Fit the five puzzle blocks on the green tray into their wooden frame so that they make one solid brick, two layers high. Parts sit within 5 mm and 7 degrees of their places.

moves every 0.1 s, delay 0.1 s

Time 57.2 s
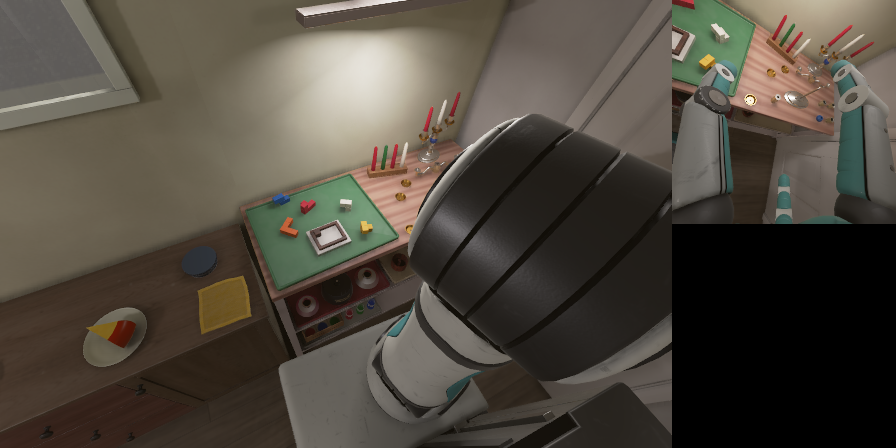C552 R581631371492566575598517495158t500410647i585472647m553573647r447573647l415472647e524529271

hold
Ri502499499l498499499
Ri510497495l490497495
Ri519494489l481494489
Ri518494489l482494489
Ri516495489l484495489
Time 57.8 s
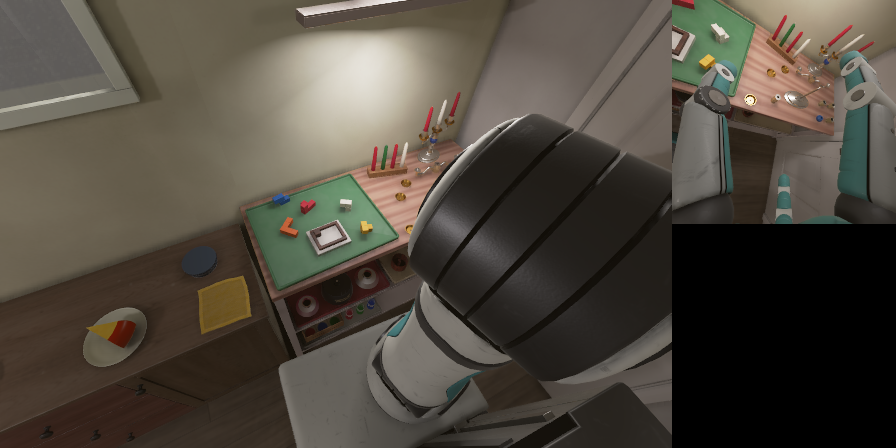C552 R581631371492566575598517495158t500410647i598468640m553573647r447573647l402468640e524529271

Ri512496491l488496491
hold
hold
hold
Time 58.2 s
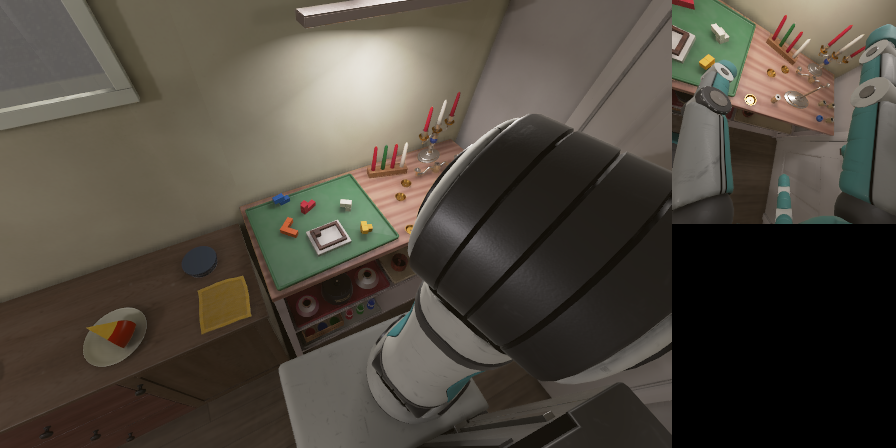C552 R581631371492566575598517495158t500410647i613463629m553573647r447573647l387463629e524529271

R499501503500501502500t500504500m498497500r502497500
R496502506499502504500t500507500m496494500r504494500
R492503511498503508500t500510500m494492500r506492500
R488504516497504512500t500510500m494492500r506492500
R484506521495506515500t500509500m494492500r506492500
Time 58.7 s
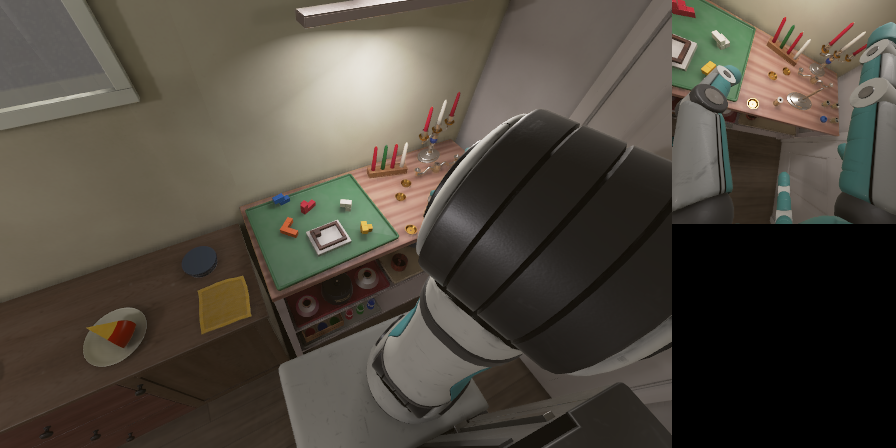C552 R579631374490566574597524492149t500417647i613463629m549567647r451567647l387463629e526529273

R480509525494508518500t500507500m494491500r506491500
R474511529493509520500t500505500m494491500r506491500
R469513531491510522500t500505500m494491500r506491500
R464514532489511523500t500506500m493491500r507491500
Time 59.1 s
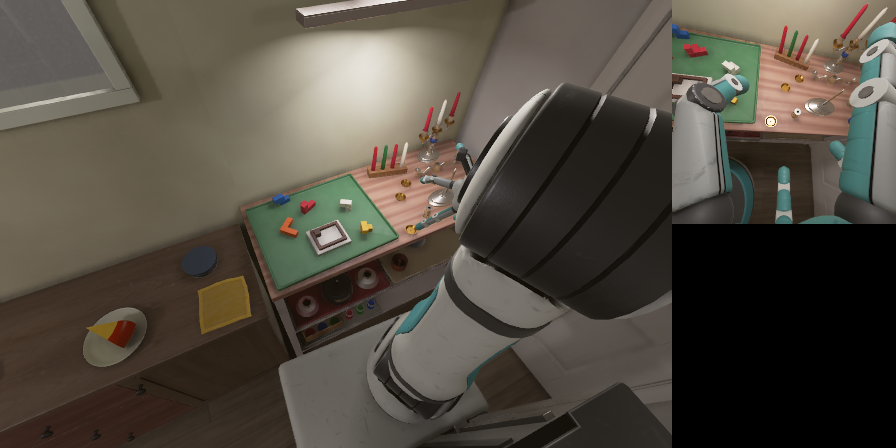C552 R570636384480569570586547478126t500427647i613463629m541556647r459556647l387463629e532528279

R460516531488512523500t500507500m493491500r507491500
R456517530486513522500t500508500m493491500r507491500
R453518528485513521500t500508500m493491500r507491500
R452519524485512519500t500508500m493491500r507491500
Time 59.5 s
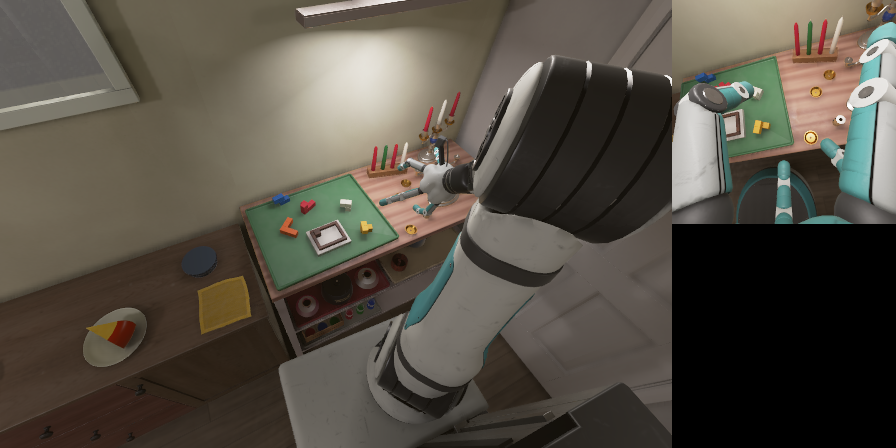C552 R552643398468573561559565453103t500435647i613463629m533546647r467546647l387463629e538530292

R453519520486512517500t500508500m493491500r507491500
R456517517487512515500t500508500m493490500r507490500
R460515513487510513500t500510500m493490500r507490500
R466513509489508510500t500511500m493490500r507490500
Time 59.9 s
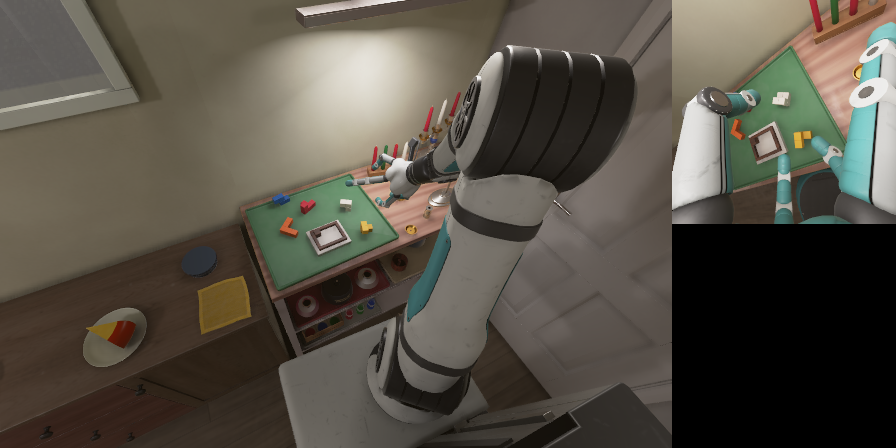C552 R531652407459576551531564430079t500445647i613463629m526536647r474535647l387463629e538533305

R472511506491507508500t500511500m493490500r507490500
R481507503494505505500t500511499m496495499r504495499
R490504501497503503500t500511499m496495499r504495499
R496501500t500511500
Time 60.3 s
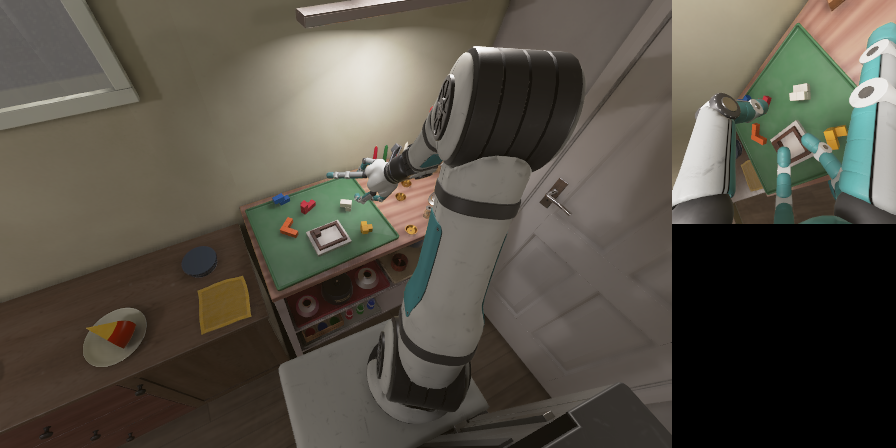C552 R518657410455578544516555418052t500459647i613463629m518525647r482525647l387463629e536536312

Rt500511500
Rt500506498i499500501m496494498r504494498l501500501
R500499499t500501500i500500499m500499500r500499500l500500499
Rt500502501
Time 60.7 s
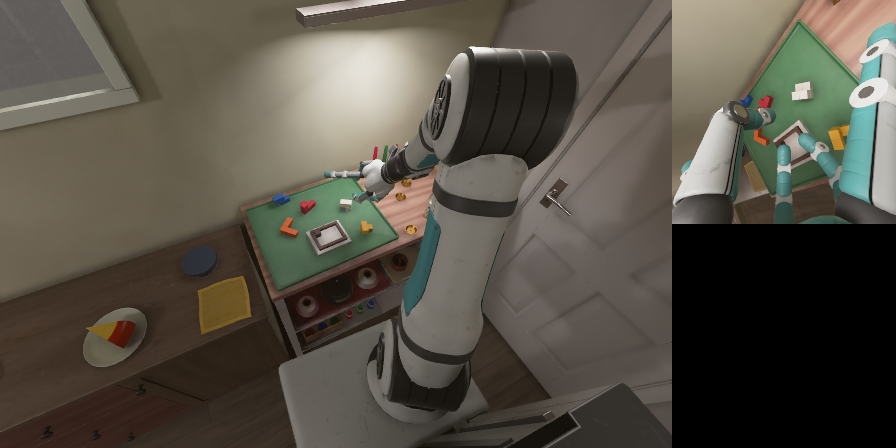C552 R517657411454577544514555418038t500471646i613463629m515521646r485521646l387463629e536536313

Rt500507498i499500500m497496498r503496498l501500500
Rt500517492i498501502m492489494r508489494l502501502
Rt500501499i504499497m500501500r500501500l496499497
R501499499t500494503i504499496m504505503r496505503l496499496
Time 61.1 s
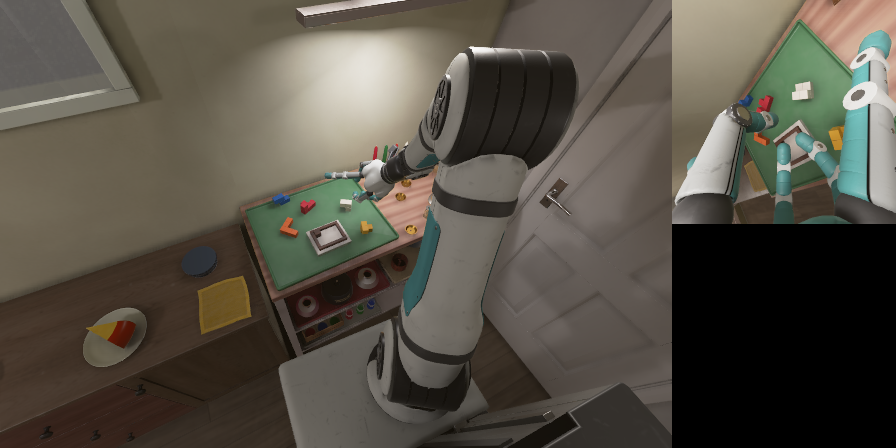C552 R517657411454577544514555418026t500479644i608465634m512517644r488517644l392465634e536536313

R501498498
Ri502499498m503504502r497504502l498499498
R501499499
Ri501500499l499500499
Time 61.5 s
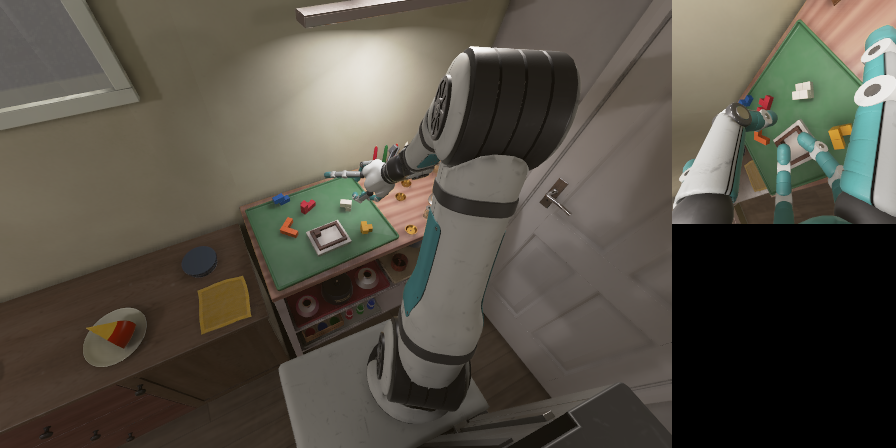C552 R517657410454577544514555418037t500473646i612463629m516521647r484521647l388463629e536536312

hold
R499499500499499500500t500501500
R497499500499498500500
R492499501498495500500
R486499503497492499500
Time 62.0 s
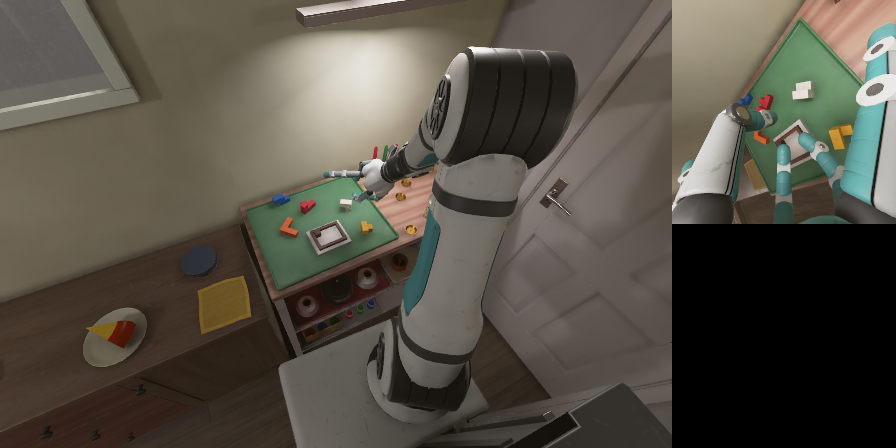C552 R516657411454578542515554417037t500474647i612464629m516522647r484522647l388464629e536536313

R481501505496489498500
R476504506494487497500
R472508507492485495500
R469512508492484493500
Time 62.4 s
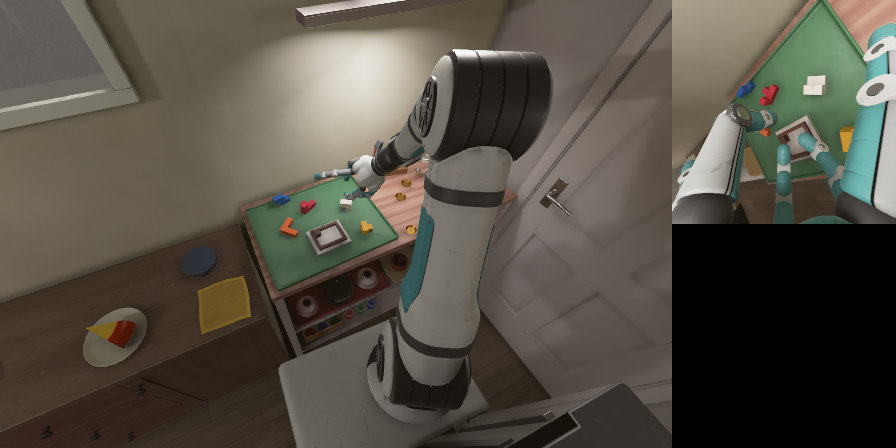C552 R508658413451582529530548418037t500474647i613464629m516522647r484522647l387464629e534539319

R466516509492484491500
R464519509492484489500
R464521509493485487500
R465523509495487485500
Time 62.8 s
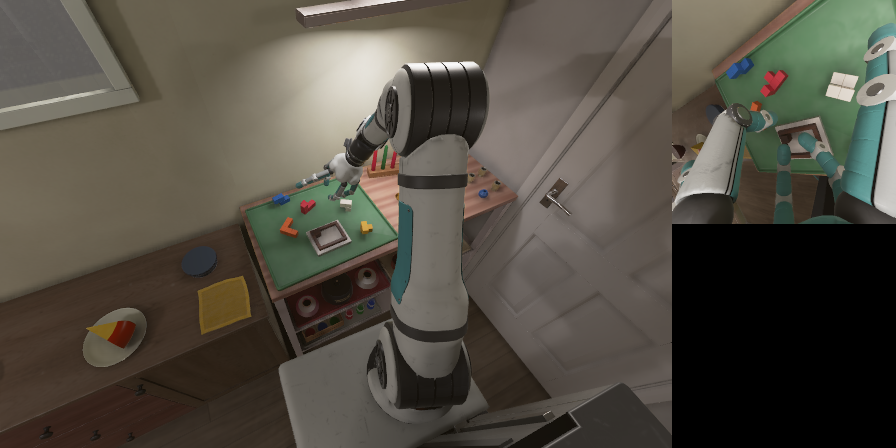C552 R493666416458591506556531423037t500474647i613464629m516522647r484522647l387464629e526547331

R467523507496489484500
R469521506498491485500
R473519506500492487500
R478516505501494489500
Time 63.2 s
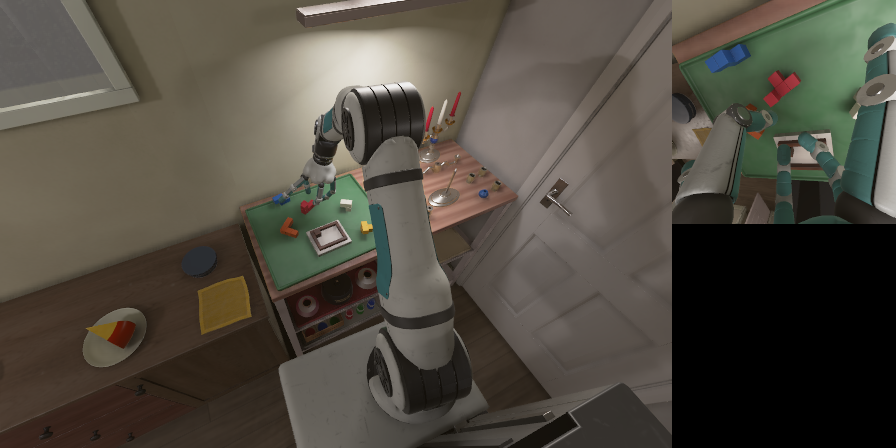C552 R479676419481598494574511433037t500474647i613464629m516522647r484522647l387464629e514558341

R485512503501496491500
R491508501501497494500
R496504500
R499501500
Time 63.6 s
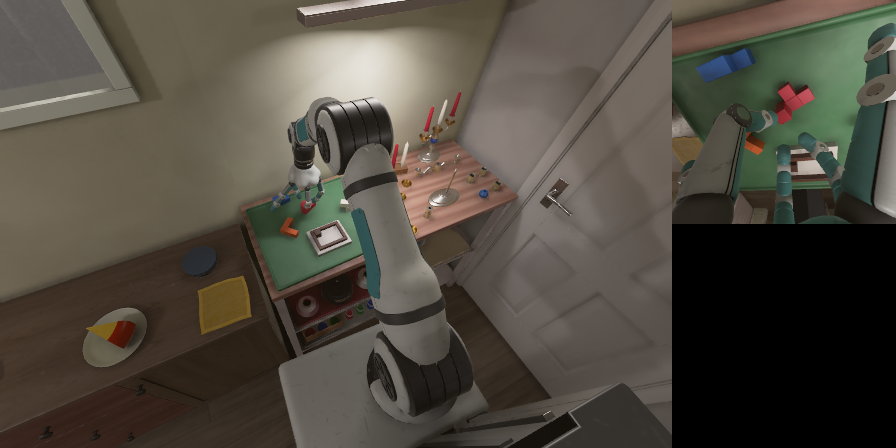C552 R472683421495600494579500439037t500474647i613464629m516522647r484522647l387464629e506565344

R500499500500500500500
hold
R501499499
hold
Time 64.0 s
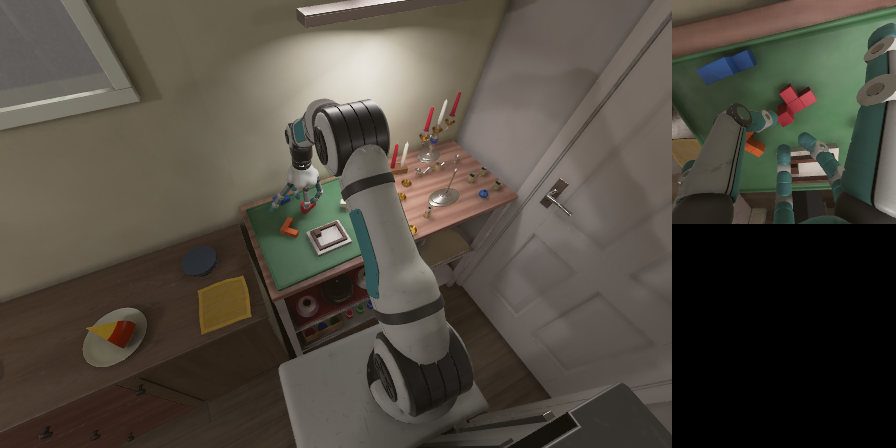C552 R471683421496600494579500439037t500474647i613464629m516522647r484522647l387464629e505566344

hold
R501503500
R501508501
R501512501500501500500
R501514500t500502500m499499500r501499500
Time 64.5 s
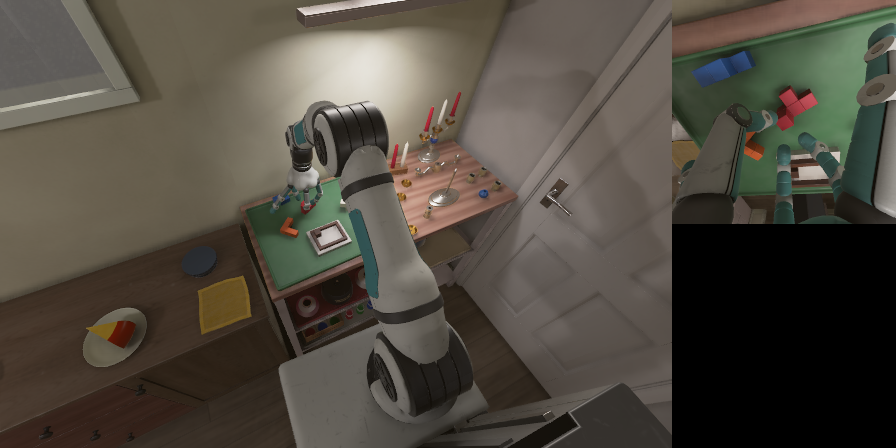C552 R471686421496600494579500439037t500474647i613464629m516522647r484522647l387464629e505567345

R501512500t500505500m497496500r503496500
R501509500m495493500r505493500
R501507499t500505500m497496500r503496500
R501504499t500505500m497495500r503495500
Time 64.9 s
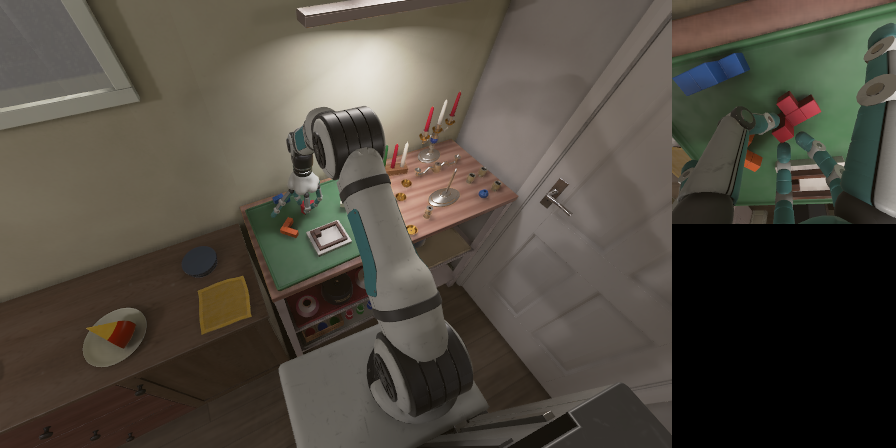C552 R471691421496600494579500438027t500478647i613464629m513518647r487518647l387464629e504570347

Rt500505500m497495500r503495500
Rt500505500m497495500r503496500
Rt500502498i500500501m498498498r502498498l500500501
Rt500506496i497501503m497496496r503496496l503501503
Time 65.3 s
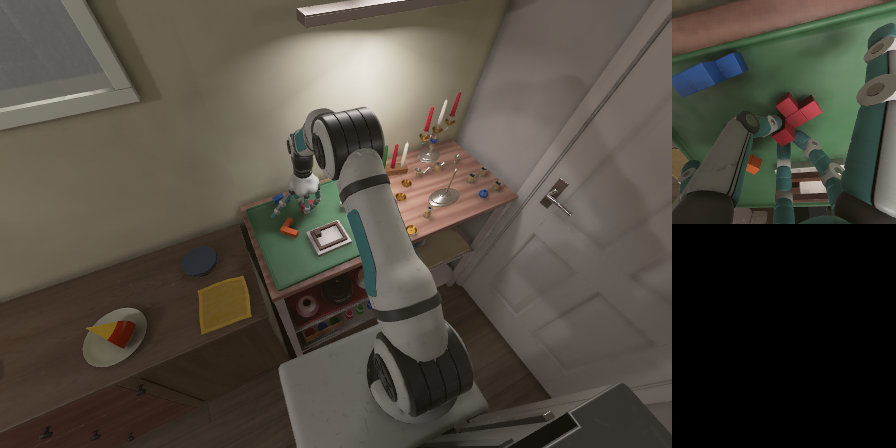C552 R471692421496600494579500438020t500482648i613464629m511514648r489514648l387464629e504571347

Rt500510493i494502505m495493494r505493494l506502505
Ri494502505m496494496l506502505
R501495499t500510495i494502505m497494497r503493496l506502505
R501491499i494502505r502492497l506502505
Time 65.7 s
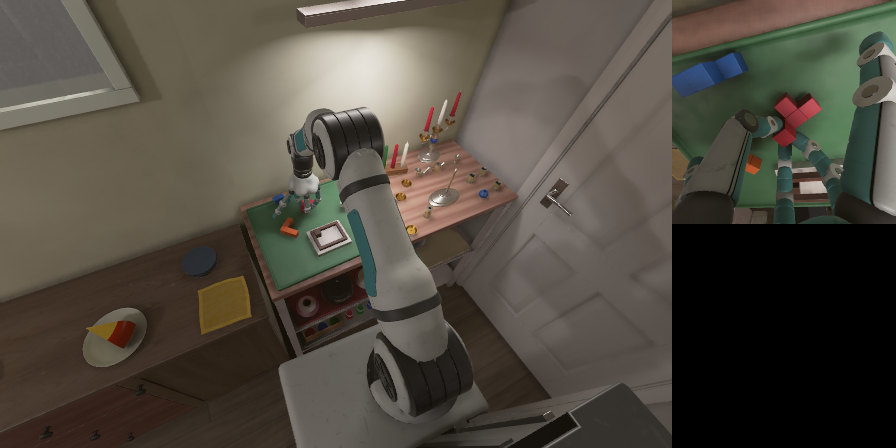C552 R471692421496600494579500438017t500483645i607465634m509514645r491514645l393465634e504571347

R502486499500498500500i494502505m498493497l506502505
R503482499500496500500i494502504l506502504
R503480498501493500500i494502504l506502504
R504480497501490500500i493502504r503493496l507502504
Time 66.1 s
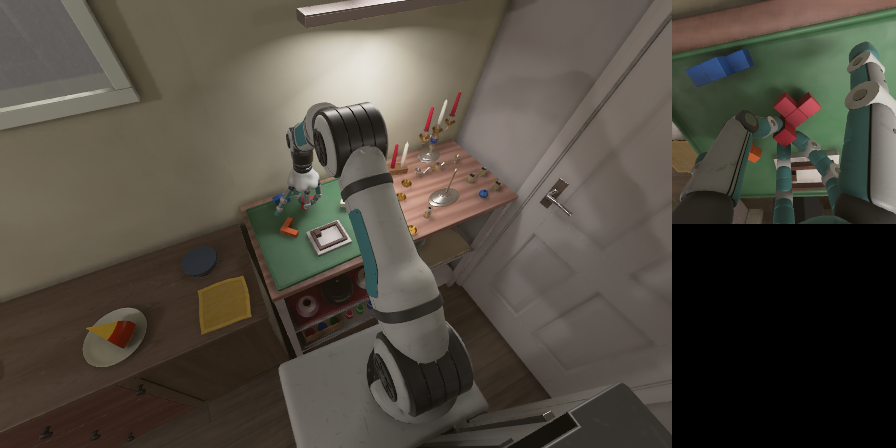C552 R471685421496600495581500442016t500484645i600468639m510514646r490512645l400468639e505568345

R506484495501486500500i493502504m495491495r503498498l507502504
R507489495501483501500
R508494494501480501500i495502503m494491494r504500499l505502503
R509497493501477500500
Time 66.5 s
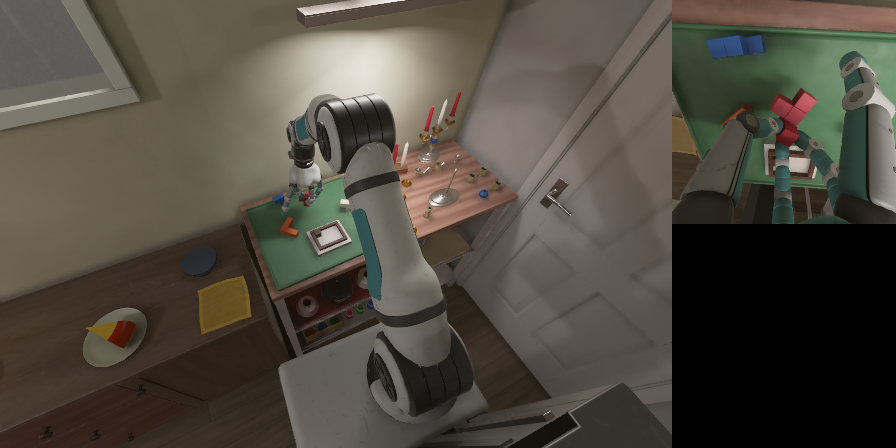C552 R473680419497600496593501462015t500485645i593470643m511514646r490509644l407470643e506563342

R510499492501473500500
R511499492502471500500
R512499491502469500500
R512498490501467500500i499500500r504500499l501500500
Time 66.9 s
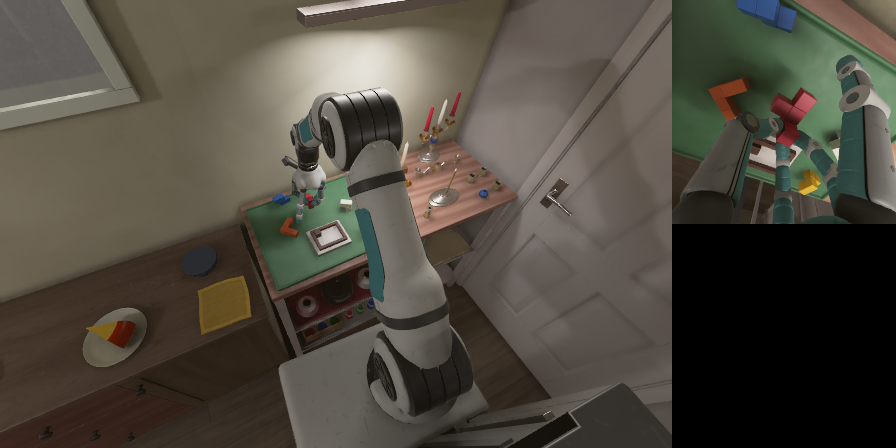C552 R478680416499600497600502503015t500485645i591471645m511514646r491510645l409471645e508559340

R512499490501466499500
R513499490501465499500
R513499490501464499500
R513499489501464499500i499500500m493490494r504501499l501500500
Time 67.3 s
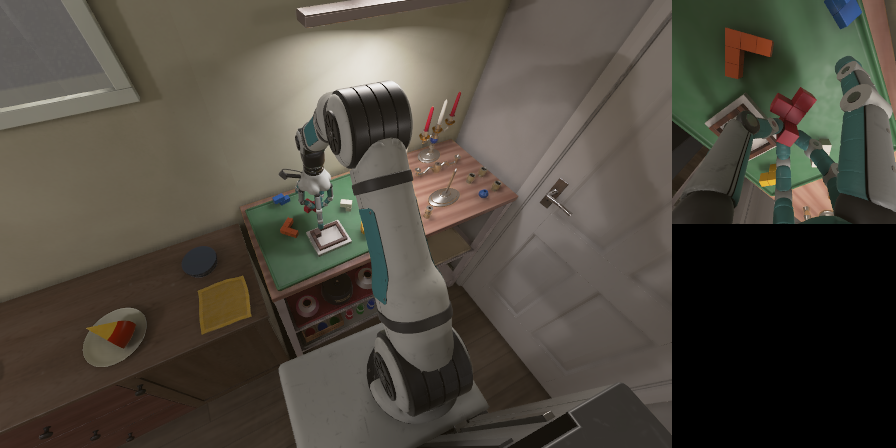C552 R483680412501600498584500554015t500485645i590471645m512514646r491511645l410471645e510556337

R513499489500464499500
R513499490500464499500
R512499491500465499500
R512499490500467499500
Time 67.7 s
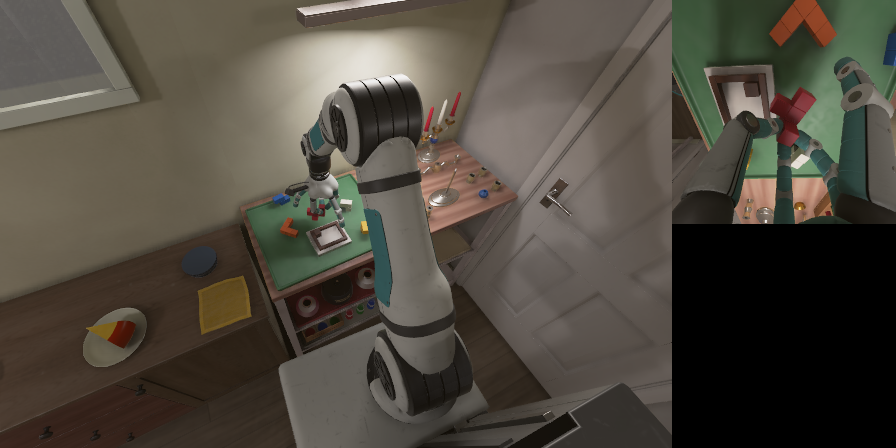C552 R488680408503600500543498590016t500485645i589471645m512514646r492512645l411471645e512552334

R512499490500468498500
R511499491500470498500t501507496m492490493r504499499
R510499492499473499500
R509499493499475499500
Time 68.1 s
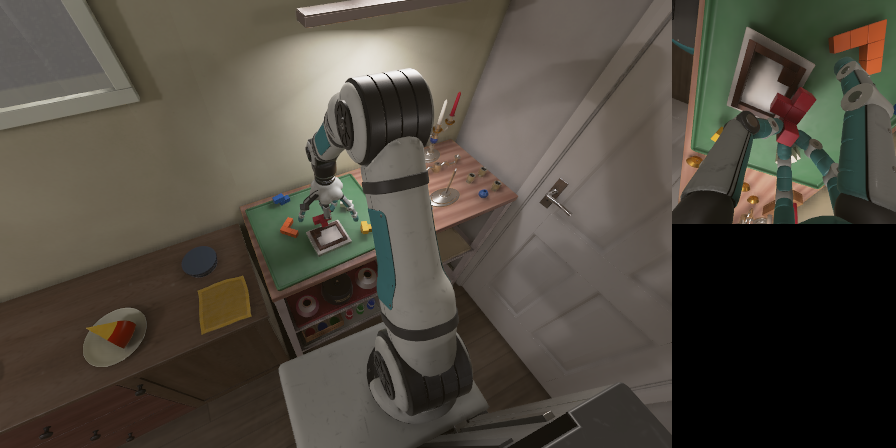C552 R493680404505600502497498600016t500485645i589471645m512514646r492512645l411471645e514549331

R508499494499478498500
R507499494500481498500
R506501495500485499500t501507497m491490493
R505503496499489500500
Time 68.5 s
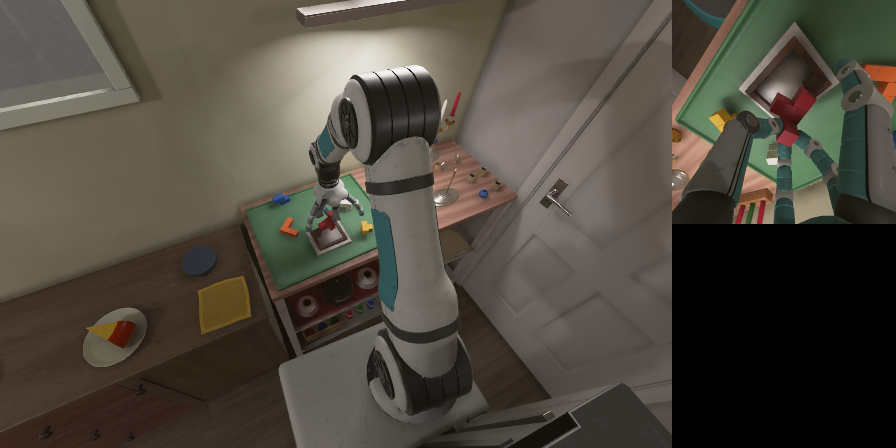C552 R496680402506600503465499594016t500485645i589471645m512514646r492512645l411471645e515547329

R504503498500492500500
R502502499500495500500
R501501499
hold
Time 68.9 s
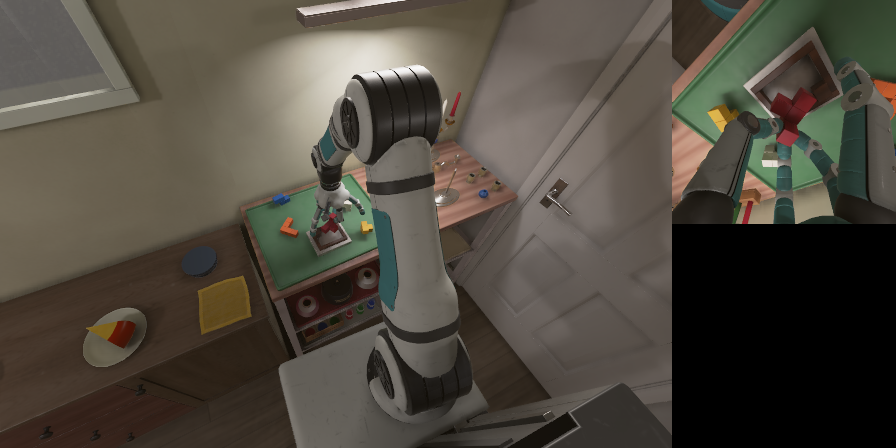C552 R497681401506600503455500589016t500485646i589471645m511514646r492512645l411471645e515547329

hold
Rt501507496m491489492r503500499
hold
hold
R502498499500503500500
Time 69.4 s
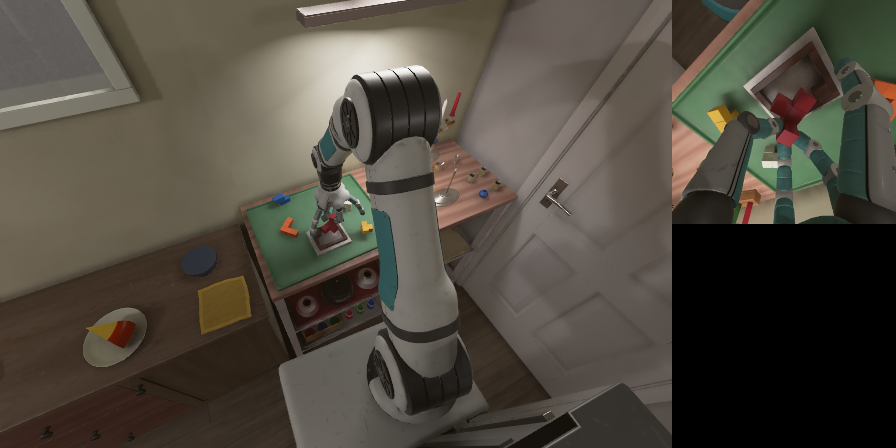C552 R497681401506600503456500590016t500485645i589471645m510514646r492512646l411471645e515548329

R502496499500508501500
R503495499500514502500
R504495499500519503500
R504497499500520503500
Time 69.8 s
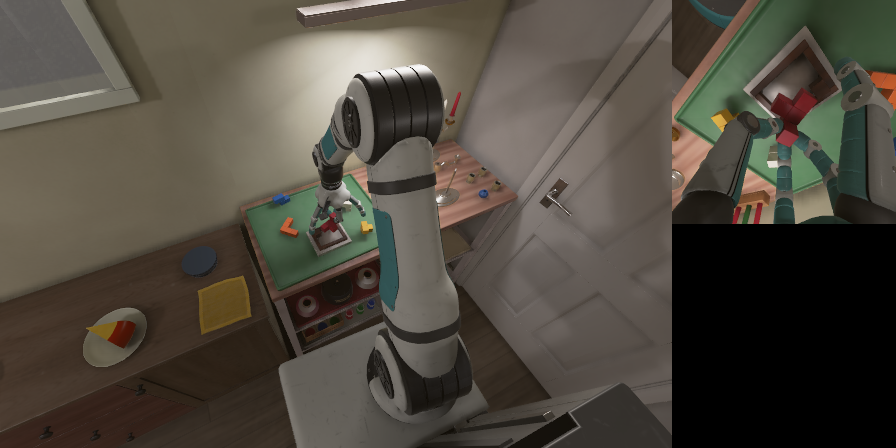C552 R498680401505600502467500594016t500485645i589471645m510514646r492513646l411471645e516547329

R503499499500518503500
R502502499500512502500
R501504499500506501500t501507496m492488492r502499499
R501504499t501507496
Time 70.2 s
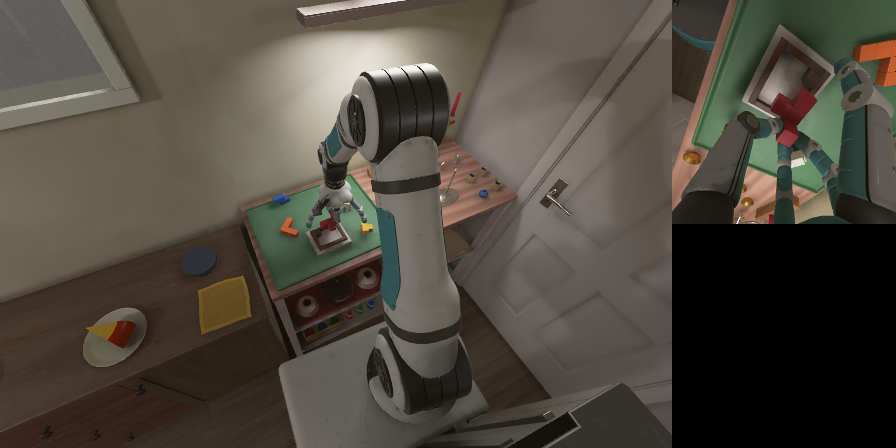C552 R499680401502600501492499600016t500485645i589471645m510514646r492513646l411471645e517547329

R501502500500501500500t501507496
Rt501507496
R501500499t501507495
Rt501507495
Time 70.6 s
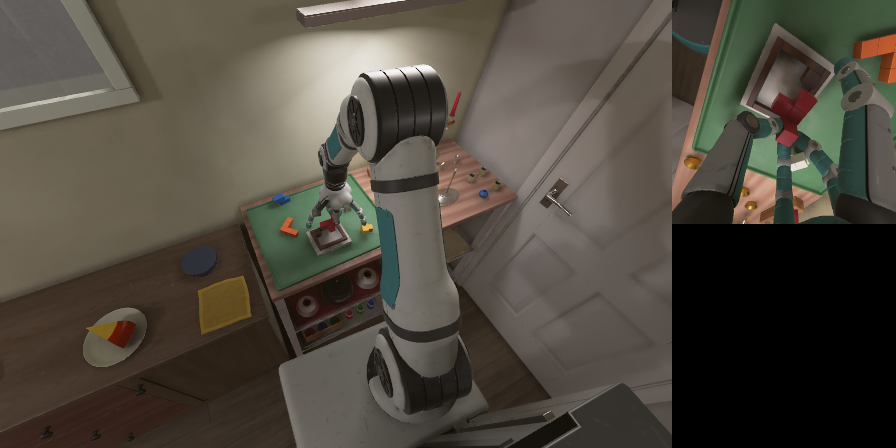C552 R499682401501600501494499600016t500485645i589471645m510514646r491512646l411471645e517547330

Rt501507496
Rt501507496
Rt501507496
Rt501508496
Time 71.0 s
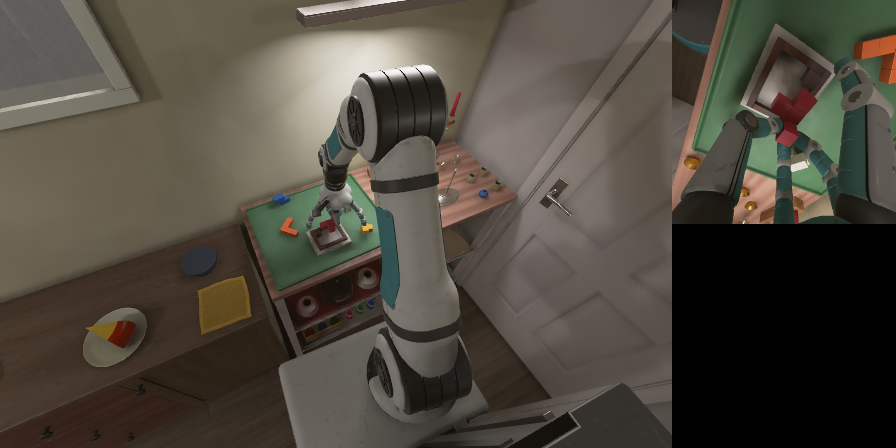C552 R499682401501600501494499600016t500485645i589471645m510514646r491512646l411471645e517547330

R501500500500499501500t501508496
R501501500501498501500t501508496
R501502500501497501500t501508496
R500502499501497501500t501508496
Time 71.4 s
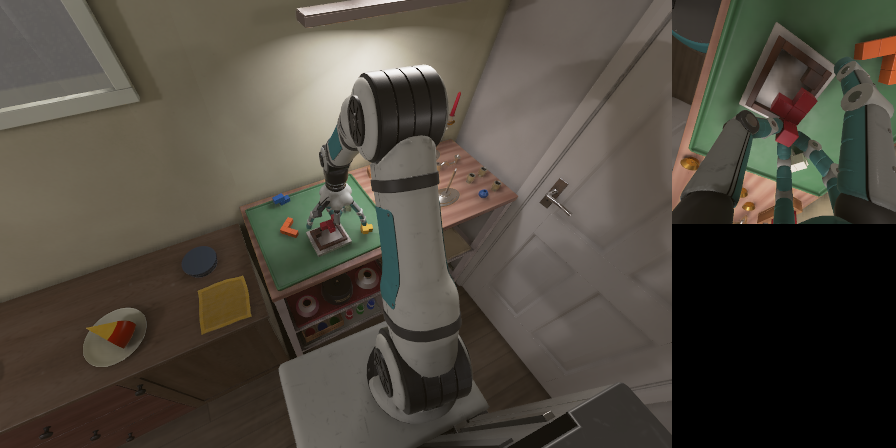C552 R499682401501600502492498600016t500485645i589471645m510514646r491512646l411471645e517548330

R500503499t501508496
R500504499t501508496
R500503498t501508496m492488492
R500502496t501508496r502500499
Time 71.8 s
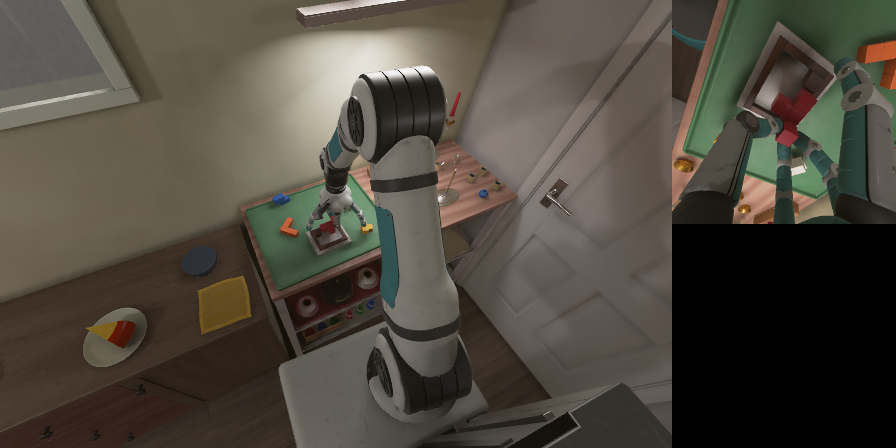C552 R498684401500600502490498599016t500485645i589471645m510514646r491512646l411471645e517548331

R500501496t501508496
R500502498t501508496
R501503499t501508496
R501504500t501508496m493488493
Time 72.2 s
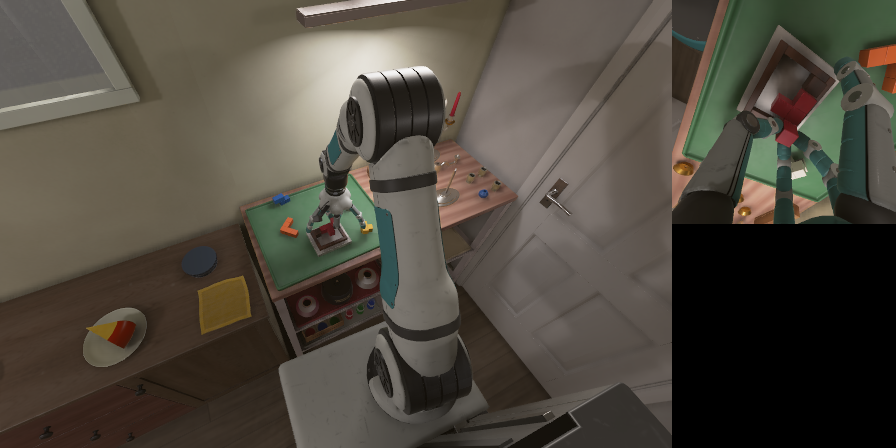C552 R498685400500600502490498599016t500485645i589471645m510514646r491513645l411471645e517548331

R500505501t501508496
R500505502t501508496
R500504502t501508496
R501502501t501508496
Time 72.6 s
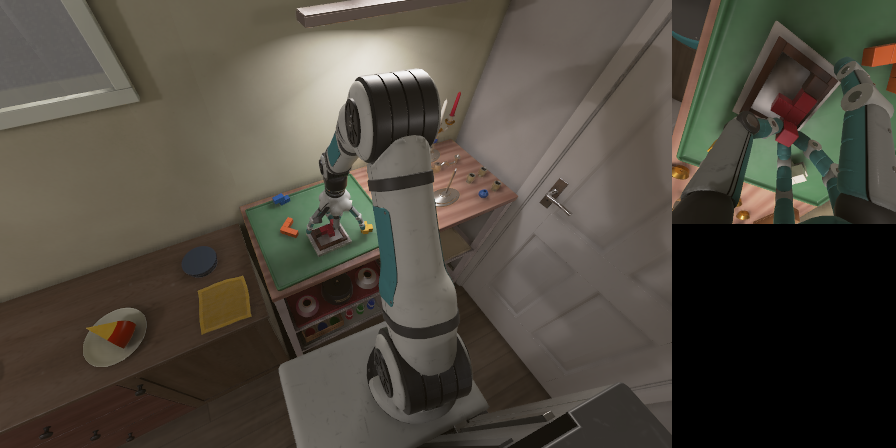C552 R498688400500600502490498600016t500485645i589471645m510514646r491513645l411471645e516550332

Rt501508496
R501500499501500500500t501508496r501499500
Rt501508495m493488492
Rt501508495
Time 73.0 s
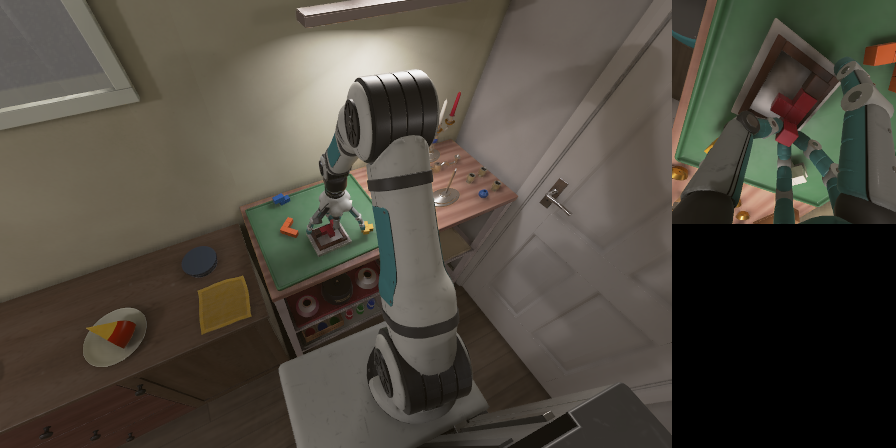C552 R498689400500600503490497599016t500485646i589471645m510514646r491513646l411471645e516550333

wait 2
Rt501504498m496494497r501500500
Rt500501500m500500501r500501500
Rt500499500m500501500
Rm500500499r499501500
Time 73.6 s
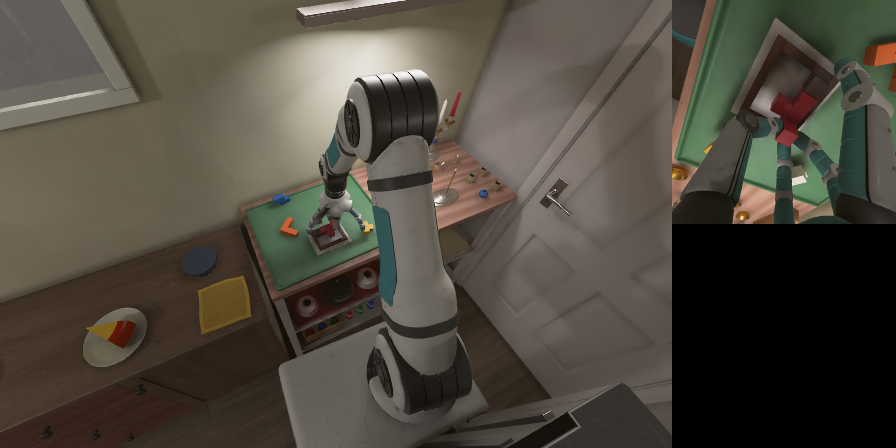C552 R498689400500600503490497599017t500484646i589471645m511514646r491513646l411471645e516550333

Rt500499500m500500499r499501500
Rt500499500i502499499m501501500r498502500l498499499
Rt500496500m502503500r498503500
Rr498503500
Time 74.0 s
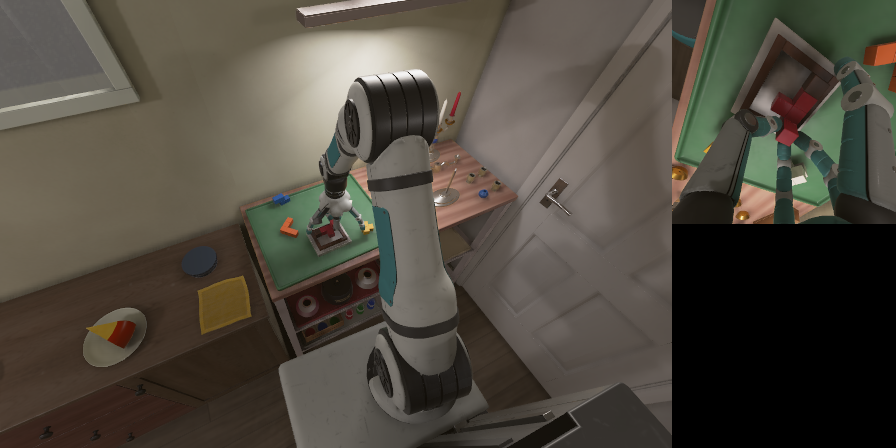C552 R498689401500600503490497599020t500482646i589471645m511516646r490514646l411471645e516550333

Ri503499498m501501500r498503500l497499498
Ri509497495l491497495
R501498500t500499500i512496493m500501500l488496493
R501494500t500499501i516495490r499501501l484495490
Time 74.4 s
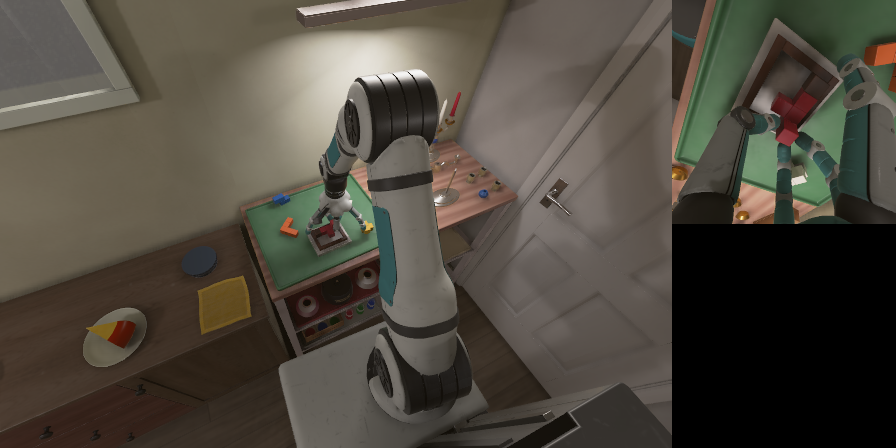C552 R498689401500600503490497599027t500479646i593470643m513517646r488517646l407469643e516550333

R501489499t500499501i513496491l487496491
R501485499t500499501i510497492m501501501l491498493
R504483499499501500500t500496500m503503501r497503500l494499495
R509484499499502501500t500492500i504499497m505506501r496506500
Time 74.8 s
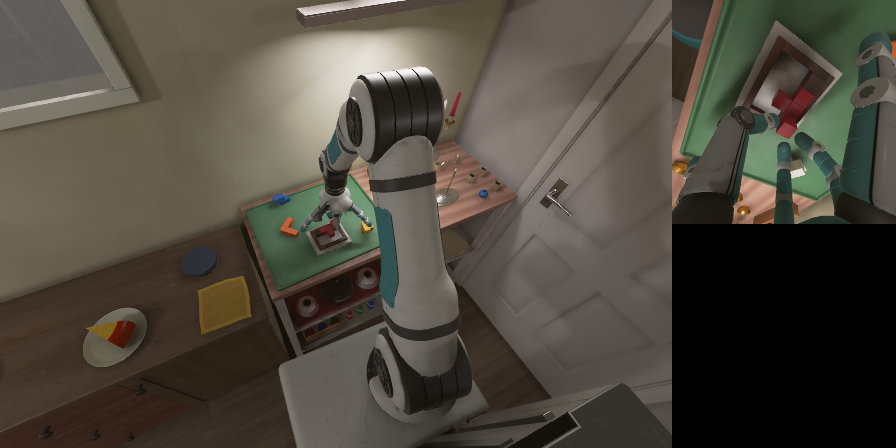C552 R498685401500600503490497599029t500478647i609464632m513518646r487518647l391464632e517548331

R514487499500504502500t500490500m506508500r494509500l498499498
R518492498499505503500t500490500m506509500r494509500
R522496498499506503500t500493500
R525498498498507504500
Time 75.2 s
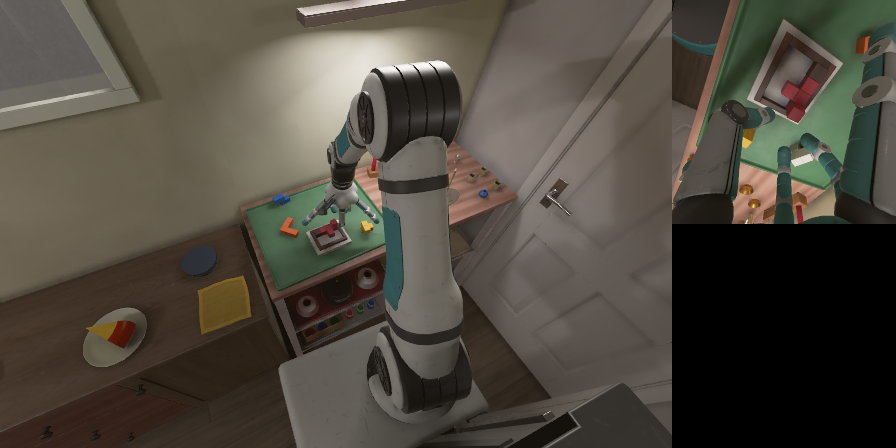C552 R503679400497600502496498600048t500468647i613463629m519526647r482526647l388464630e520545328

R527499497498508504500
R528499497498508504500
R527499498498508504500
R525499498499507503500
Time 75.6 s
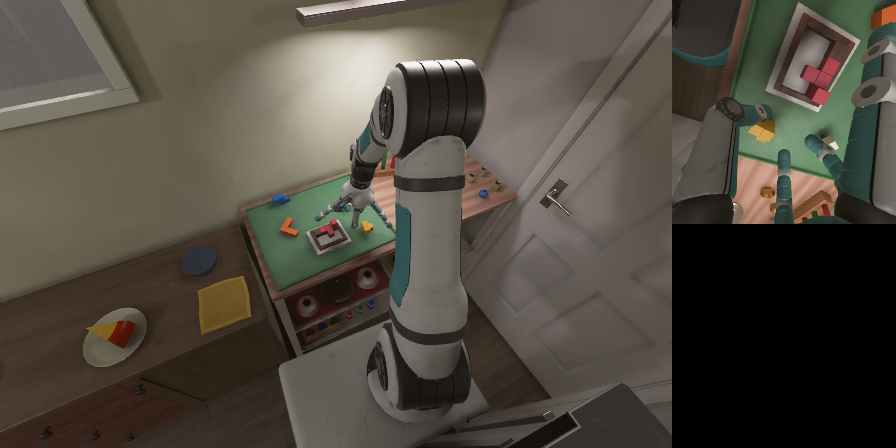C552 R514679399491600500508501600056t500464647i613463629m521529647r479529647l388463629e527545328

R521501498499506502500
R517503498499505502500
R512506498499504502500
R507510499
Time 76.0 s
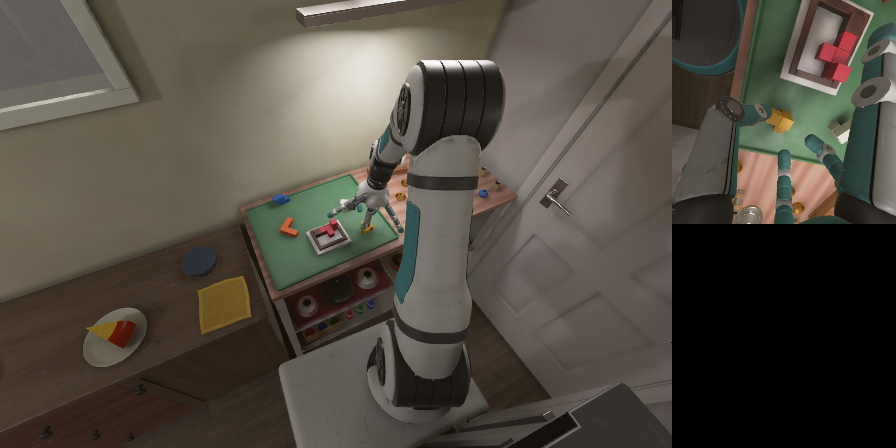C552 R524680399487599499517503598056t500464647i613463629m521530647r479529647l388463629e531545328

R503510499
R501508499
R500504499
R500502499
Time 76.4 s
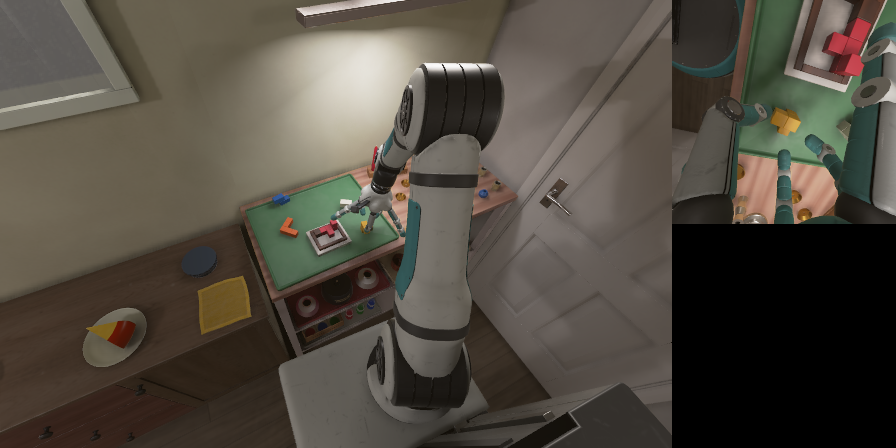C552 R525684399486599499519504598056t500464647i613463629m521530647r479529647l388463629e533547331

hold
hold
hold
R501500501500495500500
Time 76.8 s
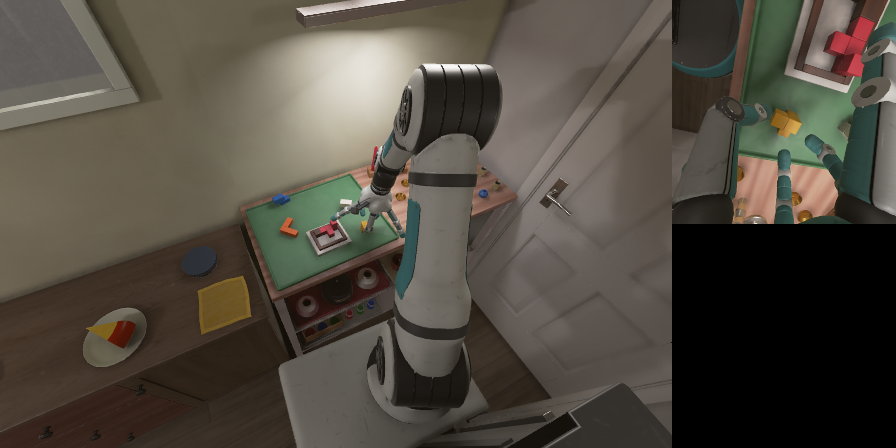C552 R525685399486599499519504598056t500464647i613463629m521530647r479529647l388463629e532547331

R502502502500490500500
R502504502500489500500
R502506501500491500500
R501509500500494500500
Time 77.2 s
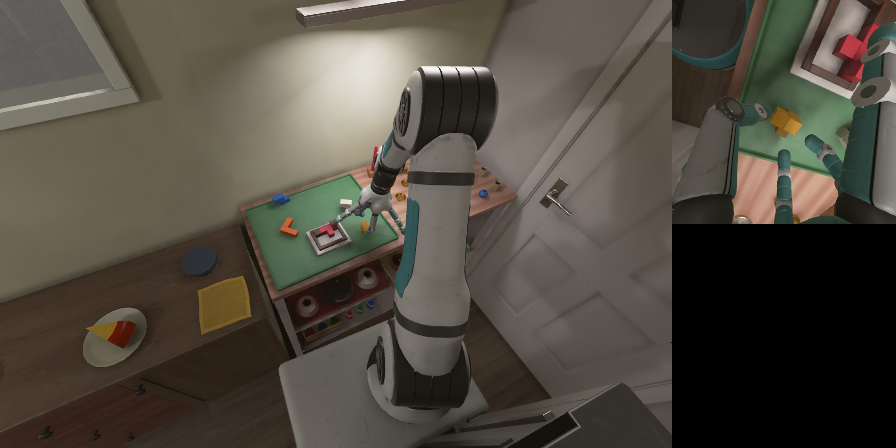C552 R526686400487599497505504600056t500464647i613463629m521530647r479529647l388463629e533548333

R500510499500497500500t500502500m499498500r501498500
R500508500t500505500m497495500r503496500
R501507500t500505500r503496500
R501505499t500505500m497495500r503496500
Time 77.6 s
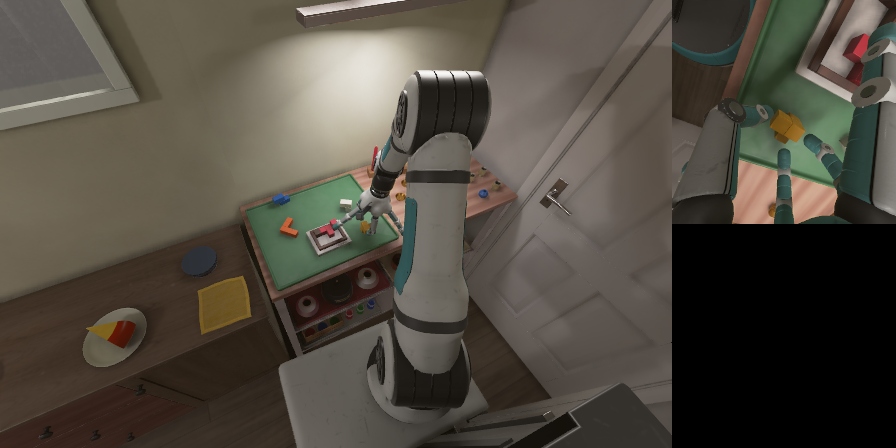C552 R526690400487599496501504600051t500467647i613463629m519527647r481527647l388463629e533551336

R500502499t500505500m497495500r503496500
Rt500505500m496495500r503496500
Rt500505500r503496500
Rt500503498m498498498r501498498
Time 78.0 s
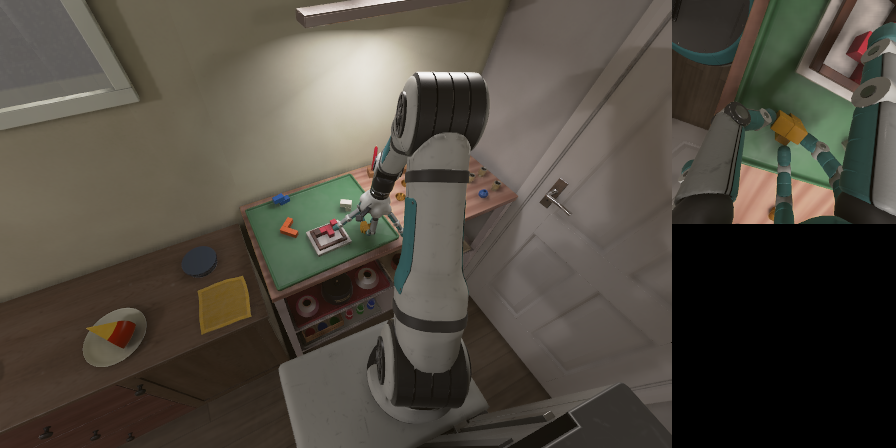C552 R526692400487599496501504600041t500472647i613463629m516522648r483523647l388463629e533552337

Rt500507497i497501502m496495497r504495497l504501504
Rt500511495i494502505m494492495r505492496l506502505
Rt500506497i494502505m497493497r502496498l506502505
R501496499t500502499i494502505m499494498r499501501l506502505
R500492499i494502505r498503501l506502505
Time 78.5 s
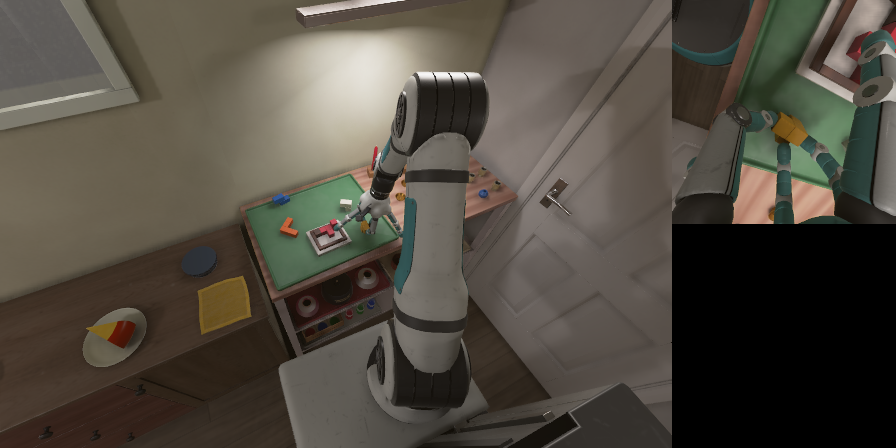C552 R526692400487599496501504600034t500474646i608465633m515524647r487517644l393465634e533552337

R499487499500502500500i494502505l506502504
R497483499500505500500t500504499i494502504m498494498r501500500l506502504
R494480497500510499500
R491479496500514499500i497501502r501499500l505502503
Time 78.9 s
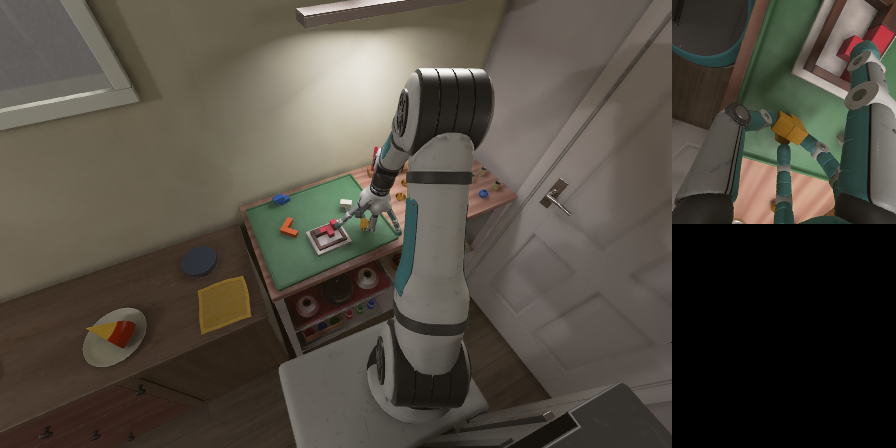C552 R525687400487599497505504600037t500473646i601467639m516523647r486520645l400467639e532549333

R487479495500518499500t500505498i496501502m497493498
R484481494499523499500t500506497i495502503m497492497r501499499l505502503
R482486493499526499500t500507497m496492496r501498499l505502503
R481491494500529499500t500508497i495502503m496491496r502497499l505502503
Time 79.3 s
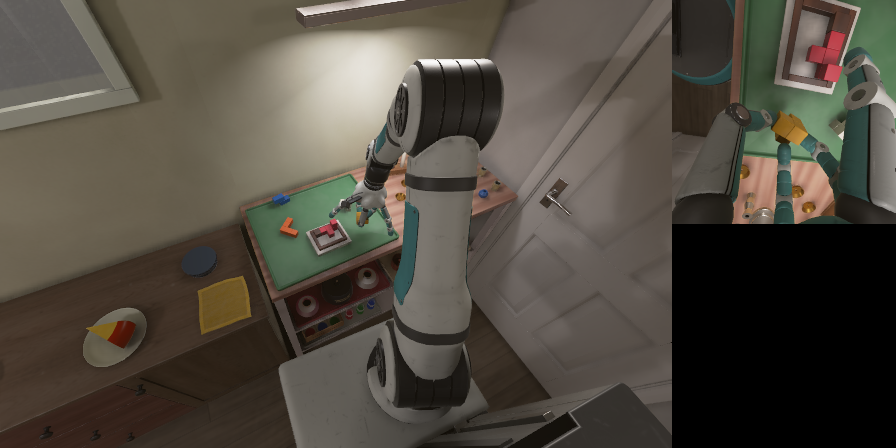C552 R520678398488599500532504594036t500473646i596469641m516523647r487519645l404469642e530544326

R480496493501531499500t500508496i495501502m495490495r502497499l504501502
R479498493501531500500t500509496i496501502m495489495r502497499l503501501
R479499492501531501500i497501501
R480499492501530501500t500509496m495488495r501498499
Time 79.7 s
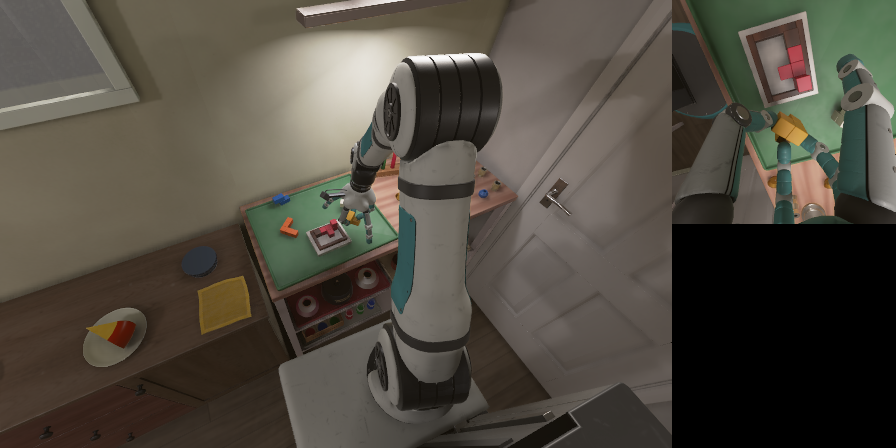C552 R511676395491599505571503570033t500474646i591470644m515523647r489516644l409471645e526541321

R482499494501527501500l501500500
R483499495501525501500
R486499495501521501500
R489499495501517502500
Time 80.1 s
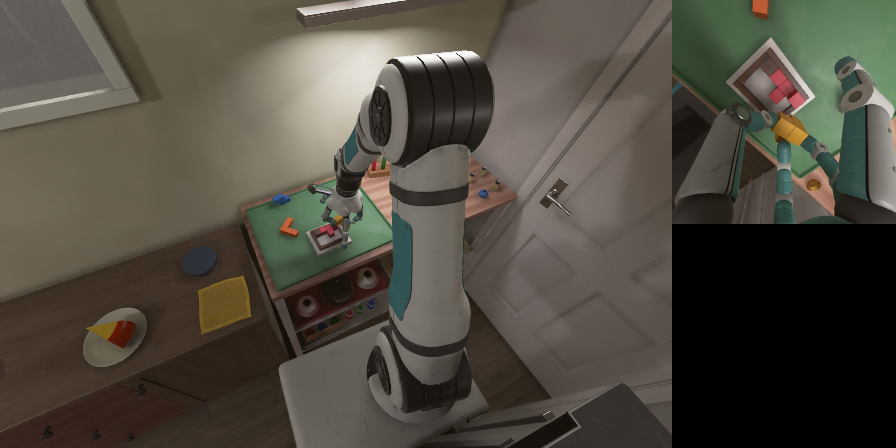C552 R502676393493599510594503535032t500474646i589471645m515523647r490514643l411471645e522539318

R494499496500512501500
R497499498500507501500
R498499499t500507497m496488495r499501500
R500499499500501500500t500504499m498491497r498503502
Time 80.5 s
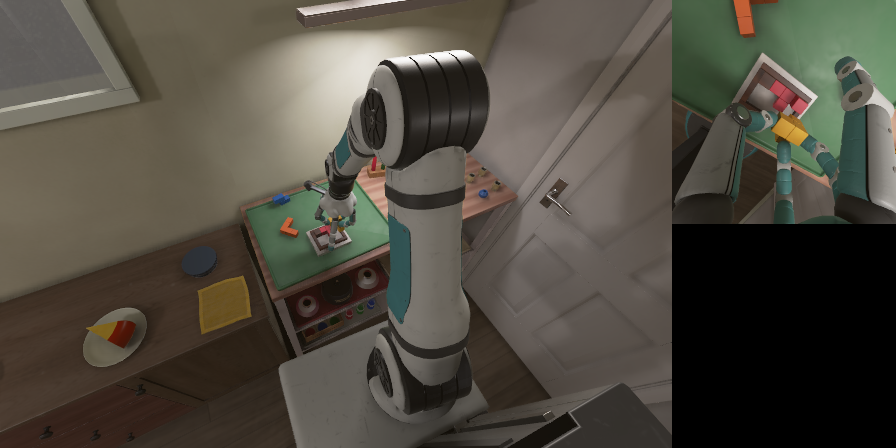C552 R498676392494599512599504516032t500474646i589471645m515523647r490514643l411471645e521539317

Rt500503499i502499499m499492497r497504502l497499499
Ri504499498m498492497l496499498
Ri505498498l495499498
Rl496499498
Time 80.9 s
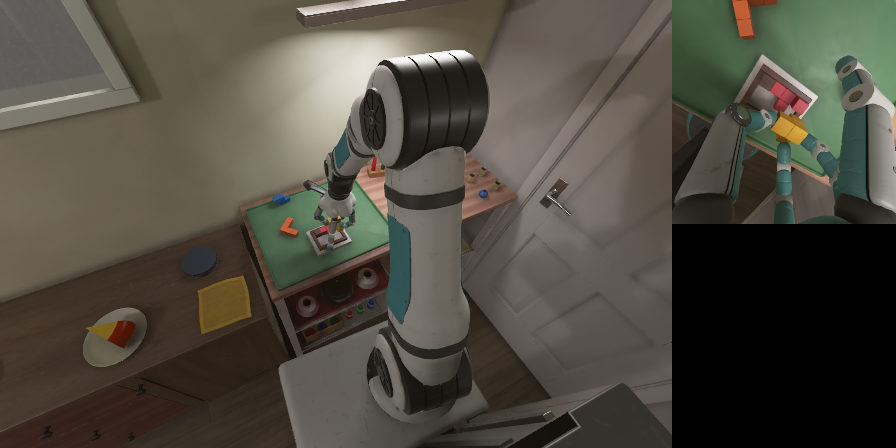C552 R498676391494599512599504515035t500473647i591471644m517522647r487517644l409470644e520539317

R501500500
R501502500500500499500
R502504500500499498500
R502505500i501500499m497493497l499499500
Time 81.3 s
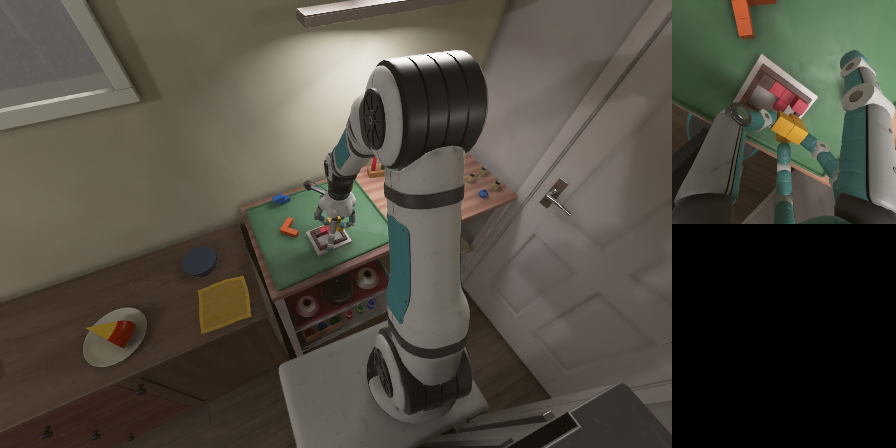C552 R498676392494599512599504515036t500473647i595469643m517522647r487518645l406470642e520539318

R501506499
R501506500
R501507501
R501508501
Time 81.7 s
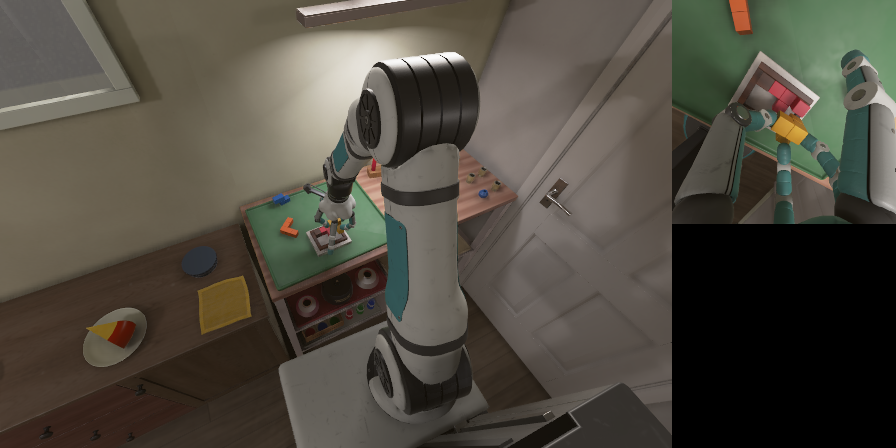C552 R499679392496599512599502516036t500473647i595469642m517522647r487518645l404469642e519540320

R501508500
R501506499
R501504499
R499503500
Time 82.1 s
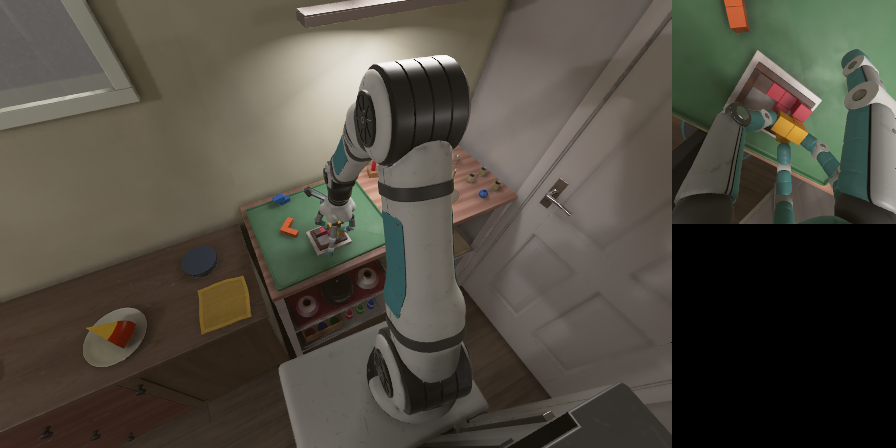C552 R499683392496599512599502516036t500473647i595469642m517522647r487518645l405469642e519542322

R497503501
R497502500
R499501500
R501503500
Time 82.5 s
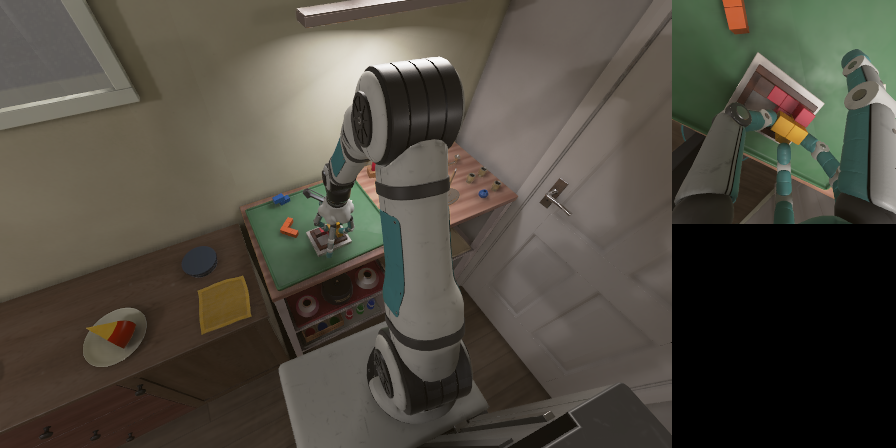C552 R498685392496599512599502516036t500473647i595469642m516522647r487518645l405469642e518543324

R501505500
R502505500
R503505500
R502504499
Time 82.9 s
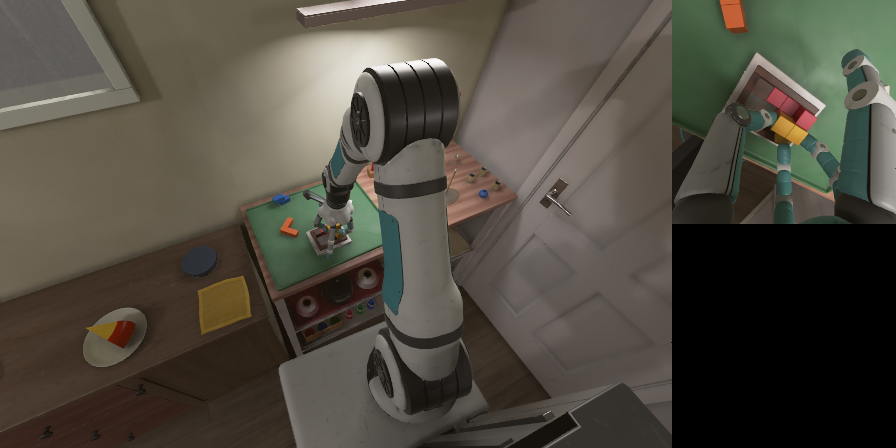C552 R498687393496599512599502516036t500473647i595469642m516522647r487518645l405469642e518544325

R501502499
hold
hold
hold
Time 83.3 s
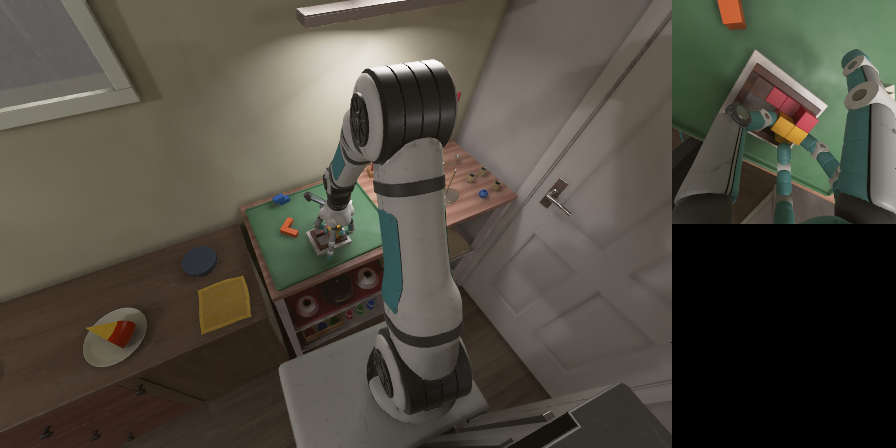C552 R498688393496599512599502516036t500473647i595469642m516522647r487518645l405469642e518545326

Rt500503499m499497499
Rt500501500m500499500
Rt500499500m501500500
Rt500499500m501500500r499501500
Rt500499500m501501500r499502500
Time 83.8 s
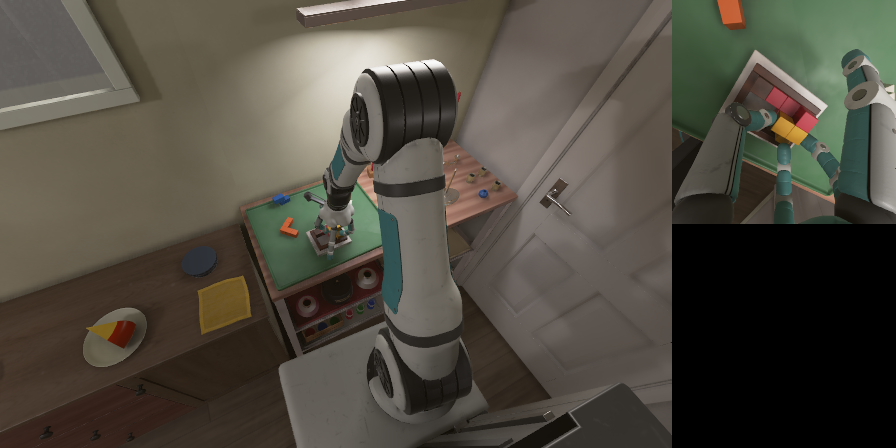C552 R498688393496599512599502516037t500472647i595469642m516523647r487518645l405469642e518544326

Rt500498500
Rt500495499m503503499r497504500
Rt500496499
Rt500498500i508497495m502502500r497505501l492497494
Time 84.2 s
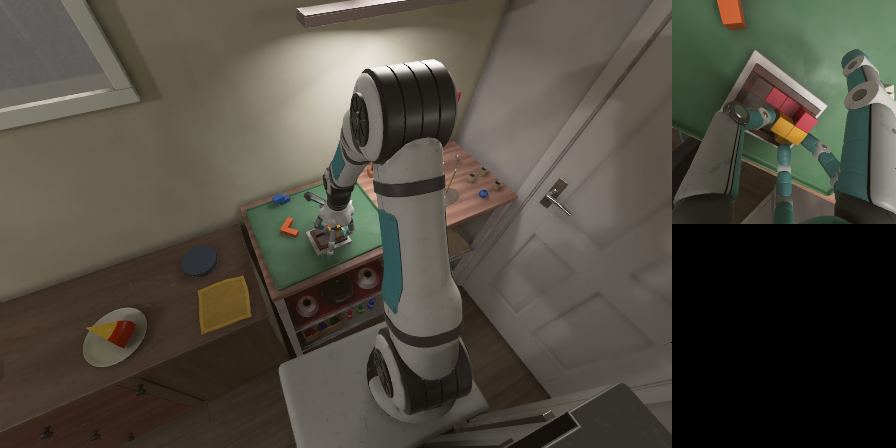C552 R498688393496599512599502516041t500469647i595469642m518524647r485520645l405469642e518545326

Ri511496493r497504501l488496492
R501498500i512496492r497503501l487496491
R501494500i510497492r498502501l490497492
R501489500i507498494l494499495
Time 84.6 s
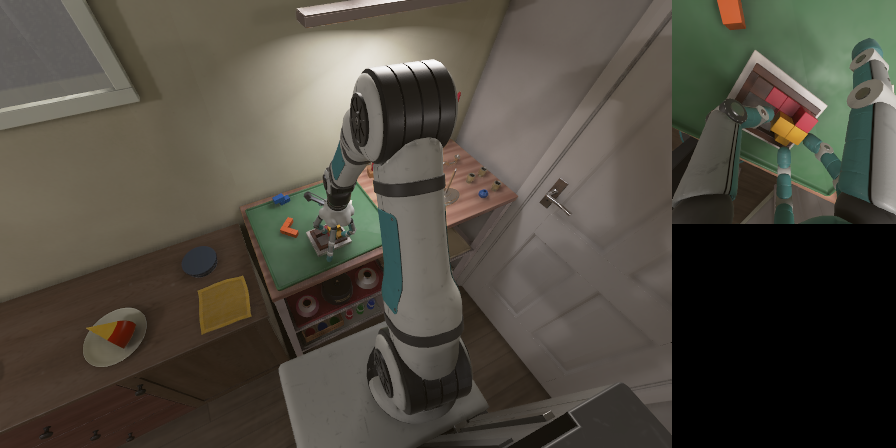C552 R498688393496599512599502516049t500467647i605466636m520527647r482525645l394465635e518544326

R501484499l496499496
R498482500501497500500t500504500i503499497m497497500r501499501
R495483504501493500500t500505500m496495500r502497501
R491487507501489499500t500505500
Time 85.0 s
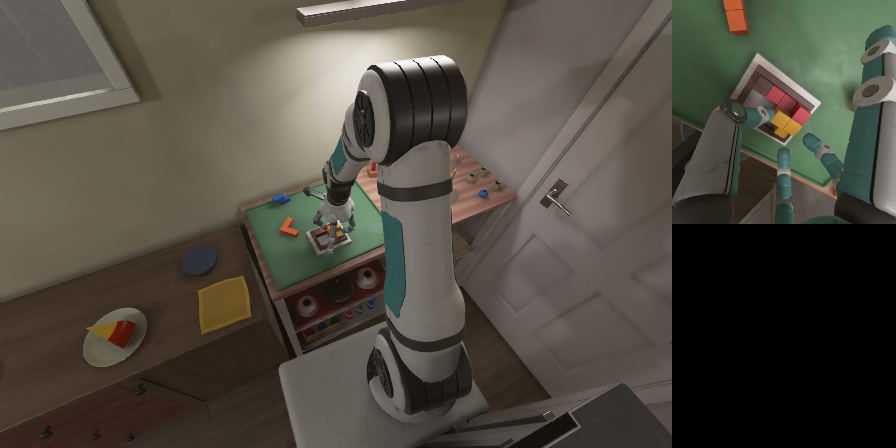C552 R498682393495599513598502518048t500468647i612464630m519526647r481526646l390464631e519542322

R486492510502485498500t500502499m498498499r501498499
R482496511502481498500t500506498i498501502m497496498r504496498l498499498
R480498514502477497500t500501500i500500501m500499500r502498500l496499496
R477499517503473497500
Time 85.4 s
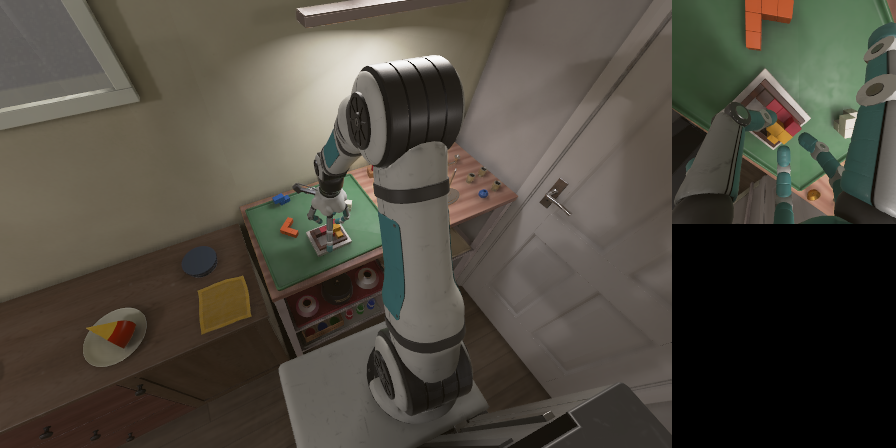C552 R491678397495599514592499539038t500473646i613463629m516522646r483523646l390464632e517542322

R474499519503470496500m501501501
R471499520504468496500
R469499521504467496500i501499498
R469499522504466495500i502499498
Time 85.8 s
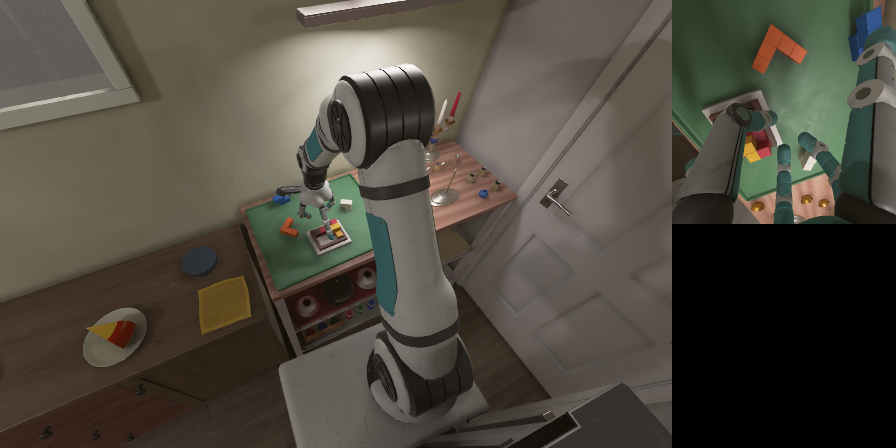C552 R480678406494599516565492575037t500474646i611464631m516521647r485521647l390464632e511547327

R469499522505465495500i503499497
R469499522505465495500
R469499522504465494500i502500498
R470500521504467494500
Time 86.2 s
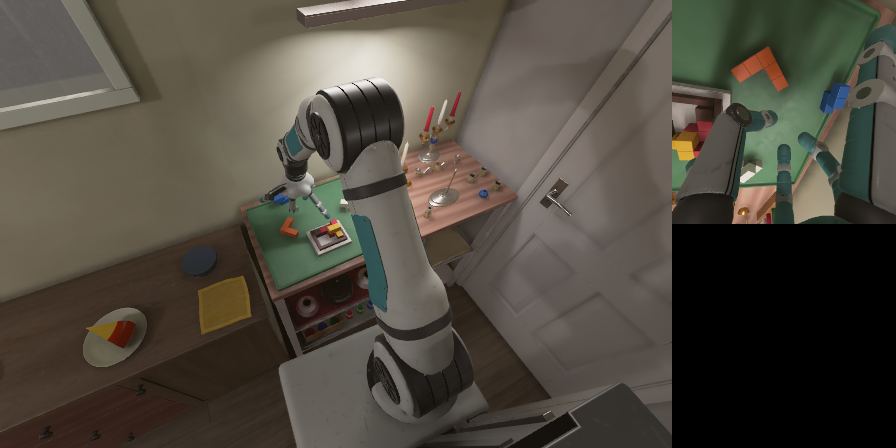C552 R465678416493598519517482597037t500474646i612463630m516521647r485521647l390464632e505553332

R473500519505470495500
R476500517504472496500
R479502515503475496500i503499497
R482507513503479496500
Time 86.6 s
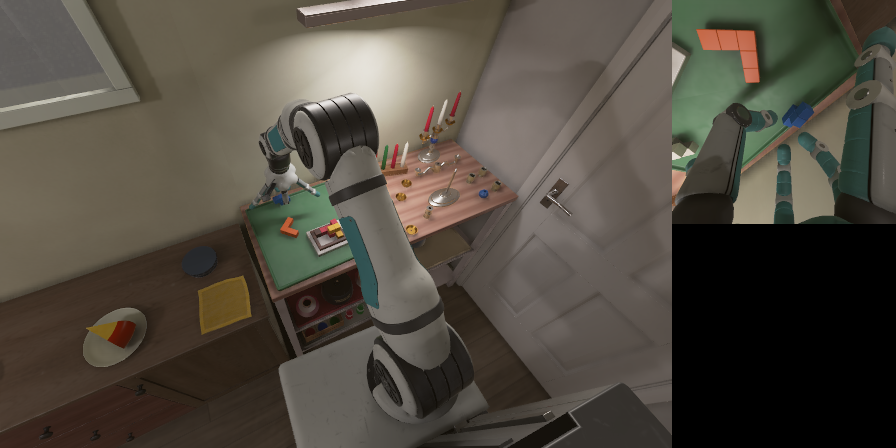C552 R453678425492597521469478592037t500474647i611464631m516521647r485521647l390464632e499561337

R485511511503483497500
R490511508503488498500
R494508504502492499500
R497504501501496499500
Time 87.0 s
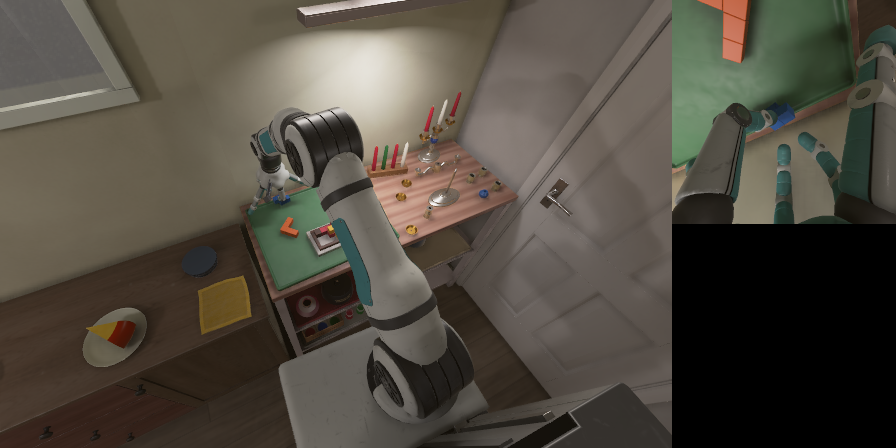C552 R445683430492597523444477580037t500474647i612464630m516521647r485521647l390464632e495568340

R499501501
hold
hold
hold
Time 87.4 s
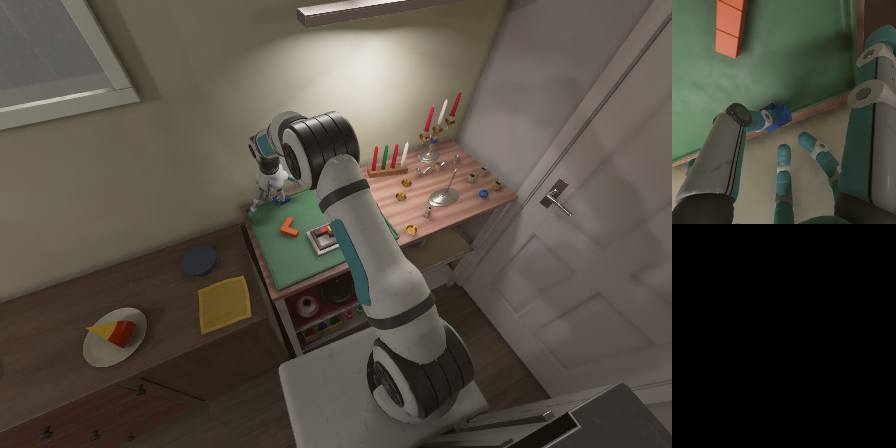C552 R444684430492597523441476577037t500474647i612464630m516521647r485521647l390464632e494570341

hold
R502503499
R502507499
R502511499
R501512499t500502500i501499499m498498500r501498500l497499497
R501511499t500505500m496496500r503495500
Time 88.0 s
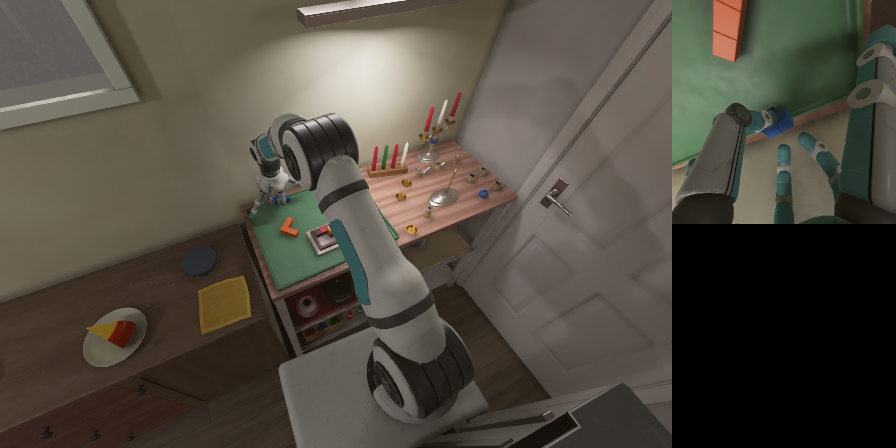C552 R444688430492597523441476577037t500474647i612464630m516521647r485521647l390464632e493571342

R501509499
R501506500t500505500i501500499m497495500r503495500
R501503500t500505500m497495500r504495500l498499498
Rt500505500m497495500r504495500
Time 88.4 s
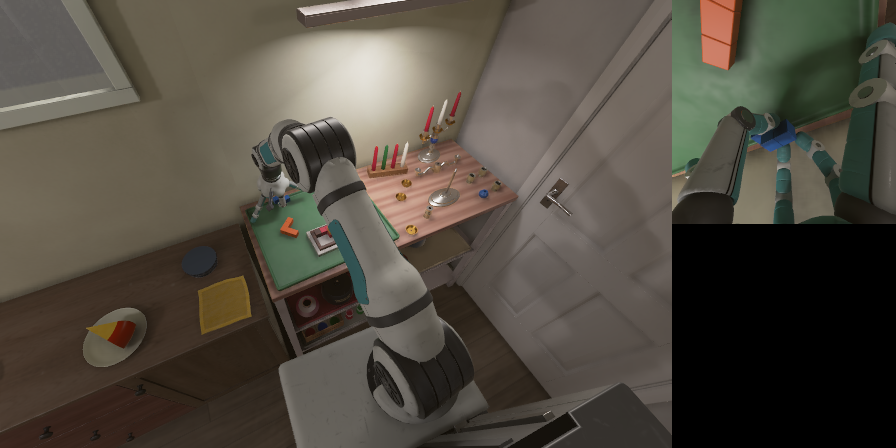C552 R444692430492597523441476577027t500479647i612463629m512517647r487517647l389464631e492573343

Rt500505500m497496499
Rt500503498i501500499m498497498r502497498
Rt500507495i498500501m496494495r503494495l501500501
Rt500510493i495502504m495492494r504492494l505502504
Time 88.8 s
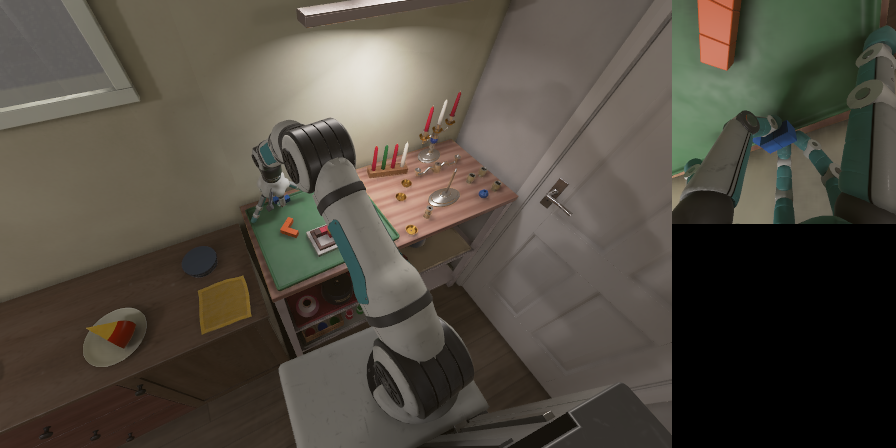C552 R444692430492597523441476577020t500481647i611464631m510515647r490514648l389464631e492574343

Ri494502505m497493496l507502506
R501496499t500511495i495502504r503493497l507502505
R502492499500501500500t500511495i497501502r502493497l506502505
R505487498500503500500m499493498l506502504
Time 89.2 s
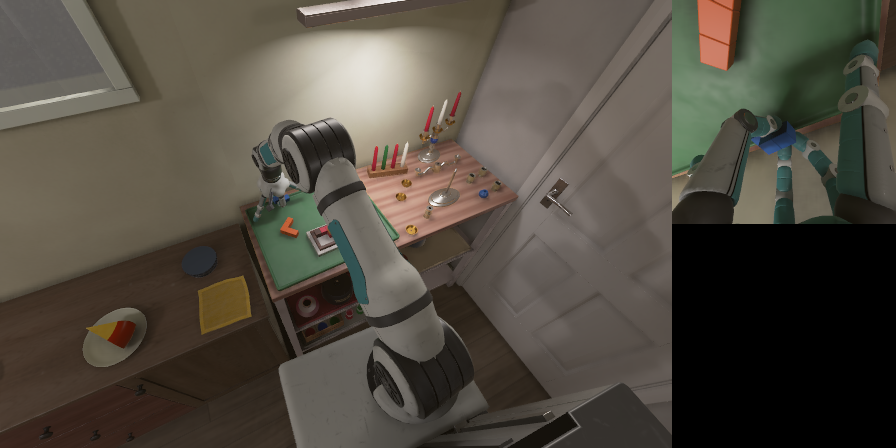C552 R444692430492597523441476577017t500482646i602467639m508513645r492513645l395466636e493573343

R509485496500506501500l506502504
R516486492500511501500
R523489489499516500500t500511494i503499498m499492497r501492497l504501503
R528496487499519499500i503499498m500492497l504501502
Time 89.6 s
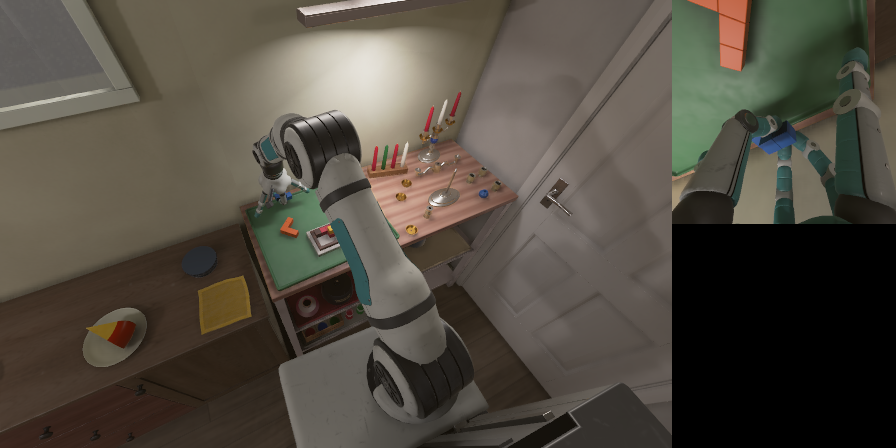C552 R448687428493597524449476583017t500482646i597469642m508513646r491513646l402468641e495568341

R530503486500520499500
R527508487500519500500l499500499
R522510489500516500500r500492496l501501501
R515509493500510500500l503501501
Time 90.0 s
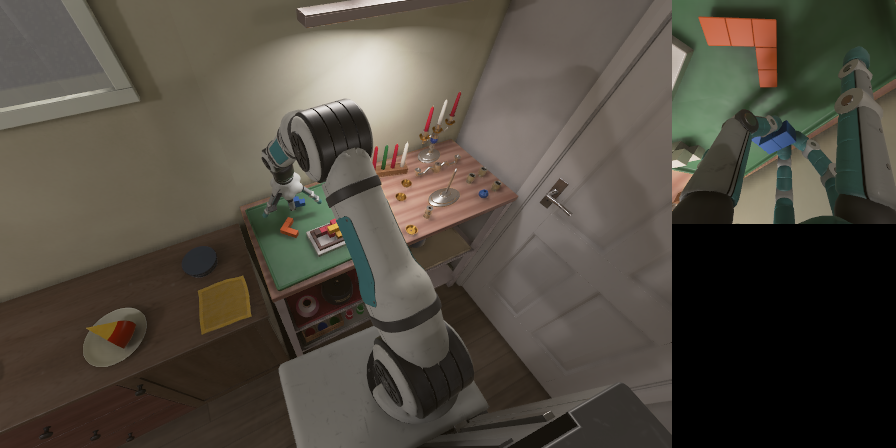C552 R460688423501597524476477594017t500482646i598468641m509513646r491513646l406469643e498563338

R507507496501505500500l503501501
R503505498
R502503499m501492497r500492497l503501501
R502501500
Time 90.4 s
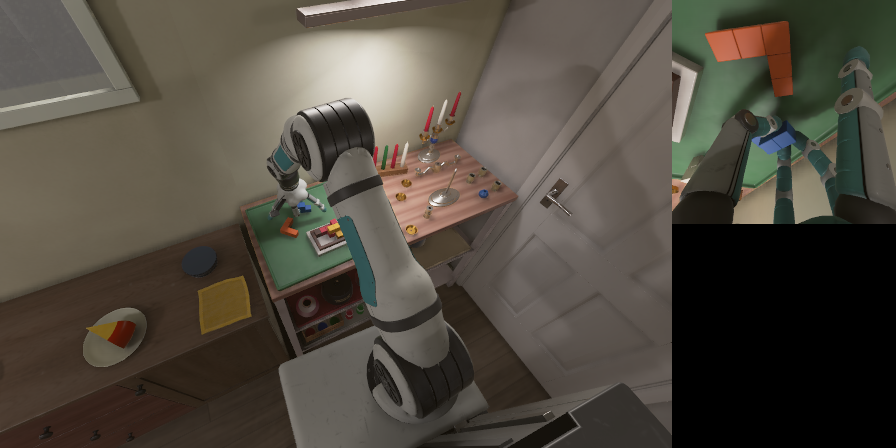C552 R464692421504597525485476596017t500482646i598468641m509513646r491513646l408470644e498563339

R501501500
hold
Rm501492497r499491497
hold
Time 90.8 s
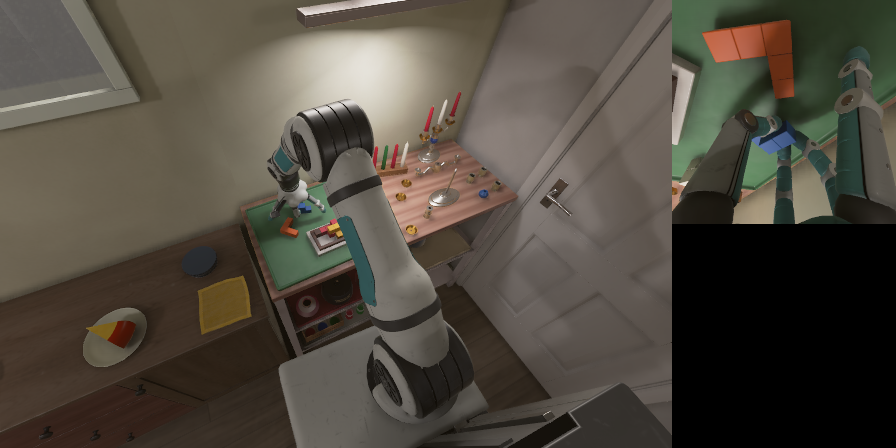C552 R464693421504597525485476596017t500482646i598468641m509513646r491513646l410471645e498563339

hold
Rt500506497i501500499m501496498r499496498
Rt500501500i501500500m500500501r501500500
Rt500499500m500501500r500501500
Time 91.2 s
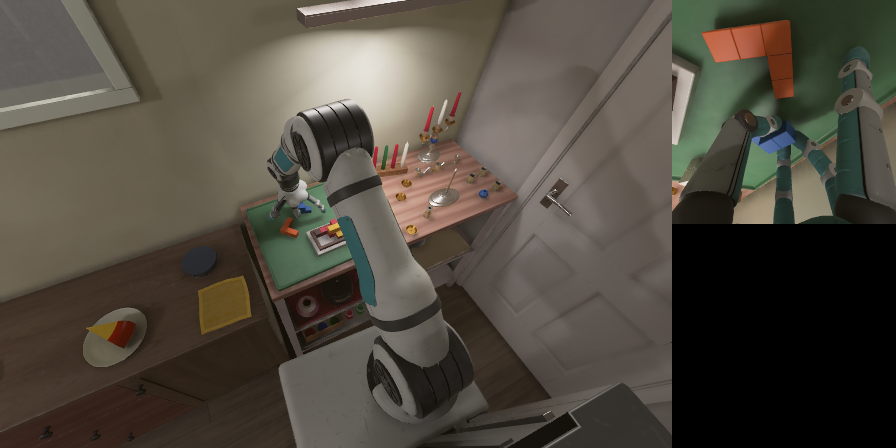C552 R464692421504597525485476596017t500481646i598468642m509513646r491513646l411471645e498563339

Rm501501500r499501500
Rt500499499
Ri499500501m502501500r498501500
Rt500496499i500500501m504504500r496504500l498499499
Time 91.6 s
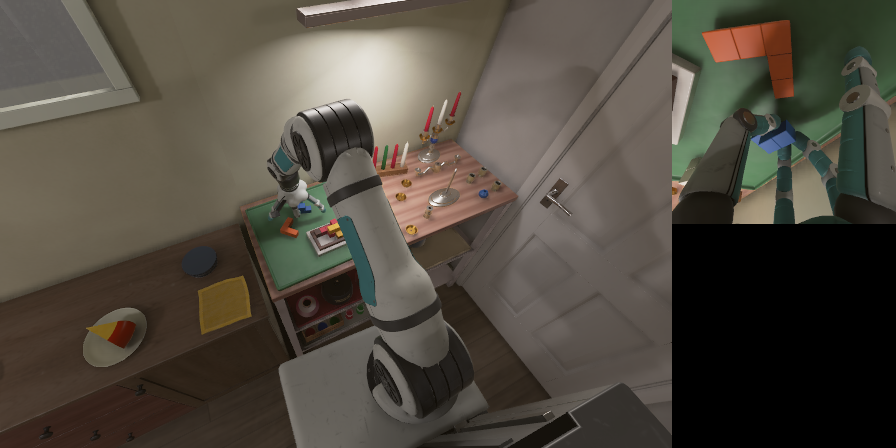C552 R464692421504597525485476596021t500479647i598468641m509514646r490514646l411471645e498563339

Rt500493500i507497495m506507500r495507500l489496494
Rl484495491
Rt500497501i511496491r497504501l485495490
Rl488496491
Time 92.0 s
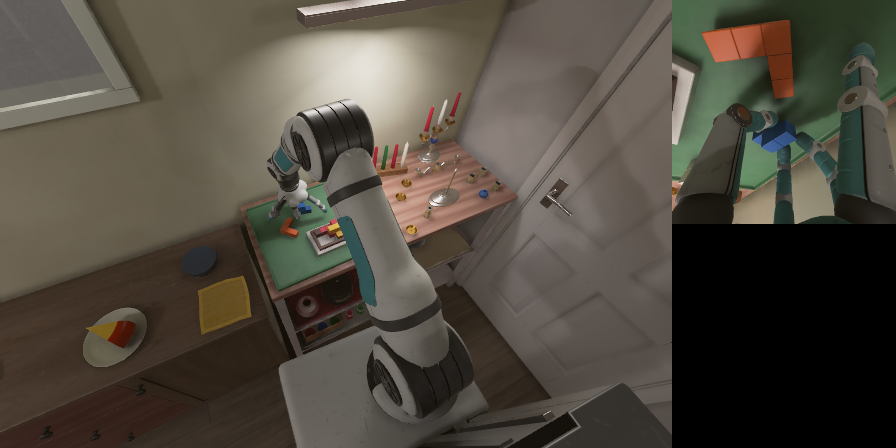C552 R464692421504597525485476596034t500473646i602467638m514520646r486519646l402468640e498563339

Ri507498494l491497493
R501497499i506498494r499501500
R501494499i504499496l497499497
R501490499i503499497
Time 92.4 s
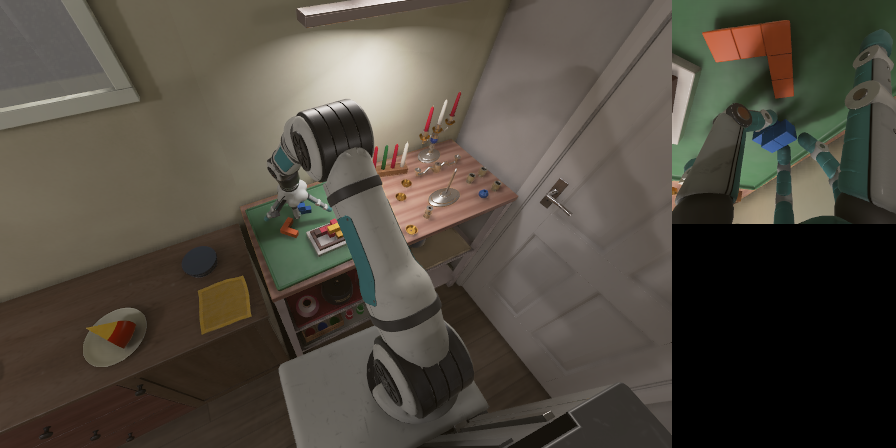C552 R464692421504597525485476596037t500473647i610464632m516521646r485521647l388464630e498563339

R502486499i504499496l498499498
R502483500499498500500i504499496l496499496
R501482500499496499500l496499496
R501486501498491498500t500497500m502503501r498502500l498500498
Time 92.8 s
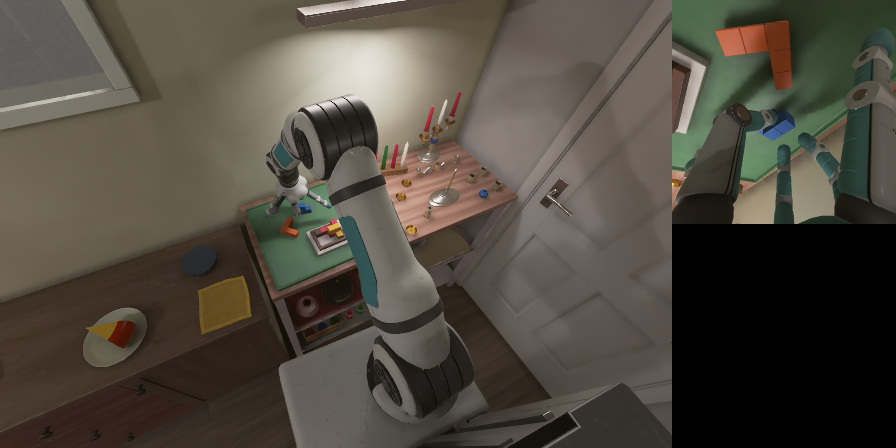C552 R464687421503597524484477596038t500473647i610464632m516521646r484522647l389464631e499560337

R501490501497486497500t500493500m504506501r496505500l498499498
R502494502495482497500t500491499m505507500r495507500l497499497
R503497502494477497500m504506500l497499497
R503499503494474496500t500497500l499500499
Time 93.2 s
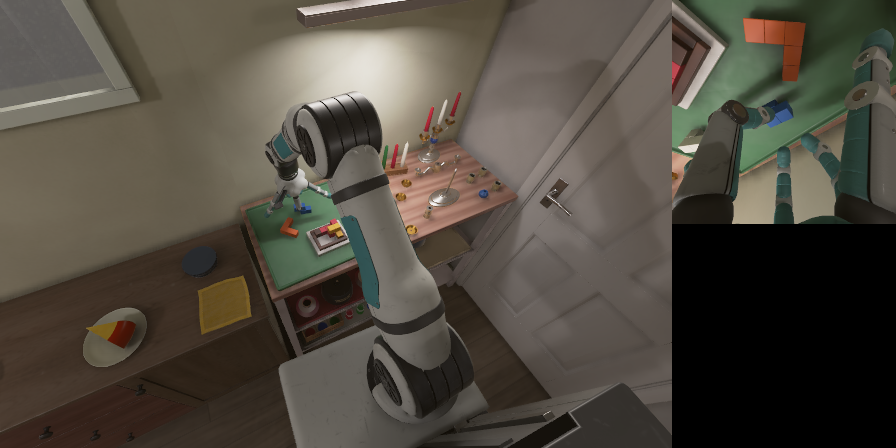C552 R464682422503598520464482592049t500467647i610464632m519526647r481526647l388464630e500560337

R502500502494471496500l499500499
R502500502494470497500
R503499503494470498500l498499498
R503499503494471498500
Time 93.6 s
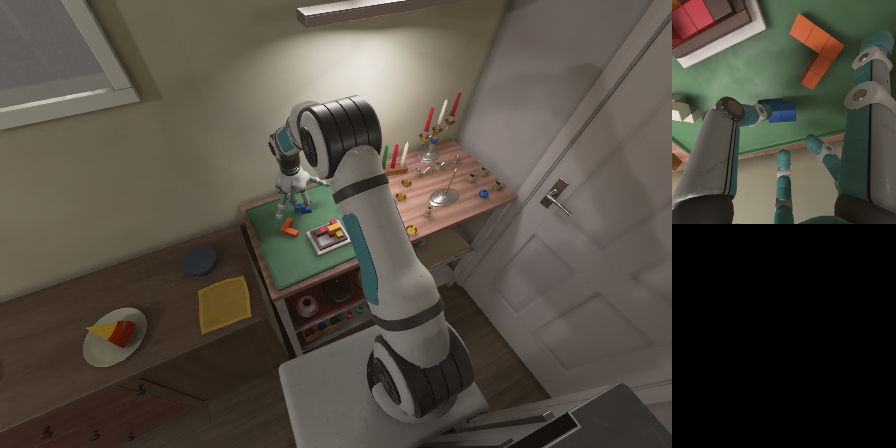C552 R465682423502599512428493569056t500464647i610464632m521529647r479529647l389464631e501562339

R502500503494472499500
R502501502495475500500l499500499
R502504501496480500500
R502505501497485500500
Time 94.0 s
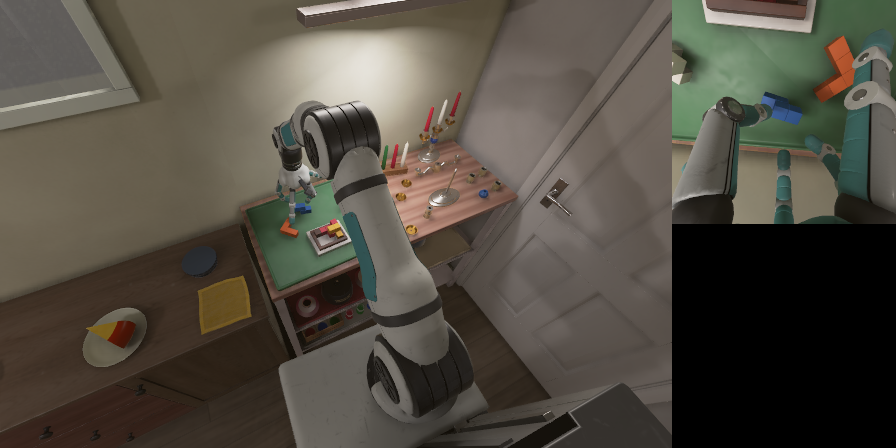C552 R465683424500600503406499534056t500464647i610464632m521529647r479529647l387463629e501566343

R502505501498490500500
R501503500499495500500l498499498
hold
hold
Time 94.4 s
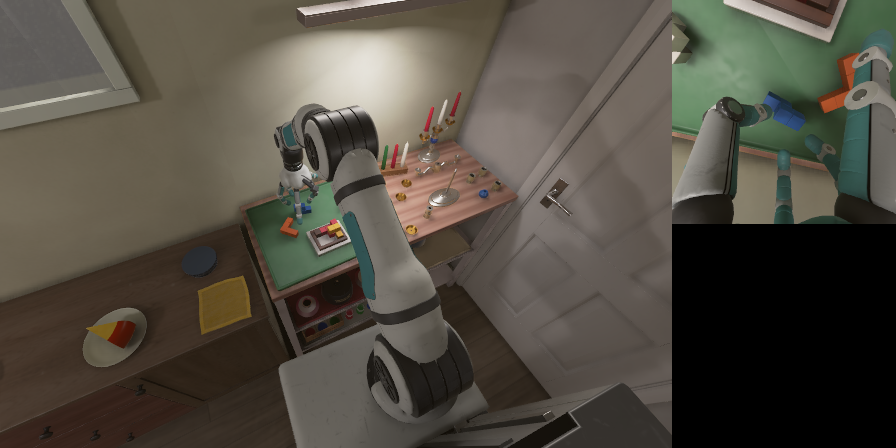C552 R466685424500600500402500518056t500464647i610464632m521529647r479529647l389464631e501569345

Rl500500499
hold
hold
R501500499500497500500l496499497
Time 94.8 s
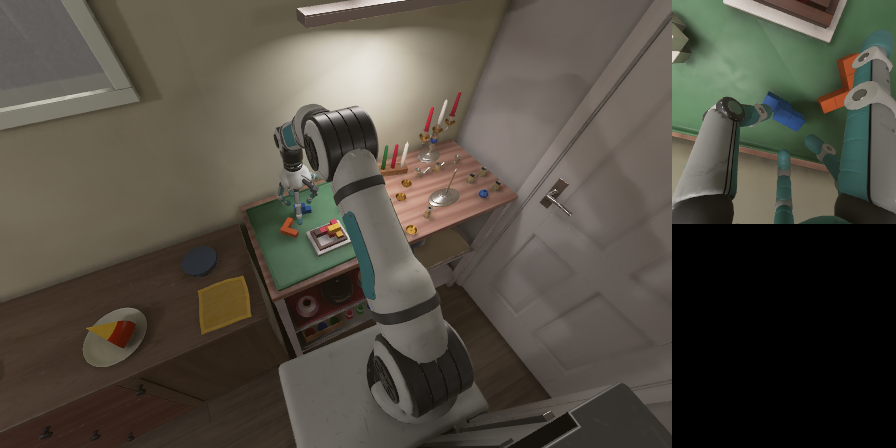C552 R466685424500600500402500518056t500464647i610464632m521529647r479529647l390464632e501569345

R501501498500495500500l496499496
R501504497500495500500
R501506498500496501500l499499499
R501508499
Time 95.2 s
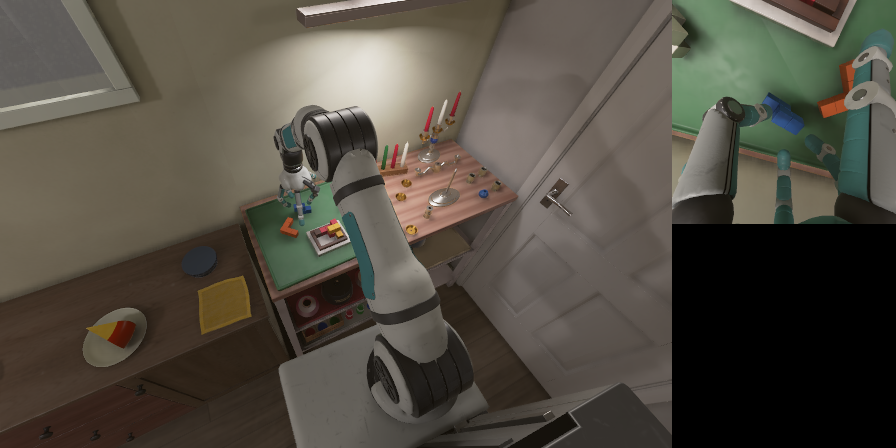C552 R465687423500600500401500511056t500464647i610464632m521529647r479529647l387464629e501569345

R501508499500499500500t500502500i503499497m499498500r501498500
R501507499t500506500m497495500r503496500
R501505500
R501504500t500506500m497495500r503496500
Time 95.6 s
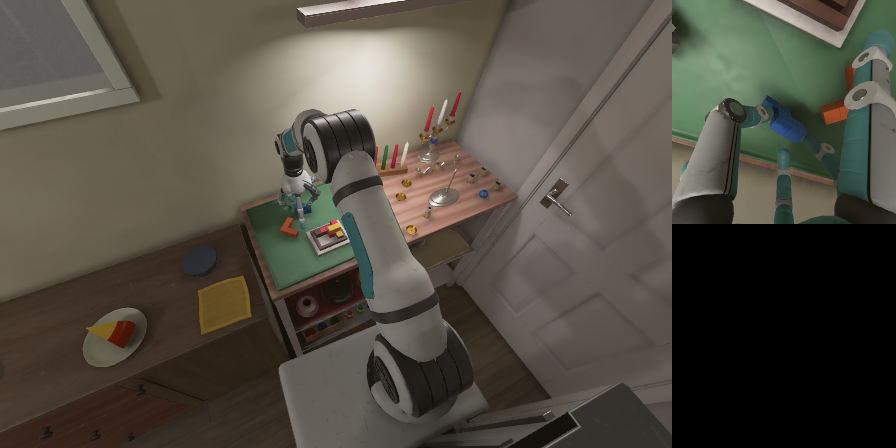C552 R465691423500600499400500510050t500467647i609464632m520527647r480527647l387463629e501571346

Rt500506500m497496500r503496500
R501500499t500506500m497496500r503496500
Rt500502500m498498500r503496500
Rt500503498m498497498r501498499
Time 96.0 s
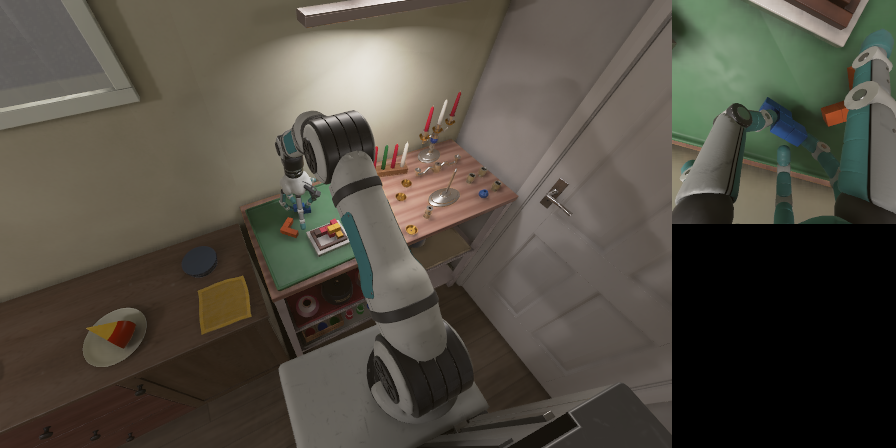C552 R465692423500600499400500510040t500473647i609464632m517524648r484522647l387463629e500572346

Rt500507496i501500499m496493496r503497497l502501502
Rt500511495i498501502m494491495r504494496l506502505
Ri495502504m494490495r504495497l507503506
R501496499i494502505l506502505
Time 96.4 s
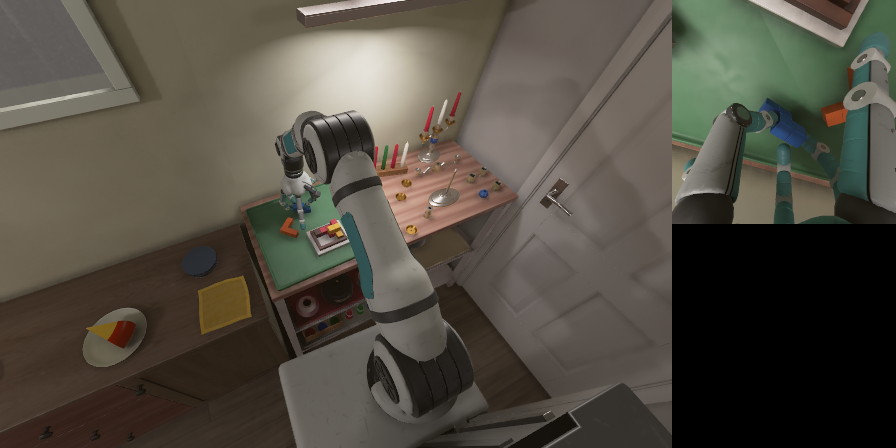C552 R465692423500600499400500510034t500475646i608465634m515524647r487518644l391464632e500572346

R502492499i494502504m496488495l506502505
R502486499501502500500i494502504l506502505
R503481498501504500500l506502504
R504477497500506500500i494502504l506502504
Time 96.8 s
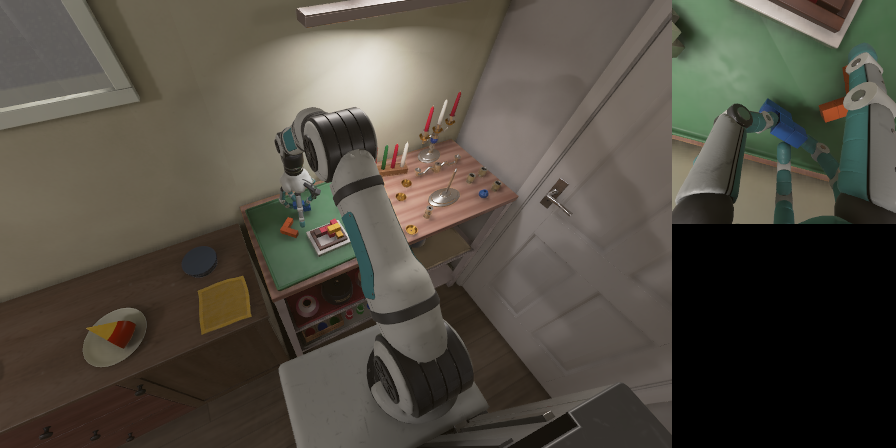C552 R466688423500600500401500512033t500475646i600468640m515524647r489516643l398467638e501570345

R505476495499509500500
R506477494500513500500i495501503l505502503
R508479492500517500500
R510484490500520500500
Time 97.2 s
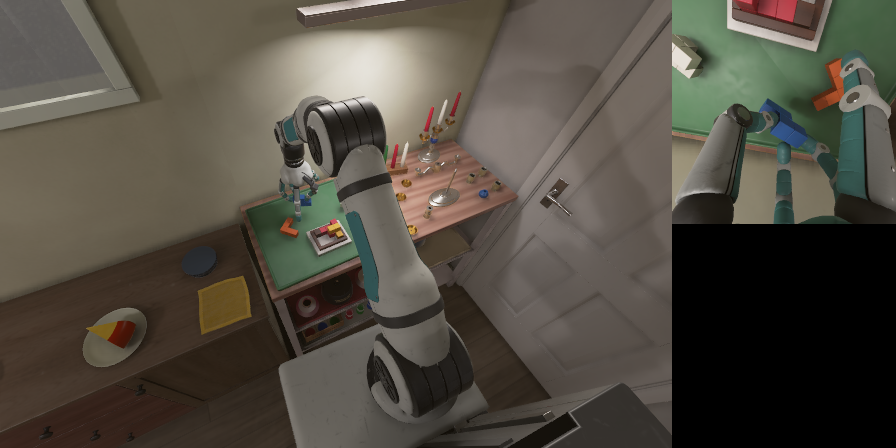C552 R468678421500600500404500528033t500475646i595469643m515524647r489516643l404469642e503564341

R511489490500522500500l503501502
R511494489500525500500
R512498487500528500500
R514499486499530500500
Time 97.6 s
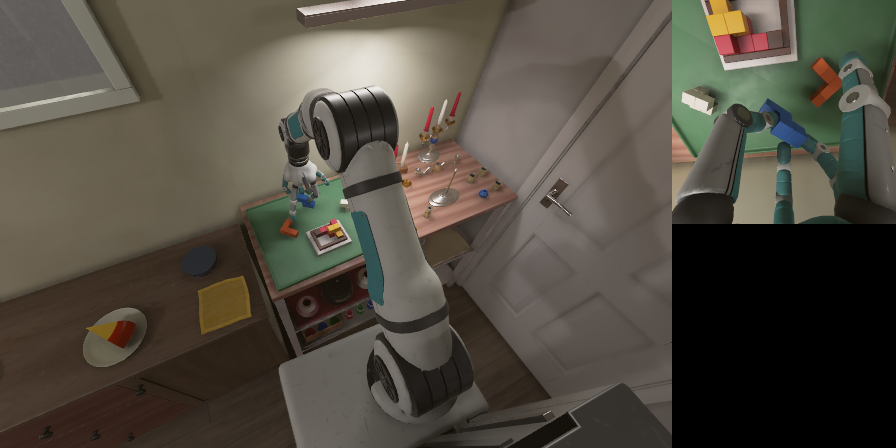C552 R472674416500600500421500561033t500475646i594469643m516524647r489516643l407470644e506558337

R515499486499531500500
R515499485500533500500
R515499484500535500500
R516499484500536500500i499501500m497487495l499500499
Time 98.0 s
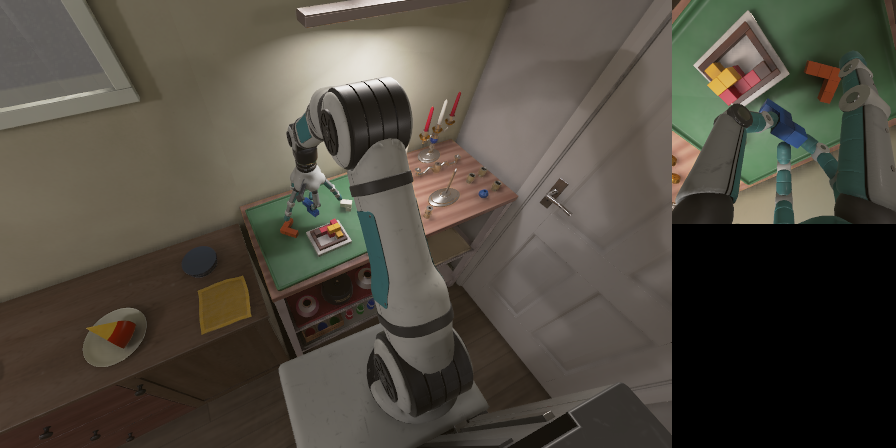C552 R478674410500600500459500591033t500475646i594469643m516524647r489516643l407470644e509553333

R516499483500536500500
R516499483500536500500
R517499484500536500500i497501501m495488495l502500501
R516499484500536500500
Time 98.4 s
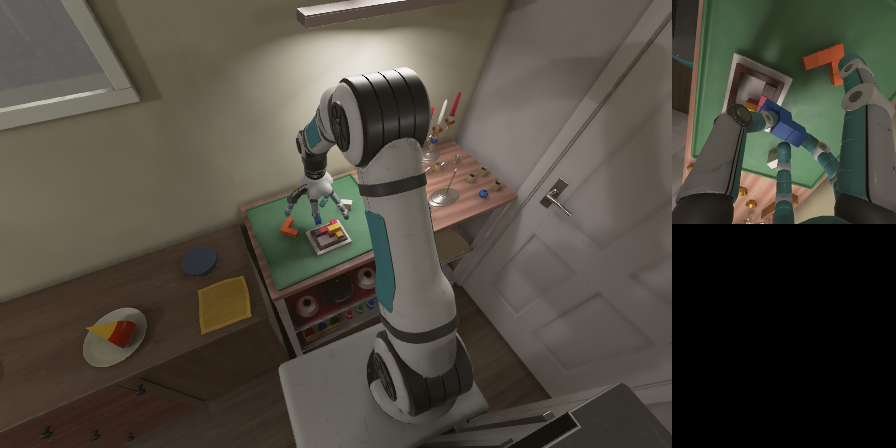C552 R485674403500600500514500599033t500475646i593470643m517523647r489516643l407470643e512548329

R515499484500535500500
R515499484500534500500
R515499485500533500500
R514499486500531500500
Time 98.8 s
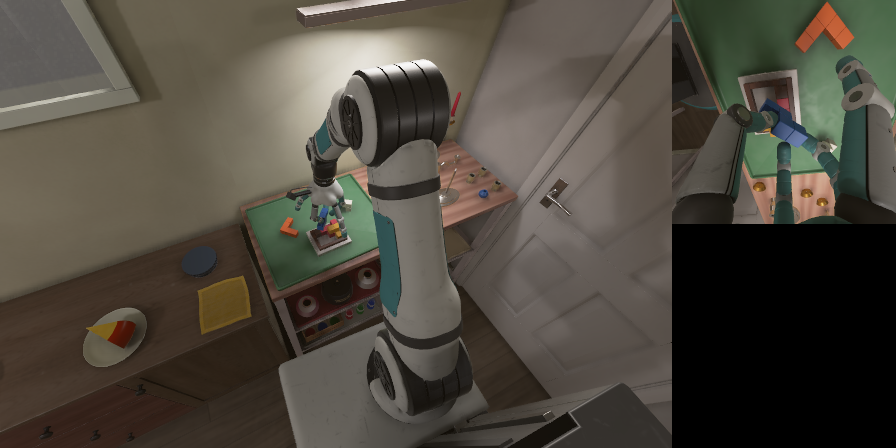C552 R491674396500600500562500578033t500475646i590471644m517523647r489516643l409470645e515544325

R513499487500528500500
R512499488500526500500
R511499489499524500500
R509499491500521500500
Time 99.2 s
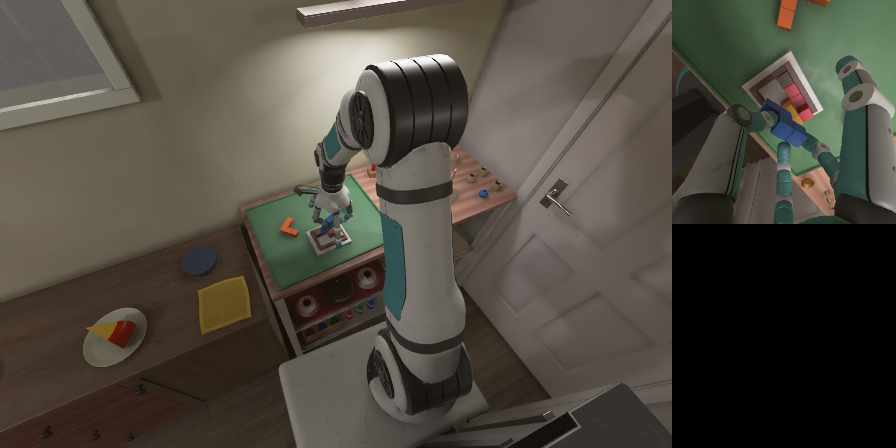C552 R497674391500600500589500545033t500475646i590471644m517523647r489516643l409470645e518541321

R508500492500518500500
R507501493500514500500
R506502494500511500500
R504503496500507500500
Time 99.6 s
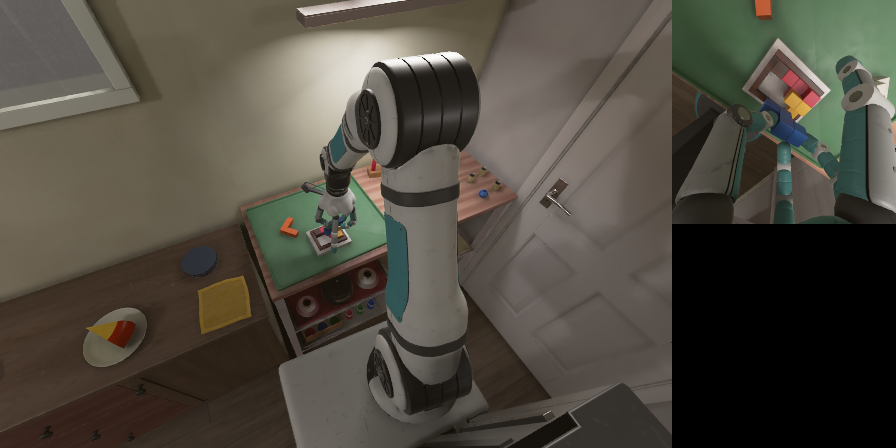C552 R500675388500600500598500521033t500475646i590471644m517523647r489516643l409470645e519540319

R502502498500504500500
R502501499
R502500499500501500500
hold
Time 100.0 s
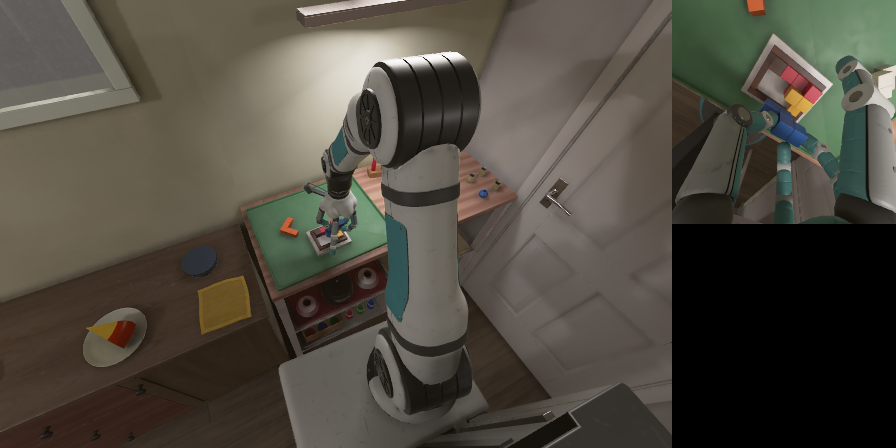C552 R500676387500600500599500515033t500475646i590471644m517523647r489516643l409470645e520540319

hold
R500501500501500499500
R499504500502501498500
R500505500502501498500
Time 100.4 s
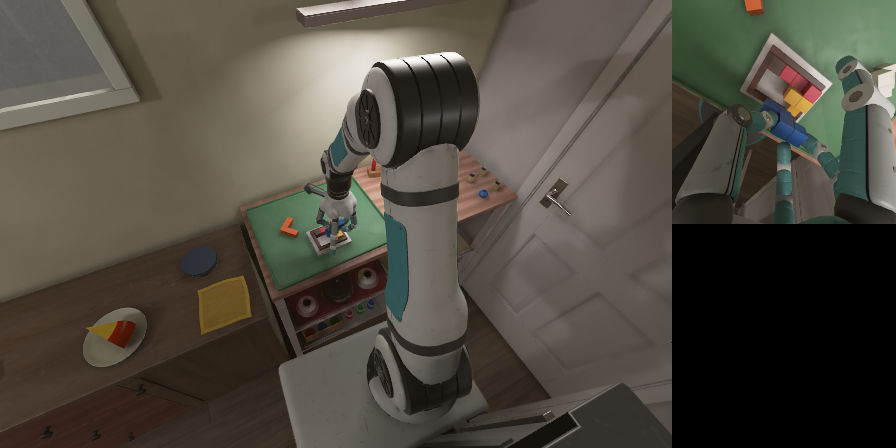C552 R500677387501600501599499514033t500475646i590471644m517523647r489516643l409470645e519540319

R501505500
R500506499
R498508499
R499508499
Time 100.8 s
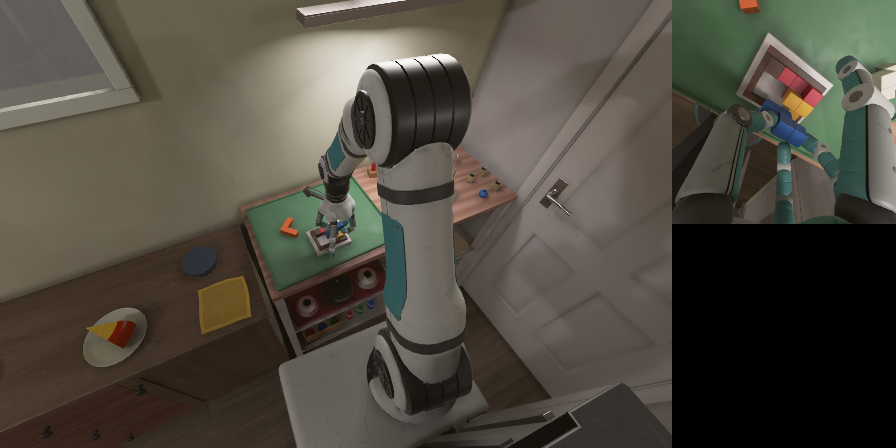C552 R500680387503600502599497514033t500475646i590471644m517523647r489516643l409470645e518541321

R500507500
R501506500
R501505499
R502504501
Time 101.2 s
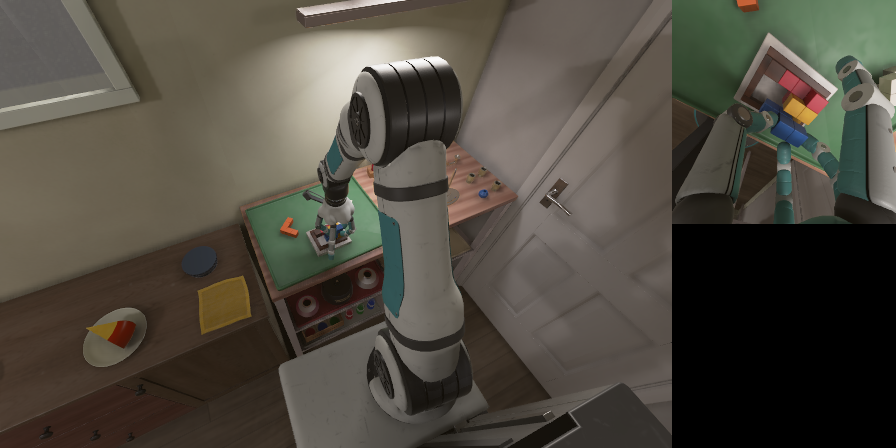C552 R499683387503600502599497514033t500475646i590471644m517523647r489516643l409470645e517543323

R502502503
R501501502
R501502500
R501503499
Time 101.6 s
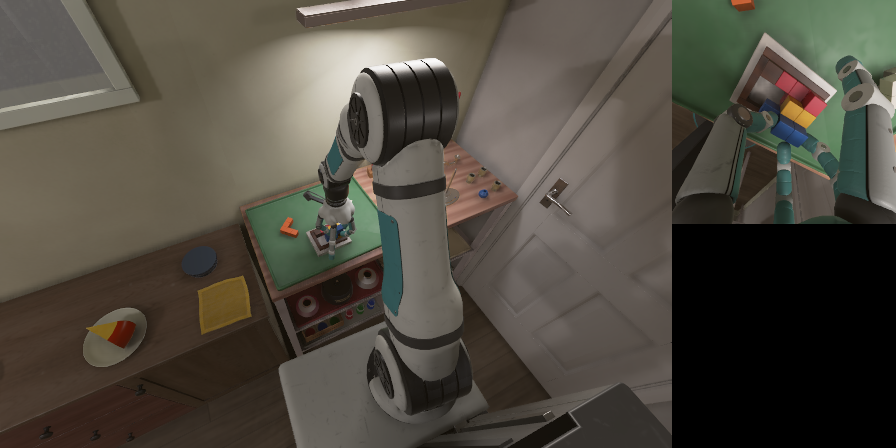C552 R500685388503600502599497514033t500475646i590471644m517523647r489516643l409470645e517544324

R501504499
R501505499
R502505498
R502504498
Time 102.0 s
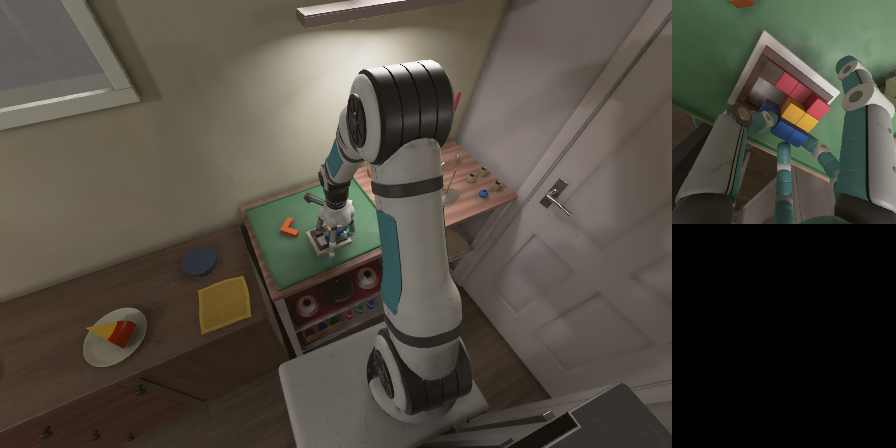C552 R500687388503600502599497514033t500475646i590471644m517523647r489516643l409470645e517545326

R501502499
R501501499
hold
hold
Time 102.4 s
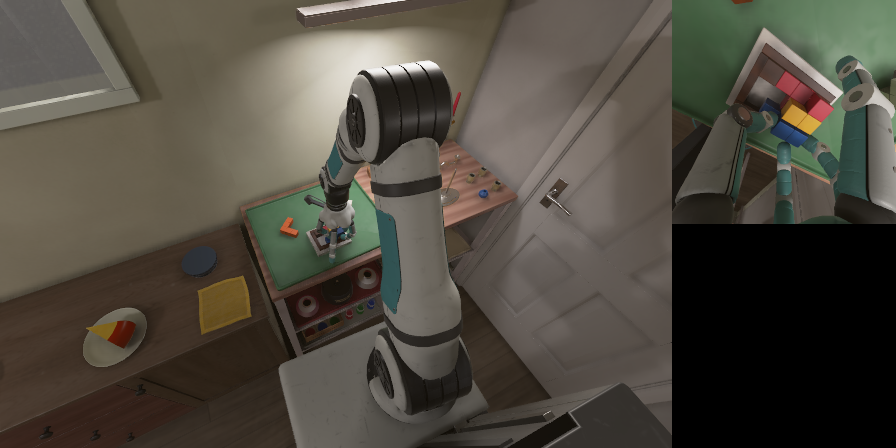C552 R500688388503600502599497514033t500475646i590471644m517523647r489516643l409470645e517545326

hold
Rt500504498m497494497
Rt500501500m500499500
Rt500499500m500501500r500501500
Rr499501500
Rt500499499m500500499r499502500
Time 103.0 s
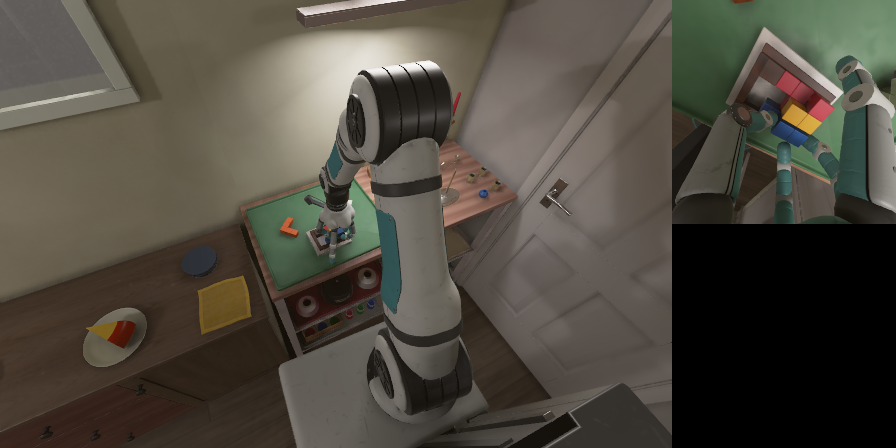C552 R500688388502600502599497514034t500474647i590471644m517525647r489516643l409470645e517545326

Rt500499499m501500499r498502500
Rt500495500m503503500r497504501
hold
Ri505498497r497504501l495498497
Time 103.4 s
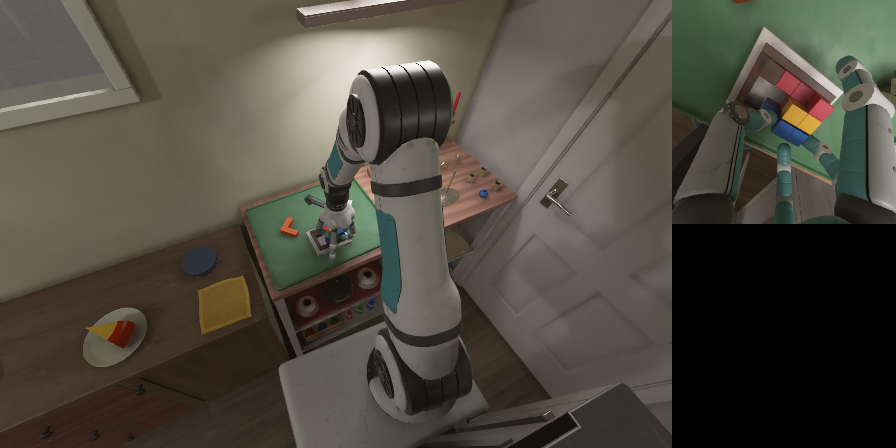C552 R500688388503600502599497514039t500472646i590471644m518526646r487518643l409470645e517545326

Rt500498500i512496493m501500500r496505502l488496492
R500498500i513496492m499499500r496505502l487496492
R500495500i516495489m499499500r497504502l487496491
R501490500i512496491r498503502l489497491
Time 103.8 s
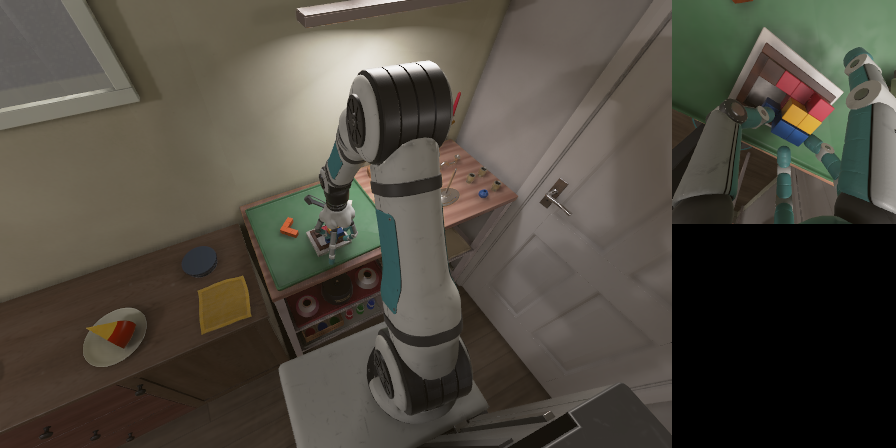C552 R500688388503600502599497514047t500468646i599468639m520527647r483523645l400467639e517545326

R502484501i509497493l492498493
R503482507t500496501m502502500r497504501l494498495
R504482515
R505485523499499501500t500497500i501499499m502502500r498503500
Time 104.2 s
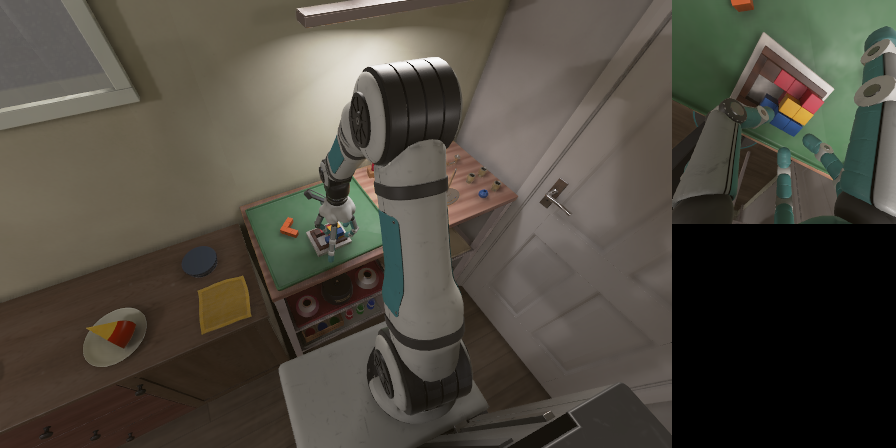C552 R500682389502600502599497514050t500467646i611464630m519527647r481526647l389464630e518543324

R507489530
R509494536
R509498540500499501500
R510503542500498501500
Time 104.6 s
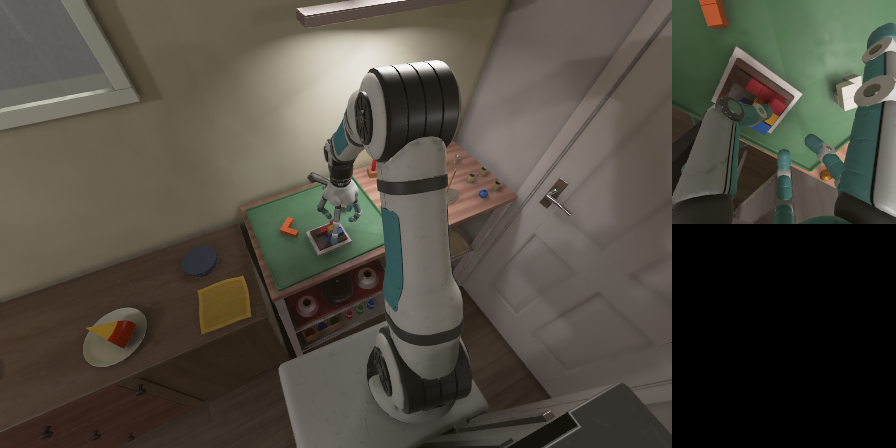C552 R503677402502600501599498515056t500464646i613463629m521529647r479529647l387463629e519546328

R510507541
R509511537500499500500
R507514531500499501500
R505513523500499501500
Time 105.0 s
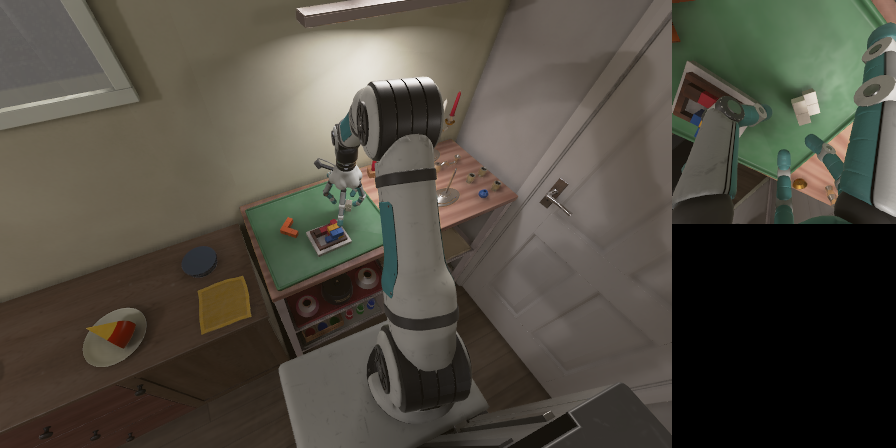C552 R507681420501600500599499517056t500464646i613463629m521529647r479529647l387463629e520556340

R504509515
R502505508
R501501503
hold
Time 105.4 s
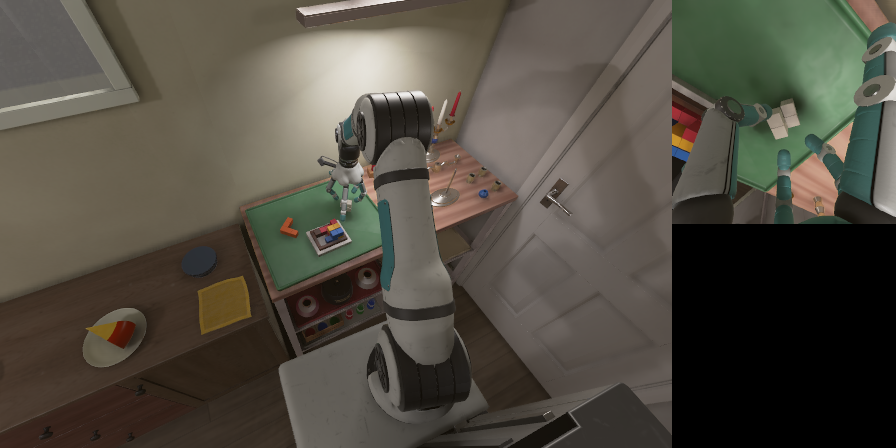C552 R508685428500600500598500518056t500464646i613463629m521529647r479529647l387463629e521563346

hold
R500500501
R500502502
R500504502
R500506502
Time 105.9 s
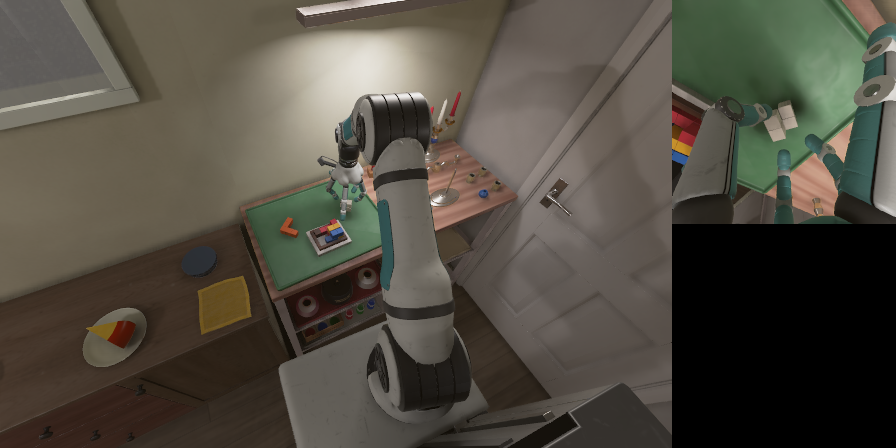C552 R508686429500600500598500518056t500464646i613463629m521529647r479529647l387463629e521564347

R501508501
R501509500t500501500m498498500r501498500
R501507499t500505500m497496500r503496500
R500505499t500508500m497496500r503496500
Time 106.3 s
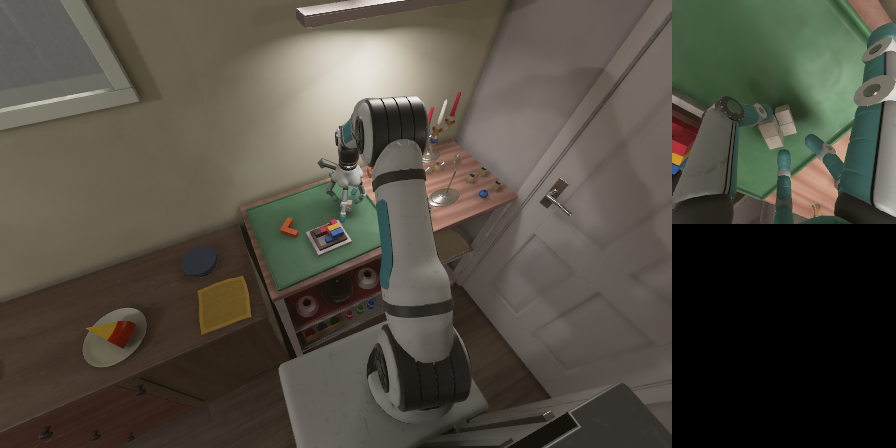C552 R508690430500600500598500518056t500464646i613463629m521529647r479529647l387463629e521566349

R500504499t500504500m497495500r503496500
Rt500504500m497495500r503496500
R501500499t500504500m497495500r503496500
Rm497496500r503495500
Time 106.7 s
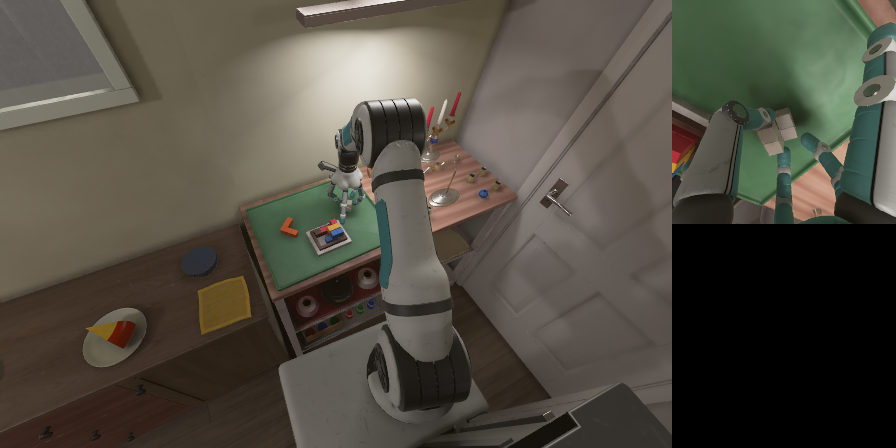C552 R508692430500600500598500518044t500470646i613463629m518524647r482524647l387463629e520567349

Rt500501500m499499499r501499499
Rt500504498i498501502m497497498r503496497l501500501
Rt500508496i494502505m496495497r505493496l504501504
Rt500510495m495494496r506491495l507503506
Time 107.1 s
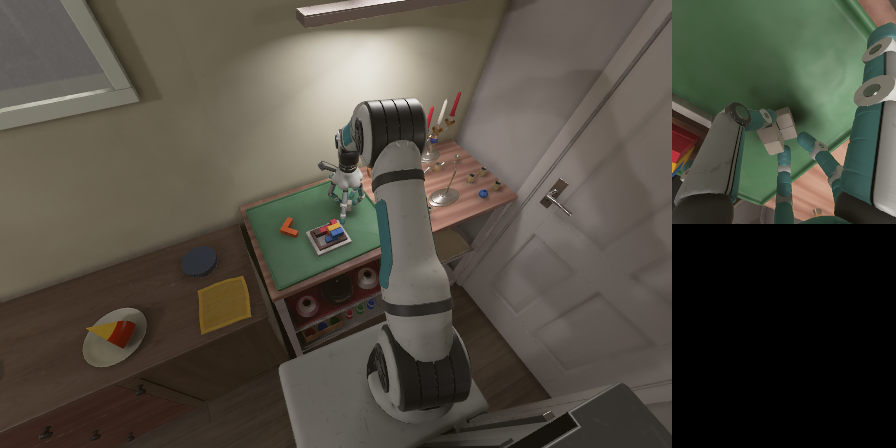C552 R508692430500600500598500518038t500472647i612463629m515520646r484523647l387463629e520567349

R500496500i494502505r505491496l507503506
R500492499500499500500i494502505m498497499r504489496l506502505
R500486498500497500500t500508497i494502505l506502505
R499481496500495500500i494502504l506502504
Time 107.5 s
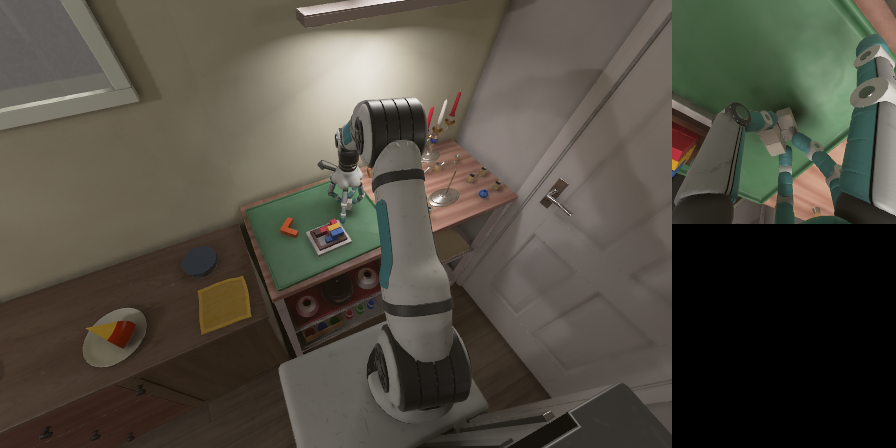C552 R508690430500600500598500518032t500474645i605466635m510514643r485524646l395466636e520567349

R498476493500492500500i494502504l505502504
R496475490500487500500i494502504m499499499r505488495l503501502
R494477487500482500500i493502504l504501502
R493480485500479500500i494502504l501500500
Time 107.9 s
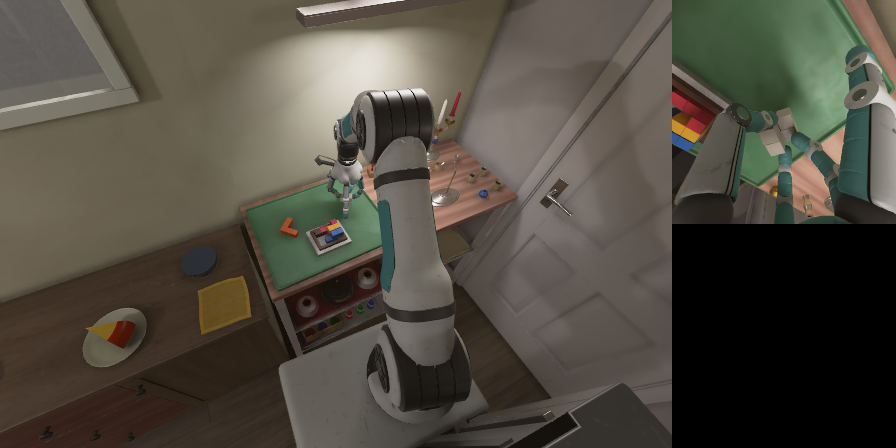C552 R507681427500600500595500531031t500475646i598468640m510514643r485524647l400468640e520560344

R493485482500475500500
R492490480499472500500i497501502
R491495478499470500500i499501500
R490498477500467500500
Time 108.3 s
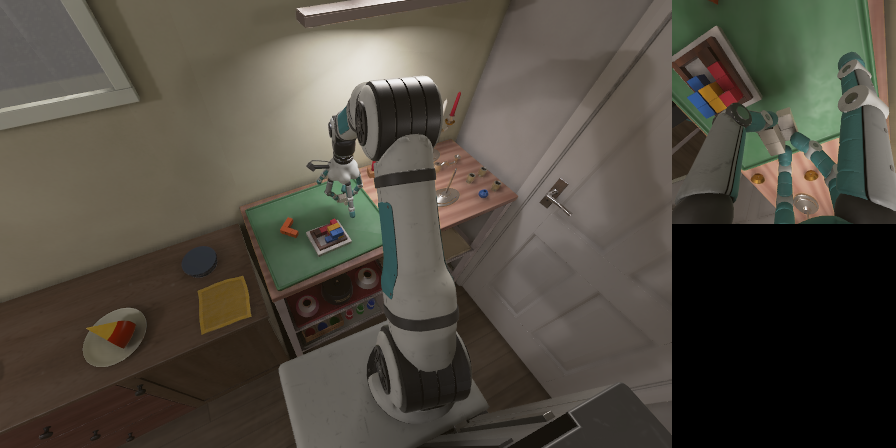C552 R503675420500600500577500564031t500475646i593470644m509513642r485524647l406469644e519554338

R490499475500465500500
R489499474500464500500i498501501r504487495
R489499475499464500500
R489499475499464500500
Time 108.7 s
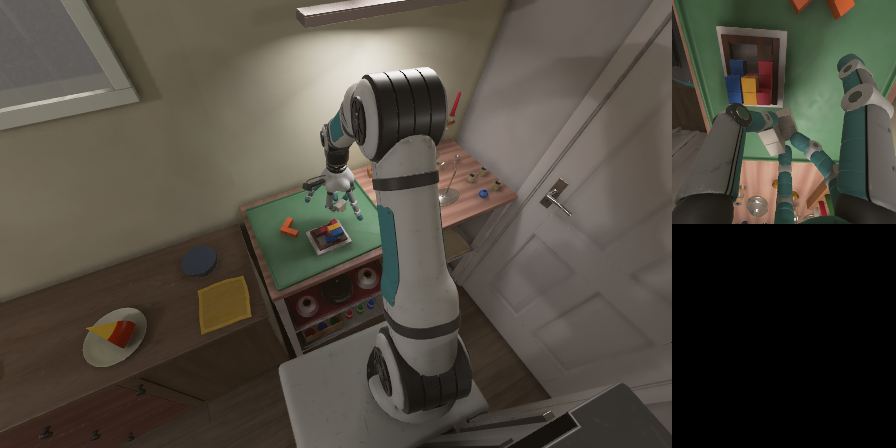C552 R498674409500600500534499594031t500475646i592470644m509513642r485524647l406469644e518548331

R489499476500465501500
R490499476500467501500
R491498477500469500500
R492499479499471500500
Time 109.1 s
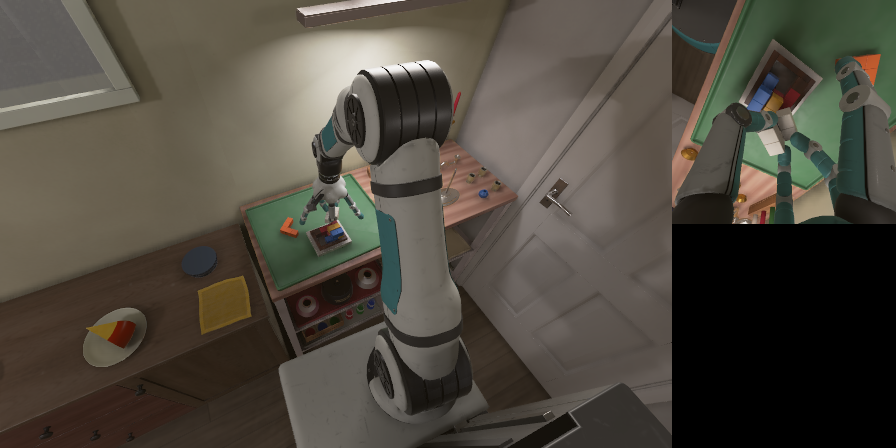C552 R493674398500600500481500598031t500474646i590471645m509513642r484523647l406469644e516544325

R493499482499474500500
R494499485500477500500
R495501487500481500500
R496503489500485500500
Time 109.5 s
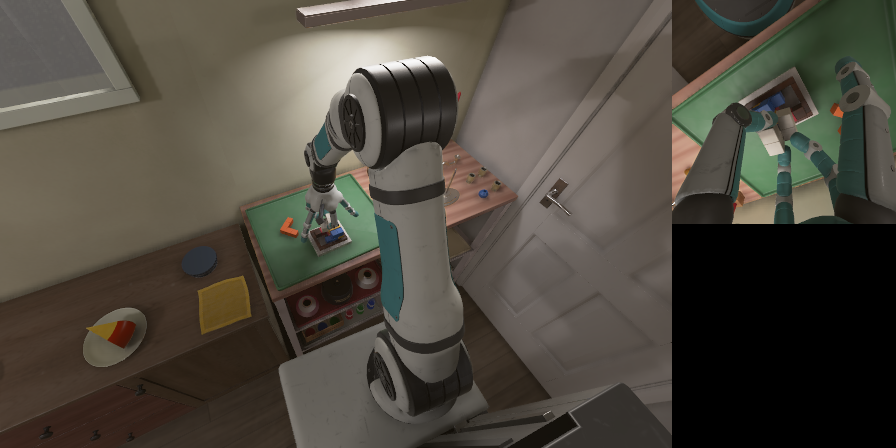C552 R490674390500600500443500582031t500474646i590471645m509513642r484523647l406469644e515542321

R498503492500490501500
R499502496500495501500
R500501498500498500500
hold
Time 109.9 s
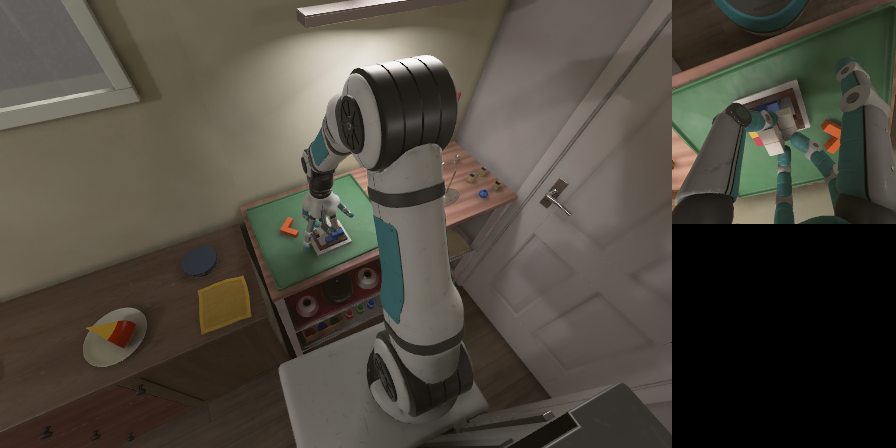C552 R488676387500600500431500572031t500474646i590471645m509513642r484523647l406469644e515541320

hold
R499500497500499500500
R497502496501499500500
R497503497
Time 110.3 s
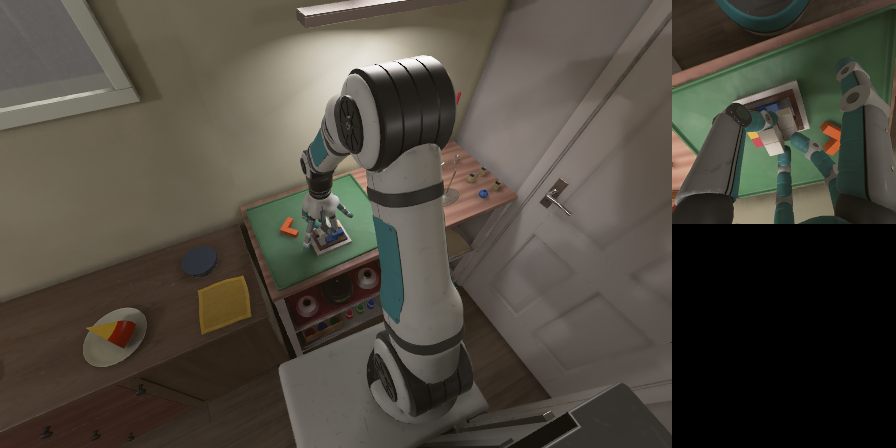C552 R488676387500600500430500571031t500474646i590471645m509513642r484523647l406469644e514541320

R499502499
R501503500
R502505500
R502506499
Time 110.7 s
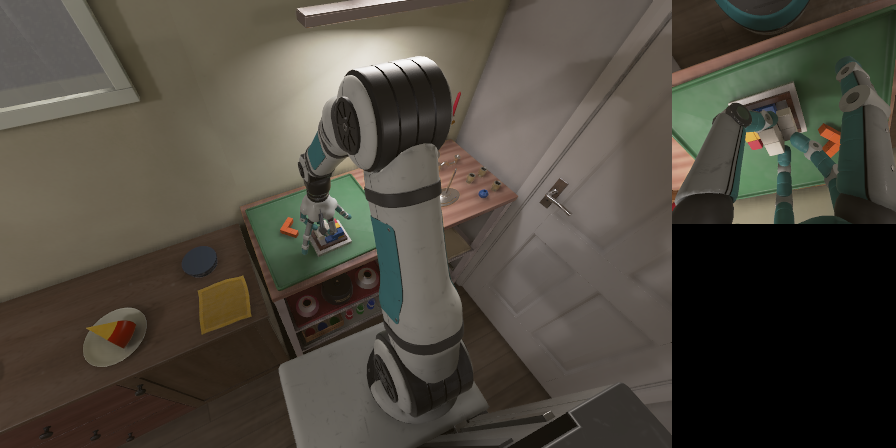C552 R487678386500600501429500571031t500474646i590471645m509513642r484523647l406469644e514542320

R502507499
R501508499
R501507500
R501505500
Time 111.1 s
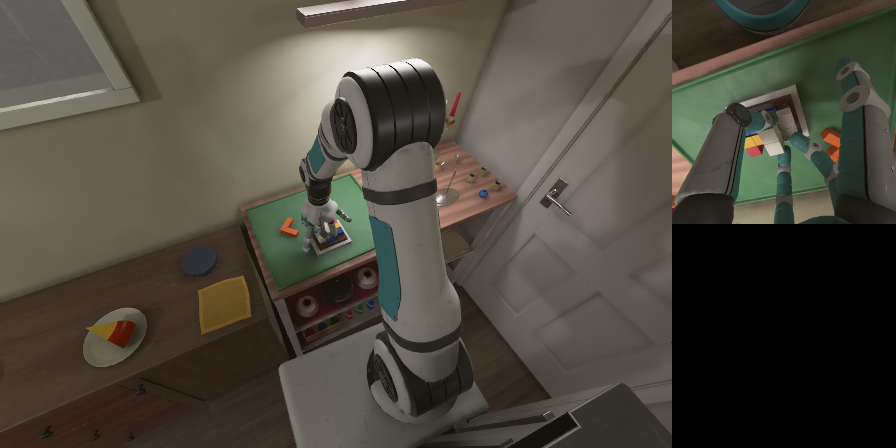C552 R487681386500600501429500571031t500474646i590471645m509513642r484523647l406469644e513543322

R502503499
R501502499
R501502499
R501501500
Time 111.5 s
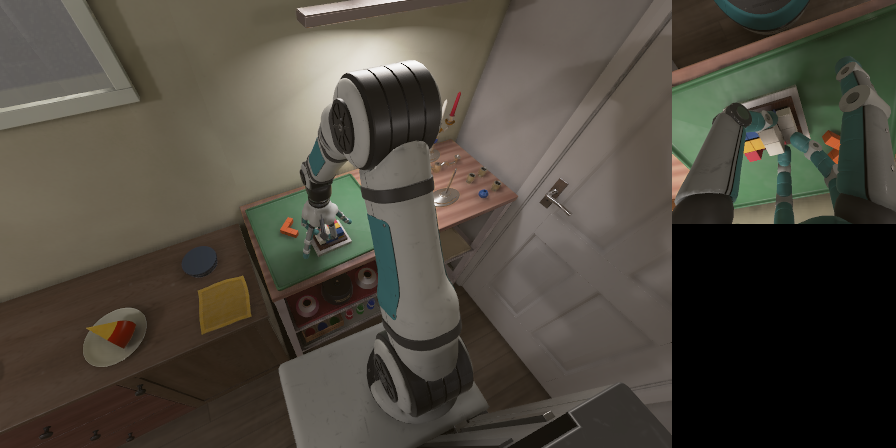C552 R487684386500600501429500571031t500474646i590471645m509513642r484523647l406469644e512544324

R501501500
hold
hold
hold
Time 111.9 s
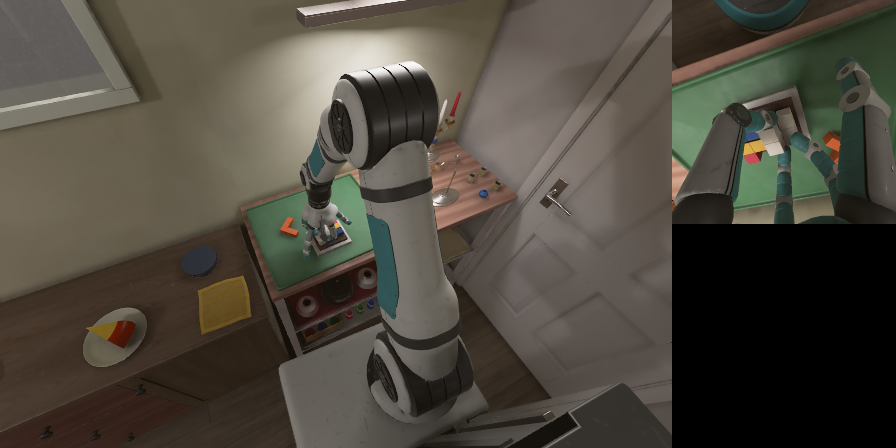C552 R487684386500600501429500571031t500474646i590471645m509513642r484523647l406469644e512544324

R503500502501501499500
R504500503
R503500502500501500500
R502501501
R501502500
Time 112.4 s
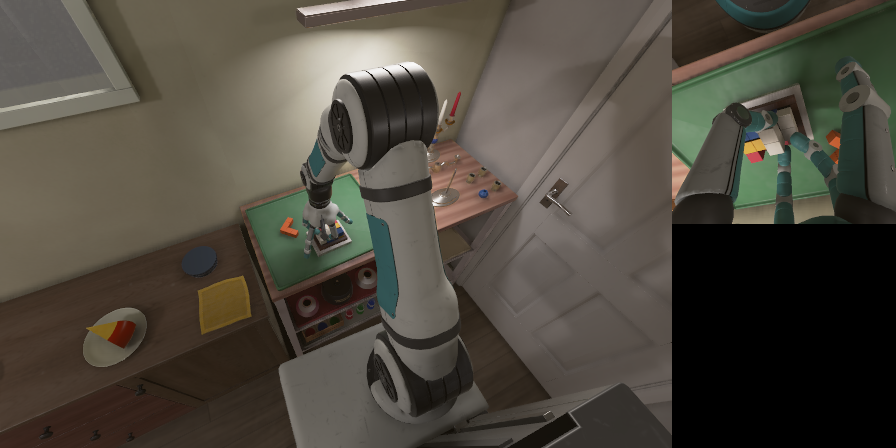C552 R488685387501600501430500572031t500474646i590471645m509513642r484523647l406469644e512545325

R501502500
R501502499
R501502499
R501504499
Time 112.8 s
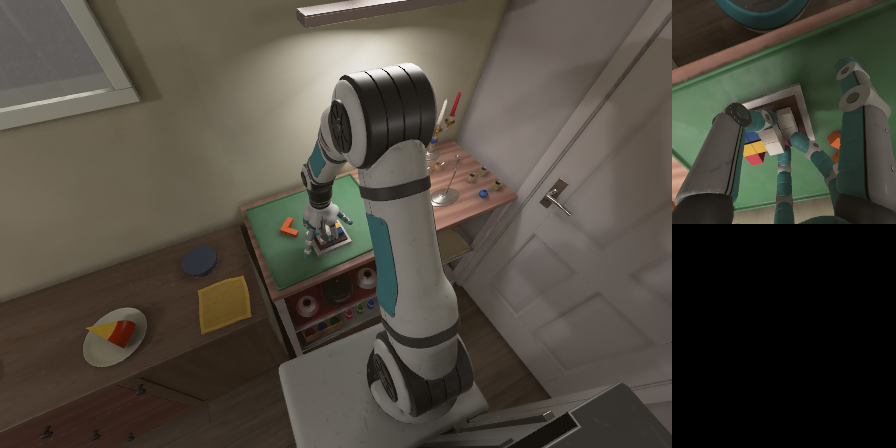C552 R488686387501600501430500572031t500474646i590471645m509513642r484523647l406469644e512545325

R501505499
R501504499
R501502499
hold
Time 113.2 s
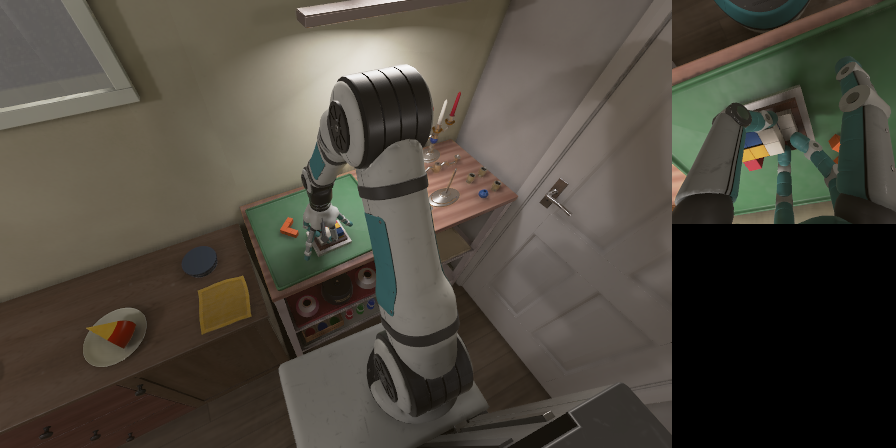C552 R488688387501600501430500572031t500474646i590471645m509513642r484523647l406469644e512546326

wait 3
Rt500506498r504491496l496499497
Rt500502499r502497499l499499499
Rt500499500r499500500l499500500
Rm501501500r499500500
Rt500499500r499500500
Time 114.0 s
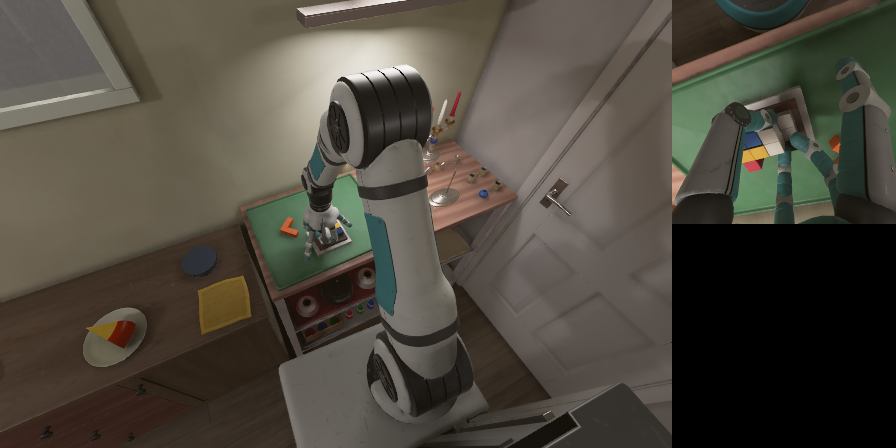C552 R488688387501600501430500572032t500473646i590471645m509513642r484524647l407470644e512546327

Rt500499500m501502501r499501500
Rt500497500i504499498m504505501r498502500l496499498
Rt500495500i510496494m506509502r497504499l492497494
Ri513495492m507510502r498502499l488496491
Ri513496492m506508503r499501500l492497494
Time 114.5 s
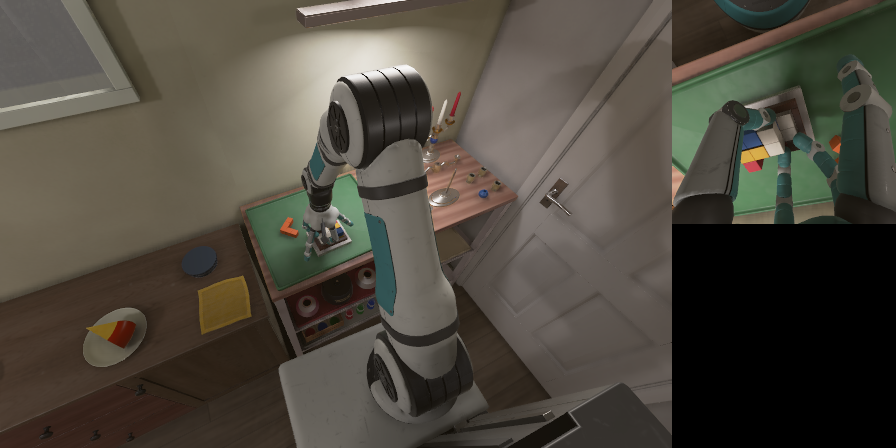C552 R488688387501600501430500572040t500470646i593470643m513518643r482526647l402469642e511546327

Ri512496491m504505502l487496489
R501496499i510497492l491497492
R501492500i507498494m501502501r500499500
R500487500l494498495
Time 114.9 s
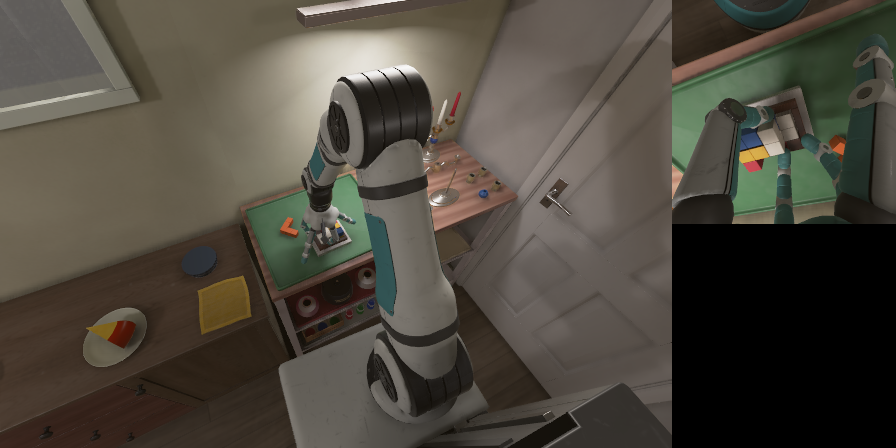C552 R488688387501600501430500572049t500467646i608465633m518525646r481527647l394466635e512546326

R499483500500499500500t500498501i502499498m502503501r499501500l494498495
R496483500500496500500t500494500m504505500r497504500
R492486502500493500500t500491500m506507500r495507500
R488491503499491500500t500489500m507509500r493509500
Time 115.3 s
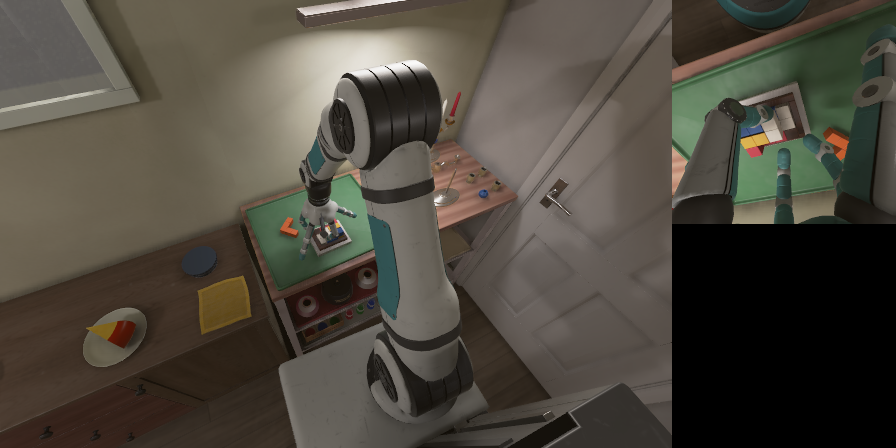C552 R487681387501600502428500570053t500465647i612464630m520528647r480528647l389464631e513544323

R485496505499489500500t500491500m506508500r494508500
R482499505500487500500
R479499506500485500500
R478499506500483501500
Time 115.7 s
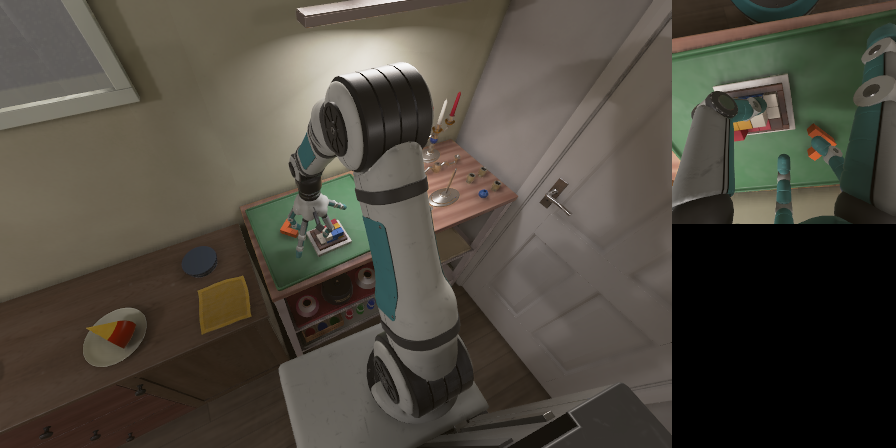C552 R480679389501600501418500557076t500454647i612463629m527537647r473537647l388464630e510545323

R477500506500483501500
R477501507500483500500
R477504506499483500500
R479510506499485501500
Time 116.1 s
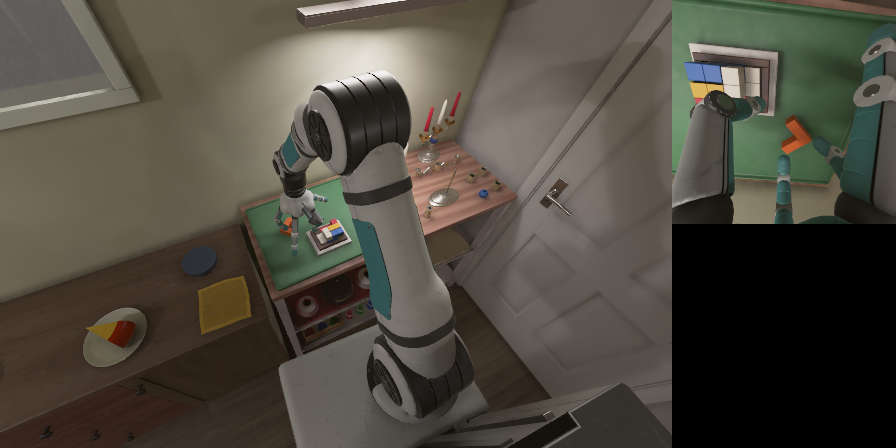C552 R469680392501600501406501534078t500453647i612463629m528538647r472538647l387464630e505548326

R482515505500486501500
R485517504500488501500
R488516503500491501500
R492512502501494501500
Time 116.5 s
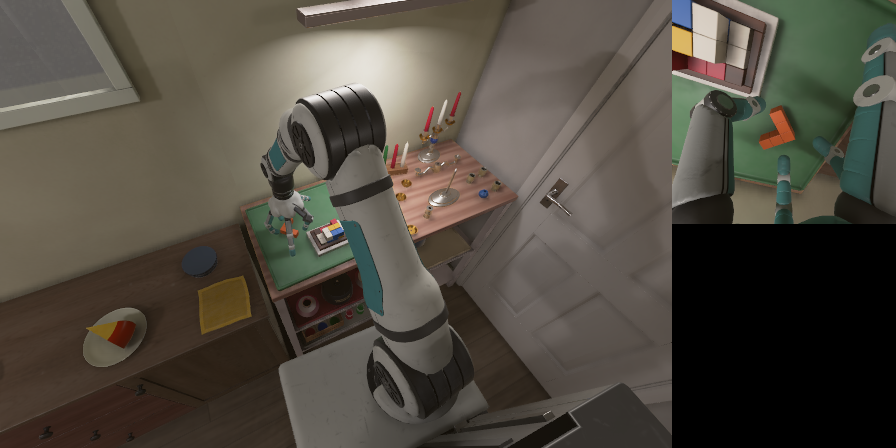C552 R461686395500600499401500512078t500453647i612463629m528538647r472538647l387464630e499554331

R496508501501496500500
R499504500500498500500
R500501500
hold
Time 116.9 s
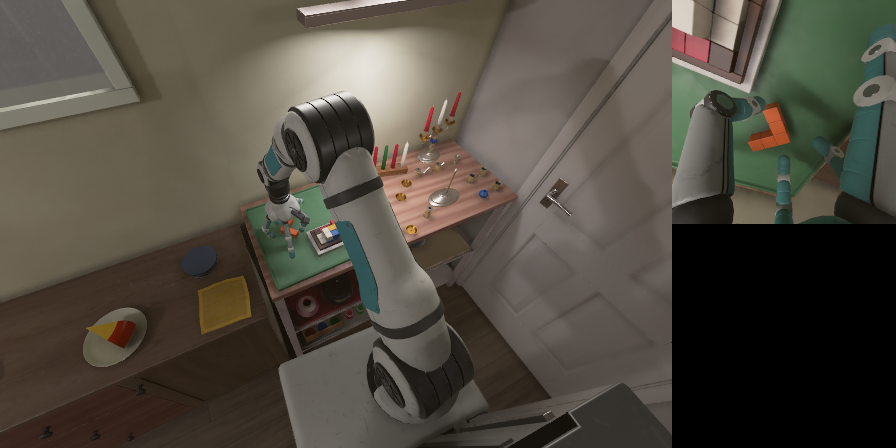C552 R458690395500600500400500505078t500453647i612463629m528538647r472538647l387464630e497557333

hold
R501502499
R501505499
R501508500
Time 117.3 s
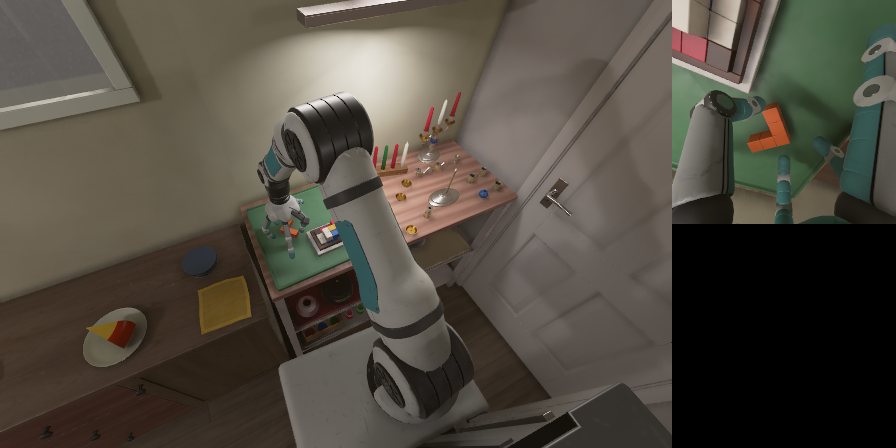C552 R458691395500600500400500505078t500453647i612463629m528538647r472538647l387464630e497558333

R501510500t500502500m499499500r501498500
R501509499t500505500m497496500r503496500
R501506499t500508500m495493500r503496500
R501504499t500505500m497496500r503496500
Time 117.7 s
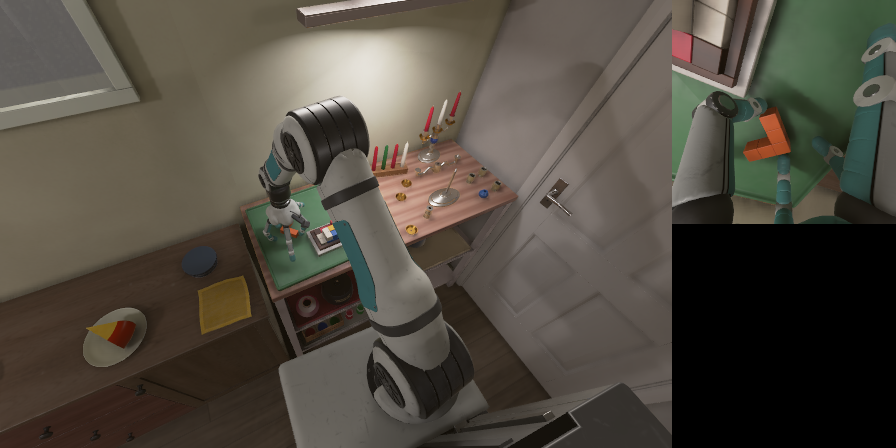C552 R458696395500600500400500506073t500456647i612463629m526536647r474536647l387464630e496560334

R501502500t500505500m497496500r503496500
Rt500505500m497496500r503496500
Rm497496500r503496500
Rt500502499m499499499r502498499
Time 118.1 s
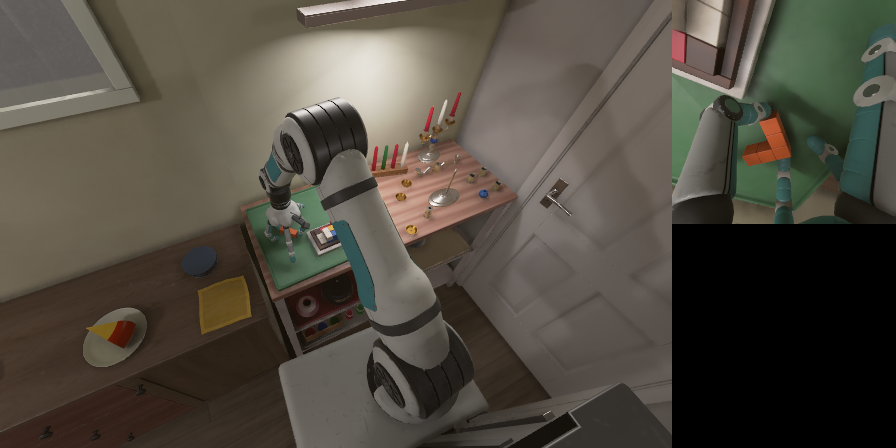C552 R458697395500600500400500506061t500462647i612463629m523531647r477532647l387464630e495561335

Rt500505498i497501503m498497499r504494498l502501502
Rt500510496i494502505m496495497r506491496l506502505
Rm496494498
R501496499t500511497i494502505m496495498r505489497l506502505
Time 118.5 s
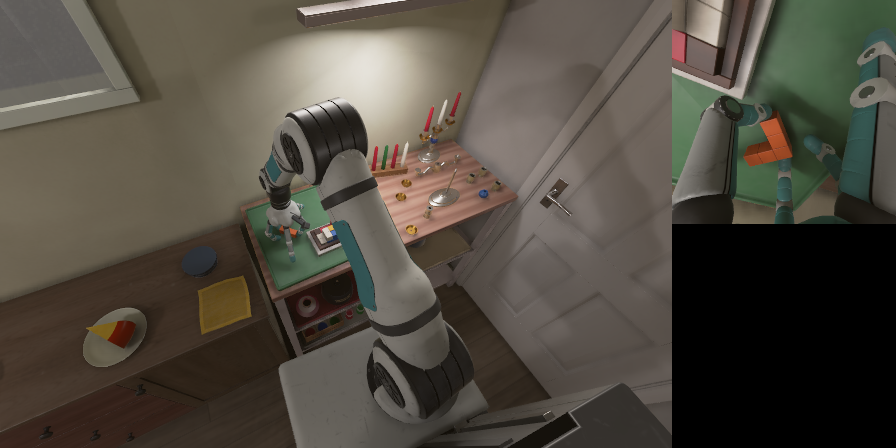C552 R458697395500600500400500506056t500464646i609465633m519527645r478533647l391465633e495561335

R502492499t500510497i494502505l506502505
R506487498500503500500i494502505r504487496l506502505
R511482497500508500500t500508497i494502504r505486496l506502504
R519478494500516500500i494502504l506502504
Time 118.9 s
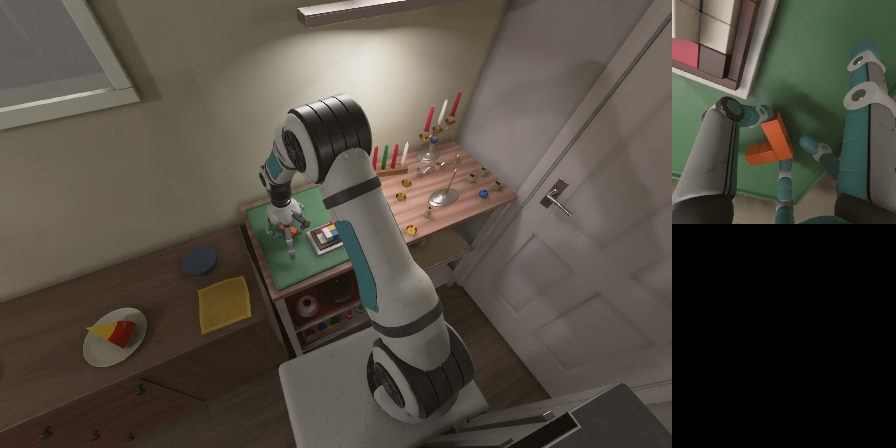C552 R459693395500600500400500509053t500465646i602467638m517523644r478533647l397467638e497559334

R527477492500522500500
R532479490500526500500i495502503l506502503
R534482489500528500500
R533487490500527500500
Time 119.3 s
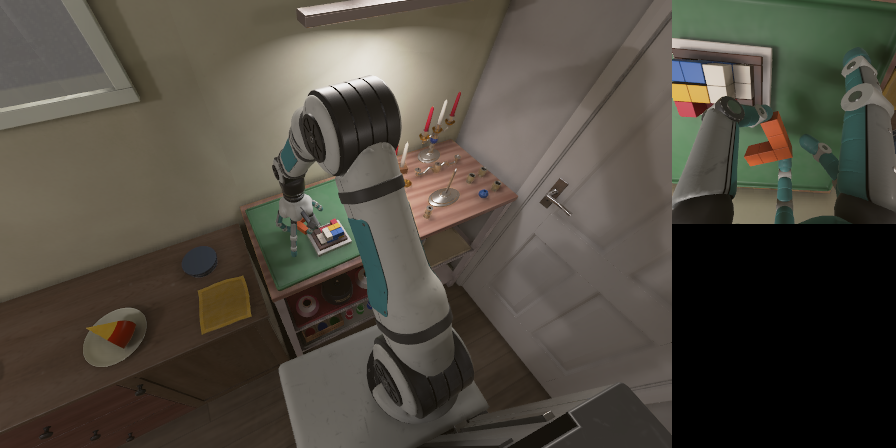C552 R471684391500600500410500543053t500465646i596469642m517523644r478533647l404469642e504550328

R529492491500524500500i497501502l505501502
R521497493500517500500
R513499496500510500500
R507499498499505499500
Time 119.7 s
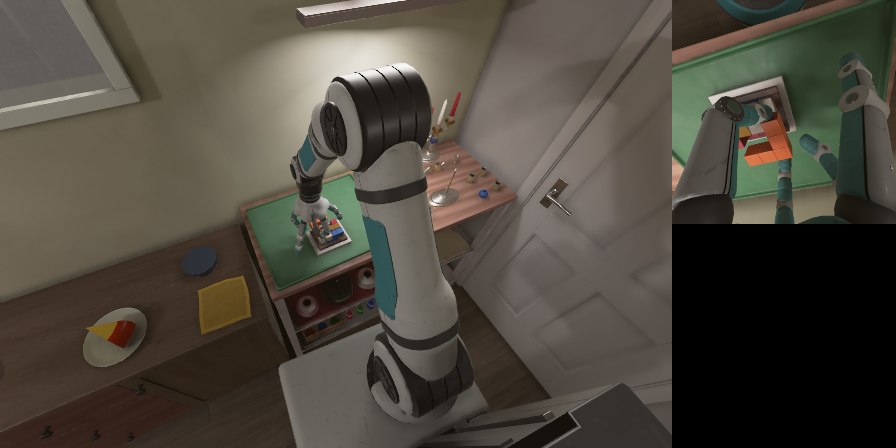C552 R481681388500600500427499569053t500465646i593470644m517523644r478533647l410470644e510545324

R503499499i500500499
R501499499500500500500
hold
Ri497501501
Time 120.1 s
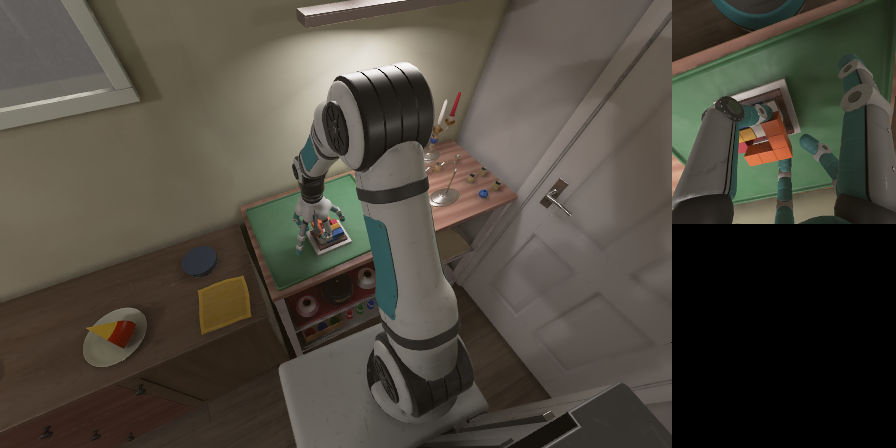C552 R482681388500600500430500571053t500465646i592470644m517523644r478533647l410471644e511545324

R501499500
hold
hold
R502499500
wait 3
R502500499501500500500
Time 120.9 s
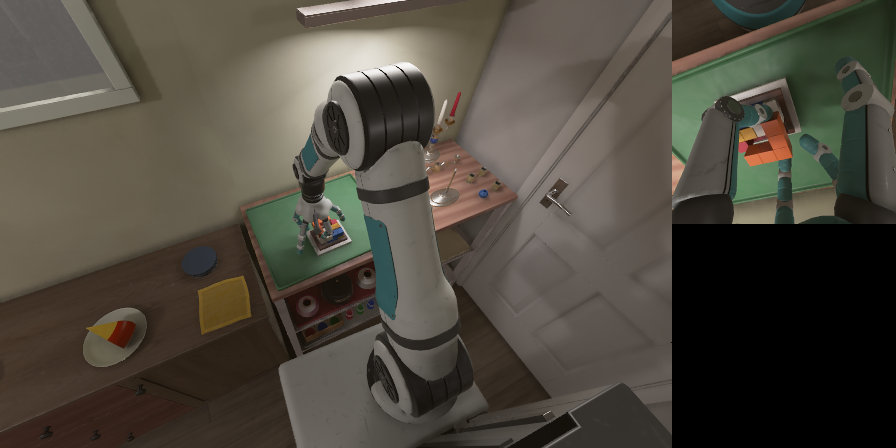C552 R483681388500600500429500571053t500465646i589471645m517523644r478533647l410471644e511545324

R503502499502500499500
R502502499r505486495
R502502499
R501503499
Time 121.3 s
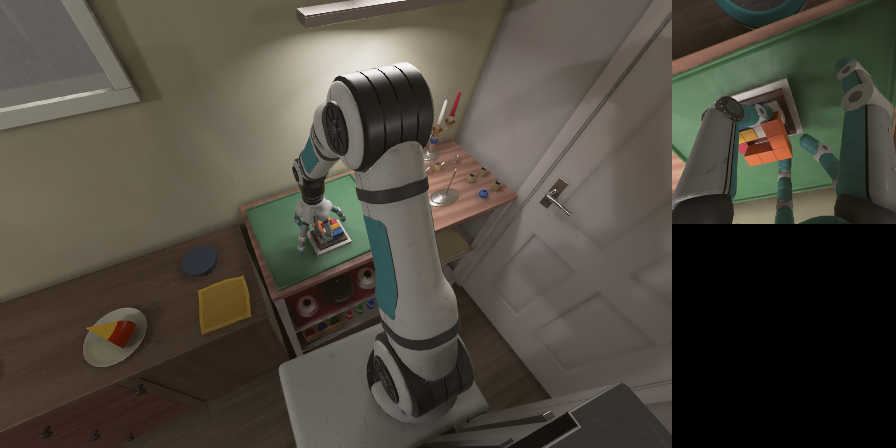C552 R483682388501600501429500571053t500465646i589471645m517523644r478533647l410471644e511545324

R501505499
R502505499
R503505499
R503505499
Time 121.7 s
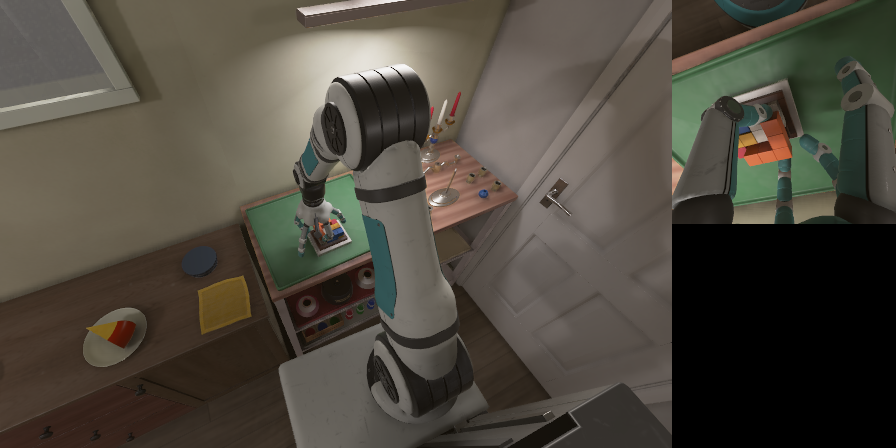C552 R483684388501600501429500571053t500464646i589471645m517523644r478532647l410471644e510546325

R503505499
R502504499
R502504499
R502504499
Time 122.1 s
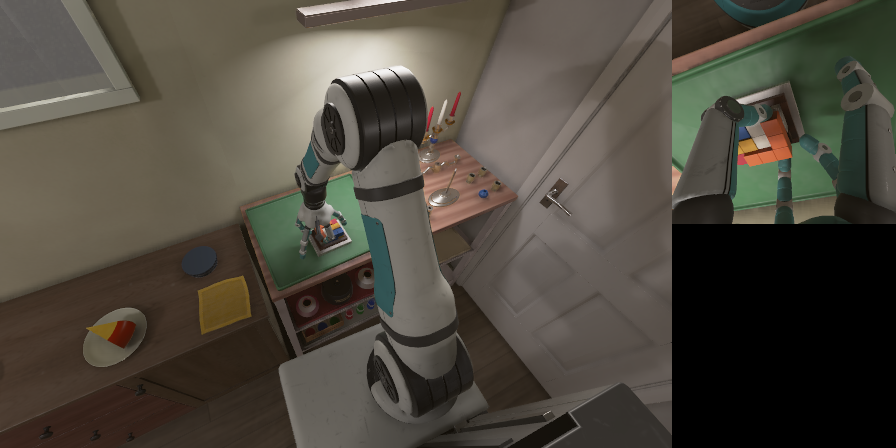C552 R484687388501600501429500571053t500464646i589471645m517523644r478532647l410471644e510547326

hold
R501501499
hold
hold
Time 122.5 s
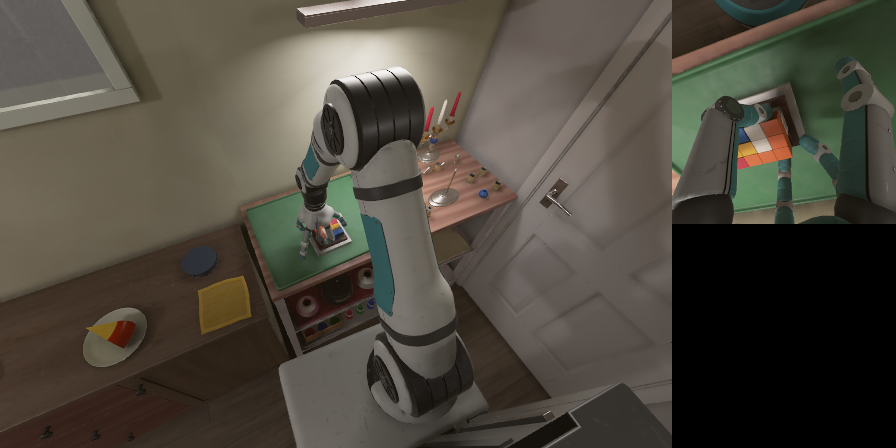C552 R484688388501600501429500571053t500464646i589471645m517523644r478532647l410471644e510547327

hold
Rt500504499r502493498
Rt500501500r500499500
Rt500499500m500501500r500501500
Rm501501500
Rt500499500m501502500r499500500
Rt500499500m502502500r499500500
Rt500495500i502499499m504505501r497504500l499500499
Rt500493500i511496494m506508502r496504500l489497494
Rt500495500i516495491m506508502r497502500l484495490
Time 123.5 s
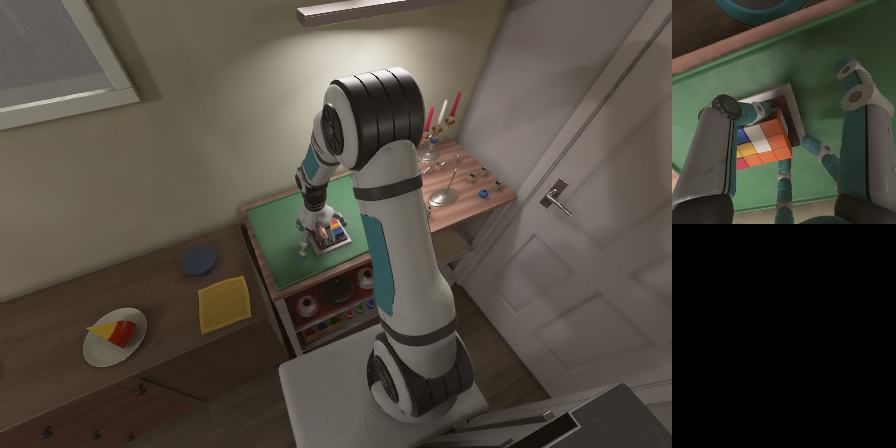C552 R484688387501600501429500571062t500459646i590471644m519527644r476536647l410471644e510547327

Rt500498500i515495490m505507502r499500500l486495491
R501498500i512496491r501498499l490497493
R501495500i509497493r501498500l493498495
R501491499l495498496
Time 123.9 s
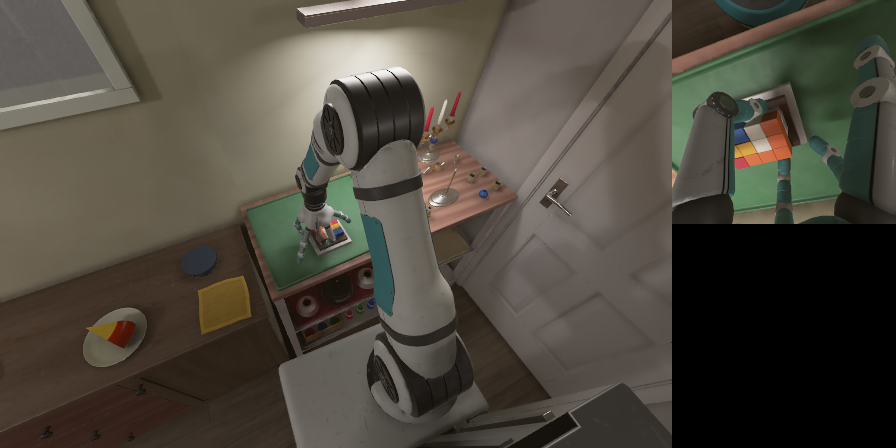C552 R484688388501600501429500571071t500456646i607465634m525534646r474536647l394465634e510547327

R501487499i504499497m501501500l495498496
R499483499501500500500
R496479498502500501500
R491476495503500503500l499500499
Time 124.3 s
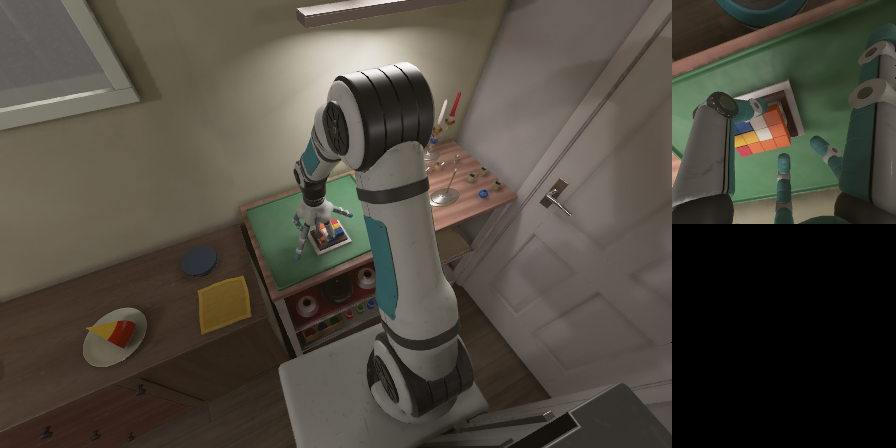C552 R484682387501600503429499571071t500456646i612464630m526535646r474535647l388463630e511545324

R486475492505500504500
R481475490507500505500
R477476489508500506500
R477479489508500506500
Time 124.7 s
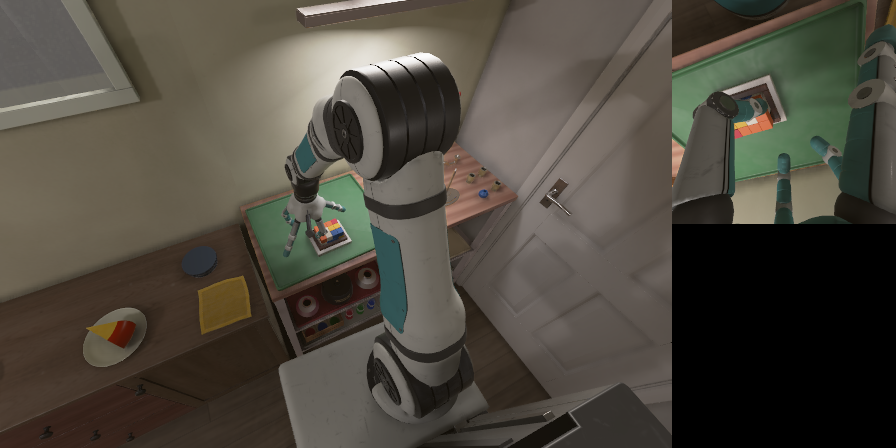C552 R476671384494599511430488570072t500456646i612464630m526535646r474535647l387463629e513539314

R479482490507500505500
R484486492506499505500
R489490495504499504500
R495494497502500502500
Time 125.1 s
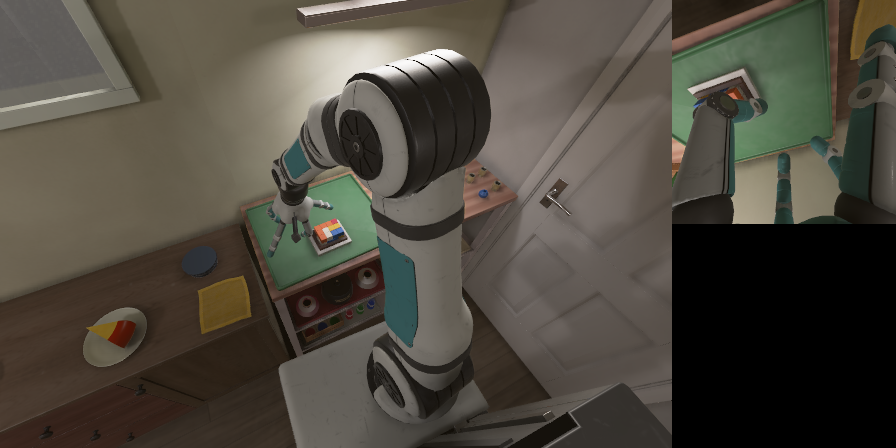C552 R467664381487597521431476568072t500456646i612464630m526535646r474535647l387463629e515534305

hold
R500499499
hold
hold
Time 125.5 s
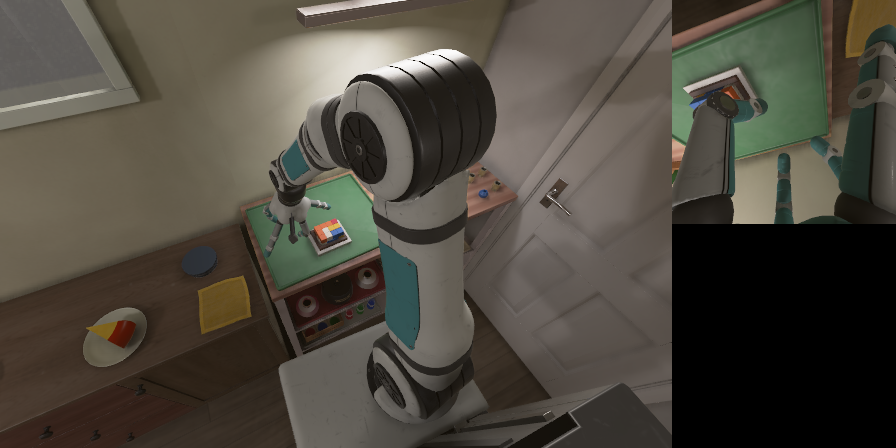C552 R466663380486596522431474568072t500456646i612464630m526535646r474535647l387463629e515534303

hold
hold
hold
hold
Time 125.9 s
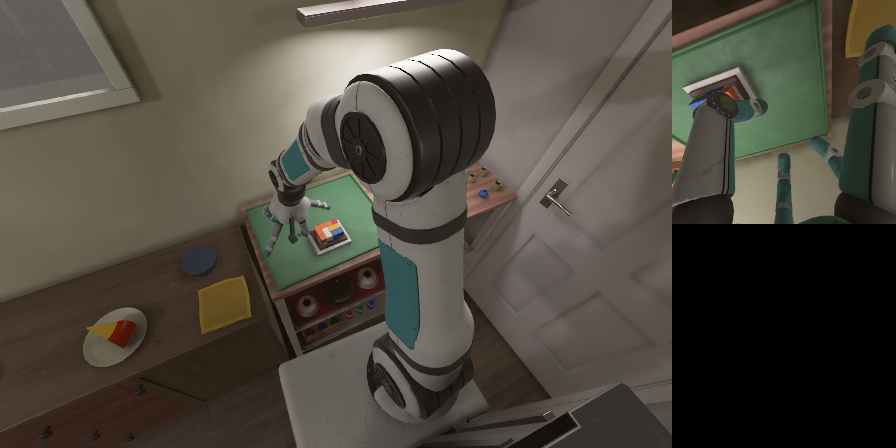C552 R466663380486596522431474568072t500456646i612464630m526535646r474535647l387463629e515534303

hold
hold
hold
hold
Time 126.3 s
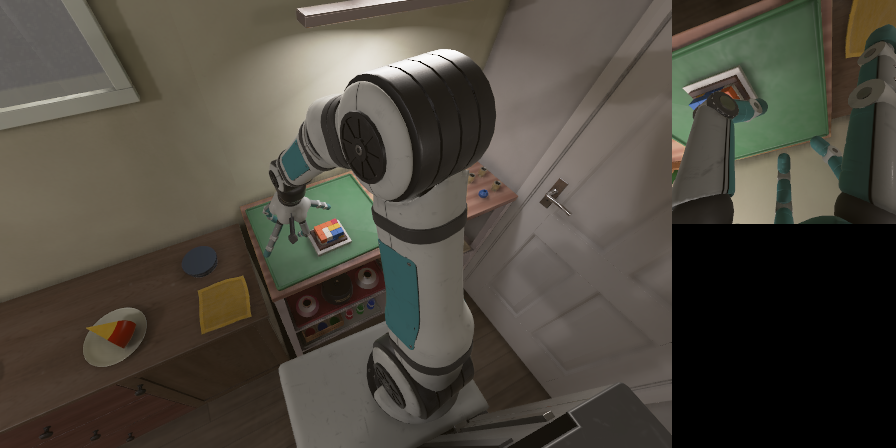C552 R466663380486596522431474568072t500456646i612464630m526535646r474535647l387463629e515534303

done
